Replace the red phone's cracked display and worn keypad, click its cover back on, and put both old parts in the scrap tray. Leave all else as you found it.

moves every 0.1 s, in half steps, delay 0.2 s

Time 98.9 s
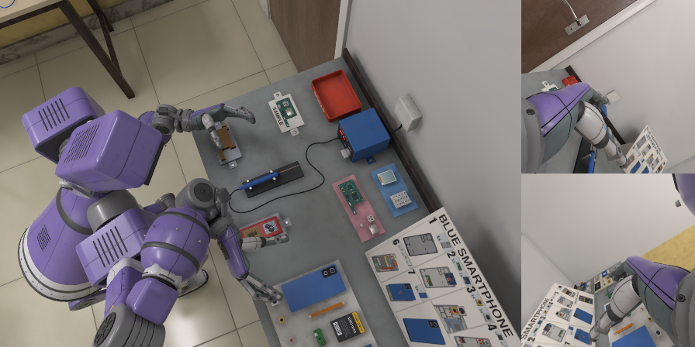C569 R494722280589544488487499401096t515488623i521606624m504606625r487607622e433685245 L462761378571491431430500428096t515512623i521394624m504394625r487393622e356819392

hold
R500498500 L500496500
R498490499e498488499 L500488500e502492492
R498478499e496476501 L498478499e502482486
R498468499e493464502 L498468499e500470485
R500460500e493458502 L500460500e503464488
R500452500e492456500 L500452500e509462490
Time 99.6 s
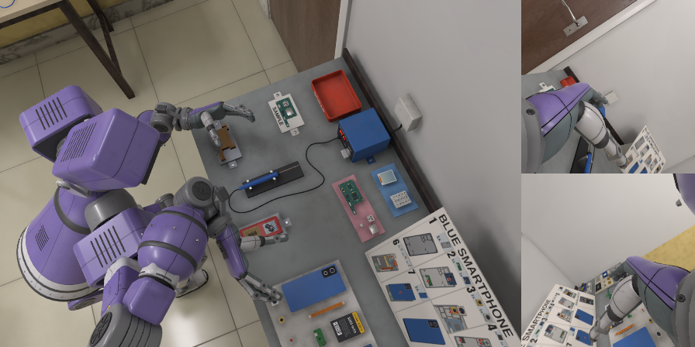C569 R494719280589544488487499401096t515488623i521606624m504606625r487607622e432682245 L461757377571491430430500428096t515512623i521394624m504394625r487393622e357817390

R500446500501500498500e488456499 L500448500e513460491
R500452500e491456502 L500452500501500498500e508460492
R500458500e493458502 L500458500e504462493
R500460500e494460500 L502460501e505462495
R500462500e496460501 L502460501e503462497
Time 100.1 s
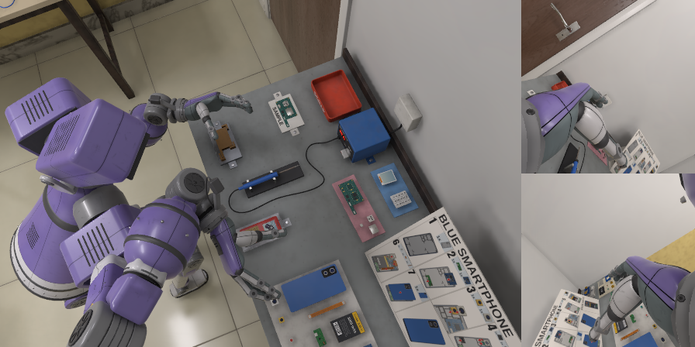C569 R494706280589543488487500401096t515488623i521606624m504606625r487607622e430671246 L461744377571490430430501428096t515512623i521394624m504394625r487393622e360807388

R500460500e496458501 L500460500e503460497
R500460500e496458501 L500462500e499462496
R498460499e494458500 L500458500e502460494
R500458500e494456500 L500456500e504458495
R500458500e496456501 L500458500e499458496
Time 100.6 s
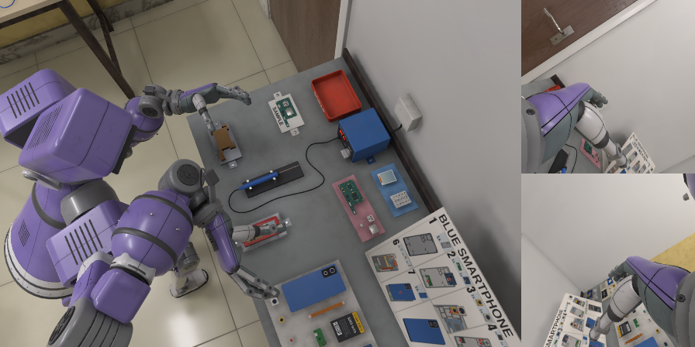C569 R494695280589543488487500401096t515488623i521606624m504606625r487607622e428659246 L462733377571490430430501428096t515512623i521394624m504394625r487393622e360796387

R500458500e496454501 L500458500e499458498
R498456499e493452502 L500456500e499456496
R498458499e493452502 L500458500e497456495
R500456500e493452502 L498456499e497454495
R500458500e495452503 L498458499e495454496
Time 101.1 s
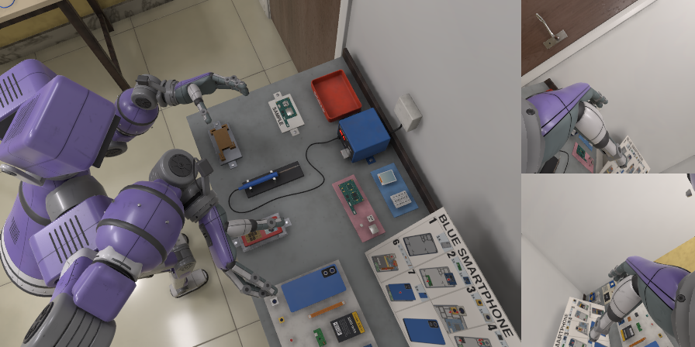C569 R493683280589543488487500401096t515488623i521606624m504606625r487607622e427647247 L462721377571490430430501428096t515512623i521394624m504394625r487393622e361785385

R500460500e495452503 L500462500502500501500e493454496
R500458500e493448504 L500458500e495452495
R500460500e495448505 L500458500e493452494
R500464500e496448507 L500464500e487452494
R502474501e501448511 L502476501e479452492
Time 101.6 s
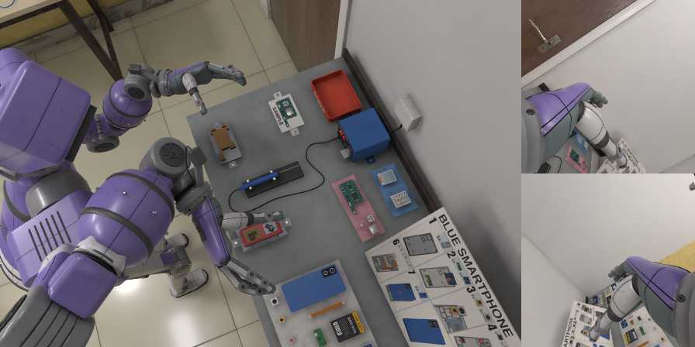C569 R493671280589543488487500401096t515488623i521606624m504606625r487607622e426634248 L461709377571491430430502428096t515512623i521394624m504394625r487393622e360772384

R504484501e503460511 L502486501499500502500e481464493
R505494504499500502500e504480507 L502496501498500501500e489482493
R503502503e503498505 L502506501
R500500500e498502499 L500500500
hold
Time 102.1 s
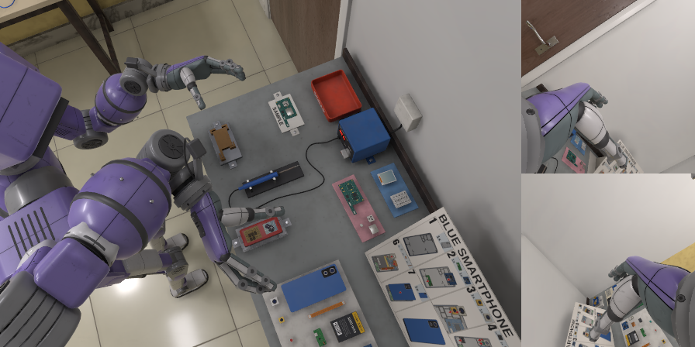C569 R494667280589544487486499401096t515488623i521606624m504606625r487607622e426622251 L462706378571491430430500428096t515512623i521394624m504394625r487393622e356762383

hold
hold
Lt509495502i500496498m500499500
Lt540471500i501488494m500489498r500496499
Lt558440485i504472483m500473493r498485494
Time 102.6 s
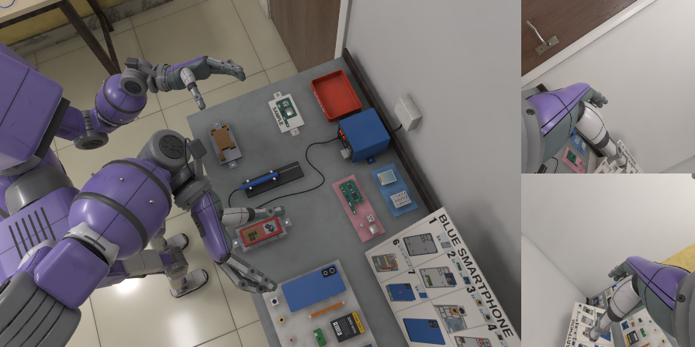C569 R494667280589544488487499401096t515488623i521606624m504606625r487607622e426623251 L462705378571491431430500428096t515512623i521394624m504394625r487393622e356762382

Lt546417464i505465474m500466486r497477489
Lt504415453i505472477m500473485r496474484
Lt481442466i502487487m501485489
Lt483475485m501491492
Lt489494499i501500500m500499498
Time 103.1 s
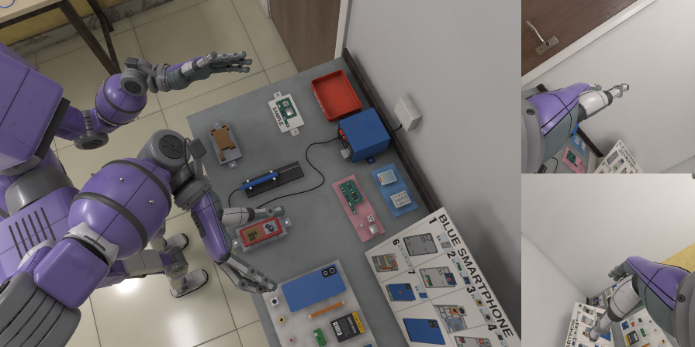C569 R494667280589544488487499401096t515488623i521606624m504606625r487607622e426623251 L462705378571490431430500428040t574413583i526359601m504356610r484365607e356762382

Lt495504508i502506505m500534518r501515510
Lt490511513i503515513m500589509r504564516
Lt483517515i502520515m501601464r506596483
Lt476518511i501517511m501565439r505576447
Lt484512505i501510505r503533443
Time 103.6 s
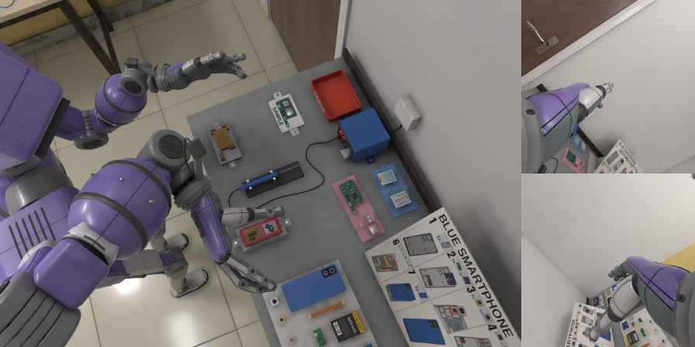C569 R494667280589544488487499401096t515488623i521606624m504606625r487607622e426623251 L462705378571490431430500428000t552407587i529372612m504420623r486407621e356762382

Lt492505501
Lt499502501i500501500m500499496
Lt500501500i500500499r500499497
Li500500499m500500499
Ri501500500r500487501 Li500497498r500500499
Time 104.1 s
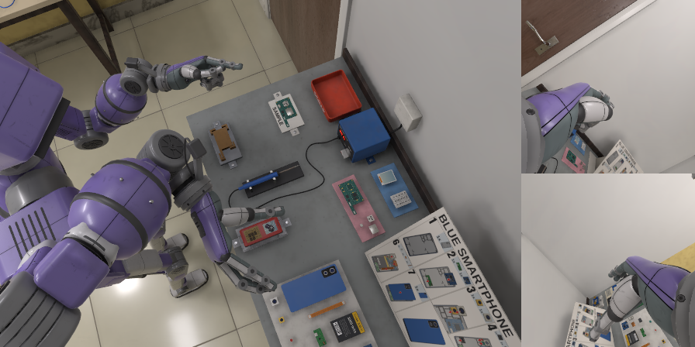C569 R494667280589544488487499401096t515488623i521606624m504606625r487607622e426623251 L462705378571490431430501428000t533421595i529392623m505460565r490463560e356762382

Ri502500500m501500500r500460494
Ri502500500m502500500r502440468 Li500496498
Rm502500500r503451451
Rr503478454 Li501496498
hold
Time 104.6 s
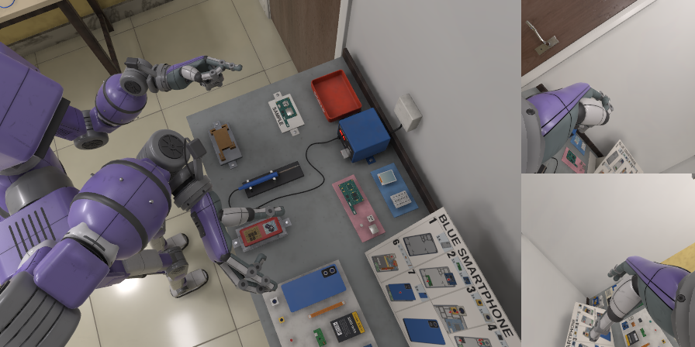C569 R494667280589544488487499401096t515488623i523605624m505606625r488551602e426623251 L462705378571490431430501428000t533422595i528394624m505460564r490462559e356762382

hold
R499510504504498507500t500501500i500497501m500499500e510512486 L498504499501502502500
R495524509510494515500t500506501i500490501m500493500e517522478 L494510500503504503500e484496527
R493548517521488531500t500511501i500486501m500488500 L485520500509506507500e472494540
R491568526532484544500t500515501i501488500m500488500 L479528500512508509500e465490546
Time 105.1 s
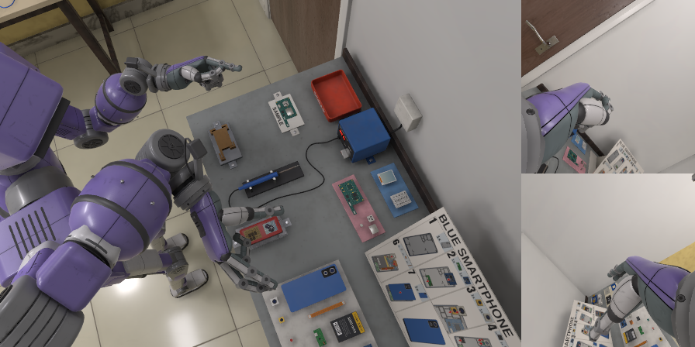C569 R494669281587548490488501401096t515489623i523603625m506606625r490540566e427623250 L461706378571492430430500429000t533422595i528394624m505460564r490463559e356762383

R486580538541482555500t500512500i501496500m500488500 L475534501516512511500e460486553
R482584545546480560500t500505500i500496500m500495500 L475536499520516510500
R478582550550480561500t500502500i499500500m501500500 L475538501522516510500
R474574555552482560500t500508500i500496500m500498500r500500499 L475538501525518509500
R473566559555484557500t500502500i500499500r500501500 L475538499525518509500
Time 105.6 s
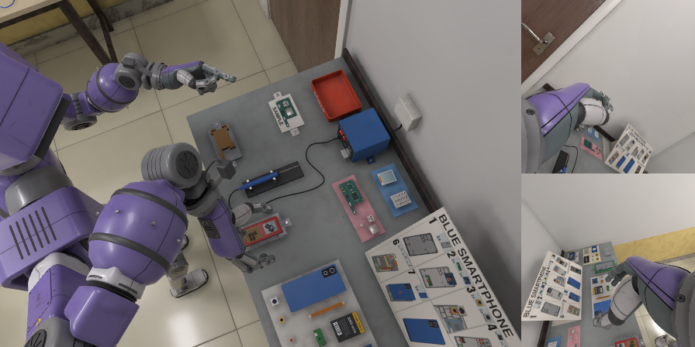C569 R489690292556579523496531405070t515505624i524589626m506589625r490540566e434635239 L455715377563508423422504437000t533422595i528394624m505460564r490463559e347759396

R473560561559488556500t500508500i500496500m500495500r500500499 L475538499527520507500
R473554561561492556500t500497500i500500499m500499500r500500501 L475538499528520505500
R473546561562496554500i500501500 L475536499528520504500
R475540560562502552500 L473536499527520501500
R480534559563508550500 L473536499527520501500
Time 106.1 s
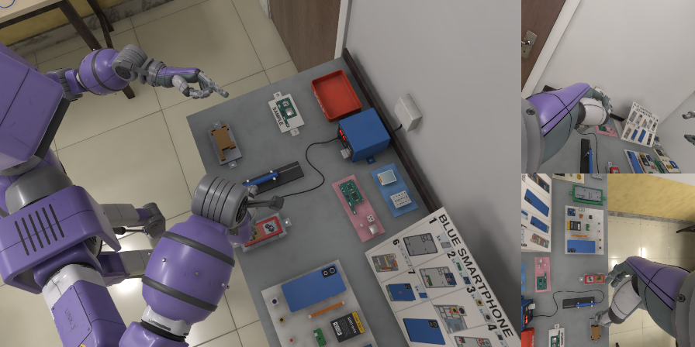C569 R479706310509570571477570433062t515509624i524586625m506587625r490540566e443655231 L448726377548532418412512453000t533422595i528394624m505460564r490463559e337750412

R483530555565516551500 L473540499527522501500
R486526550562524548500 L474538497527522499500
R490524545560530547500 L472538496526522497500
R493524540557536549500 L472538496526520495500
R499526533551542547500 L472538496525520492500
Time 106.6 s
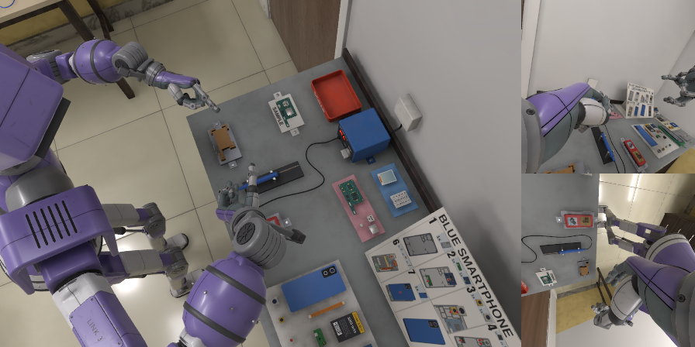C569 R474712326500520598436575485066t515507624i524588626m506587625r490540567e446677225 L440737376532552421405521475000t533422595i528394624m505460564r490463559e331741421

R500528529545548548500e462588481 L472536496525520492500
R501536525538554550500 L472538496525520492500
R503542519530556550500 L472538496523518492500
R502550515521558551500 L470538496522518489500
R500558515516560556500 L470540496522518487500
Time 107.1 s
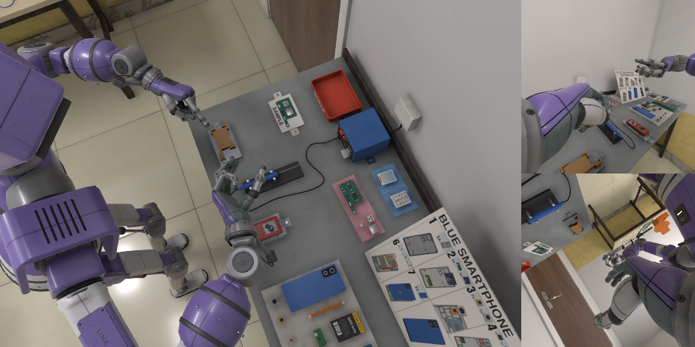C569 R477719334542487590418536544066t515507624i524588626m506587625r490540567e437701220 L432748376522568430405530499000t533422595i528394624m505460564r490463559e327737424

R494566515507558556500 L471538494522516487500
R487574517498556560500 L471540494520514487500
R478582519491552564500 L468540495520514487500
R469586521484544564500e520540532 L470538496520512487500
R460588524480534567500e530544543 L470538496520512487500
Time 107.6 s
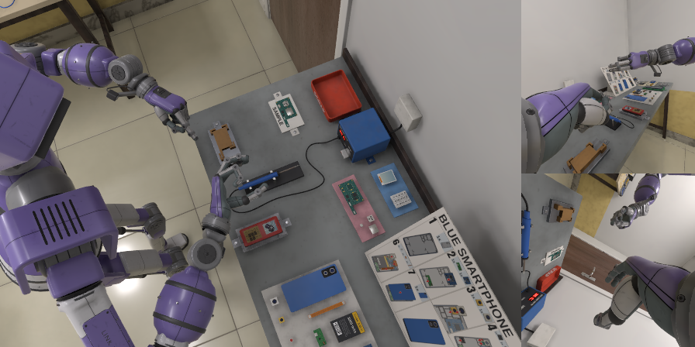C569 R477738336583516553448494585066t515506624i524588626m506587625r490540567e426719221 L424759375522578442410540520000t533422595i528394624m505460564r490463559e321735423

R449588526478524566500 L468538495520510487500
R441580525476512564500 L468540495520510489500
R432574529478504566500 L469540493520508487500
R428564530480494565500 L468540495520508487500
R421554530483486562500 L468538495520508489500
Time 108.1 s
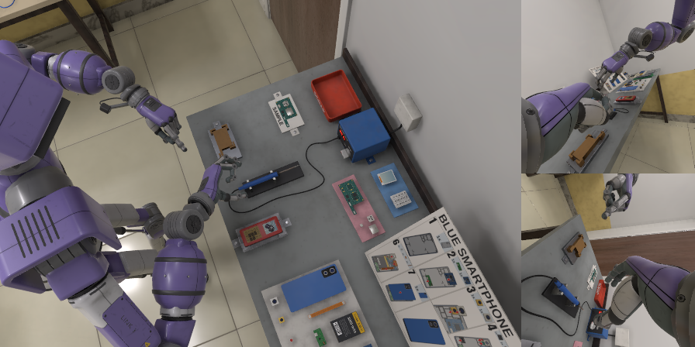C569 R463763342566571524476490597066t515506624i524588626m506587625r490540567e433731232 L415770374526585455418544536000t533422595i528394624m505460564r490463559e313733421

R415544529486476560500 L470538496519506491500
R412536528490468559500 L471538494519504491500
R415522522496462553500 L471536494517504492500
R421510518502462546500e515510529 L474534495514504494500
R441502513505468535500 L480526499509502496500
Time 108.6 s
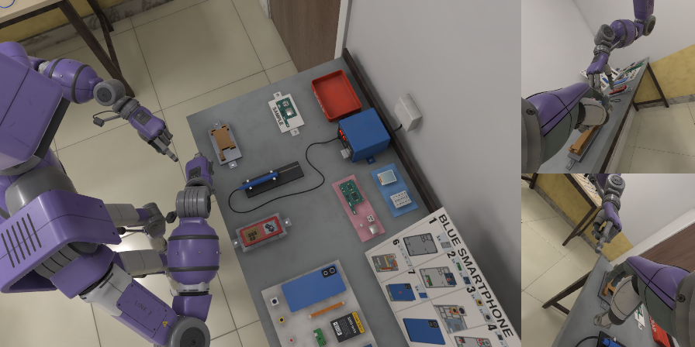C569 R439777349514597518463488592066t515506624i524588626m506587625r490540567e442736245 L407781373533589469425545549000t533422595i528394624m505460564r490463559e306730419

R465500507504478522500 L488514499505502497500
R484498504503490511500
R496500501 L500502500
hold
hold
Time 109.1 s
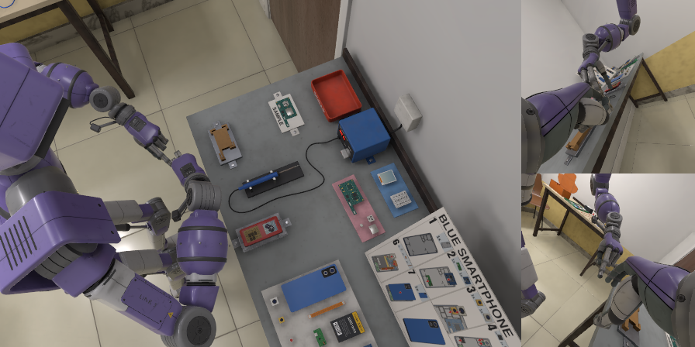C569 R426777352488597521449476582066t515506624i524588626m506587625r490540567e444738250 L404785373535590474428544553000t533422595i528394624m505460564r490463559e303729417

hold
B502497499
B504493497
B507487494
B511482492
L501500498502500501500 B514477490
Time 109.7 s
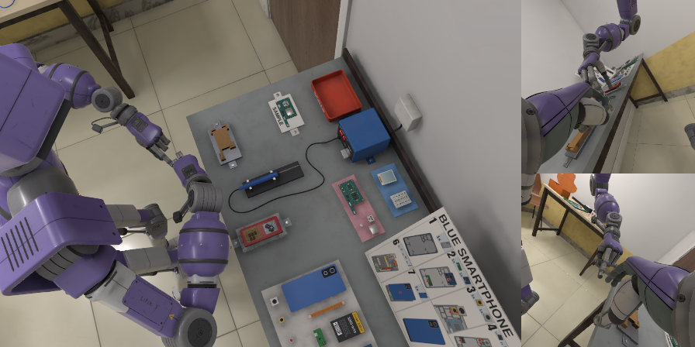C569 R428777350488597521449476583066t515506624i524588626m506587625r490540567e445738249 L406786372535590474428544554000t533422595i528394624m505460564r490463559e305729417

B516473489
B517470487
B519467485
B520465484
B521464484
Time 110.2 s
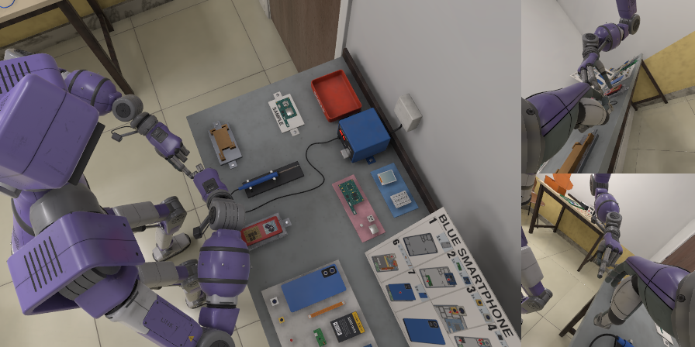C569 R444777340489597521453476585066t515506624i524588626m506587625r490540567e455738239 L422786362534590473430544557000t533422595i528394624m505460564r490463559e322729412

B522463484
L500500500 B522463484
B521464485
B520466485
B518469486
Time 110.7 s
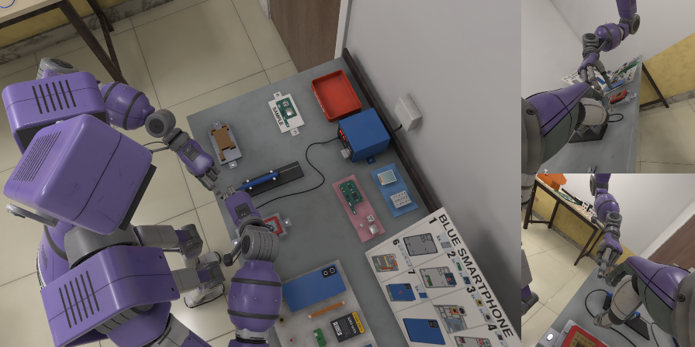C569 R465777324490597522458476588066t515506624i524588626m506587625r490540567e470738222 L445786347532590471434543561000t533422595i528394624m505460564r490463559e347729403

B516472488
B514476489
B512480491
B509485494
B506490496
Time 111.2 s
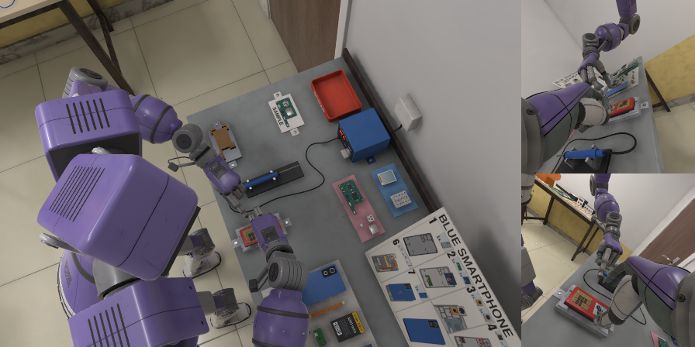C569 R481777310491597523462476589066t515506624i524588626m506587625r490540567e481738208 L462786334531590469437543564000t533422595i528394624m505460564r490463559e368729395

B502495498
hold
hold
hold
hold
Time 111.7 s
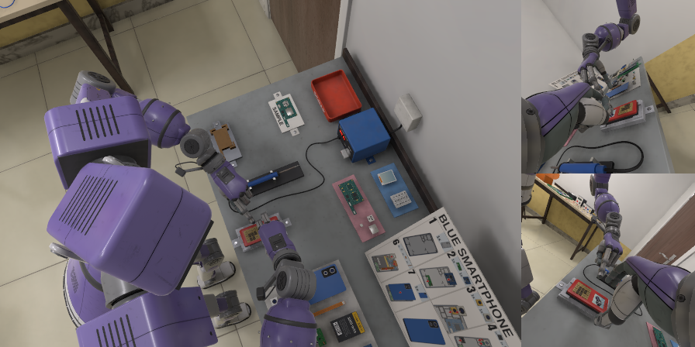C569 R484777307491597523463476590066t515506624i524588626m506587625r490540567e485738204 L465786331530590469437543565000t533422595i528394624m505460564r490463559e374729392

hold
hold
hold
R496508507496500499500t500503500i500497500m500497500 L499508496501498502500
R491520516490500497500t500506500i500498500r500500499 L498516491503494503500
R485538531481502493500t501519499i500492500m500491499r500500497 L497530482505490505500
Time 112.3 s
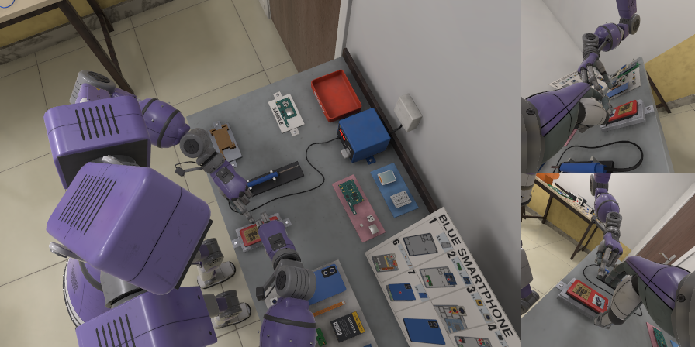C569 R484777307491597523463476590066t515506624i524588626m506587625r490540567e485738204 L465786331530590469437543565000t533422595i528394624m505460564r490463559e374729392

R481548540474502489500t500502500i500499500m500499500r500500499 L494542476506486508500
R481546538476502489500t500495500r500500501 L496542476508484508500
R485538531481502493500 L497532482507488506500
R491530516491500495500 L496524491505494504500
R496526505m500501500 L496522499
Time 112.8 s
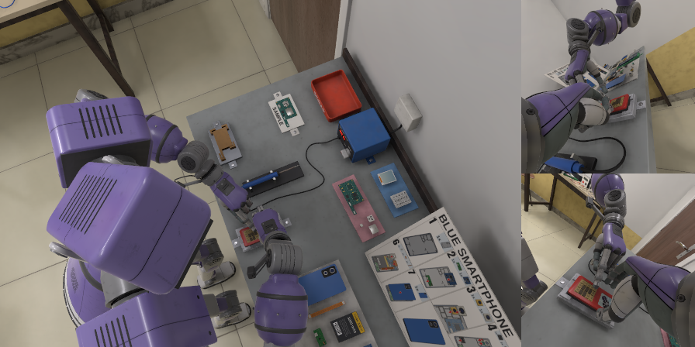C569 R481787314498600506463494593055t515514624i524584626m506583625r490540565e485746217 L464794327528593476429537560000t533422595i528394624m505460564r490463559e370738381

R500522500500500500500 L495528505i500497498
R500516500 L492536508i500498498
R500512500 L489544509i500500499
R502510499 L489550509i499510502
L492542506i499512503
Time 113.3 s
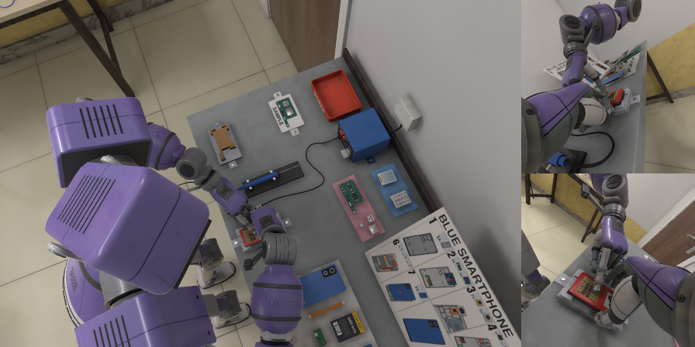C569 R479794316500600501463499593060t515510624i524585626m506584625r490540566e484748221 L463799326529593477427537558000t533422595i529385620m505460564r490463559e369739380

L497532503508502508500i500516505
Li499519508
Li499522510
Rt499499500 Li498525511
R502496501 L495528503i498527512
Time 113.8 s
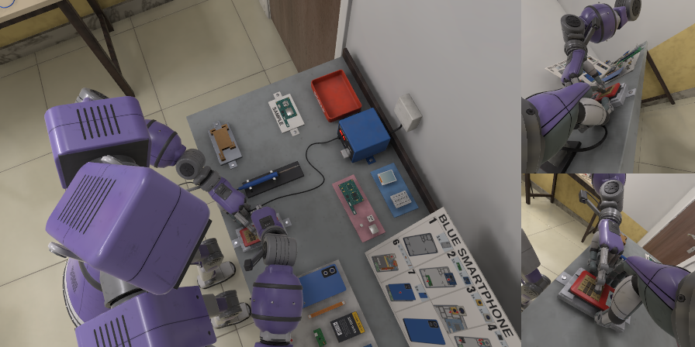C569 R479795316500600501463499593060t516510624i524585626m506584625r490540566e484748221 L462803327531592476427539556000t533422595i530373610m505460564r490463559e371737384

R502492499t499503500i500498500m500497500 L493534504i498529512
Rt500505500i500496500m500495500 Li498532513
R502498501i500496500m500495500 Li497535515
Rt500504500i500495500m500495500 Li497537515
Rt500499500i500495500m500495500 Li496538516
Rt500499500i500495500m500495500 Li496540516
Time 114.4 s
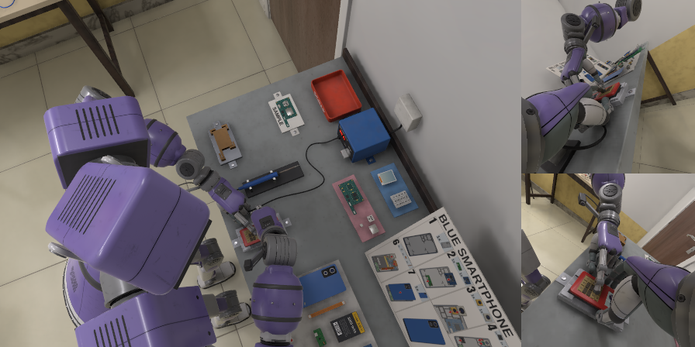C569 R479794316500600501463499593052t515514624i524581626m506580625r490540566e484748221 L462803328531592475427540556000t533422595i531372610m505460564r490463559e372736385

Ri500495500m500499500 Li496542516
Ri500494500m500501500 Li496544516
Rt501511499i500495499m500495498r500500499 Li495547516
Rt502531493i499486496m500484495r500500497 Li495546516
Rt504548483i497476492m499476491 Li495548515
Rt505551480i497473492m499475491r500500497 Li495546515
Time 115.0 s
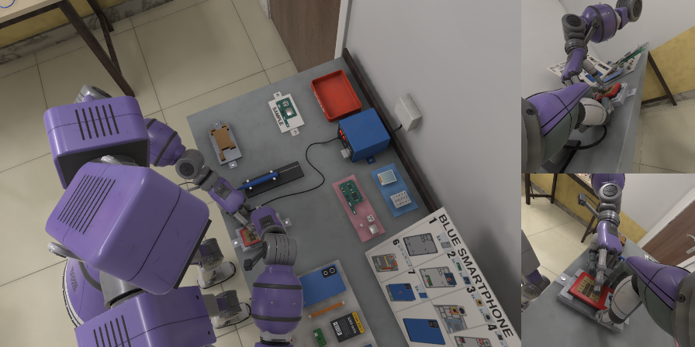C569 R479794316500600502463498593047t515514624i524575626m506576625r490540566e484748221 L462803328532591475427541555000t533422595i531372611m505460564r490463559e372736385

R502498501t506551479i497472492m499473490r500500497 Li495548515
R502494501r500500497 Li495547515
R502492501t506551478i497472491r500500497 Li495549514
R502488499r500500497 Li495547515
R502486501
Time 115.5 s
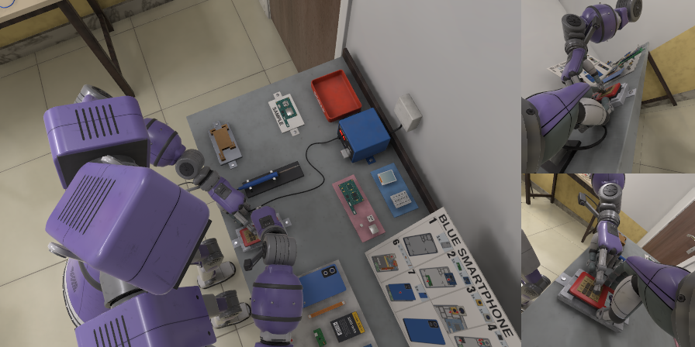C569 R479794316500600501463499593043t515516624i523574625m507574625r490540561e484748221 L462803328532591475427541555000t533422595i531373612m505460564r490463559e372736386

R501488498r500501498 Li495547514
R500492500
R502496501
Rr500501499
Li494547514
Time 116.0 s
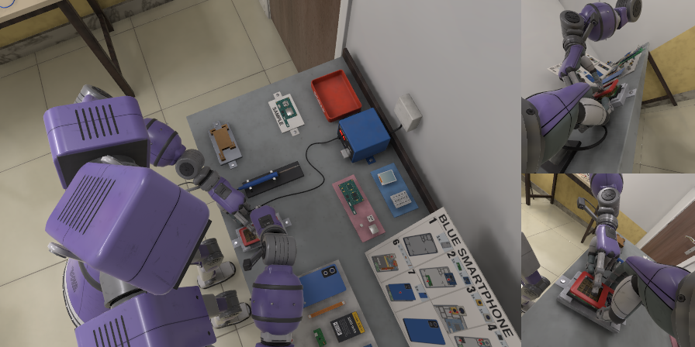C569 R479791316500600502463498593043t515516624i522574625m507574625r490541557e485748221 L462803328532591475427541555000t533422595i531373612m505460564r490463559e372736386

hold
Ri499472491r499501499
hold
R504500501
hold
Li495547514
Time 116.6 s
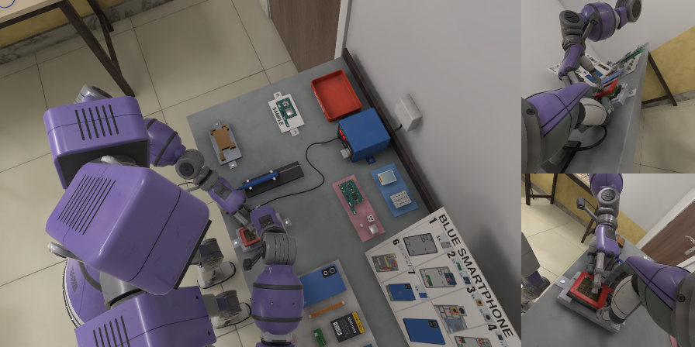C569 R479791316500600502463498593043t515516624i525574625m507574625r490543556e485748221 L462803327532591475427541555000t533422595i531373612m505460564r490463559e372736386

hold
hold
Rt502528493i498486497m498486496 L498518499
Rt500501500i500499500m500499500 L504500493
Rt500499500i500501500m500501500 L508488488i495544512
L507482483i496538508
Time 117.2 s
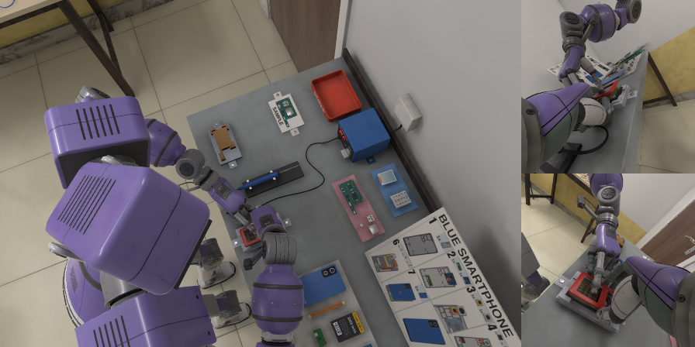C569 R479791316500600501463498593044t515515624i525574625m507575626r489543556e485748221 L463801327532591475428541556000t533422595i530380616m505460564r490463559e372736385

Rt501509500i498498500m499498500r501497510 L505478481
Rt501521498i498491499m499492498r501497509 L503474480i498524502
Rt503537491i497482496m498483495r500499505 L501466488i500513501
R500500500t505550480i497473492m498474490r500501498 L501458496i501503500
R502490501i497474492m499475490r500500497 L506452510506504500500i503481498e498498501
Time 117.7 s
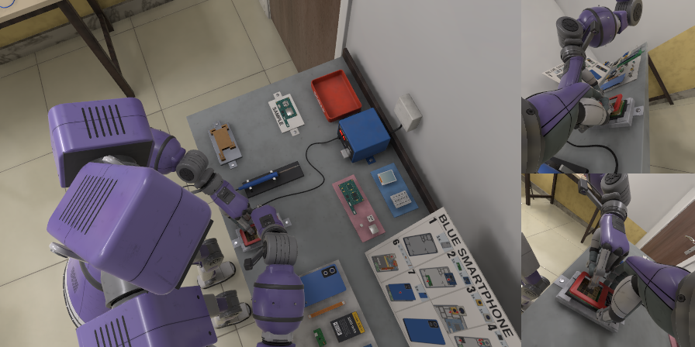C569 R480791316500600501463498593045t515516625i524575626m507576626r490540564e485748221 L465793322527594478427535558000t533423596i526417626m505460564r490463559e368742375

R510480503t505545483i498476493m500478491r500500497 L509454521511508497500i503476496e507492519
R541474511501500498500t504540487i498480495m500481494r500500497 L515460537519514493500e518482540
R571476520501500496500t502533491i498484496m499485495 L519470551524518490500i500490497e526474555
R593484523500500494500t501525495i498488498m499489497r500501497 L520480555526518488500e528470557
R605494527500502494500t501519496i499491498m500491497 L522486556526518488500i500498499e529468554
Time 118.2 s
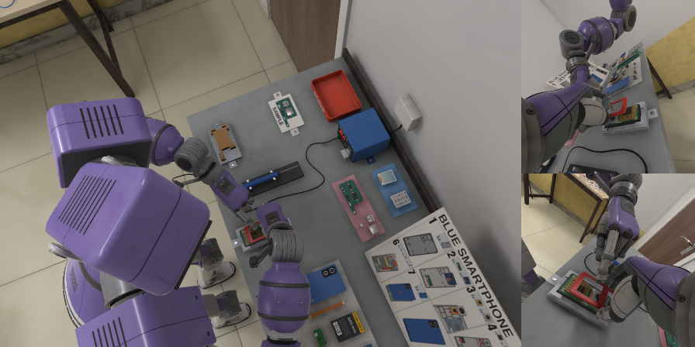C569 R486786317501600502463498593044t514517625i524575626m507575626r490541559e488746222 L467782328530595486432531567000t533422595i529393623m505460564r490463559e369740378

R607504527502502494500t501515498i500493499m500493499r500501498 L519490551525516492500
R603516526502502494500t501513498m500494499r500501499 L516494546522514494500
R582540520502502494500t501519496i499490498m500490497 L511498534518512497500
R556554515t502529493i498485497m499485495 L507498521511508497500
R527552507t504539488i498480495m499481493 L504500509
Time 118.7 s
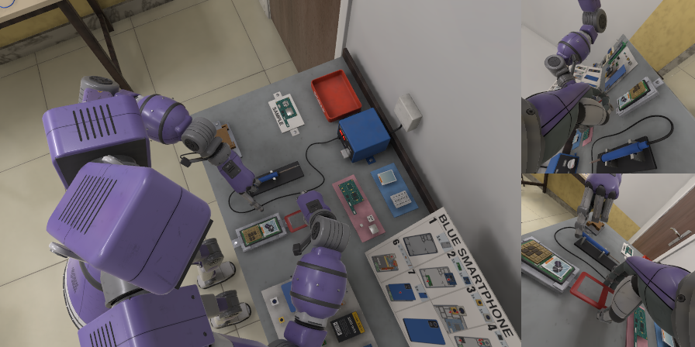C569 R513787324506600502465500594045t514516625i524575626m507576626r490542556e497742232 L473778342537593503446519582000t533422595i529390621m505460564r490463559e376732391

R506538500t504543486i498478495m499479493
R499524498r500501500
R500512500t505542486m499480493
Rt505537489i498483496m499483495
Rt505531492i498486497m499486496
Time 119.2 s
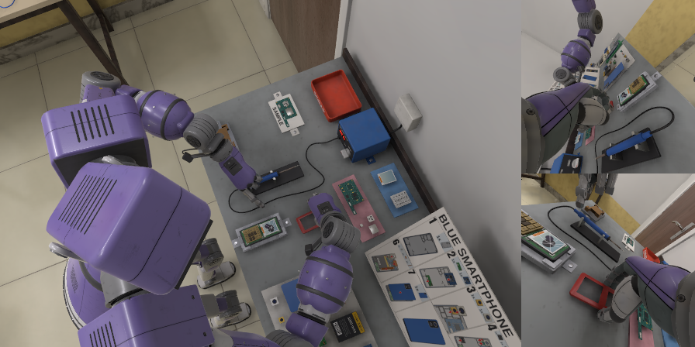C569 R519797326507600503465500594044t512516625i525574626m507575625r490543556e496743237 L473778344538593505448517584000t533422595i529390621m505460564r490463559e378731393

Rt504526494i498488497m499488497r500500499
Rt504522496i498490498m499490498
Rt503520496i499491498m500491498
Ri499489498m500490497
R498502499t502525495i499487498m500487497
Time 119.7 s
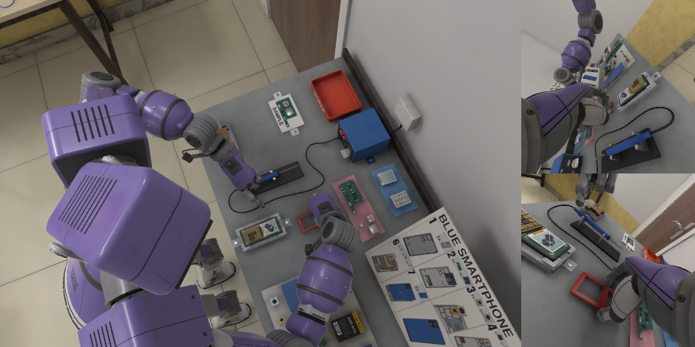C569 R519798326507600503465500594045t514516625i524575626m506576626r490543555e496743237 L473778344537593505448517584000t533422595i529390621m505460564r490463559e378731393

Rt502533492i498482496m499483495r500500501
R498500499t503538489i498480495m499481494
Rm499482494
Rt503537489i498481496
Rt504536490i498482496m499483494
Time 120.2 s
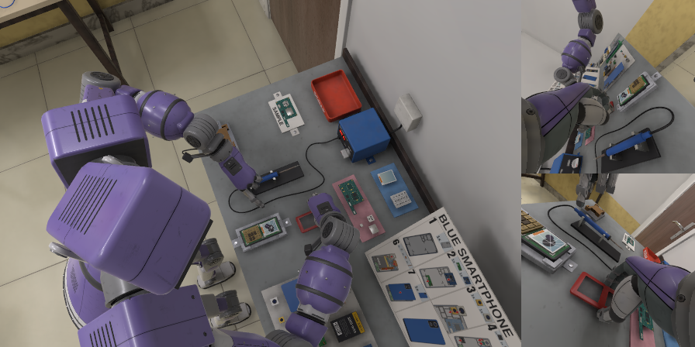C569 R518798326507600503465500594044t513516625i524575625m506575626r490543556e496743237 L473778344537593505448517584000t533422595i529390621m505460564r490463559e378731393

Lt500502502i499500500
Lt499516516i496501501m500500502
Lt494542529i491502502m501499505r500499502
Lt489567527i491504502m501498507r500499504
Lt487563514i492504501m501499506r500498506
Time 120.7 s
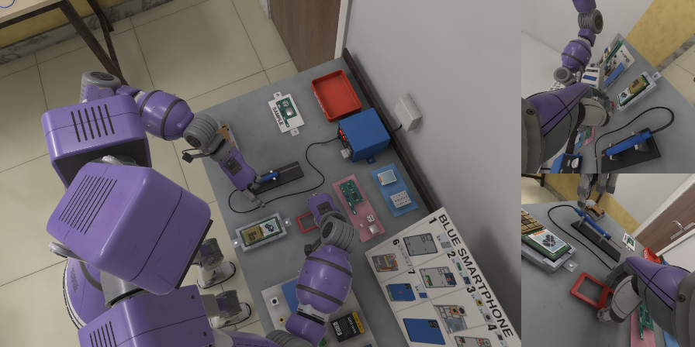C569 R518798326507600503465500594044t513516625i524574625m506575625r490543556e496743237 L473778344537593505448517584000t532431605i526390622m505460565r490463559e378731393

Lt488548500i495502500m500498505
Lt492526496i497500500m500498504r500498503
Lt496514496m500498502
Lt499506498
Rt504534491i498484496m500485495
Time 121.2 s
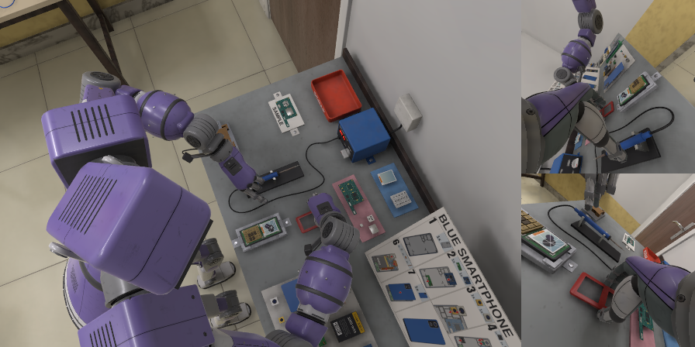C569 R518798326507600503465500594044t513516625i524574625m506575625r490543556e496743237 L473778344537593505448517584069t516509624i516394623m506457574r490460566e378731393

Rt503531492i498485497m500486496
Rt503529493i499486497m500487496
Rt503527494i499487498m500488497
hold
Rt503526495i498488498
Rt503525495
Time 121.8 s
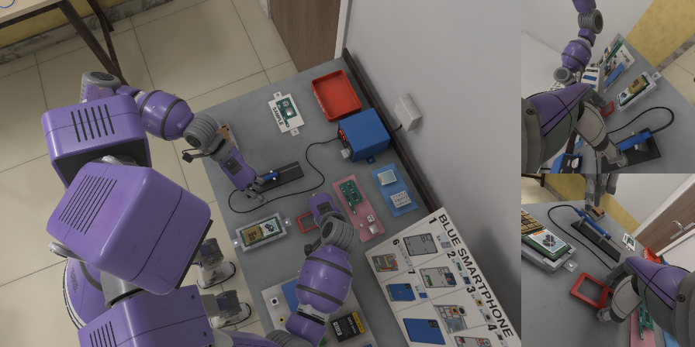C569 R518798326507600503465500594044t513516625i524575626m507575625r490543556e496743237 L473778344537593505448517584073t516512623i515394623m506456574r490459566e378731393

Rt503524495m499488497
hold
Rt503526494i499487497
Rt503530493i499485497m499486496
Rt503532492i499484496m499485495
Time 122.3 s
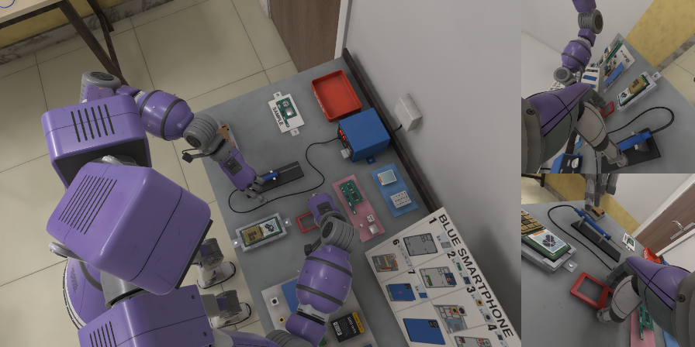C569 R518798326507600503465500594045t513516625i524575626m506576626r490543556e496743237 L473778344537593505448517584073t516512623i515394623m506456574r490459566e378731393

Rt503533491m500484495
Ri498484496
hold
hold
hold
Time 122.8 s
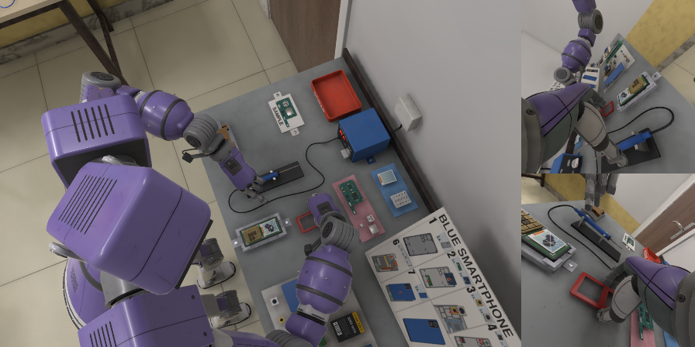C569 R518798326507600503465500594044t513516624i525574625m507575626r490543556e496743237 L473778344537593505448517584073t516512623i515394623m506456574r490459566e378731393

Rt504531493i498485497m499485496
hold
Rt504529493i498486497m499486496
Rt503527494i499487497m499487496
Rt503526495i499488498m499488497
hold
Rt503527494i498487497
hold
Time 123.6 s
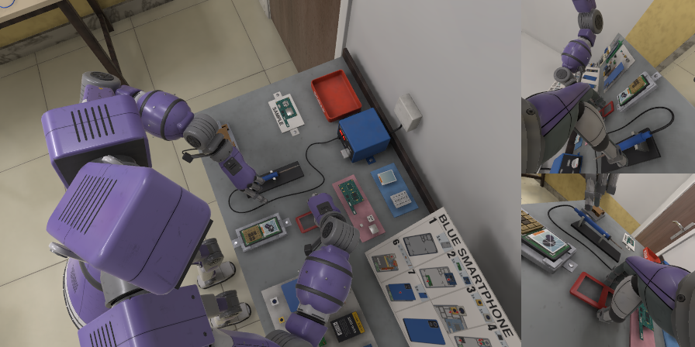C569 R518798326507600503465500594045t514516625i524575626m507576626r490543556e496743237 L473778344537593505448517584073t516512623i515394623m506456574r490459566e378731393

hold
Rt503531493i499485497m499485496
Rt503532491i499484496m499484495
hold
Rt503532492i498484497
hold
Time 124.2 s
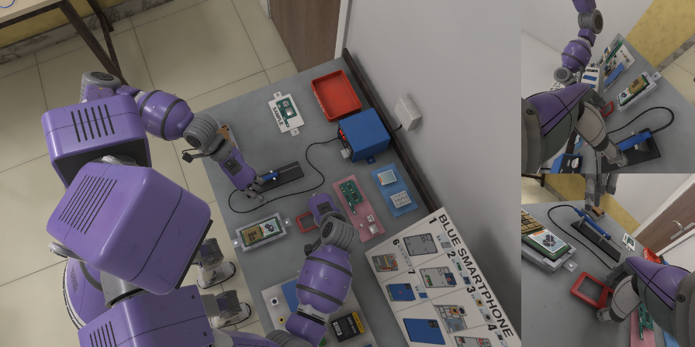C569 R518798326507600503465500594044t514516625i525575625m506576626r490543556e496743237 L473778344537593505448517584073t516512623i515394623m506456574r490459566e378731393

hold
Rt503531493i498485497m500485496
Rt503529493i498486497m500486496
Rt503528493m500487496
Rt503527494
Rt503528494
Rt503529493m499486496
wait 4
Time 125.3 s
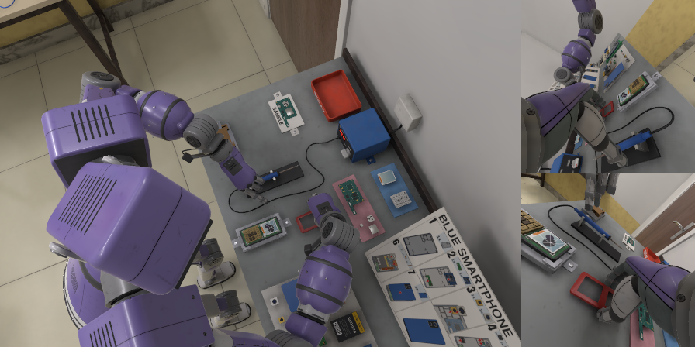C569 R518798326507600503465500594044t514516625i524575626m506576626r490543556e496743237 L473778344537593505448517584073t516512623i515394623m506456574r490459566e378731393

hold
Rt503528494m500487496 Lt500498501i500503501
Rt501514498i500493499m500494498 L503502490501502504500t500488502i500512502
Rt500499500i500501500m499500500 L508502477500504508500t500484501i500517499
Rm500501500 L520504456500510515500t500487498i500514495
R501498498t500499500i500502500m500502500 L528506437499514518500t500491493i500511488
R499490496501500498500t500499500i500502500m500502500 L533510424499518525500t500490487i501512485
R499480489505502495500i500502500m500502500 L535514418498518529500t500490485i501511489
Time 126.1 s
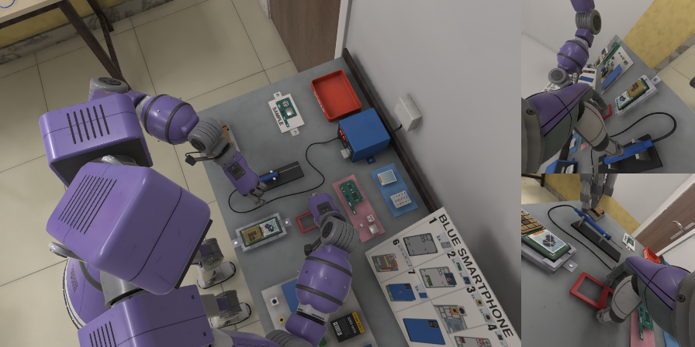C569 R518798326507600503465500594048t513514625i524576626m506577626r490543556e496743237 L475779339532595504450513586048t516497624i515412623m506456574r490459566e383737391

R495464472516506488500t501494500i500507500m500506500r500499503 L533524424499516535500t500489489i500503495
R490450454524510480500t501490500i500511500m500511500r500498506 L528532437501514535500t500495495i500502499
R486442444530512475500r500497507 L516530463500510523500t500497498
R484444444530512475500t501496500r500499505 L507524483499504510500i500502499
R488458459523508484500r500499504 L501514498t501494499i501506498m500500498r500500498
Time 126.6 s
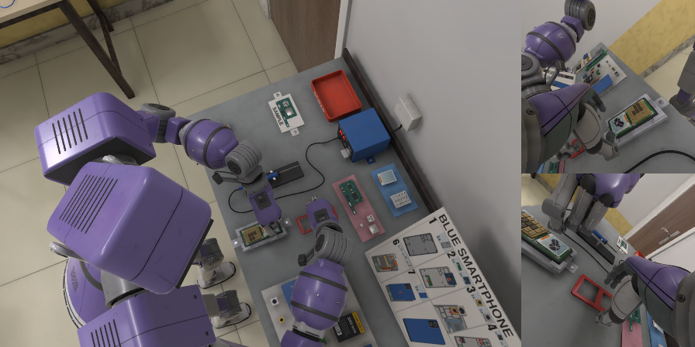C569 R518790320516598512469493595062t514508625i524584626m506584626r490542559e493743225 L483785320505600500461501592027t516482607i516424608m506456574r490459566e412751379

R492474475515504490500 L500506500t500499500i500502500m499500500r500501500
R499490489 Lt501495499i501505499m500500498r500500499
Lt500502500i499497501m500500501r500500501
R500500500
hold
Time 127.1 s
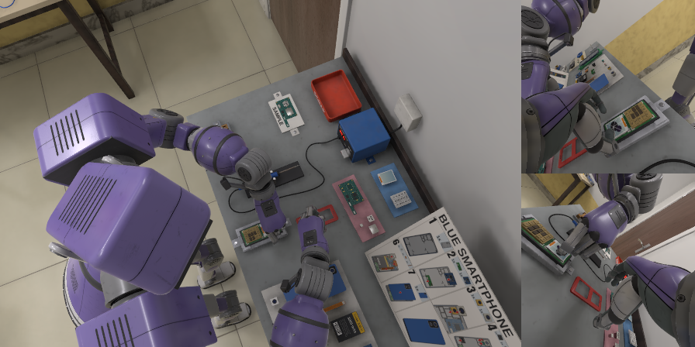C569 R516780312531591528473480594071t515504625i524589626m506590626r490540566e485740207 L484788318500600500463500593021t516478606i517429607m506456573r490460565e415752377

Li500499500
R500500500t500499500i498503500m500494498
Rt500494500i496508500m499477490
Rt500488499i493513499m499463473
Rt500486498i493513498m500464460
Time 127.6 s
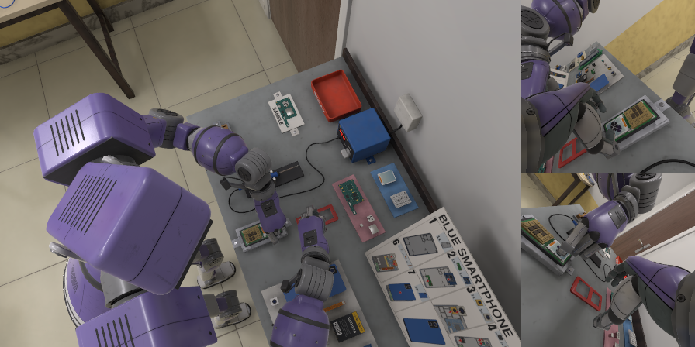C569 R516780312531591528473480594070t515503625i523591626m506585624r490540566e485740207 L484788318500600500463500593024t516480606i516426608m506456574r490460566e414752377

Ri497508498m499480463
Ri497504499
Rm501498493
Rm501499497
hold
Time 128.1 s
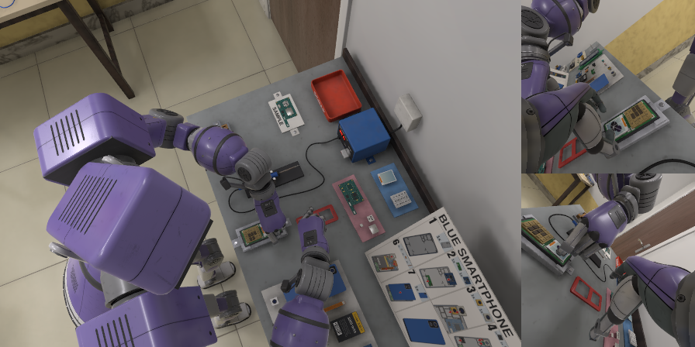C569 R516780312531591528473480594072t515488623i516605624m506544577r490540566e485740207 L484788318500600500463500593024t516480606i516426608m506456574r490460566e414752377

Rm500500498
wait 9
L499520502
L498540501
L498538501
L500524500
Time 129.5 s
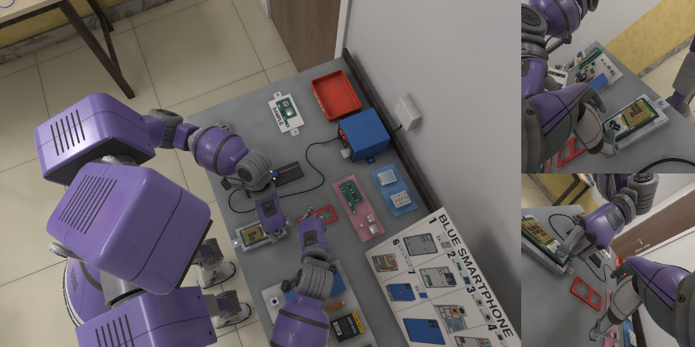C569 R516780312531591528473480594072t515488623i516606624m506543574r490540566e485740207 L483791318500600500463500593024t516480606i516426608m506456574r490460566e414753377

L500514500
L500508500
L500504500
hold
hold
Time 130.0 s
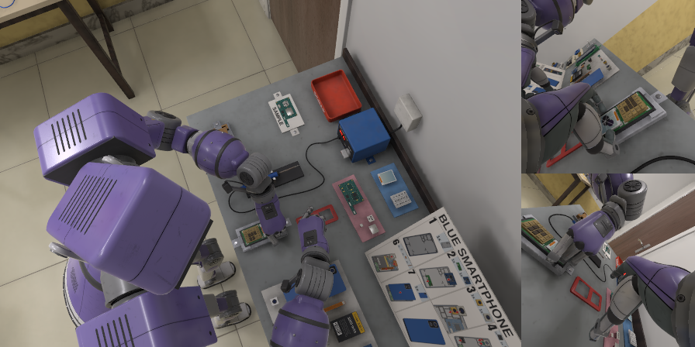C569 R516780312531591528473480594072t515488623i516606624m506543574r490540566e485740207 L483796318500600500463500593024t516480606i516426608m506456574r490460566e412753376

Lt500498500i500503500
Lt500496500i500505500
Li501505500
Lt501496500i501505500
Lt500501500i500501500
Lt500498499i500503498m500500498r500500498
Lt500497499m500500497r500500497
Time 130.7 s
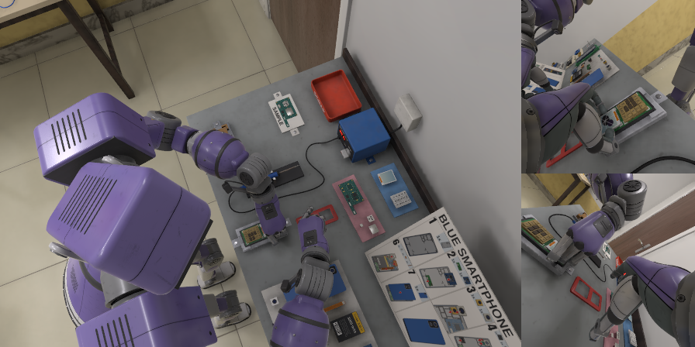C569 R516780312531591528473480594072t515488623i516606624m506543574r490540566e485740207 L483796318500600500463500593019t517477607i517431608m506456574r490460566e412753376

Lt501495499i501504499m500500497r500500497
Lt500496499m500500497r500500497
Lm500500497r500500497
Lm500500497r500500497
hold
Lm500500497r500499498
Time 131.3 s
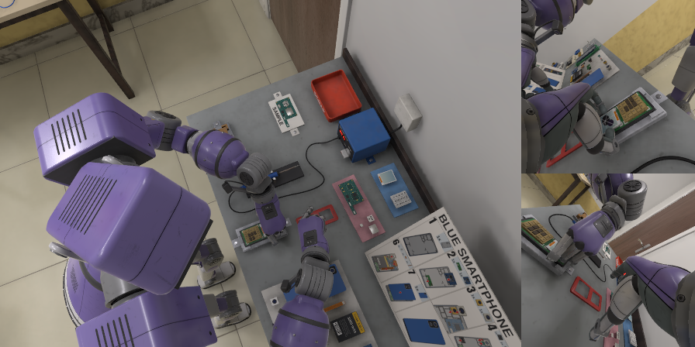C569 R516780312531591528473480594072t515488623i516606624m506543574r490540566e485740207 L483796318500600500463500593019t517477607i517431608m506456569r490460561e412753376

hold
hold
Lm500499499r500499499
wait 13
L500490500
L499474504501500498500
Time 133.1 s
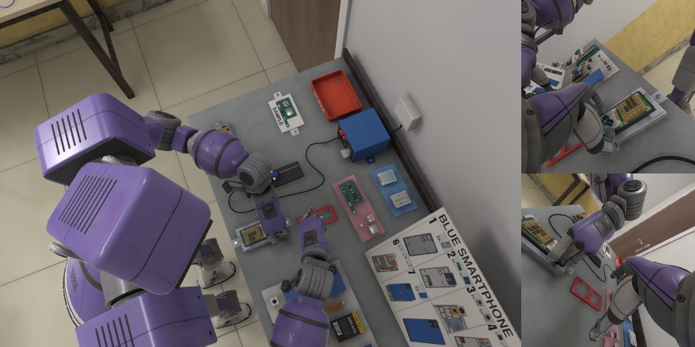C569 R516780312531591528473480594072t515488623i516606624m506543574r490540566e485740207 L483796318500600500463500593019t517477607i517431608m506455565r490458558e412753376

L500454523499500489500e483490518
L500442544496500478500
L500448568497500466500
L501460587503500459500
L502474600509500461500
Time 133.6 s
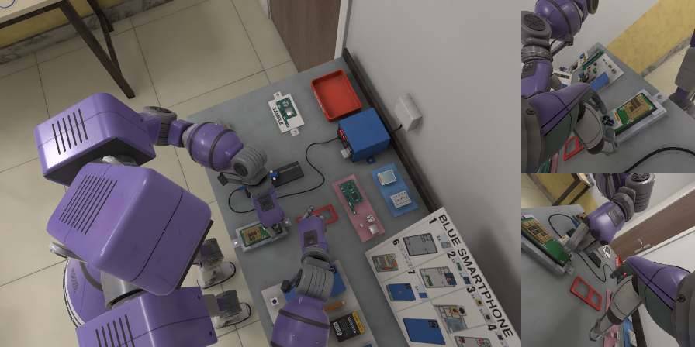C569 R516780312531591528473480594072t515488623i516606624m506543574r490540566e485740207 L484787323509600499463504593019t517477607i517431608m506455565r490458558e409751380

L504486601510498470500
L507496602512498485500
L510504600512498501500
L513514603508498517500
L512524601502498530500
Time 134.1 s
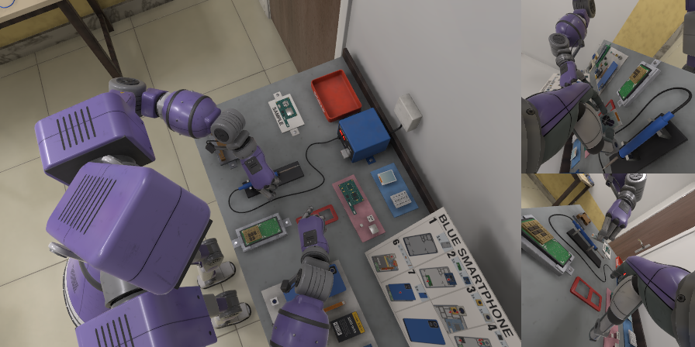C569 R516780312531591528473480594072t515488623i516606624m506543574r490540566e485740207 L485781348536593506465508593019t517477607i517431608m506455565r490458558e393737394

L513536597496500536500
L513548589489500539500
L512560570489500534500
L508566546491500525500
L502556521494500513500
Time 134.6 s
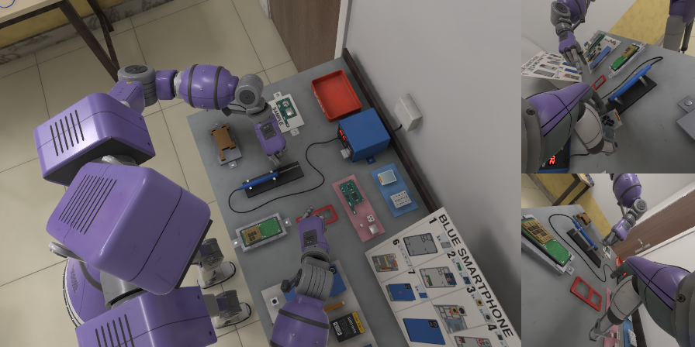C569 R516780312531591528473481594072t515488623i516606624m506543574r490540566e485740207 L487789375511599505463500593019t517477607i517431608m506455565r490458558e404733398

L500538506
L500522500
L499512502
hold
hold
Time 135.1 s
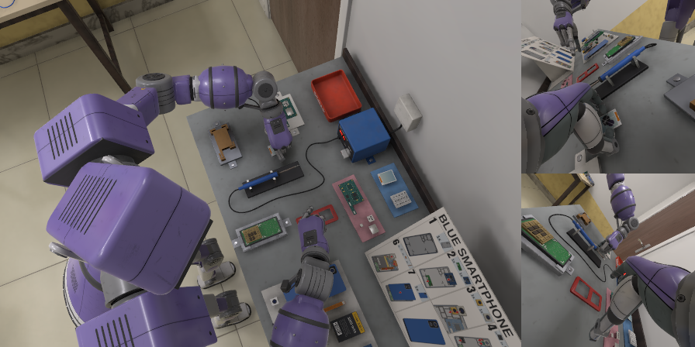C569 R516780312531591528473480594072t515488623i516606624m506543574r490540566e485740207 L488801381500600499464501593019t517477607i517431608m506455565r490458558e412737395

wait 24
Lt500498499i500502499
Lt500501500i500501500
Li500499500
Lt500502500i500498500
Lt500503500i500497500
Lt499504500i499495500m500500501r500500501
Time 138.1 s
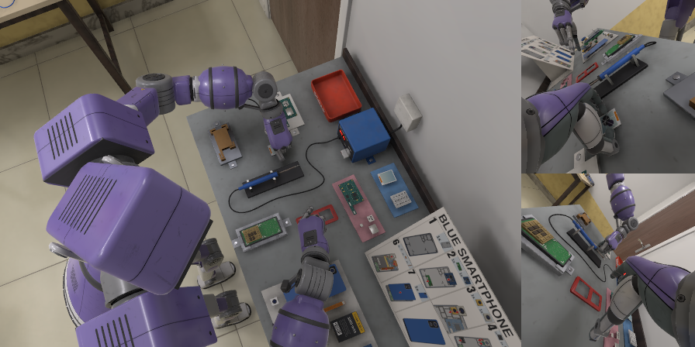C569 R516780312531591528473480594072t515488623i516606624m506543574r490540566e485740207 L488802381500600500464500593020t517478607i517431608m506455565r490458558e412737395

Lt499502500i499497500m500501505r500501504
Lt500501500m500501507r500501505
Lr500501505
Lm500500504r500501504
L501494498r500501503
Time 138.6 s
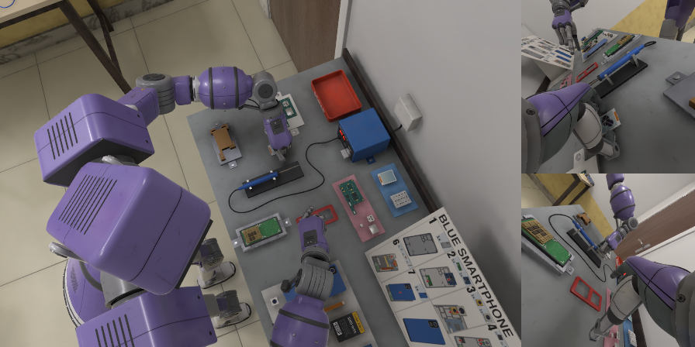C569 R516780312531591528473480594072t515488623i516606624m506543574r490540566e485740207 L488802381500600500464500593026t516481607i516426608m506456570r490459561e412737395

L501482498m500500502
L496462491504498495500
L490442475508498488500
L482438452510500478500
L476442427511500466500
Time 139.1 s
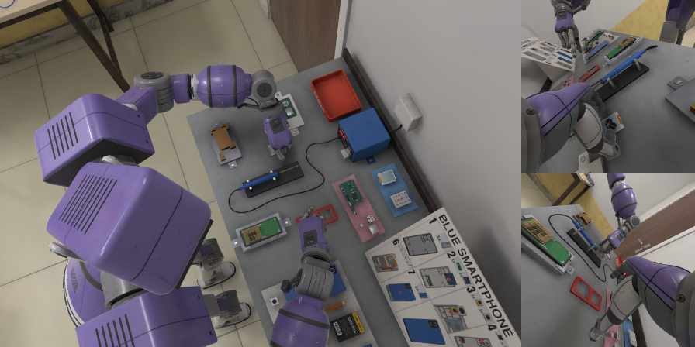C569 R516780312531591528473480594072t515488623i516606624m506543574r490540566e485740207 L488797380502600501463500593026t517481607i516426608m506456574r490460566e410736396

L473454410508500463500
L471464401504502464500
L472474399498504470500
L470480396493504481500e463520475
L474488399486502496500
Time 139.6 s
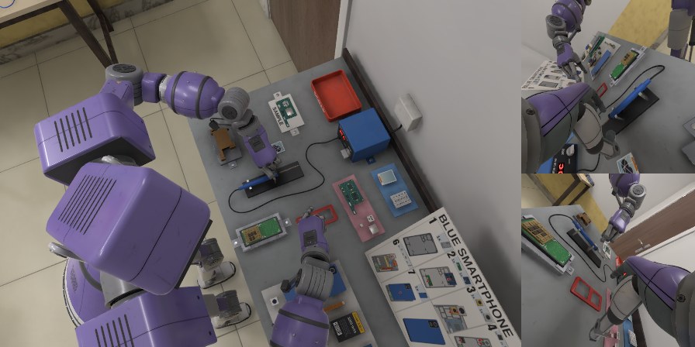C569 R516780312531591528473480594072t515488623i516606624m506543574r490540566e485740207 L483784361529595510463502593026t517481607i516426608m506456574r490460566e392731398

L476494398485502510500
L479500401485502523500
L482504400491502533500
L483514404496502538500
L486524415502500540500
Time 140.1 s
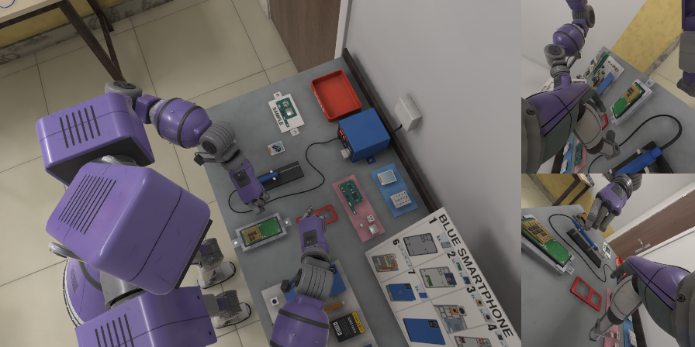C569 R516780312531591528473481594072t515488623i516606624m506543574r490540566e485740207 L476781333529596499464511593026t517481607i516426608m506456574r490460566e391741389

L488530437504500532500
L494528467504500516500
L497522489
L499510498499500502500
L498502499
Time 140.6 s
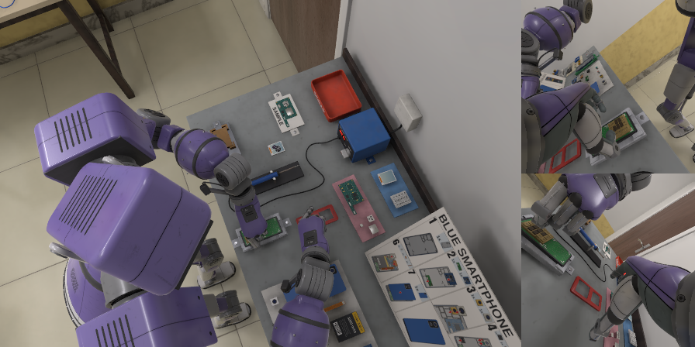C569 R516780312531591528473480594072t515488623i516606624m506543574r490540566e485740207 L472787313501600500463500593026t517481607i516426608m506456574r490460566e405753377

hold
hold
hold
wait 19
L500522500
L500540500
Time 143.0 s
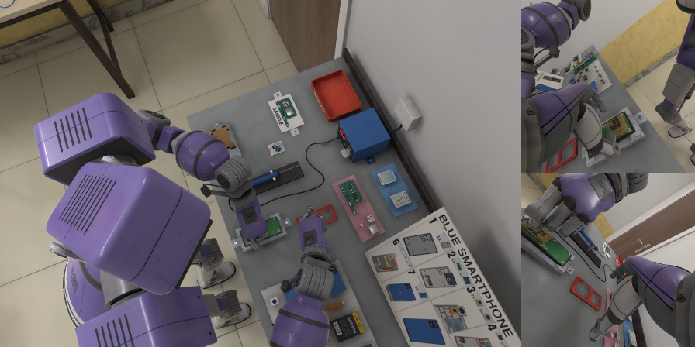C569 R516780312531591528473480594072t515488623i516606624m506543574r490540566e485740207 L471788313500600500463500593026t517481607i516426608m506456574r490460566e405753376

L499538502
L499524502
L500514500
L501508498
L500504500
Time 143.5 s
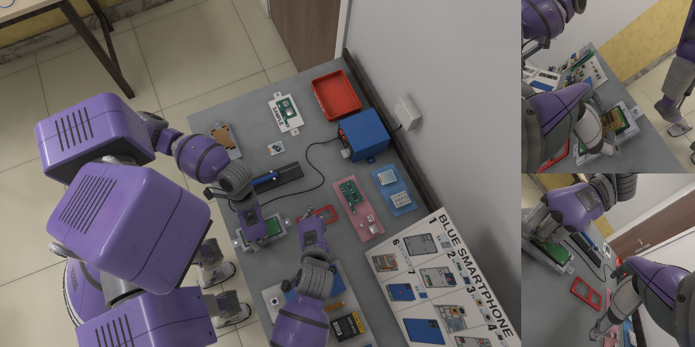C569 R516780312531591528473480594072t515488623i516606624m506543574r490540566e485740207 L471796313500600500463500593026t517481607i516426608m506456574r490460566e403753376

hold
hold
Lt500497500i500503500
Lt500495500i500505500
Li500505500
Li500505500
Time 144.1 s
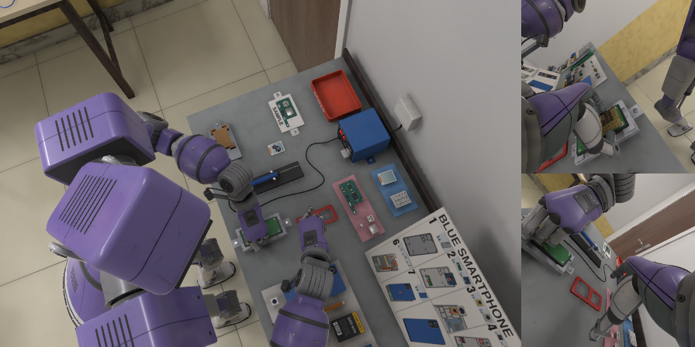C569 R516780312531591528473480594072t515488623i516606624m506543574r490540566e485740207 L471796313500600500463500593025t517481607i516426608m506456574r490460566e403754375

Lt500501499i500502499
Lt500499499i501503498m500500497r500499498
Lt500498499r500500497
Lt500496499i500504499m500500497r500500497
Li500505499m500500497r500500497
Lm500500497r500500497
Lm500500497r500500497
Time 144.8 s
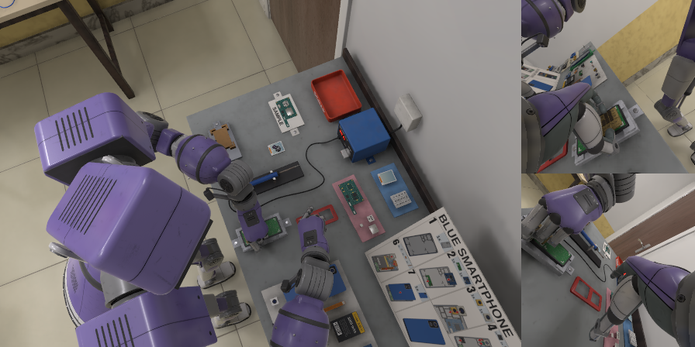C569 R516780312531591528473480594072t515488623i516606624m506543574r490540566e485740207 L471796313500600500463500593020t517478606i517430608m506456571r490460563e403754375

hold
Lm500500497r500499498
hold
hold
Lm500499499r499499499
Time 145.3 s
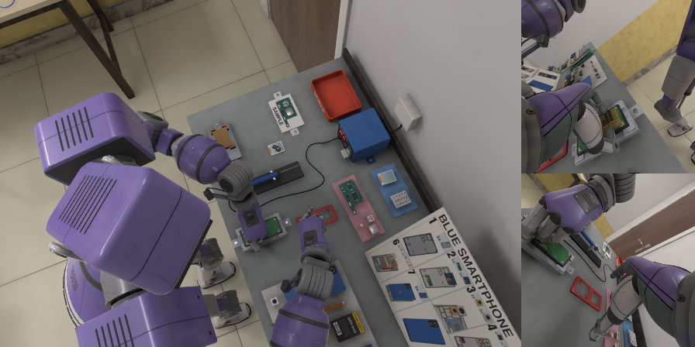C569 R516780312531591528473480594072t515488623i516606624m506543574r490540566e485740207 L471796313500600500463500593020t517478607i517430608m506456566r490459558e403754375

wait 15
L500490500
L499474504501500498500e498500501
L499454520497500489500
L499444541495500480500
L500446568496500468500
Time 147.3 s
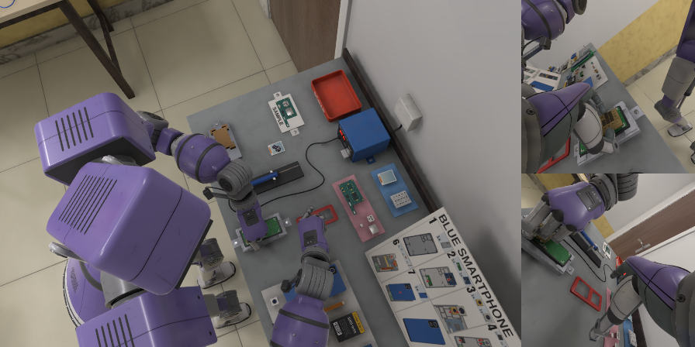C569 R516780312531591528473480594072t515488623i516606624m506543574r490540566e485740207 L471794314501600500463500593021t517478607i517430608m506455565r489458557e403754376

L500460585500500463500
L499474595503500466500
L502486600509498474500
L505496601514498487500
L507504602515498500500
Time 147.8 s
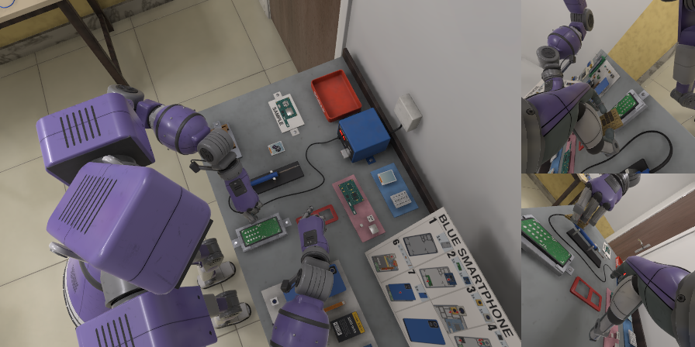C569 R516780312531591528473480594072t515488623i516606624m506543574r490540566e485740207 L472782332527596499465511593021t517478607i517430608m506455565r489458557e388739391

L509514602509498513500e507462527
L511524596503498526500
L511536594497498534500
L509550588492498537500
L507560564490500530500
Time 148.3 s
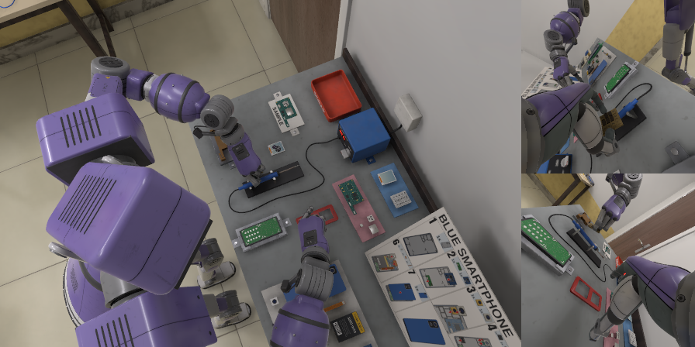C569 R516780312531591528473480594072t515488623i516606624m506543574r490540566e485740207 L474784359524597508463502593021t517478607i517430608m506455565r489458557e387726400

L505566543492500521500
L502554521497500512500
L500538506
L500520500
L500510500
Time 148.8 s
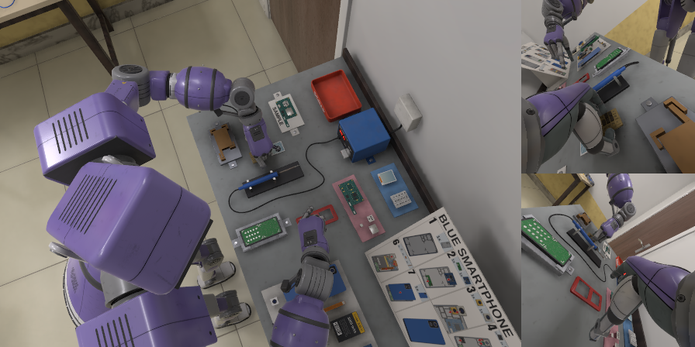C569 R516780312531591528473481594072t515488623i516606624m506543574r490540566e485740207 L474799374500600500463500593021t517478607i517430608m506455565r489458557e398733398

L500504500
hold
hold
hold
hold
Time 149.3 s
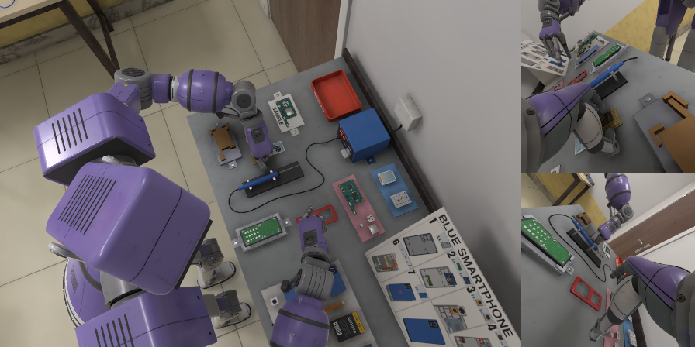C569 R516780312531591528473480594072t515488623i516606624m506543574r490540566e485740207 L475802374500600500463500593021t517478607i517430608m506455565r489458557e399734397

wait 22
Lt500499499i500502499
Lt500501500i500500501
Li500499500
Lt500502500i500498500
Lt500503500i500497500
Li500496500m500500501r500500501
Lm500501505r500501505
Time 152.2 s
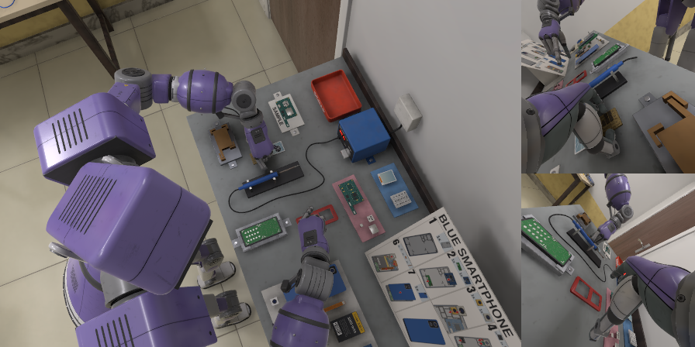C569 R516780312531591528473480594072t515488623i516606624m506543574r490540566e485740207 L474802374500600500463500593023t517480607i517428608m506455565r489458557e399734397

Lm500500506r501502506
Lt500499500m500500506r501501505
Lm500500505r500501504
L499492502i500501500m500501503
L499480502
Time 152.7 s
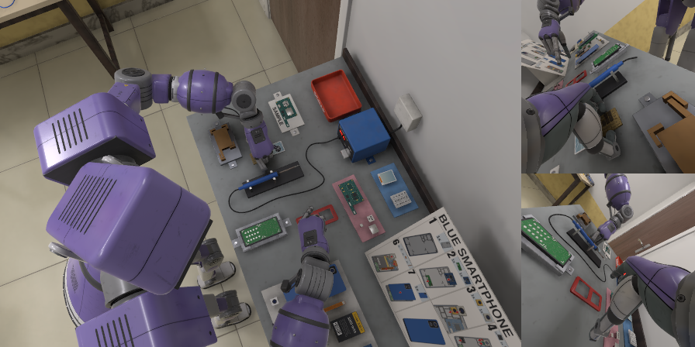C569 R516780312531591528473480594072t515488623i516606624m506543574r490540566e485740207 L474802374500600500463500593026t517481607i517425608m506456572r490460564e398734397

L504456501501498496500r500500501
L510432501503494490500
L524422504507486481500
L540424507513478468500
L545442508515474461500
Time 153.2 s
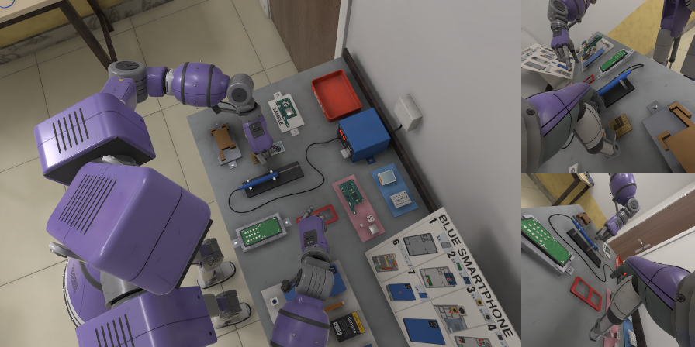C569 R516780312531591528473480594072t515488623i516606624m506543574r490540566e485740207 L476790375505600503460500591025t517481607i517426608m506457574r490460566e396730400

L545462508513474460500
L538478506509480467500
L526488505504486476500
L514494504502492486500
hold
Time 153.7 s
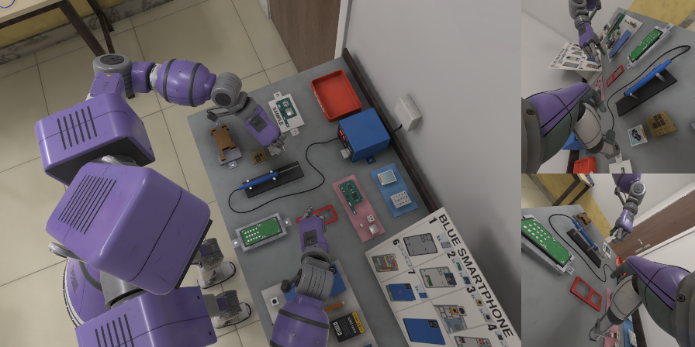C569 R516780312531591528473480594072t515488623i516606624m506543574r490540566e485740207 L488778378534592518442506581025t517481607i517426608m506457574r490460566e389725401

hold
hold
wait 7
B504499491
B513495475
B522491457
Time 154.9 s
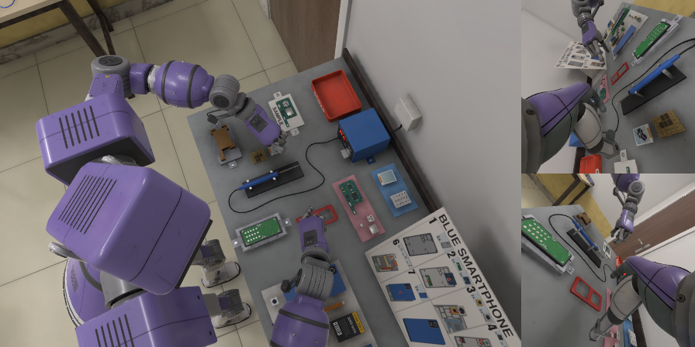C569 R516780312531591528473480594072t515488623i516606624m506543574r490540566e485740207 L489778378537591519440508580025t517481607i517426608m506457574r490460566e387725400

B528488445
B530487439
B530488440
B526490447
B518493463
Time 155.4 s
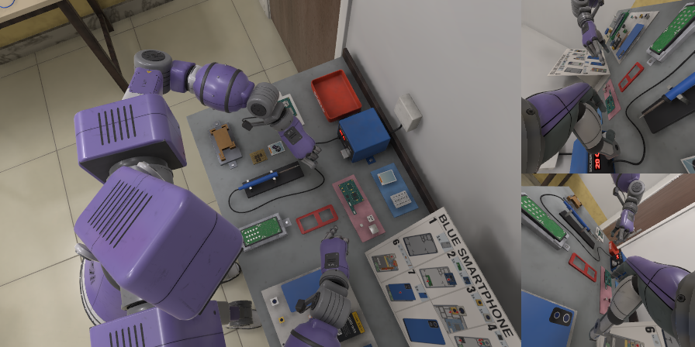C569 R531780295535591523488480597072t515488623i516606624m506543574r490540566e484740196 L516778365539591513454508588025t517481607i517426608m506457574r490460566e418725403

B509496481
hold
hold
hold
hold
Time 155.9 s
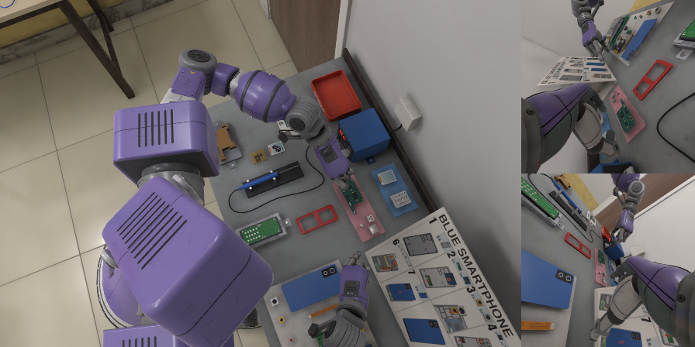C569 R540780281537591518499480598072t515488623i516606624m506543574r490540566e482740189 L533778352540591508464508593025t517481607i517426608m506457574r490460566e441725402

hold
hold
hold
hold
hold
hold
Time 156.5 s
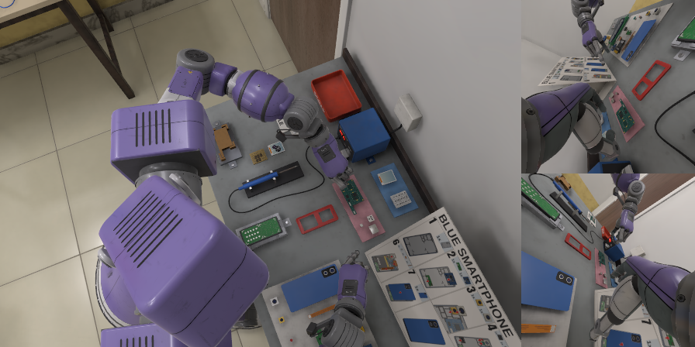C569 R540780281537591518499480598072t515488623i516606624m506543574r490540566e482740189 L533778352541591508464508593025t517481607i517426608m506457574r490460566e440725402

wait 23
L506490500499500502500t499502500i499498500
L516478500499500504500
L543474501499502510500
L572478503500506515500
L595490501500508516500
L603506501497506520500
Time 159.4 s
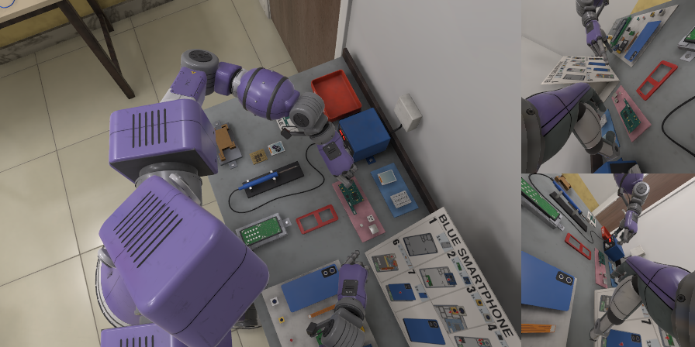C569 R540780281538591518499481598072t515488623i516606624m506543574r490540566e482740189 L537774353537592507464507593027t516482607i516424608m506457574r490460566e446726401

L595524501495506526500
L587536501495506532500
L570550501497504532500
L556566501498502531500
L532564503498502522500
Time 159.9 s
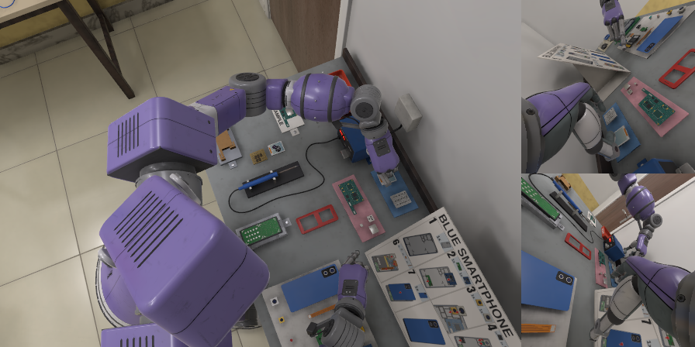C569 R540780281538591518499481598072t515488623i516606624m506543574r490540566e482740189 L561778353516599502470503595027t516482607i516424608m506457574r490460566e477732386

L512546503
L501528504
hold
hold
hold
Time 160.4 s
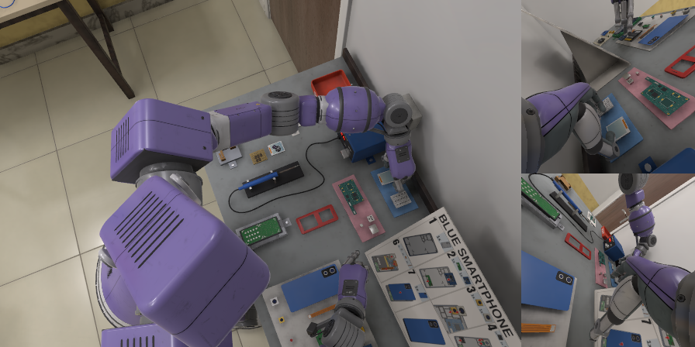C569 R540780281537591518499480598072t515488623i516606624m506543574r490540566e482740189 L568791353500600499472501596027t516482607i516424608m506457574r490460566e494730373

hold
hold
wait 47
L499504502
L499520504499498502500
L496536507499496502500
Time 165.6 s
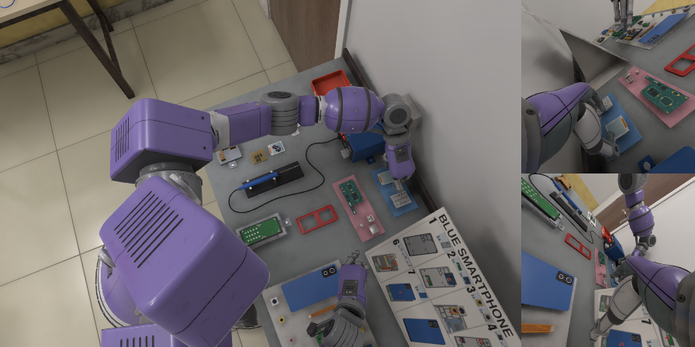C569 R540780281537591518499480598072t515488623i516606624m506543574r490540566e482740189 L568791353501600500472500596027t516482607i516424608m506457574r490460566e493730373

L496534505
L499522502
L500514500
L500508500
L500504500
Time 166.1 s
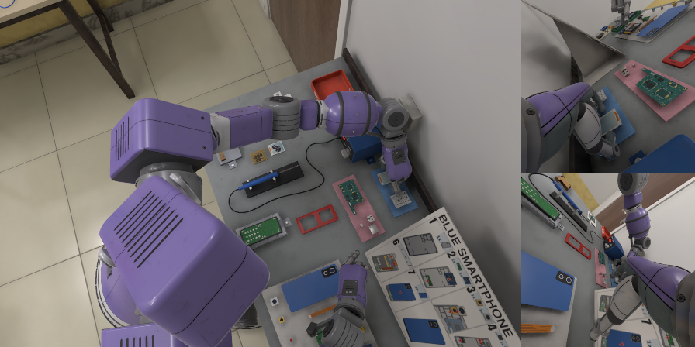C569 R540780281537591518499480598072t515488623i516606624m506543574r490540566e482740189 L568798354500600500470500595027t516482607i516424608m506457574r490460566e494731371

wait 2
Lt501497500i501503500
Lt501495500i501505500
Li501505500
Li500505500
Li500505500
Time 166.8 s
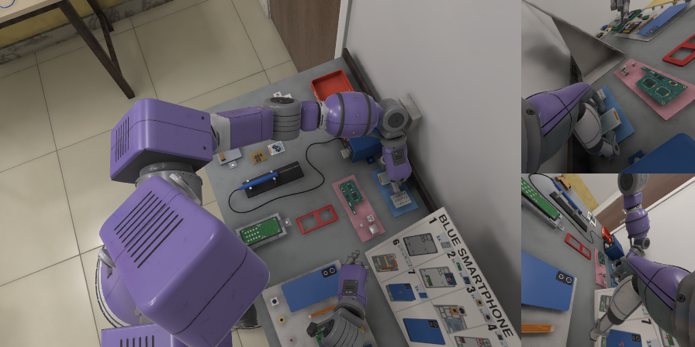C569 R540780281537591518499480598072t515488623i516606624m506543574r490540566e482740189 L568799354500600500470500595024t516480607i517427608m506457574r490460566e495731370

Lt500503500i500501500
Lt499500499i500502499m500500499r500500499
Lt500498499i501502498m500500497r500500497
Li501503498
Lt501496499i501504499m500500497r500500497
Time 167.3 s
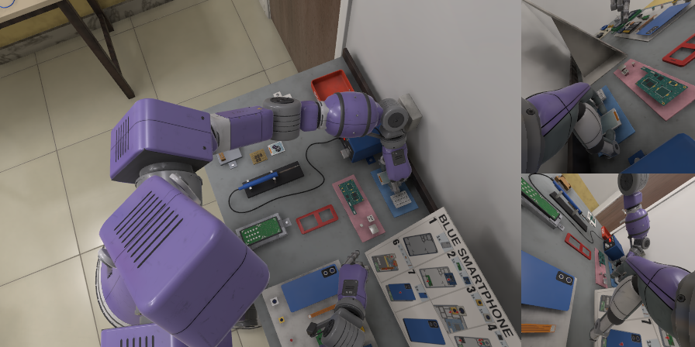C569 R540780281537591518499480598072t515488623i516606624m506543574r490540566e482740189 L568799354500600500470500595021t517480607i517431608m506457574r490460566e495731370

Lt500497499m500500497r500500497
Li500505499m500500497
Lm500500497r500500497
Lm500500497r500499497
hold
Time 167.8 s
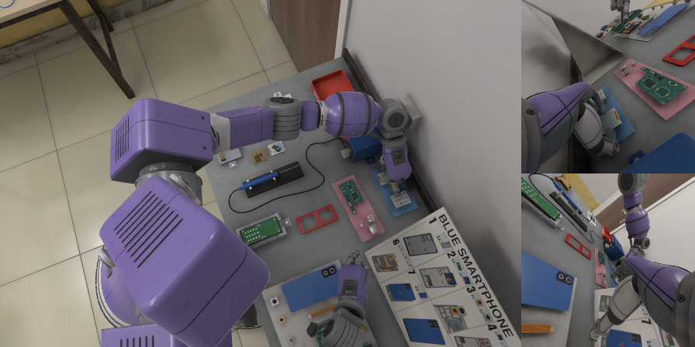C569 R540780281537591518499480598072t515488623i516606624m506543574r490540566e482740189 L568799354500600500470500595019t517477607i517431608m506457569r490460561e495731370

Lm500499498r500499499
hold
Lr500499499
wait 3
L500490500
L496476499501498498500
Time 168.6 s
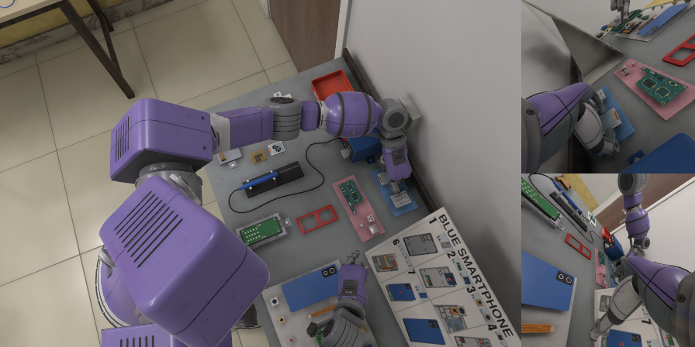C569 R540780281537591518499480598072t515488623i516606624m506543574r490540566e482740189 L568799354500600500470500595019t517477607i517431608m506455565r490458557e495731370

L483462493503498490500
L466454487502498484500
L450454480502500478500
L433462471502500471500
L416468465501498467500
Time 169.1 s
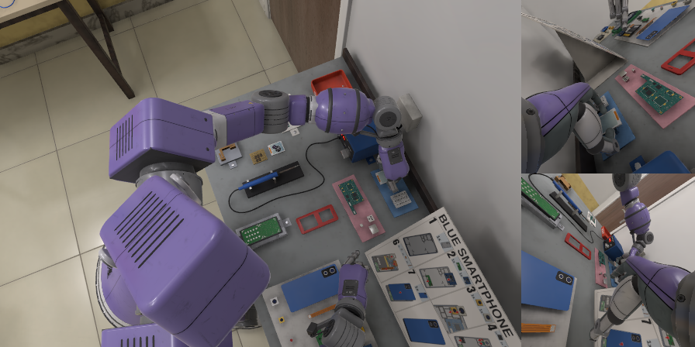C569 R540780281537591518499480598072t515488623i516606624m506543574r490540566e482740189 L565791353506600502469500595019t517477607i517431608m506455565r490458557e485734378

L405472460498498468500
L400478456498500470500e387486548
L400484456498500477500
L398488455496500484500
L401492454493500494500
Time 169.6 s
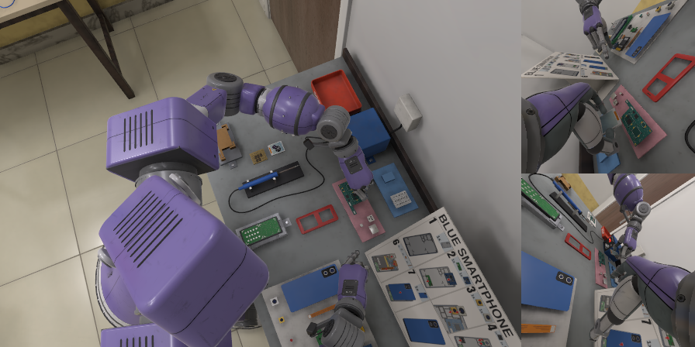C569 R540780281537591518499480598072t515488623i516606624m506543574r490540566e482739189 L543783344533594504468507595019t517477607i517431608m506455565r490458557e455736393

L401496454491500504500
L402500457492500512500
L406504458495500519500
L406508458495500526500e466500497
L410510459495500532500
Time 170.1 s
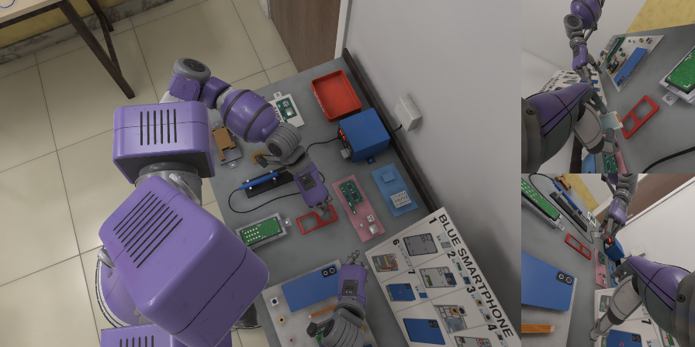C569 R540780281537591518499480598072t515488623i516606624m506543574r490540566e482739189 L516781331536593499468513594019t517477607i517431608m506455565r490458557e435730399

L421514462502498540500
L434518467507498543500
L438530469506498531500
L440540471502500515500
L459538483
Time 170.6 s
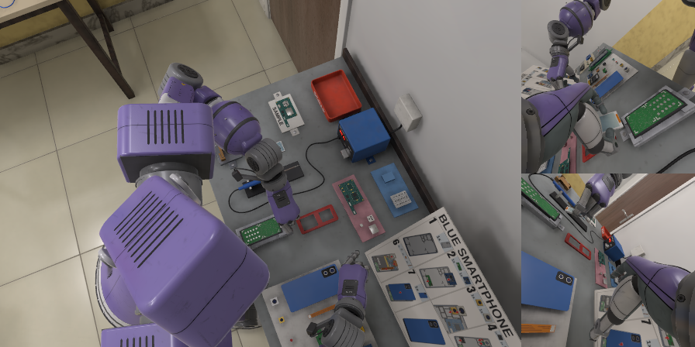C569 R540780281538591518499480598072t515488623i516606624m506543574r490540566e482740189 L493784321506600499464503593019t517477607i517431608m506455565r490458557e431733396

L481532493500500500500
L496518499
hold
hold
hold
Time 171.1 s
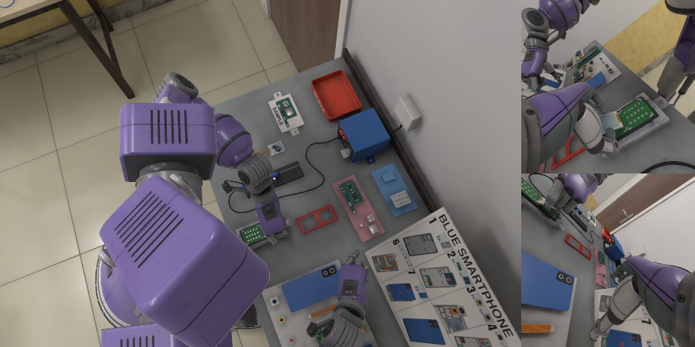C569 R540780281537591518499480598072t515488623i516606624m506543574r490540566e482740189 L484793317500600500463500593019t517477607i517431608m506455565r490458557e426736392

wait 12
Lt498498499
hold
hold
hold
hold
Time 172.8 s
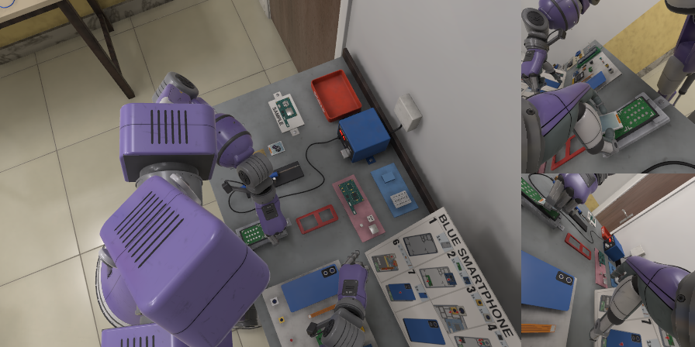C569 R540780281537591518499480598072t515488623i516606624m506543574r490540566e482740189 L484793317500600500463500593019t516477607i517431608m506455565r490458557e426736392

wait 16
Lt501498498
hold
hold
hold
hold
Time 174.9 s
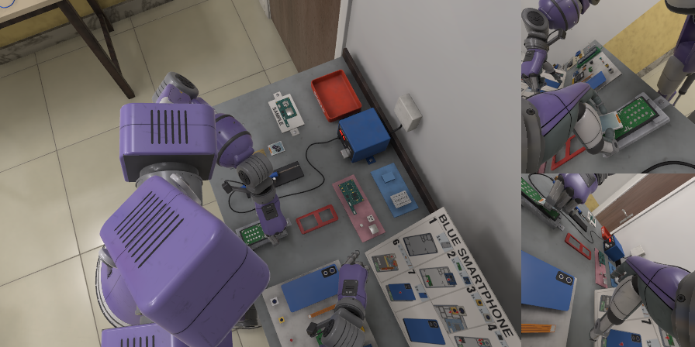C569 R540780281537591518499480598072t515488623i516606624m506543574r490540566e482740189 L484793317500600500463500593019t517477607i517431608m506455565r490458557e426736392

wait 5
L501500502500502500500
L500500506500504500500
L498504506
L499508504
L500510500
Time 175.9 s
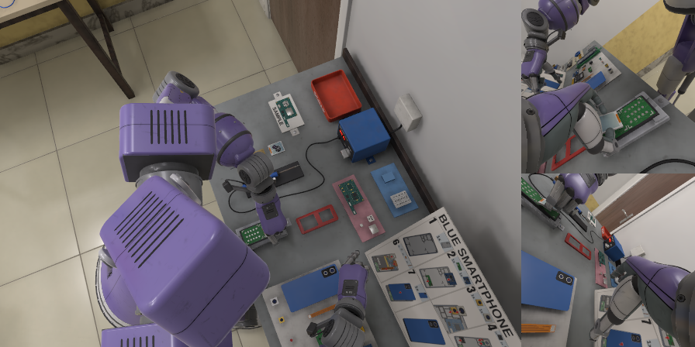C569 R540780281537591518499480598072t515488623i516606624m506543574r490540566e482740189 L484793317500600500465500594019t517477607i517431608m506455565r490458557e426736393

L498510499
L498510499
L498508499
L500508500
L500508500
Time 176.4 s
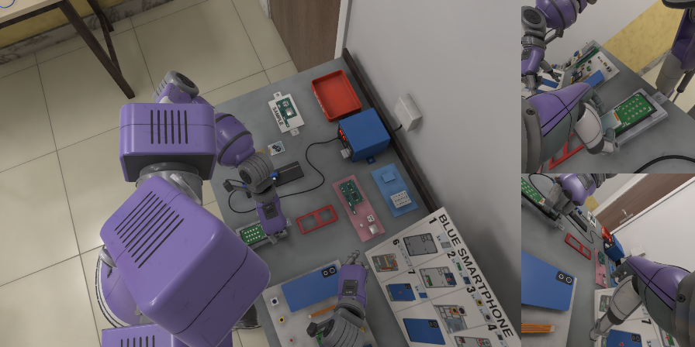C569 R540780281537591518499480598072t515488623i516606624m506543574r490540566e482740189 L484795318500600500465500594019t517477606i517431608m506455565r490458557e426736393

hold
hold
hold
Lt498498499
hold
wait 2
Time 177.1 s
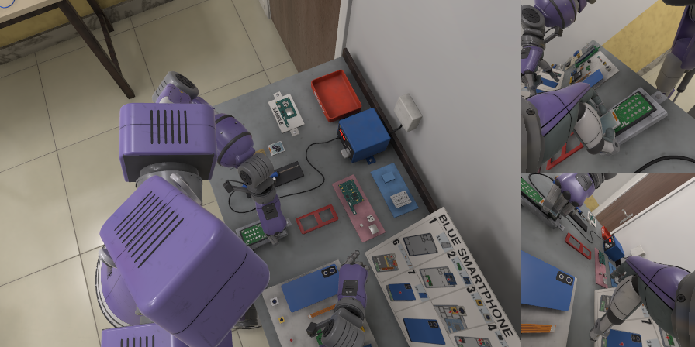C569 R540780281537591518499480598072t515488623i516606624m506543574r490540566e482740189 L484796318500600500465500594019t517477606i517431607m506455565r490458557e426736393

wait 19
L500500500
L500496500
L498496499500506500500
L496496501500512500500
L496498501500510500500
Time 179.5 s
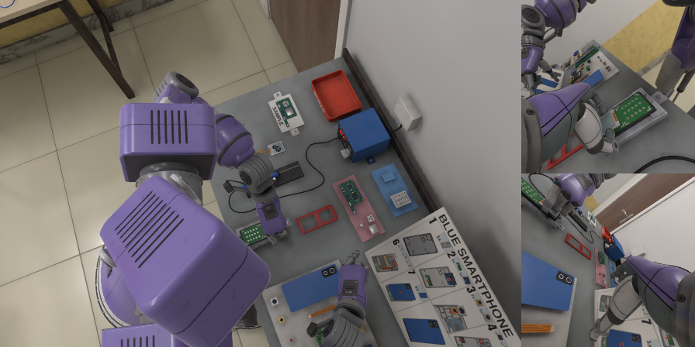C569 R540780281537591518499480598072t515488623i516606624m506543574r490540566e482740189 L484796317500600500465500594019t516477607i517431608m506455565r490458557e426736393

hold
hold
hold
hold
hold
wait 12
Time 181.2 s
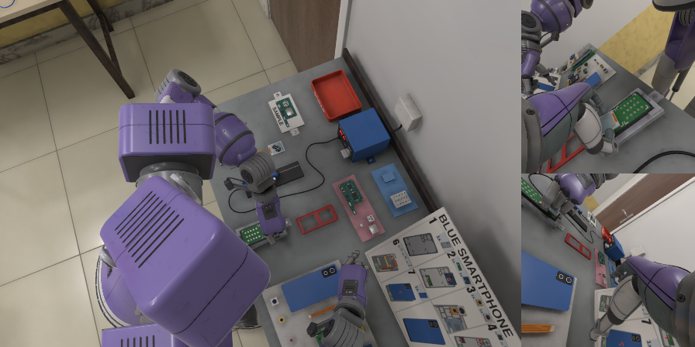C569 R540780281537591518499480598072t515488623i516606624m506543574r490540566e482740189 L483795318500600500470500596019t516477607i517431608m506455565r490458557e428735394

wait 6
Lt501498499
hold
hold
hold
hold
L498494499
L498490499
L498492499
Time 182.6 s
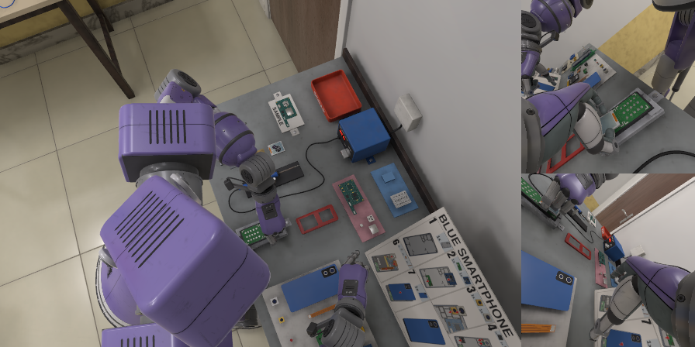C569 R540780281537591518499480598072t515488623i516606624m506543574r490540566e482740189 L483795318500600500470500596019t517477607i517431608m506455565r490458557e428735394

L496496499
L496500499
L498500499
hold
hold
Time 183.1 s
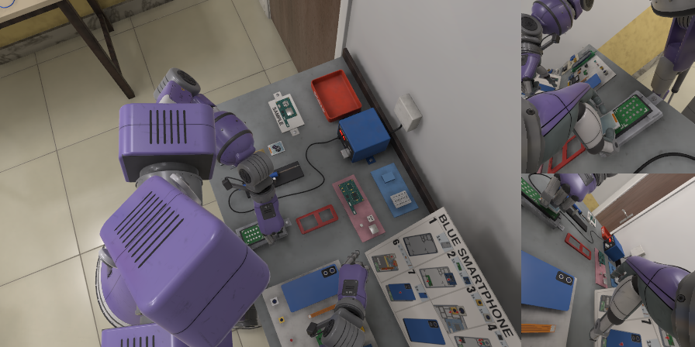C569 R540780281537591518499480598072t515488623i516606624m506543574r490540566e482740189 L482794317500600500470500596019t517477607i517431608m506455565r490458557e427735394

hold
hold
hold
hold
hold
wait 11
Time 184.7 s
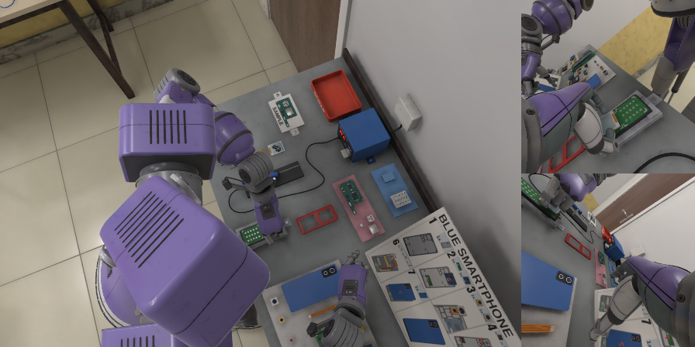C569 R540780281537591518499480598072t515488623i516606624m506543574r490540566e482740189 L482794317500600500470500596019t517477607i517431608m506455565r490458557e427735394

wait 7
Lt499498498
L500502500
L498504501
L498506501
L499508502
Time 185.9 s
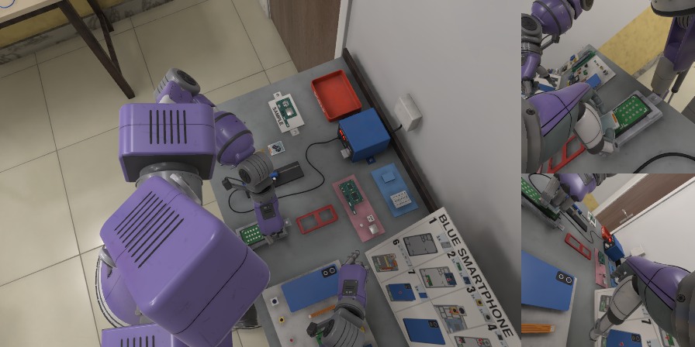C569 R540780281537591518499480598072t515488623i516606624m506543574r490540566e482740189 L482794317500600500470500596019t517477606i517431608m506455565r490458557e427735394

L500508500
L501506498
L500506500
L500506500
L500506500
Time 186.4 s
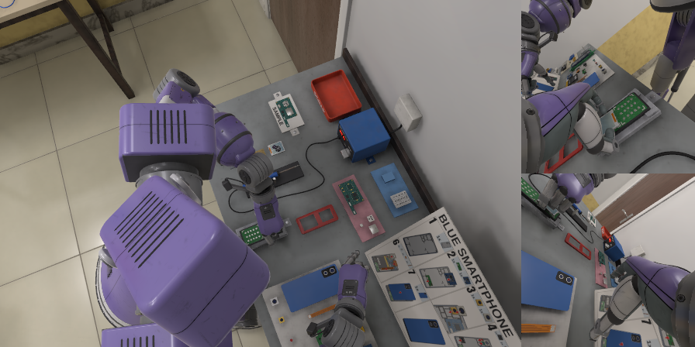C569 R540780281537591518499480598072t515488623i516606624m506543574r490540566e482740189 L482796317500600500470500596019t517477606i517431608m506455565r490458557e427735394

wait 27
Lt498498499i501505499
hold
hold
hold
L498504501
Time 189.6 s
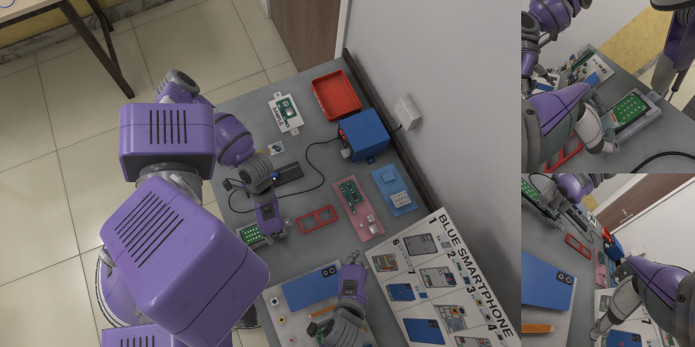C569 R540780281537591518499480598072t515488623i516606624m506543574r490540566e482740189 L482796317500600500470500596019t517477606i517431608m506455565r490458557e427735394

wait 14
L498504499500498500500
L499504498500494500500
hold
hold
hold
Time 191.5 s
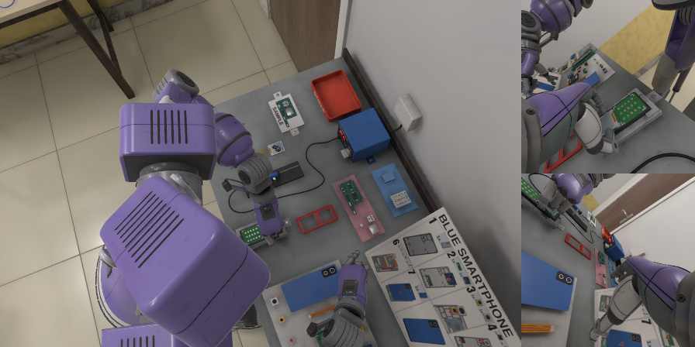C569 R540780281537591518499480598072t515488623i516606624m506543574r490540566e482740189 L482796317501600499468501595020t516477607i517431608m506455565r490458557e426735393

hold
hold
hold
hold
Lt501497499
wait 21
Lt502497498i500504499
hold
hold
hold
hold
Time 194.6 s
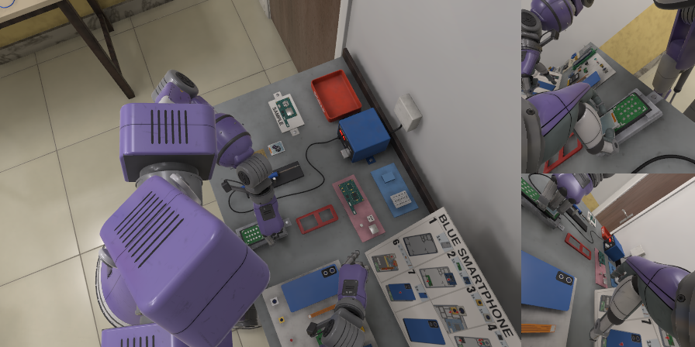C569 R540780281537591518499480598072t515488623i516606624m506543574r490540566e482740189 L482796317501600499468501595019t517477607i517431607m506455565r490458557e426735393

hold
L500500500500500500500
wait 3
Lt500499499i500503500
Lt500499500i500501500
Lt500501500i500499500
Lt500502500i500498500
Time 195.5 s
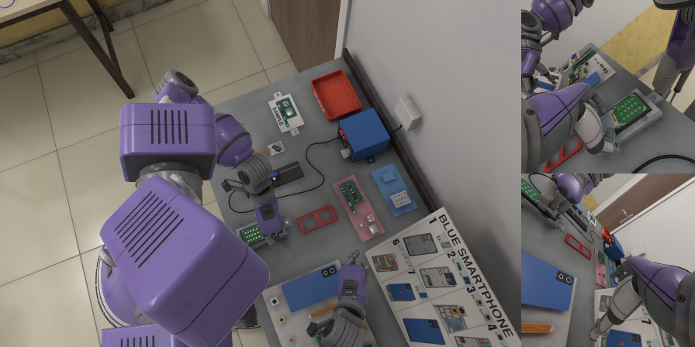C569 R540780281537591518499480598072t515488623i516606624m506543574r490540566e482740189 L482796317501600499468501595019t517477607i517431608m506455565r490458557e426735393

Lt500503500i500497500
Li500496500m500501502r500501502
Lm500501505r500501505
Lt499500500m500500506r500501506
Lm500500506r500501505
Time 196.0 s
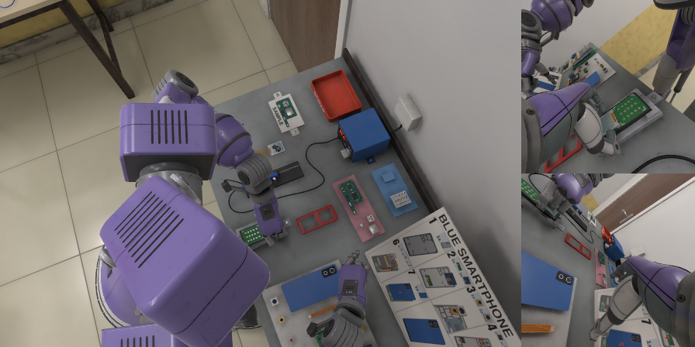C569 R540780281537591518499480598072t515488623i516606624m506543574r490540566e482740189 L482796317501600499468501595024t517480607i517427608m506456566r490459558e426735393

Lm500500504r500501504
L500496500m500500503
L500486500
L510474503501500498500t500503500i499497500
L533458509496498491500
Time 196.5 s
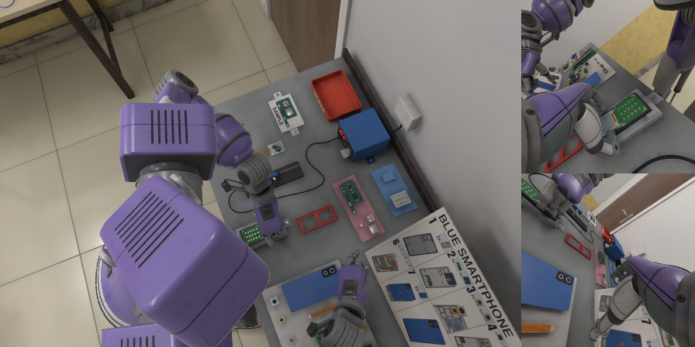C569 R540780281537591518499480598072t515488623i516606624m506543574r490540566e482740189 L482796317501600499468501595024t516480607i517426608m506456574r490460566e426735393

L558452514495498480500
L578458517495498474500
L590470520494498469500
L596478522496498468500
L598484521498498470500
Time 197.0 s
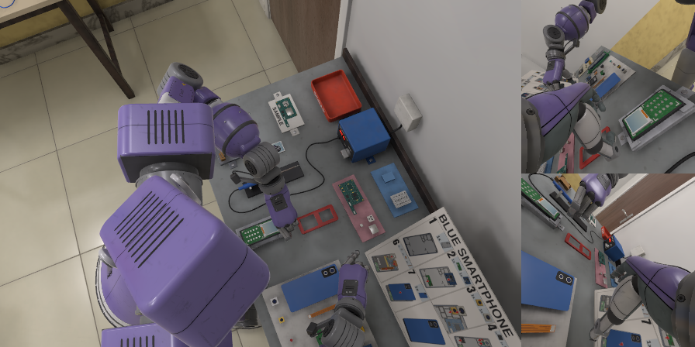C569 R540780281537591518499480598072t515488623i516606624m506543574r490540566e482740189 L496785320516599496467509594029t516483607i516423608m506456574r490460566e430732397

L599488519501498475500
L600492521501498480500e542526483
L600496521502498486500
L602498520502496494500
L604500520504496501500
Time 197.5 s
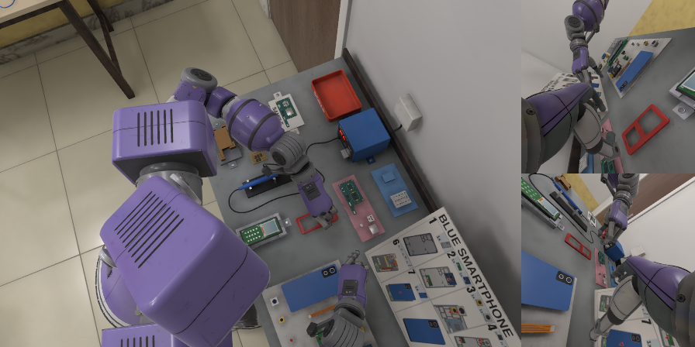C569 R540780281537591518499481598072t515488623i516606624m506543574r490540566e482740189 L524781326538592496469517594029t516483607i516423608m506456574r490460566e439735395

L604502520504498509500
L606504521503498518500
L608508521503498526500
L608514521502498532500
L602518520501496534500
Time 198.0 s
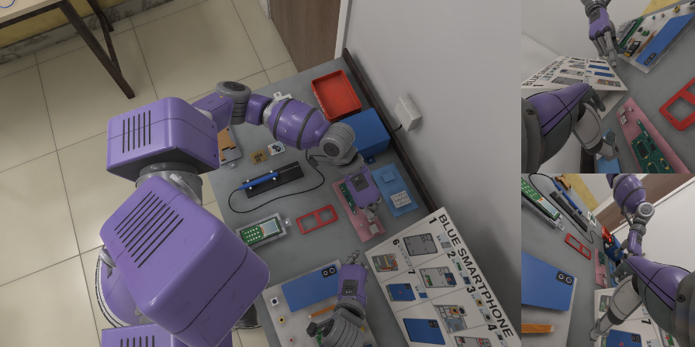C569 R540780281538591518499481598072t515488623i516606624m506543574r490540566e482740189 L552782332530595499466512593029t516483607i516423608m506456574r490460566e462740387

L587524516501496534500
L569530515501498527500
L545530510501498519500
L517528505502498509500
L505520505
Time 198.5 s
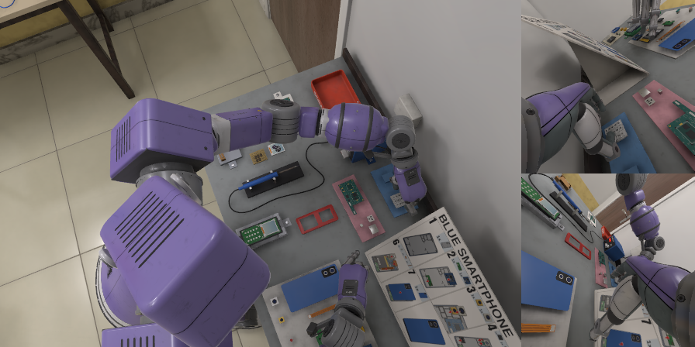C569 R540780281537591518499481598072t515488623i516606624m506543574r490540566e482740189 L575788336502600499463502593029t516483607i516423608m506456574r490460566e494733370

L501508504
hold
hold
hold
hold
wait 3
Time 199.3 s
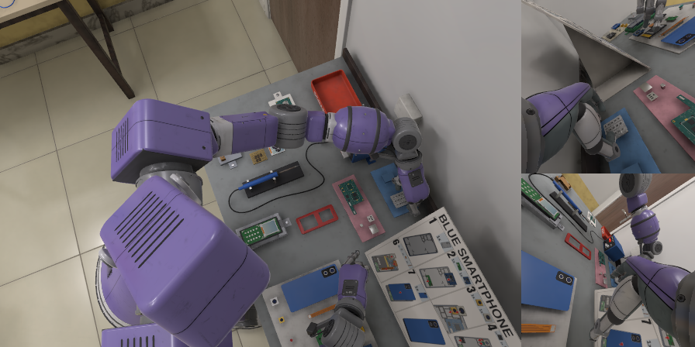C569 R540780281537591518499480598072t515488623i516606624m506543574r490540566e482740189 L576791337500600500462500593029t516483607i516423608m506456574r490460566e498731365

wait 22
L501516504
L502532507
L501534504
L501522502
L500514500
L500508500
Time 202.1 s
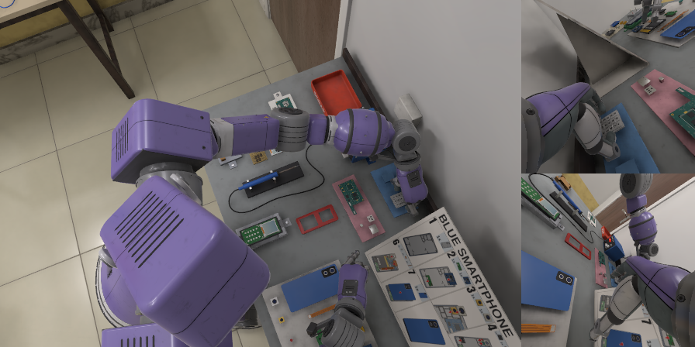C569 R540780281537591518499480598072t515488623i516606624m506543574r490540566e482740189 L576796338500600500462500593029t516483607i516423608m506456574r490460566e499732363

hold
hold
Lt500497500i500503500
Lt501494500i501505500
Li501505500
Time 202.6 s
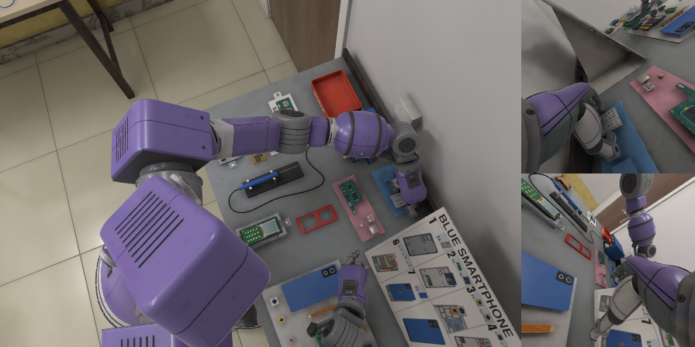C569 R540780281537591518499480598072t515488623i516606624m506543574r490540566e482740189 L576799338500600500462500593028t516483607i516423608m506456574r490460566e499732362

Li500505500
Li501505500
Lt499502499i500501499
Lt499499498i500503498m500500497r500499498
Lr500500497
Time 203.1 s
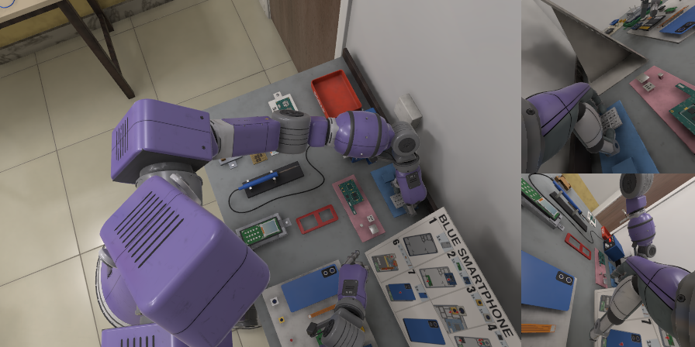C569 R540780281537591518499480598072t515488623i516606624m506543574r490540566e482740189 L576798338500600500462500593021t517478607i517430608m506456574r490460566e499732362

Lt500496499i500504499m500500497r500500497
Lm500500497r500500497
Lm500500497r500500497
Lm500500497r500500497
hold
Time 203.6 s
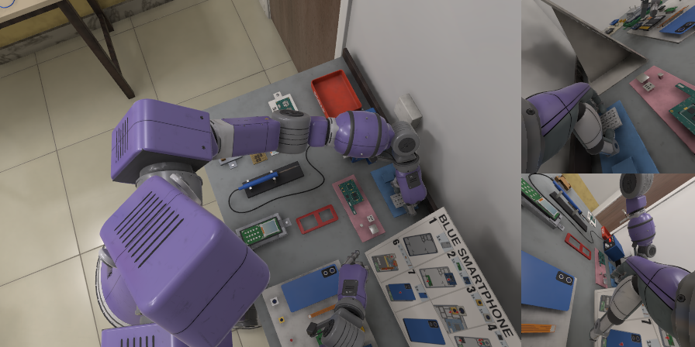C569 R540780281537591518499480598072t515488623i516606624m506543574r490540566e482740189 L576798338500600500462500593020t516478606i517429607m506456569r490460562e499732362

Li501505499m500500497r500499498
hold
hold
Lm500499499r500499499
hold
hold
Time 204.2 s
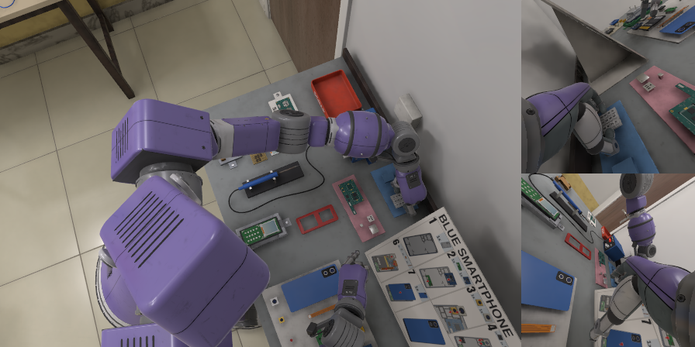C569 R540780281537591518499480598072t515488623i516606624m506543574r490540566e482740189 L576798338500600500462500593021t517478606i517429608m506456565r490458558e499732362

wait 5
R502488501501500498500e502488499 L504488501501500498500e501492490
R504470501e505464497 L506466502e501472473
R504456501501500498500e505446497 L506450500501500496500e507444458
R500464500e500446500 L502462499e513426452
R496486499499500502500e498464501 L494488498501500502500e523428452
R494504500499500504500e499486502 L490510497500500506500t501498499e522456467
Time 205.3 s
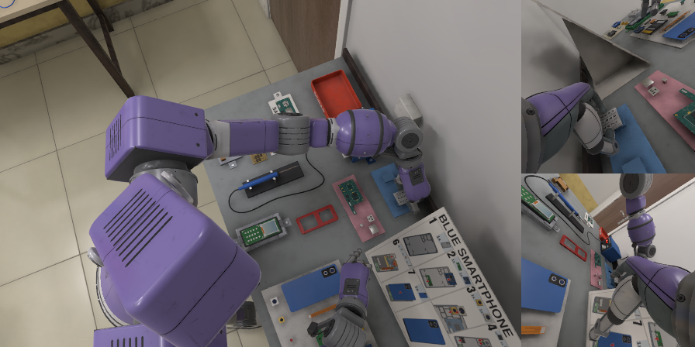C569 R541774282539590519499480598072t515488623i516606624m506543574r490540566e483733189 L577791338502600500462501592021t517478606i517429608m506455565r490458557e500726357

L492514498e512486487
Le502502499
L505494504501500498500
L500498500
hold
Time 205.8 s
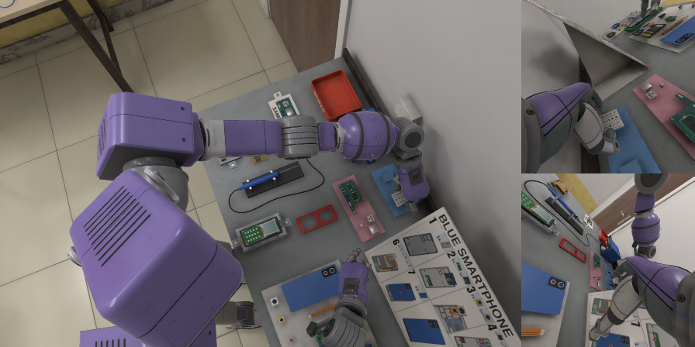C569 R540773281537591518499481598072t515488623i516606624m506543574r490540566e483728189 L576791338500600500462500593021t518478607i517430608m506455565r490458557e504716350

R500500500
hold
hold
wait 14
L498490499501500498500
L488480499500500494500
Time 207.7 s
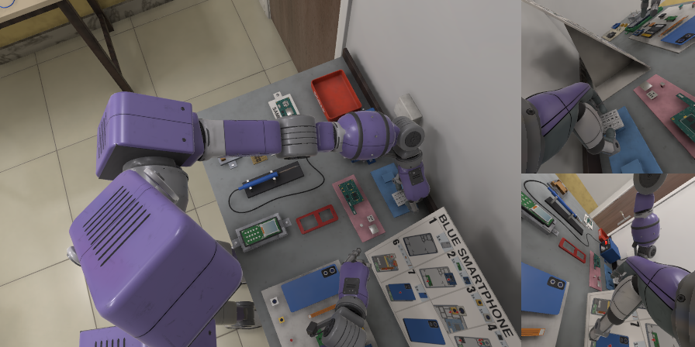C569 R540773281538591518499481598072t515488623i516606624m506543574r490540566e483728189 L576791338500600500462500593021t518478607i517430608m506455565r490458557e503716350

L471480494499500489500
L457480492500500485500
L451480489499500481500
L437482487498500477500
L415484483499502473500
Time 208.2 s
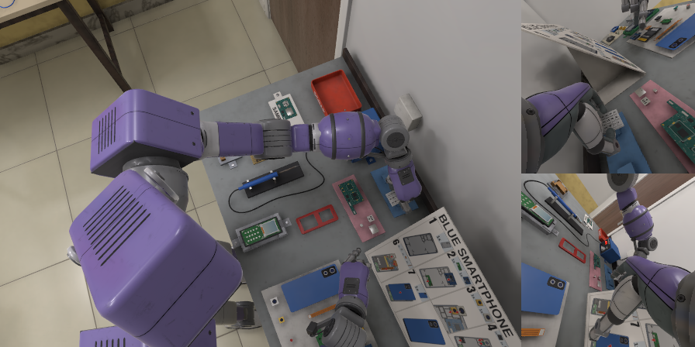C569 R540773281538591518499481598072t515488623i516606624m506543574r490540566e483728189 L570786336509600501462503593021t518478607i517430608m506455565r490458557e489732357

L400486479498502470500
L396488478497502472500
L397492476496502476500
L397494476495502482500e375520503
L398496478495500488500
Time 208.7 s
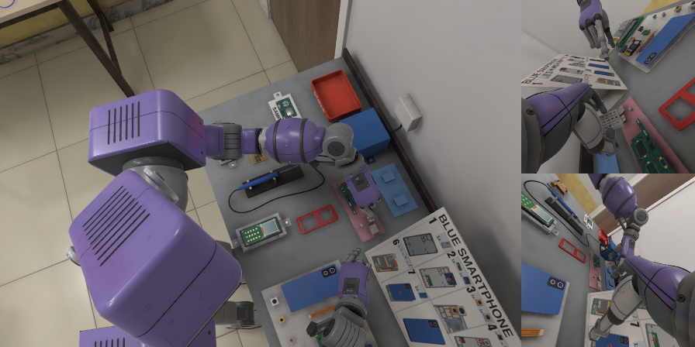C569 R540773281538591518499481598072t515488623i516606624m506543574r490540566e483728189 L547782331534594500465513593021t518478607i517430608m506455565r490458557e457748364

L398498478495502495500
L400502479498502501500t499498500i501505498
L400502479496502507500e413488499
L403504477496502514500e424486496
L405506476497502518500e432482498
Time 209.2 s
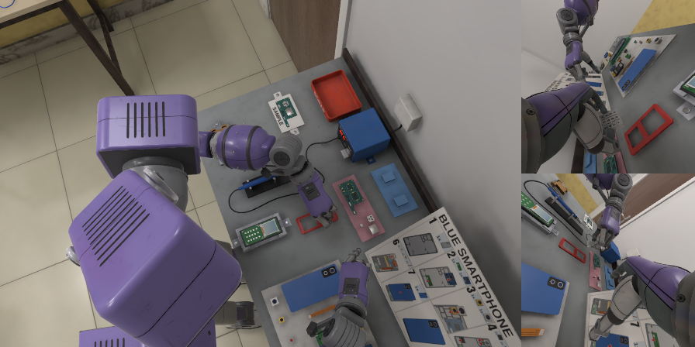C569 R540773281538591518499481598072t515488623i516606624m506543574r490540566e483728189 L519781325540592496467518593021t518478607i517430608m506455565r490458557e426749365

L403508477500502523500e438480498
L404510478501502527500
L405514476502502530500
L405518476504502530500
L411526478505500528500e456482488
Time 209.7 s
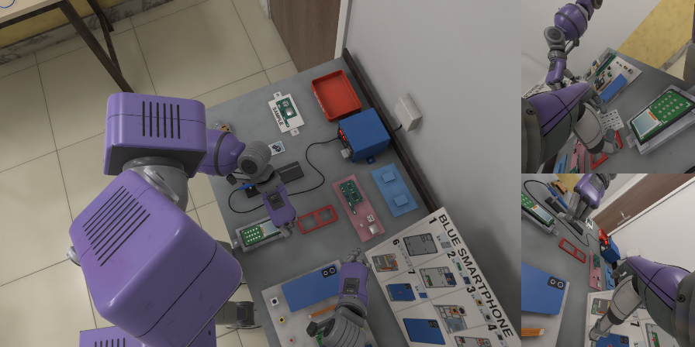C569 R540773281538591518499481598072t515488623i516606624m506543574r490540566e483728189 L493783318521598495466513593021t517478607i518430608m506455565r490458557e408744364

L422534481508500525500e460488479
L446536485508500517500
L472534490504502509500
L492522498
L500510500500500500500
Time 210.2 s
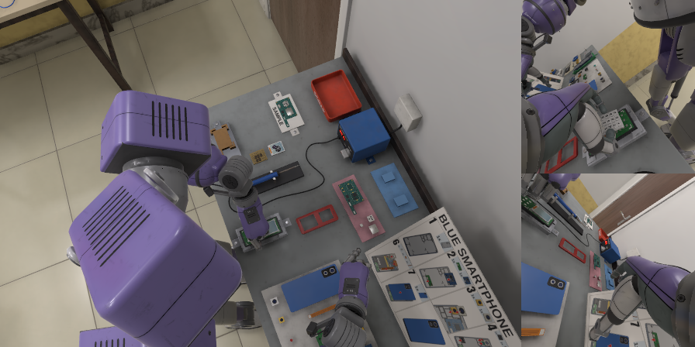C569 R540773281538591518499481598072t515488623i516606624m506543574r490540566e483728189 L472791313501600500464500593021t517478607i518430608m506455565r490458557e397740360

hold
L500500500
hold
Lt500497498i500504499
hold
hold
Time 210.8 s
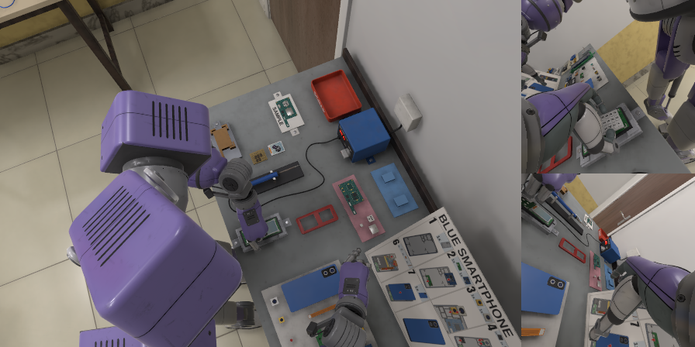C569 R540773281538591518499481598072t515488623i516606624m506543574r490540566e483728189 L472793313500600500465500594021t517478607i518430608m506455565r490458557e397740360

hold
hold
hold
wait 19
R495500511498496501500t500508502i499492502 L499500498500498500500
R487502523497494503500t500513502i499486502 L497502497500496500500
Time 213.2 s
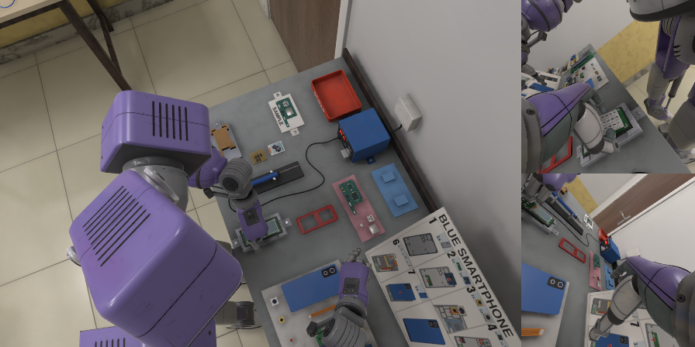C569 R540773281538591518499481598072t515488623i516606624m506543574r490540566e483728189 L472793313500600500465500594021t517478607i517430608m506455565r490458557e397740360

R477506548495488505500t500515500i499484497 L499506498
R467510568495482505500t500512495i500488493 L500508500
R461512581496476505500t500510489 L502508501
R457514588499474504500t500504494i500496493 L502510501
R454518591496474507500t500502495 L502510501
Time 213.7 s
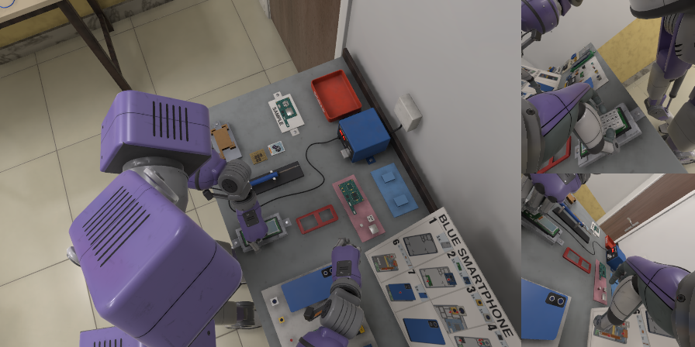C569 R534775293532593519489484598043t515506622i515586620m506543574r490540566e486732195 L472794313500600500463500593021t517478607i517430608m506455565r490458557e396740359

R454524591491474512500t500503498i500497499 L500510500
R459534588480476521500t500509497i501493500m500500497r500501498
R464544586471478529500t500500498i500500499m500501500r500500501
R472554571471482529500m500500501r500500501
R480560550477486525500
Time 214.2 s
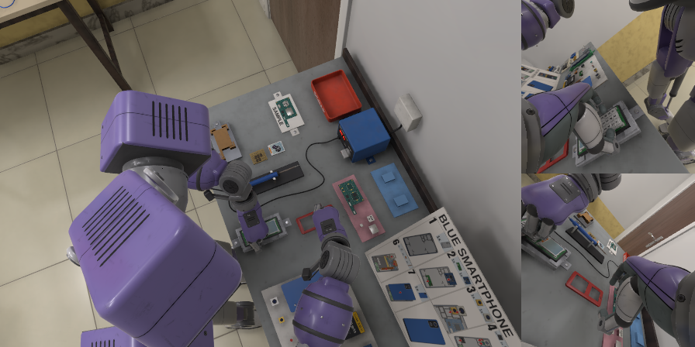C569 R522782317515598514468492594032t515515614i515579616m506544573r490540565e496737217 L472796313500600500463500593021t518478607i517430608m506455565r490458557e396740359

R489548526486492515500
R495534509
R500518500
hold
hold
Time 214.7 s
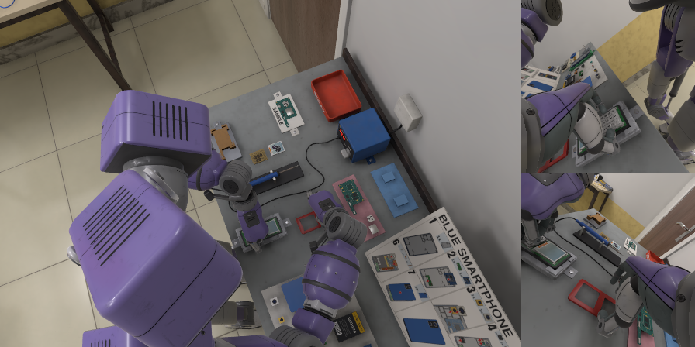C569 R517794326500600500460500592037t515511613i515582614m506544575r490540566e500736239 L472796313500600500463500593021t518478607i517430608m506455565r490458557e396740359

hold
R502516499500504500500 Lt499495498i501507497
R503530497 Li501506498
R501528496 Lt500498499i501502499
R501516498500502500500 Lt500501500i500499500
R500510500 L498502499t500502500
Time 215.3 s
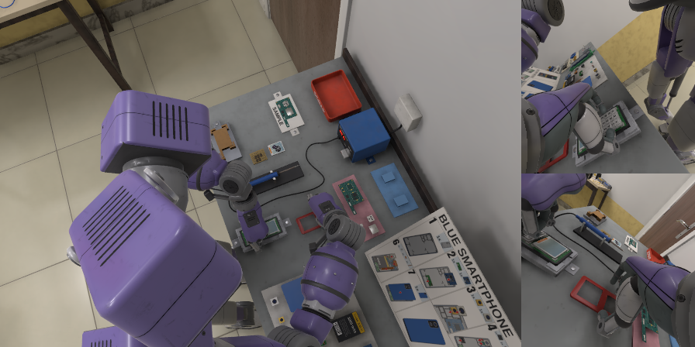C569 R517798325500600500462500593037t515511613i515582614m506544575r490540566e499737239 L472796313500600500463500593021t517478607i517430608m506455565r490458557e396740359

R500508500t500503496i500498496 L498500499t499503500i499498500
R500508500t501505494i501496493 L500488500t499503500i499497500
R500508500t501505494i501496494 L500474506499500498500i500496500m500501503r500501502
R500508500t501504497i501495497 L503456526496500491500i500497500m500501505r500501505e485480523
R500506500t501504499i501495500 L508446548493500481500m500500506r500501506e475462539
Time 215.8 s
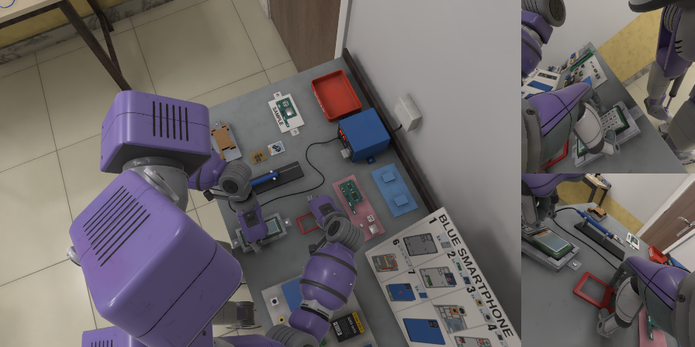C569 R518801325500600500463500593033t515514610i515580610m506544575r490540566e498738240 L472795313500600500463500593025t517481607i517428608m506455565r490458557e396740359

Rt501505500i501495500 L513450572496500470500m500500506r500501505e465442553
Rt500503499i500498499m500500499r500500499 L517462588501500465500r500501503e462432554
Rt500505499i500496499m500500497r500500497 L521476597511500468500r500500502e469440543
L524484600518498474500m500500501e480452534
Rm500500497r500500497 L524492600521496485500e498468531
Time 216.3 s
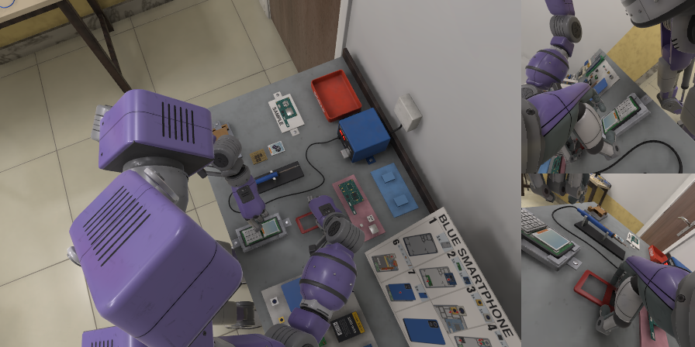C569 R518802325500600500463500593028t516517607i516577608m506544574r490540566e498738240 L475783327520598497464510593027t517482607i517425608m506456573r490460565e389728370

Rm500500497r500501498 L526498601519496497500m500500501e517480538
L528506603514498510500e540486552
L528510601507498521500e558488561
L530518602496498530500e575488568
L531530600487500534500e588494564
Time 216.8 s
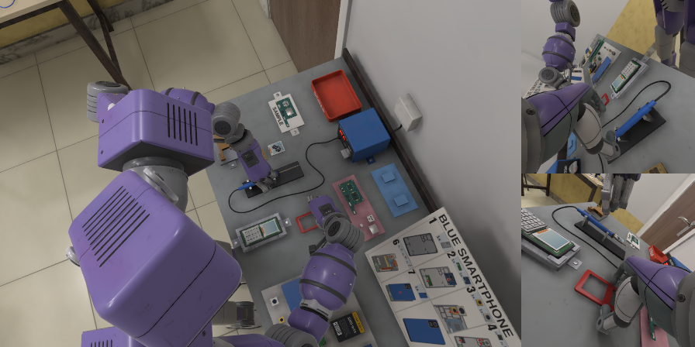C569 R518802325500600500463500593028t516518607i516577608m506544569r490541562e498738240 L482781355529595512463499593027t517482607i517425608m506456574r490460566e391720381

L528540587483500531500e587506545
L520548570485500525500
L510544540490500514500
L504532516496500507500
L499518502
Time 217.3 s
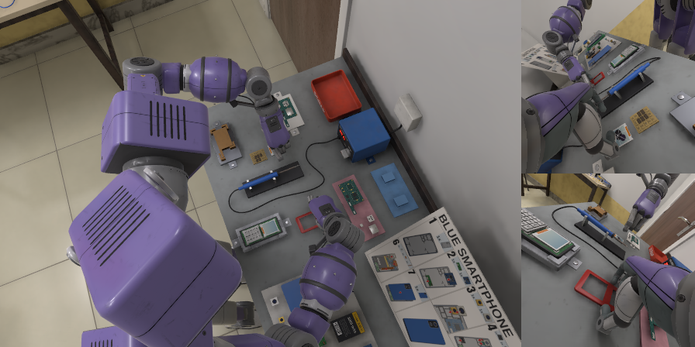C569 R518802325500600500463500593028t516518607i516577608m506544569r490541562e498738240 L488790379503600502464499593027t517482607i517425608m506456574r490460566e412720395

hold
hold
hold
R500490500i501495499r500500499
R500476500
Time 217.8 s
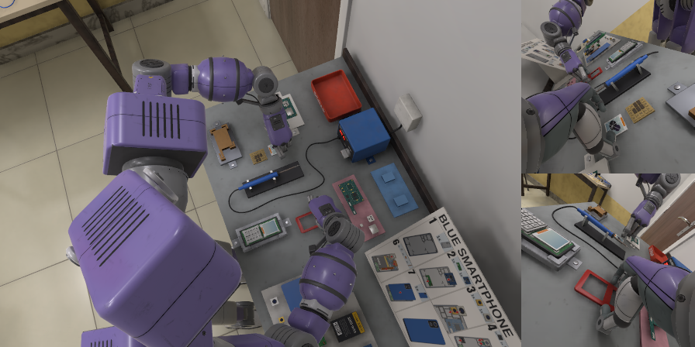C569 R518802325500600500463500593028t516518607i516577608m506544569r490541562e498738240 L488795381500600500464500593027t517482607i517425608m506456574r490460566e415722395

R498450499r500500501
R488432497i501494498r500500501
R459438489499500502500t500506499i501493498
R430454483498500506500
R410472480498500508500t500507498i501492498m500500499r500500499
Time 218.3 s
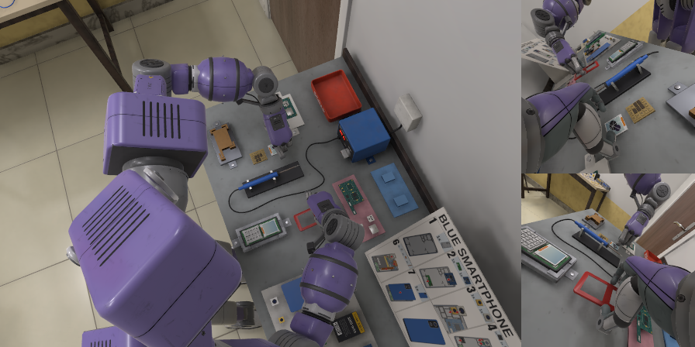C569 R516791324500600500463500593028t516518607i516577608m506544569r490541562e499737237 L488795381500600500464500593027t517482607i517425608m506456574r490460566e415722395

R404484478498500508500
R404498478496500507500t500509498i501491497r500500498
R408508479496500507500
R414520483498500508500t499510498i501489497m500500499
R430528485498502508500
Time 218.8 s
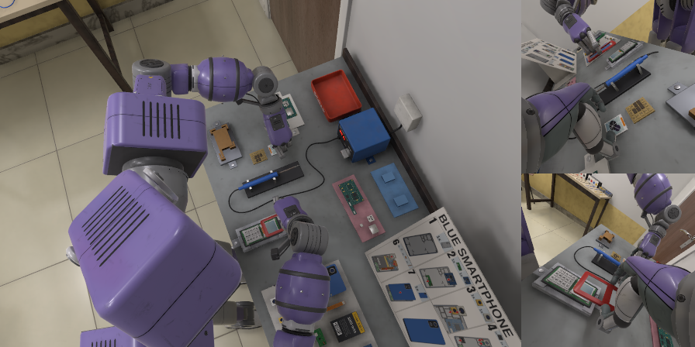C569 R491786319494600498463500593028t517518607i516577608m506544568r490541560e494740227 L488795381500600500464500593027t517482607i517425608m506456574r490460566e415722395

R455530490t500511497i502488496m500501498r500501499
R483526495499500502500
R496516499t501513496i502487495r500501499
R500506500
hold
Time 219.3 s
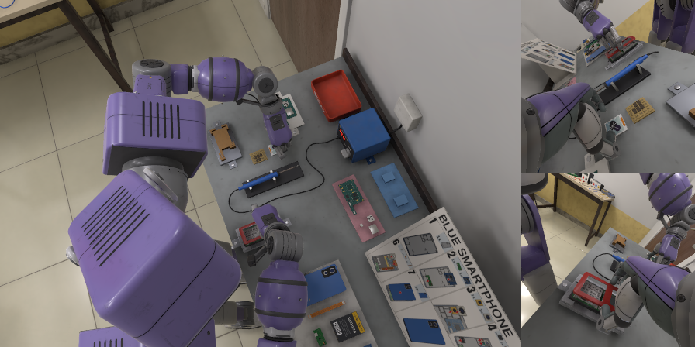C569 R478792316490599496464500593028t516518607i516577608m506545566r490542559e486745223 L488795381500600500464500593027t517482607i517425608m506456574r490460566e415722395

Rt500515496i502485495m500500498r500500498
R500502500
R501506498498500499500t501516495i503484494
R501512496
R501514496
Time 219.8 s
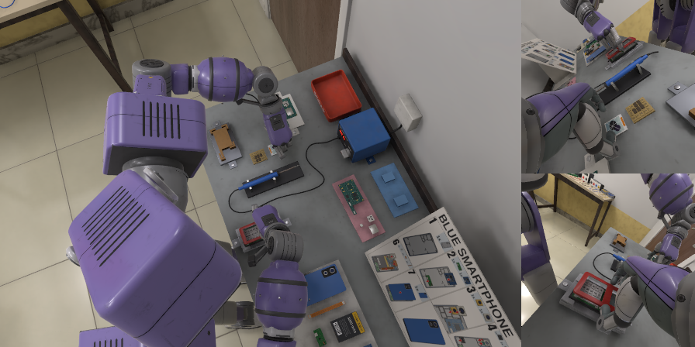C569 R478793316490599496464500593028t516518608i516577608m506545564r490542557e486745223 L488795381500600500464500593027t517482607i517425608m506456574r490460566e415722395

R501512498t500517494i502483493m500500499r500501499
R500510500
R500508500
R500506500
R500508500
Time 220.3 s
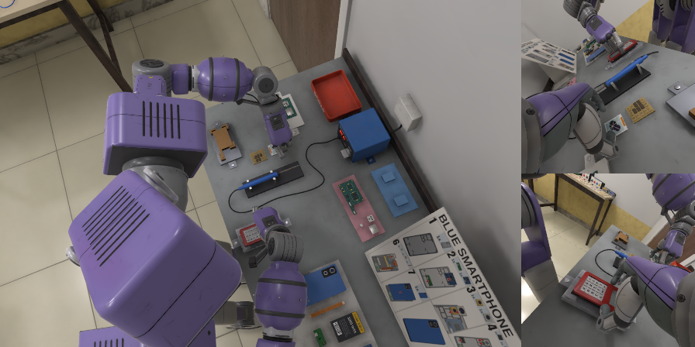C569 R478796315490599495464501593028t517518608i516577608m506545563r490543556e485745223 L488795381500600500464500593027t517482607i517425608m506456574r490460566e415722395

R500512500
R500516500
R500520500
R500522500
hold
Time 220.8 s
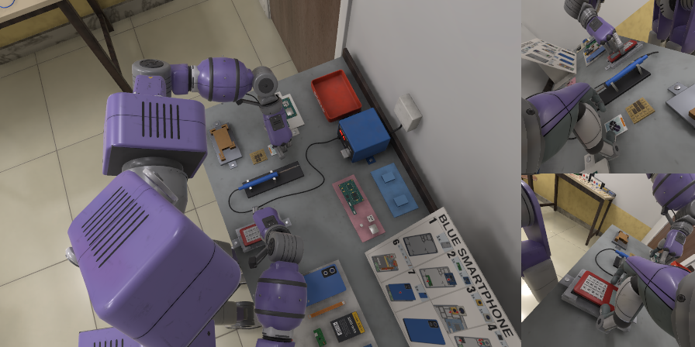C569 R478797315490599496464500593028t517518607i516577607m506545563r490543556e485745223 L488795381500600500464500593027t517482607i517425608m506456574r490460566e415722394

hold
R500508500t500515497i502484496m500501499 L501518502500502500500
R500496500t500510498i502489498 L502536501501504498500
R500496500t500503499i500496499m500499500 L502534501501504498500
Rt500499499i500501499m500499501 L502522501
Ri500502501 L500512500
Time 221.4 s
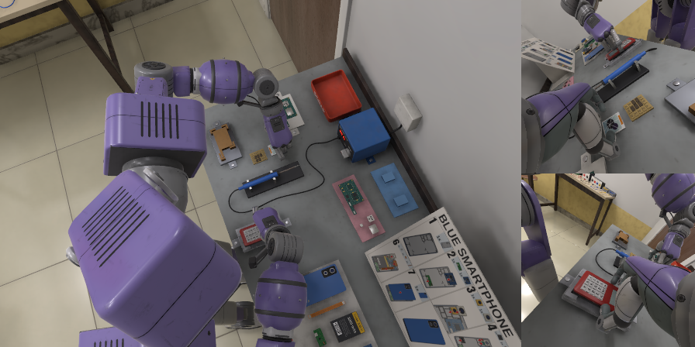C569 R478796315490599495464501593028t517518607i516577607m506545563r490543556e485745223 L488799381500600500465500594027t517482607i517425608m506456574r490460566e416724394

R500496500t500497500i499502503 L500508500t500497500i500503500
R500486500t499495504i499503505m500500503r500499502 Lt500495500i500505500
R501474496501500498500t499496503i500501502m500500506r500498506 L500502500i500505500
R509454484511500491500t499493509i500505508m500499507r500497507 Li500505500
R517442467522500481500t499493511i500505509m500500506r500498506 Li500505501
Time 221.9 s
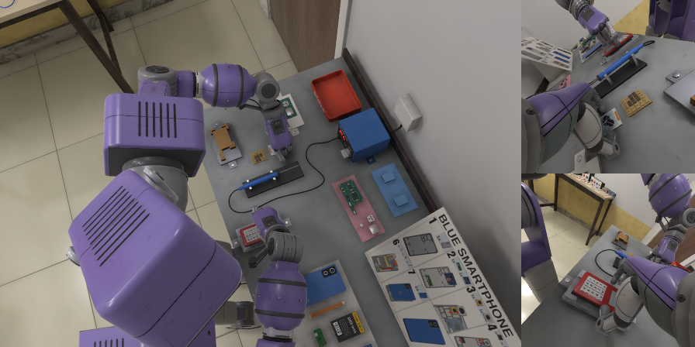C569 R478795315490599496464501593032t517516608i515580610m506544564r490543556e485745223 L489802381500600500466500594023t517479607i517427607m506456574r490460566e417726392

R532444444530502473500i500505507m500500504r500499504 L498502499t500503500i500501500
R542456429533502470500i500502503m500500503 Lt500500499i500502499m500500498r500500499
R546470423529500471500 Lt500498499m500500497r500500497
R544482431522500473500r500500501 Lt500495499i500503499m500500497
R533492449516500479500t500499500 Lm500500497r500500497
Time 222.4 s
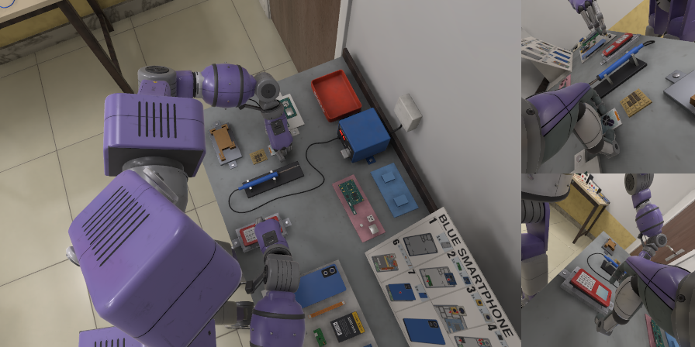C569 R486781305509598516464488593044t515507620i515587620m506544573r490540565e483739203 L488802381500600500466500594021t516479607i517431607m506456574r490460565e417726392

R519496468511500489500 Li500504499m500500497r500500497
R511500484506500493500 Lm500500497
Lm500500497r500499497
hold
R500500500 Li501505499m500500497r500499498
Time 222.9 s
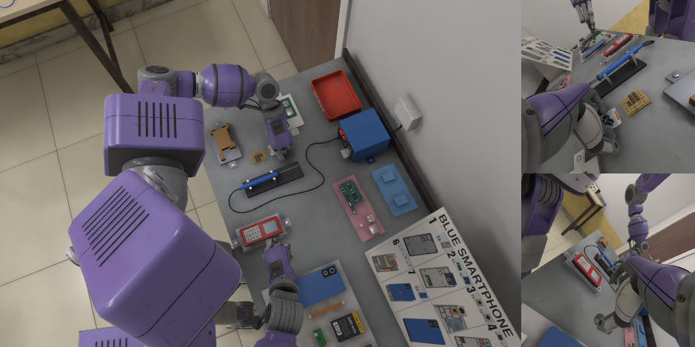C569 R494778293525592530461481590044t515506620i515587621m506544574r490540566e478729187 L488802381500600500466500594019t517477607i517431607m506456569r490459561e417726392

L500500500
L500490500
L502476501
L512454509504494493500
L522438517510488486500
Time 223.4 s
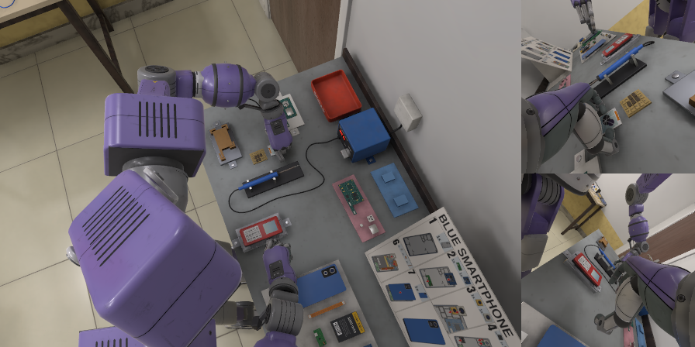C569 R494778293525592530461481590044t515506620i515587621m506544574r490540566e478729187 L488801381500600500466500594019t517477607i517431608m506456565r490458558e417725393

L536438527517482478500
L552444537521474470500
L564456547522470467500
L567468550517468467500
L572476555510466470500
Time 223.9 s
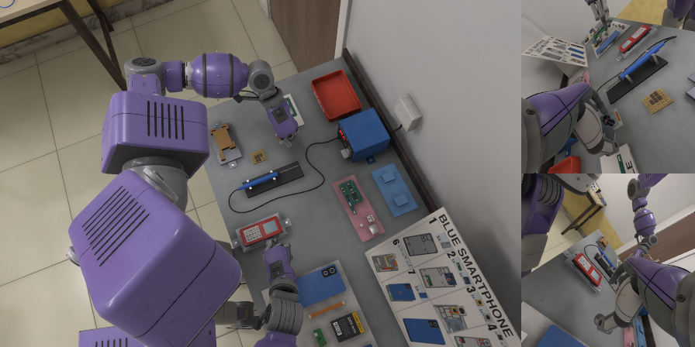C569 R494778293525592530461481590044t515506620i515587621m506544574r490540566e478729187 L497787387515598513453496588019t517477607i517431608m506456565r490458558e411720394

L576484556500466477500
L579492559491466487500
L581496560485466496500
L583502562478466506500
L581510561473466515500
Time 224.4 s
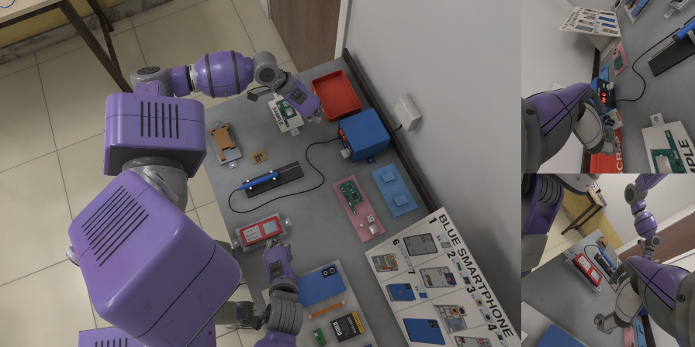C569 R494778293525592530461481590044t515506620i515587621m506544574r490540566e478729187 L517781402530592525428504569019t517477607i517431608m506456565r490458558e417726392

L576518556474468520500
L562526546476474520500
L540528530486482515500
L518524511493492509500
L504514501
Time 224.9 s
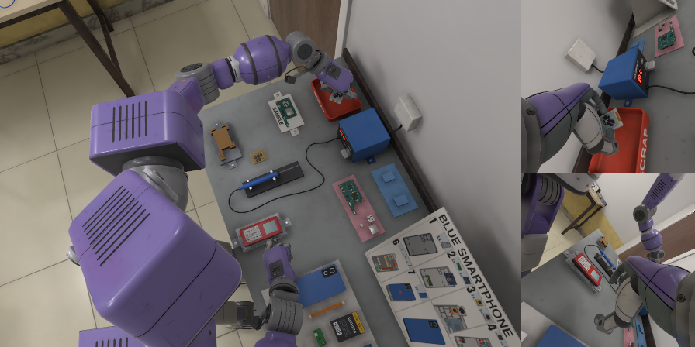C569 R494778293525592530461481590044t515506620i515587621m506544574r490540566e478729187 L536784417512599509410507543019t517477607i517431608m506456565r490458558e445727394

L502504501
L500502500
hold
hold
hold
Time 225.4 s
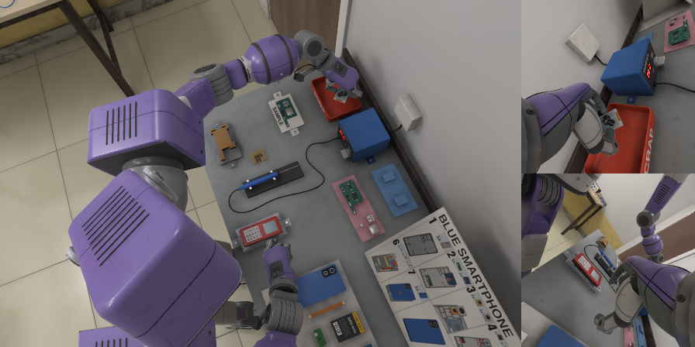C569 R494778293525592530461481590044t515506620i515587621m506544574r490540566e478729187 L539788418508599507409504540019t517477607i517431608m506456565r490458558e451727393

L496512501
L494526500
L494542500
L496550501
L498540501
L500528500
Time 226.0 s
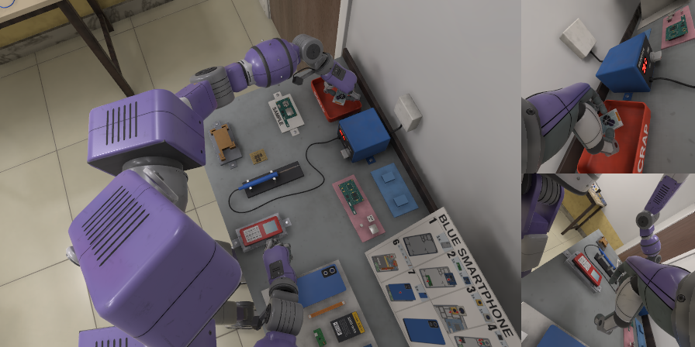C569 R494778293525592530461481590044t515506620i515587621m506544574r490540566e478729187 L538793419508599507409504540019t517477607i517431608m506456565r490458558e452729391

L500516500
L500508500t501497499m500499499r500499499
hold
hold
hold
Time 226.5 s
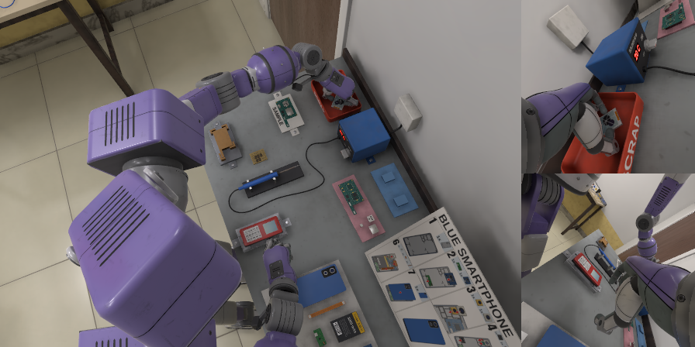C569 R494778293525592530461481590044t515506620i515587621m506544574r490540566e478729187 L537800419508599507409504540019t517477607i517431608m506456565r490458558e455730389

Lt500499499i500502499
Lt499500500i500500501
Lt500501500i500499500
Lt500502500i500498500
Lt499504500i499495499m500501502r500501502
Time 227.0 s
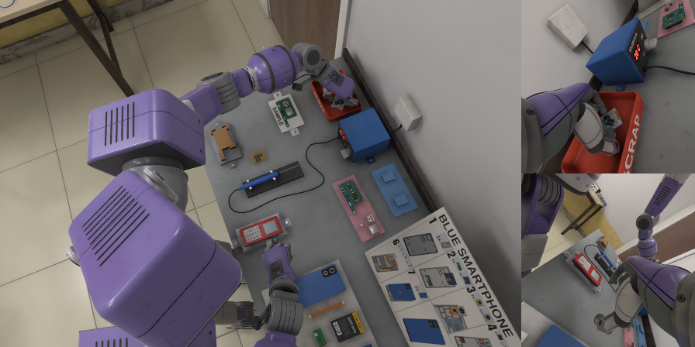C569 R494778293525592530461481590044t515506620i515587621m506544574r490540566e478729187 L537800419508599507409504540020t517477607i517431608m506455564r490457557e455730389

Lm500501505r500501505
Lm500500506r500502506
Lm500500506r500501505
Lm500500505r500501504
hold
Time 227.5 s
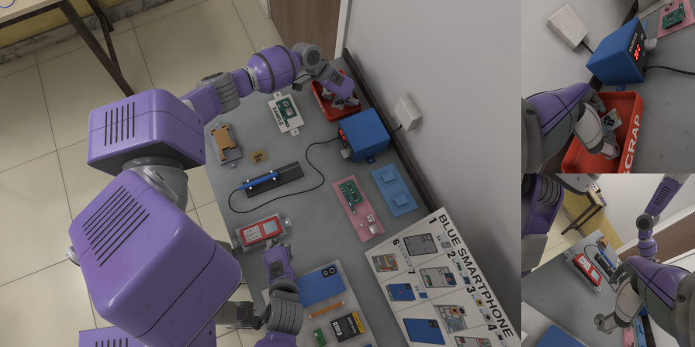C569 R494778293525592530461481590044t515506620i515587621m506544574r490540566e478729187 L537800419508599507409504540026t516481607i516426607m506456569r490459562e455730389

L500494500m500500502
L500482500r500500501
L494462498502500499500t500501499i500498500
L488440492505504495500
L467434478511512491500t500501500
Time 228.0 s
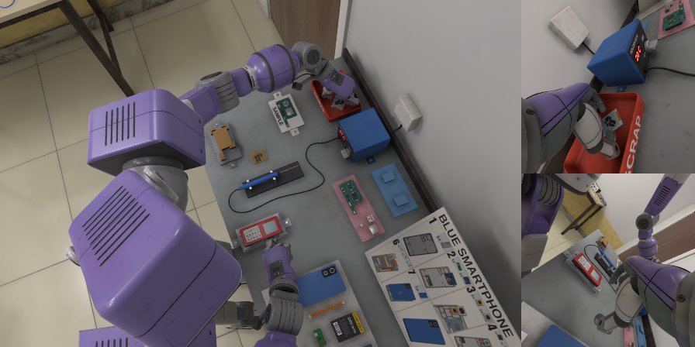C569 R494778293525592530461481590044t515506620i515587621m506544574r490540566e478729187 L537798419508599507409504540026t516481607i516426607m506456574r490460566e454730389

L439444456519520482500
L419462440524526480500
L414474437524528482500
L412482436522530487500
L413492439520530495500e404484480
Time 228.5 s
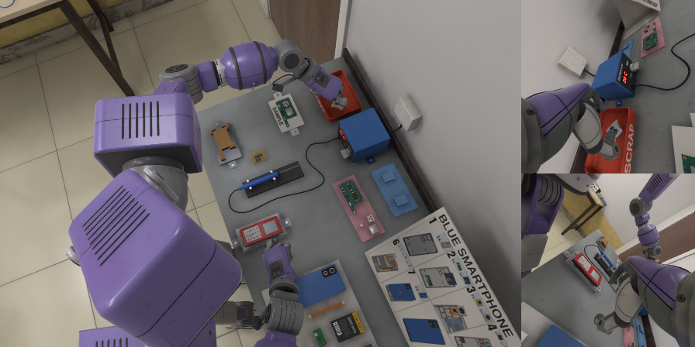C569 R494778293525592530461481590044t515506620i515587621m506544574r490540566e478729187 L526784411520596519415508552028t516483607i516424607m506456574r490460566e429727394

L413498439514528502500
L411502440509528511500
L413504441501530519500
L418510444493530525500
L420516445485530531500
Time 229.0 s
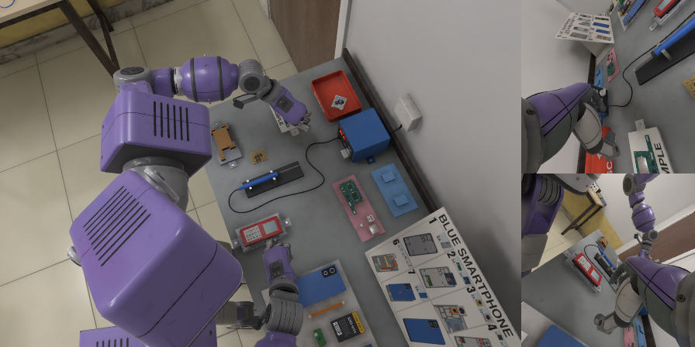C569 R494778293525592530461481590044t515506620i515587621m506544574r490540566e478729187 L503781394530592527433500574028t516483607i516424607m506456574r490460566e403721390

L421524447480530534500
L426534451476528533500
L438546460476522529500
L458548472482516522500
L481540486
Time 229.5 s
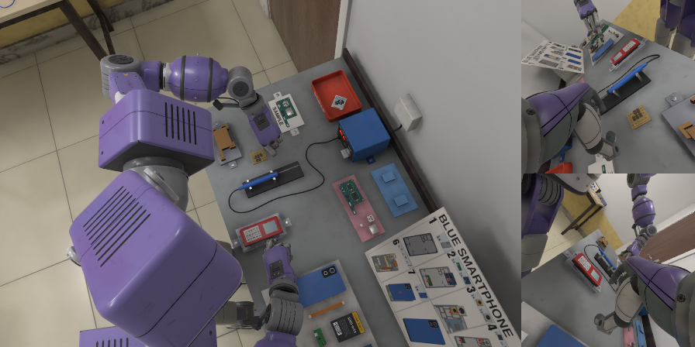C569 R494778293525592530461481590044t515506620i515587621m506544574r490540566e478729187 L481786378510599509456496590028t516483607i516424607m506456574r490460566e400713393

L495524496497502503500
L498512499
hold
hold
hold
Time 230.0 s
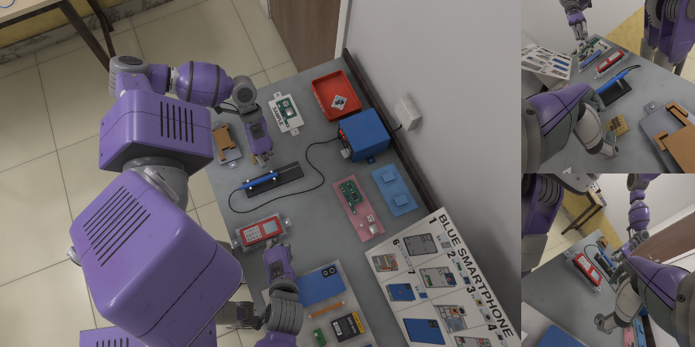C569 R494778293525592530461481590044t515506620i515587621m506544574r490540566e478729187 L475795374500600500463500593028t516483607i516424607m506456574r490460566e403716393

L499518502
L499534502
L500534500
L500524500
L500514500
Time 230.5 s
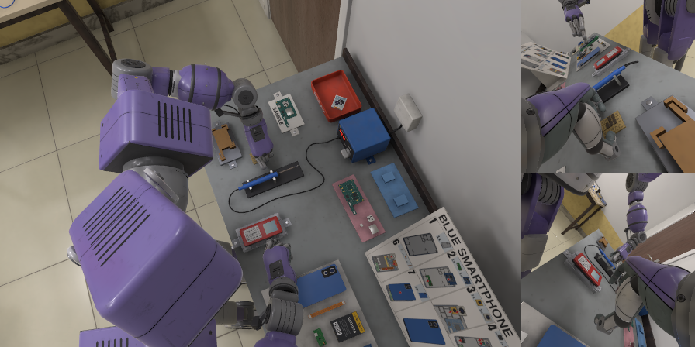C569 R494778293525592530461481590044t515506620i515587621m506544574r490540566e478729187 L475799374500600500463500593028t516483607i516424607m506456574r490460566e404718392

L500508500
hold
hold
Lt500497500i500502501
Lt500494500i500505501
hold
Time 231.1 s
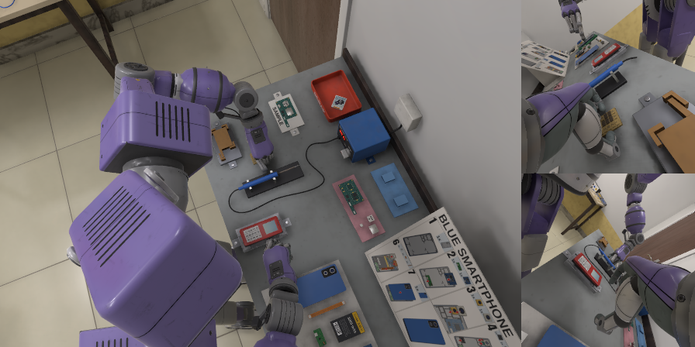C569 R494778293525592530461481590044t515506620i515587621m506544574r490540566e478729187 L475802374500600500463500593028t516482607i516424607m506456574r490460566e405720391

Li500505500
Li501505500
Lt500502499i500502499
Lt500499499i500503499m500500497r500500497
hold
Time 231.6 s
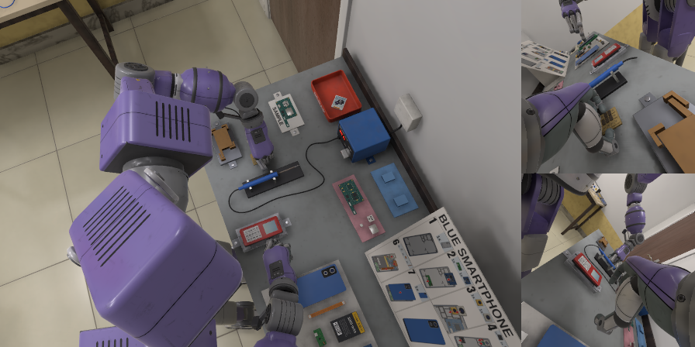C569 R494778293525592530461481590044t515506620i515587621m506544574r490540566e478729187 L475802374500600500463500593021t516478607i517429608m506456574r490460566e405720391

Lt501496499i501504499m500500497r500500497
L500502500m500500497r500500497
Lm500500497
Lt500497499m500500497r500500497
hold
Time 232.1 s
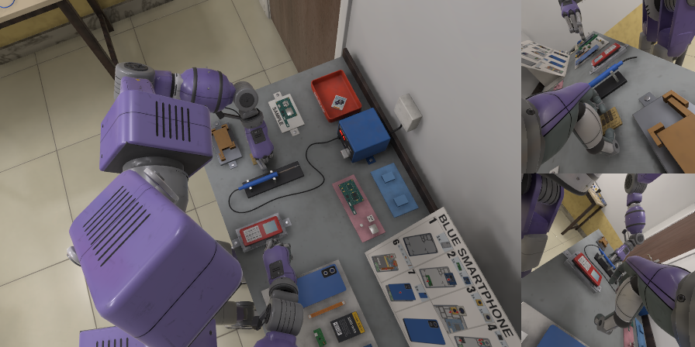C569 R494778293525592530461481590044t515506620i515587621m506544574r490540566e478729187 L475802374500600500463500593021t517478606i517429607m506456569r490460562e405720391

L500500500m500500497r500499498
L500490500
L501476502
L513454512505496495500m500499499r500499499
L527438524511490489500
L542438536518482480500
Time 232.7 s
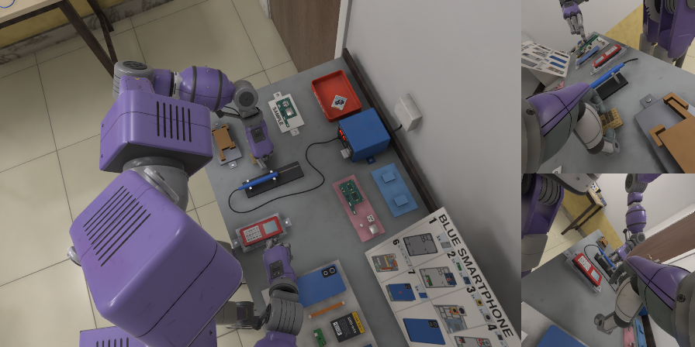C569 R494778293525592530461481590044t515506620i515587621m506544574r490540566e478729187 L475800374500600500463500593020t517478606i517429607m506456565r490459559e404719392

L557446549522476473500
L567458560523474469500
L568470562521474470500
L571478565514472473500
L575484566508472477500
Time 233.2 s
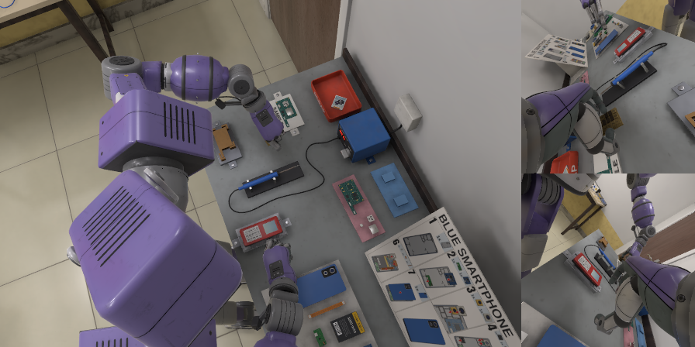C569 R494778293525592530461481590044t515506620i515587621m506544574r490540566e478729187 L488785386518597518447494585021t517478606i517429607m506455565r490458558e400715392

L577488569500474484500
L577492569495474488500
L580496572489472495500
L580500572483472502500
L580506572477472508500
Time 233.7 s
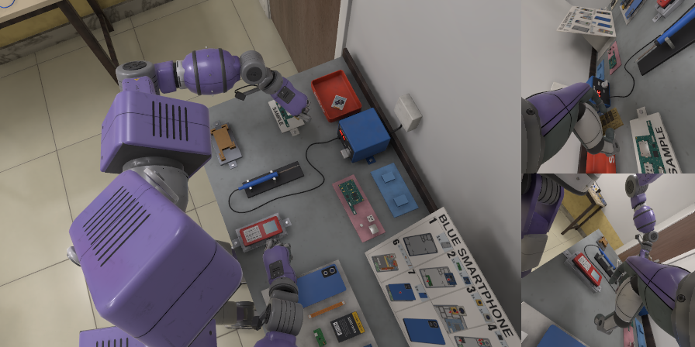C569 R494778293525592530461481590044t515506620i515587621m506544574r490540566e478729187 L508781405529591528427501569021t517478606i517429607m506455565r490458558e409721393

L580512572473472513500
L573518566475474516500
L563522559477478516500
L540524536484486512500
L522522517492492506500
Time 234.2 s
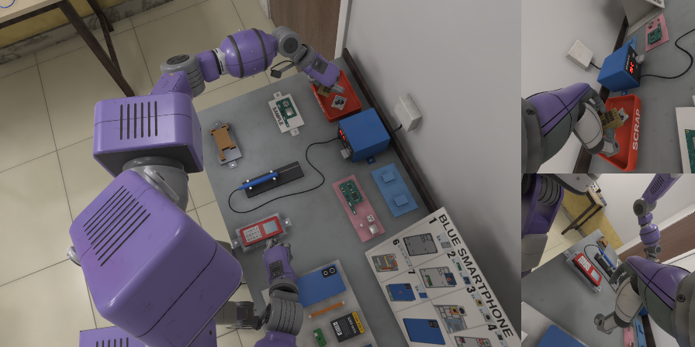C569 R494778293525592530461481590044t515506620i515587621m506544574r490540566e478729187 L528783423515598514412506547021t517478606i517429607m506455565r490458558e438723397

L507516504
L501504502
hold
hold
L497510503500494500500
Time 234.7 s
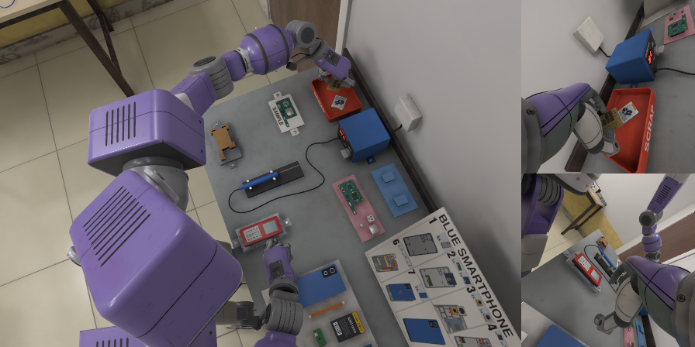C569 R494778293525592530461481590044t515506620i515587621m506544574r490540566e478729187 L534788428508599507408505540021t517478606i517429607m506455565r490458558e452724395

L492522506500488500500
L488540507498484499500
L490548508498482499500
L495544505500488500500
L498530501
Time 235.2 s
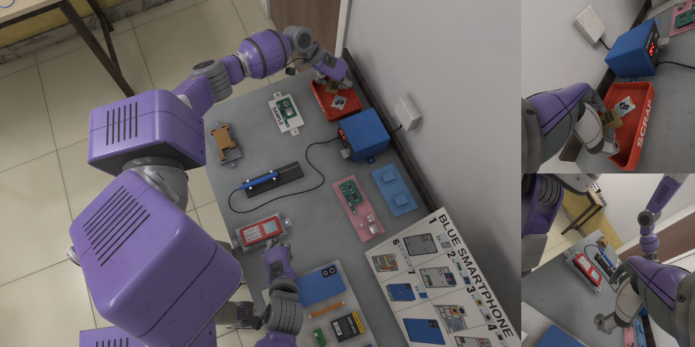C569 R494778293525592530461481590044t515506620i515587621m506544574r490540566e478729187 L532794429508599507405505531021t517478606i517429607m506455565r490458558e451725394

L500516500
L500510500
L500506500500500500500
L500502500
hold
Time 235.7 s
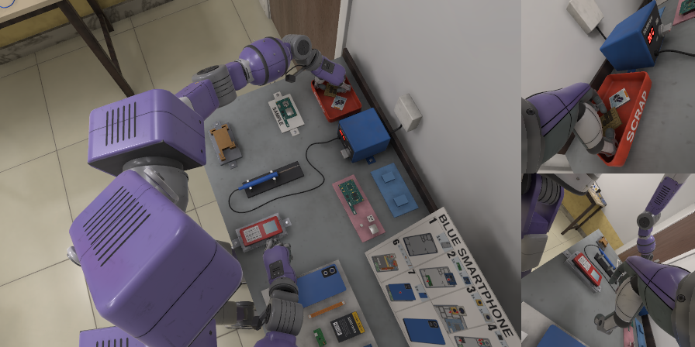C569 R494778293525592530461481590044t515506620i515587621m506544574r490540566e478729187 L532800430507599507404505528021t517478606i517429607m506455565r490458558e453728392

hold
Lt500499500i500502500
Lt499500500i500501500
Lt500501500i500499500
Lt500502500i500498500
Lt500503500i500497500
Li500497500m500501503r500501502
Li499498500m500501505r500501505
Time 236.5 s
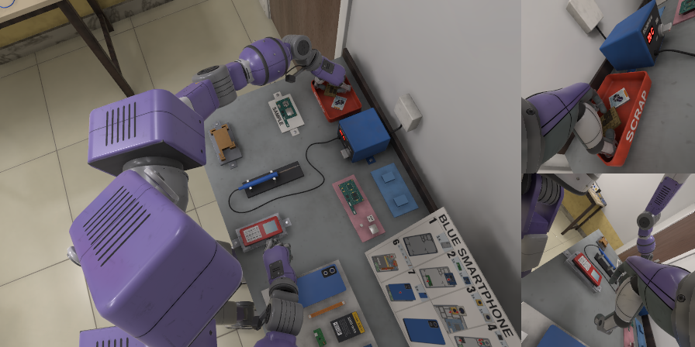C569 R494778293525592530461481590044t515506620i515587621m506544574r490540566e478729187 L532800430507599507404505528023t517479607i517428608m506455565r490458558e453728392

Lm500500506r500501506
Lm500500506r500501505
Lr500501503
L500494500
L500484500m500500501r500500501
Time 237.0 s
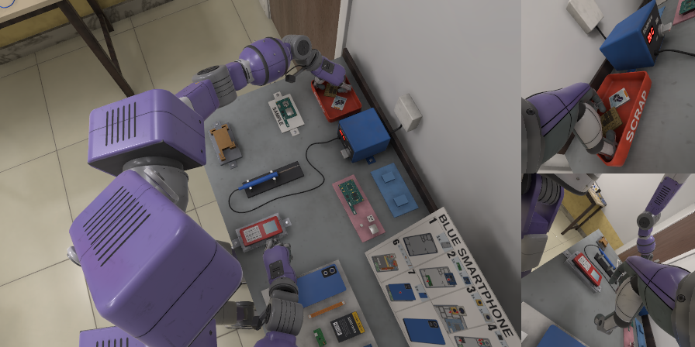C569 R494778293525592530461481590044t515506620i515587621m506544574r490540566e478729187 L532800430507599507404505528025t517481607i516426608m506456572r490460564e453728392

L498464499501500498500
L495442496502500499500
L485432488508500492500t499506503i499494503
L471436471517500484500t498511510i498489511e392492514
L456448455520500479500t498511513i499491512e378496500
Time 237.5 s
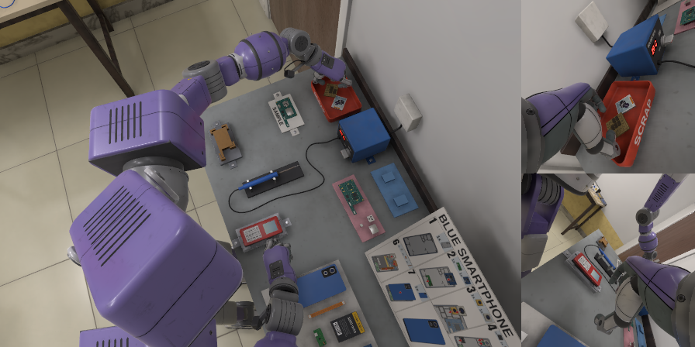C569 R494778293525592530461481590044t515506620i515587621m506544574r490540566e478729187 L531790429509599509404506528026t517481607i516425608m506456574r490460566e448726394

L448462446523500475500i500494508
L450474449523500475500t499502504
L463486463517500482500
L477492477512500487500t501500500
L490498491t501501500
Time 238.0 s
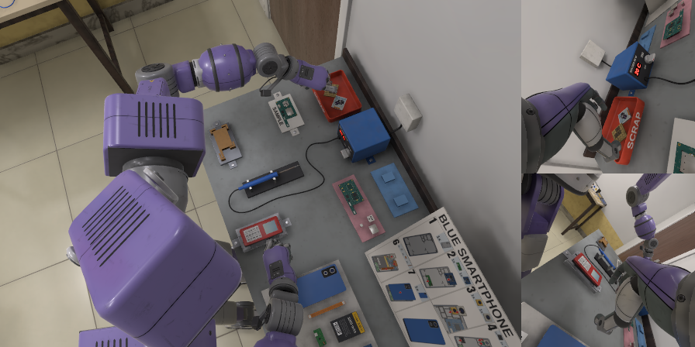C569 R494778293525592530461481590044t515506620i515587621m506544574r490540566e478729187 L520779418528592529407519530044t514493620i515413621m506456574r490460566e418725393

hold
hold
hold
hold
hold
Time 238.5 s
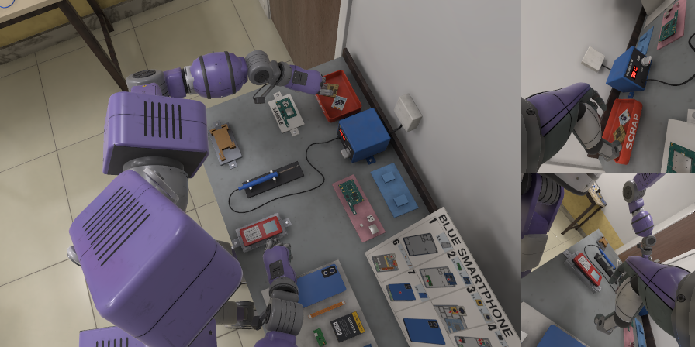C569 R494778293525592530461481590044t515506620i515587621m506544574r490540566e478729187 L518778416531589532407521531045t515494620i515413621m506456574r490460566e412726390

hold
hold
hold
hold
hold
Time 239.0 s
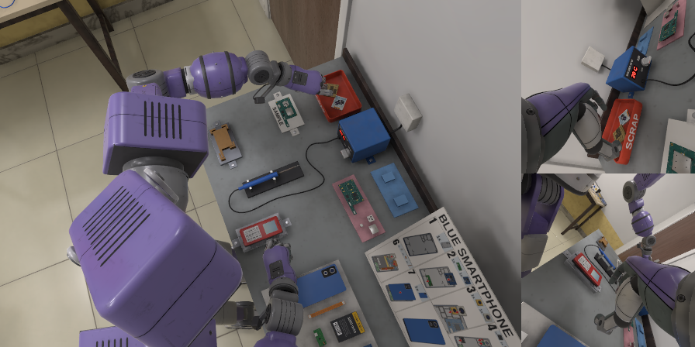C569 R494778293525592530461481590044t515506620i515587621m506544574r490540566e478729187 L518778416531590532407521531045t515494620i515413621m506456574r490460566e412726390

done
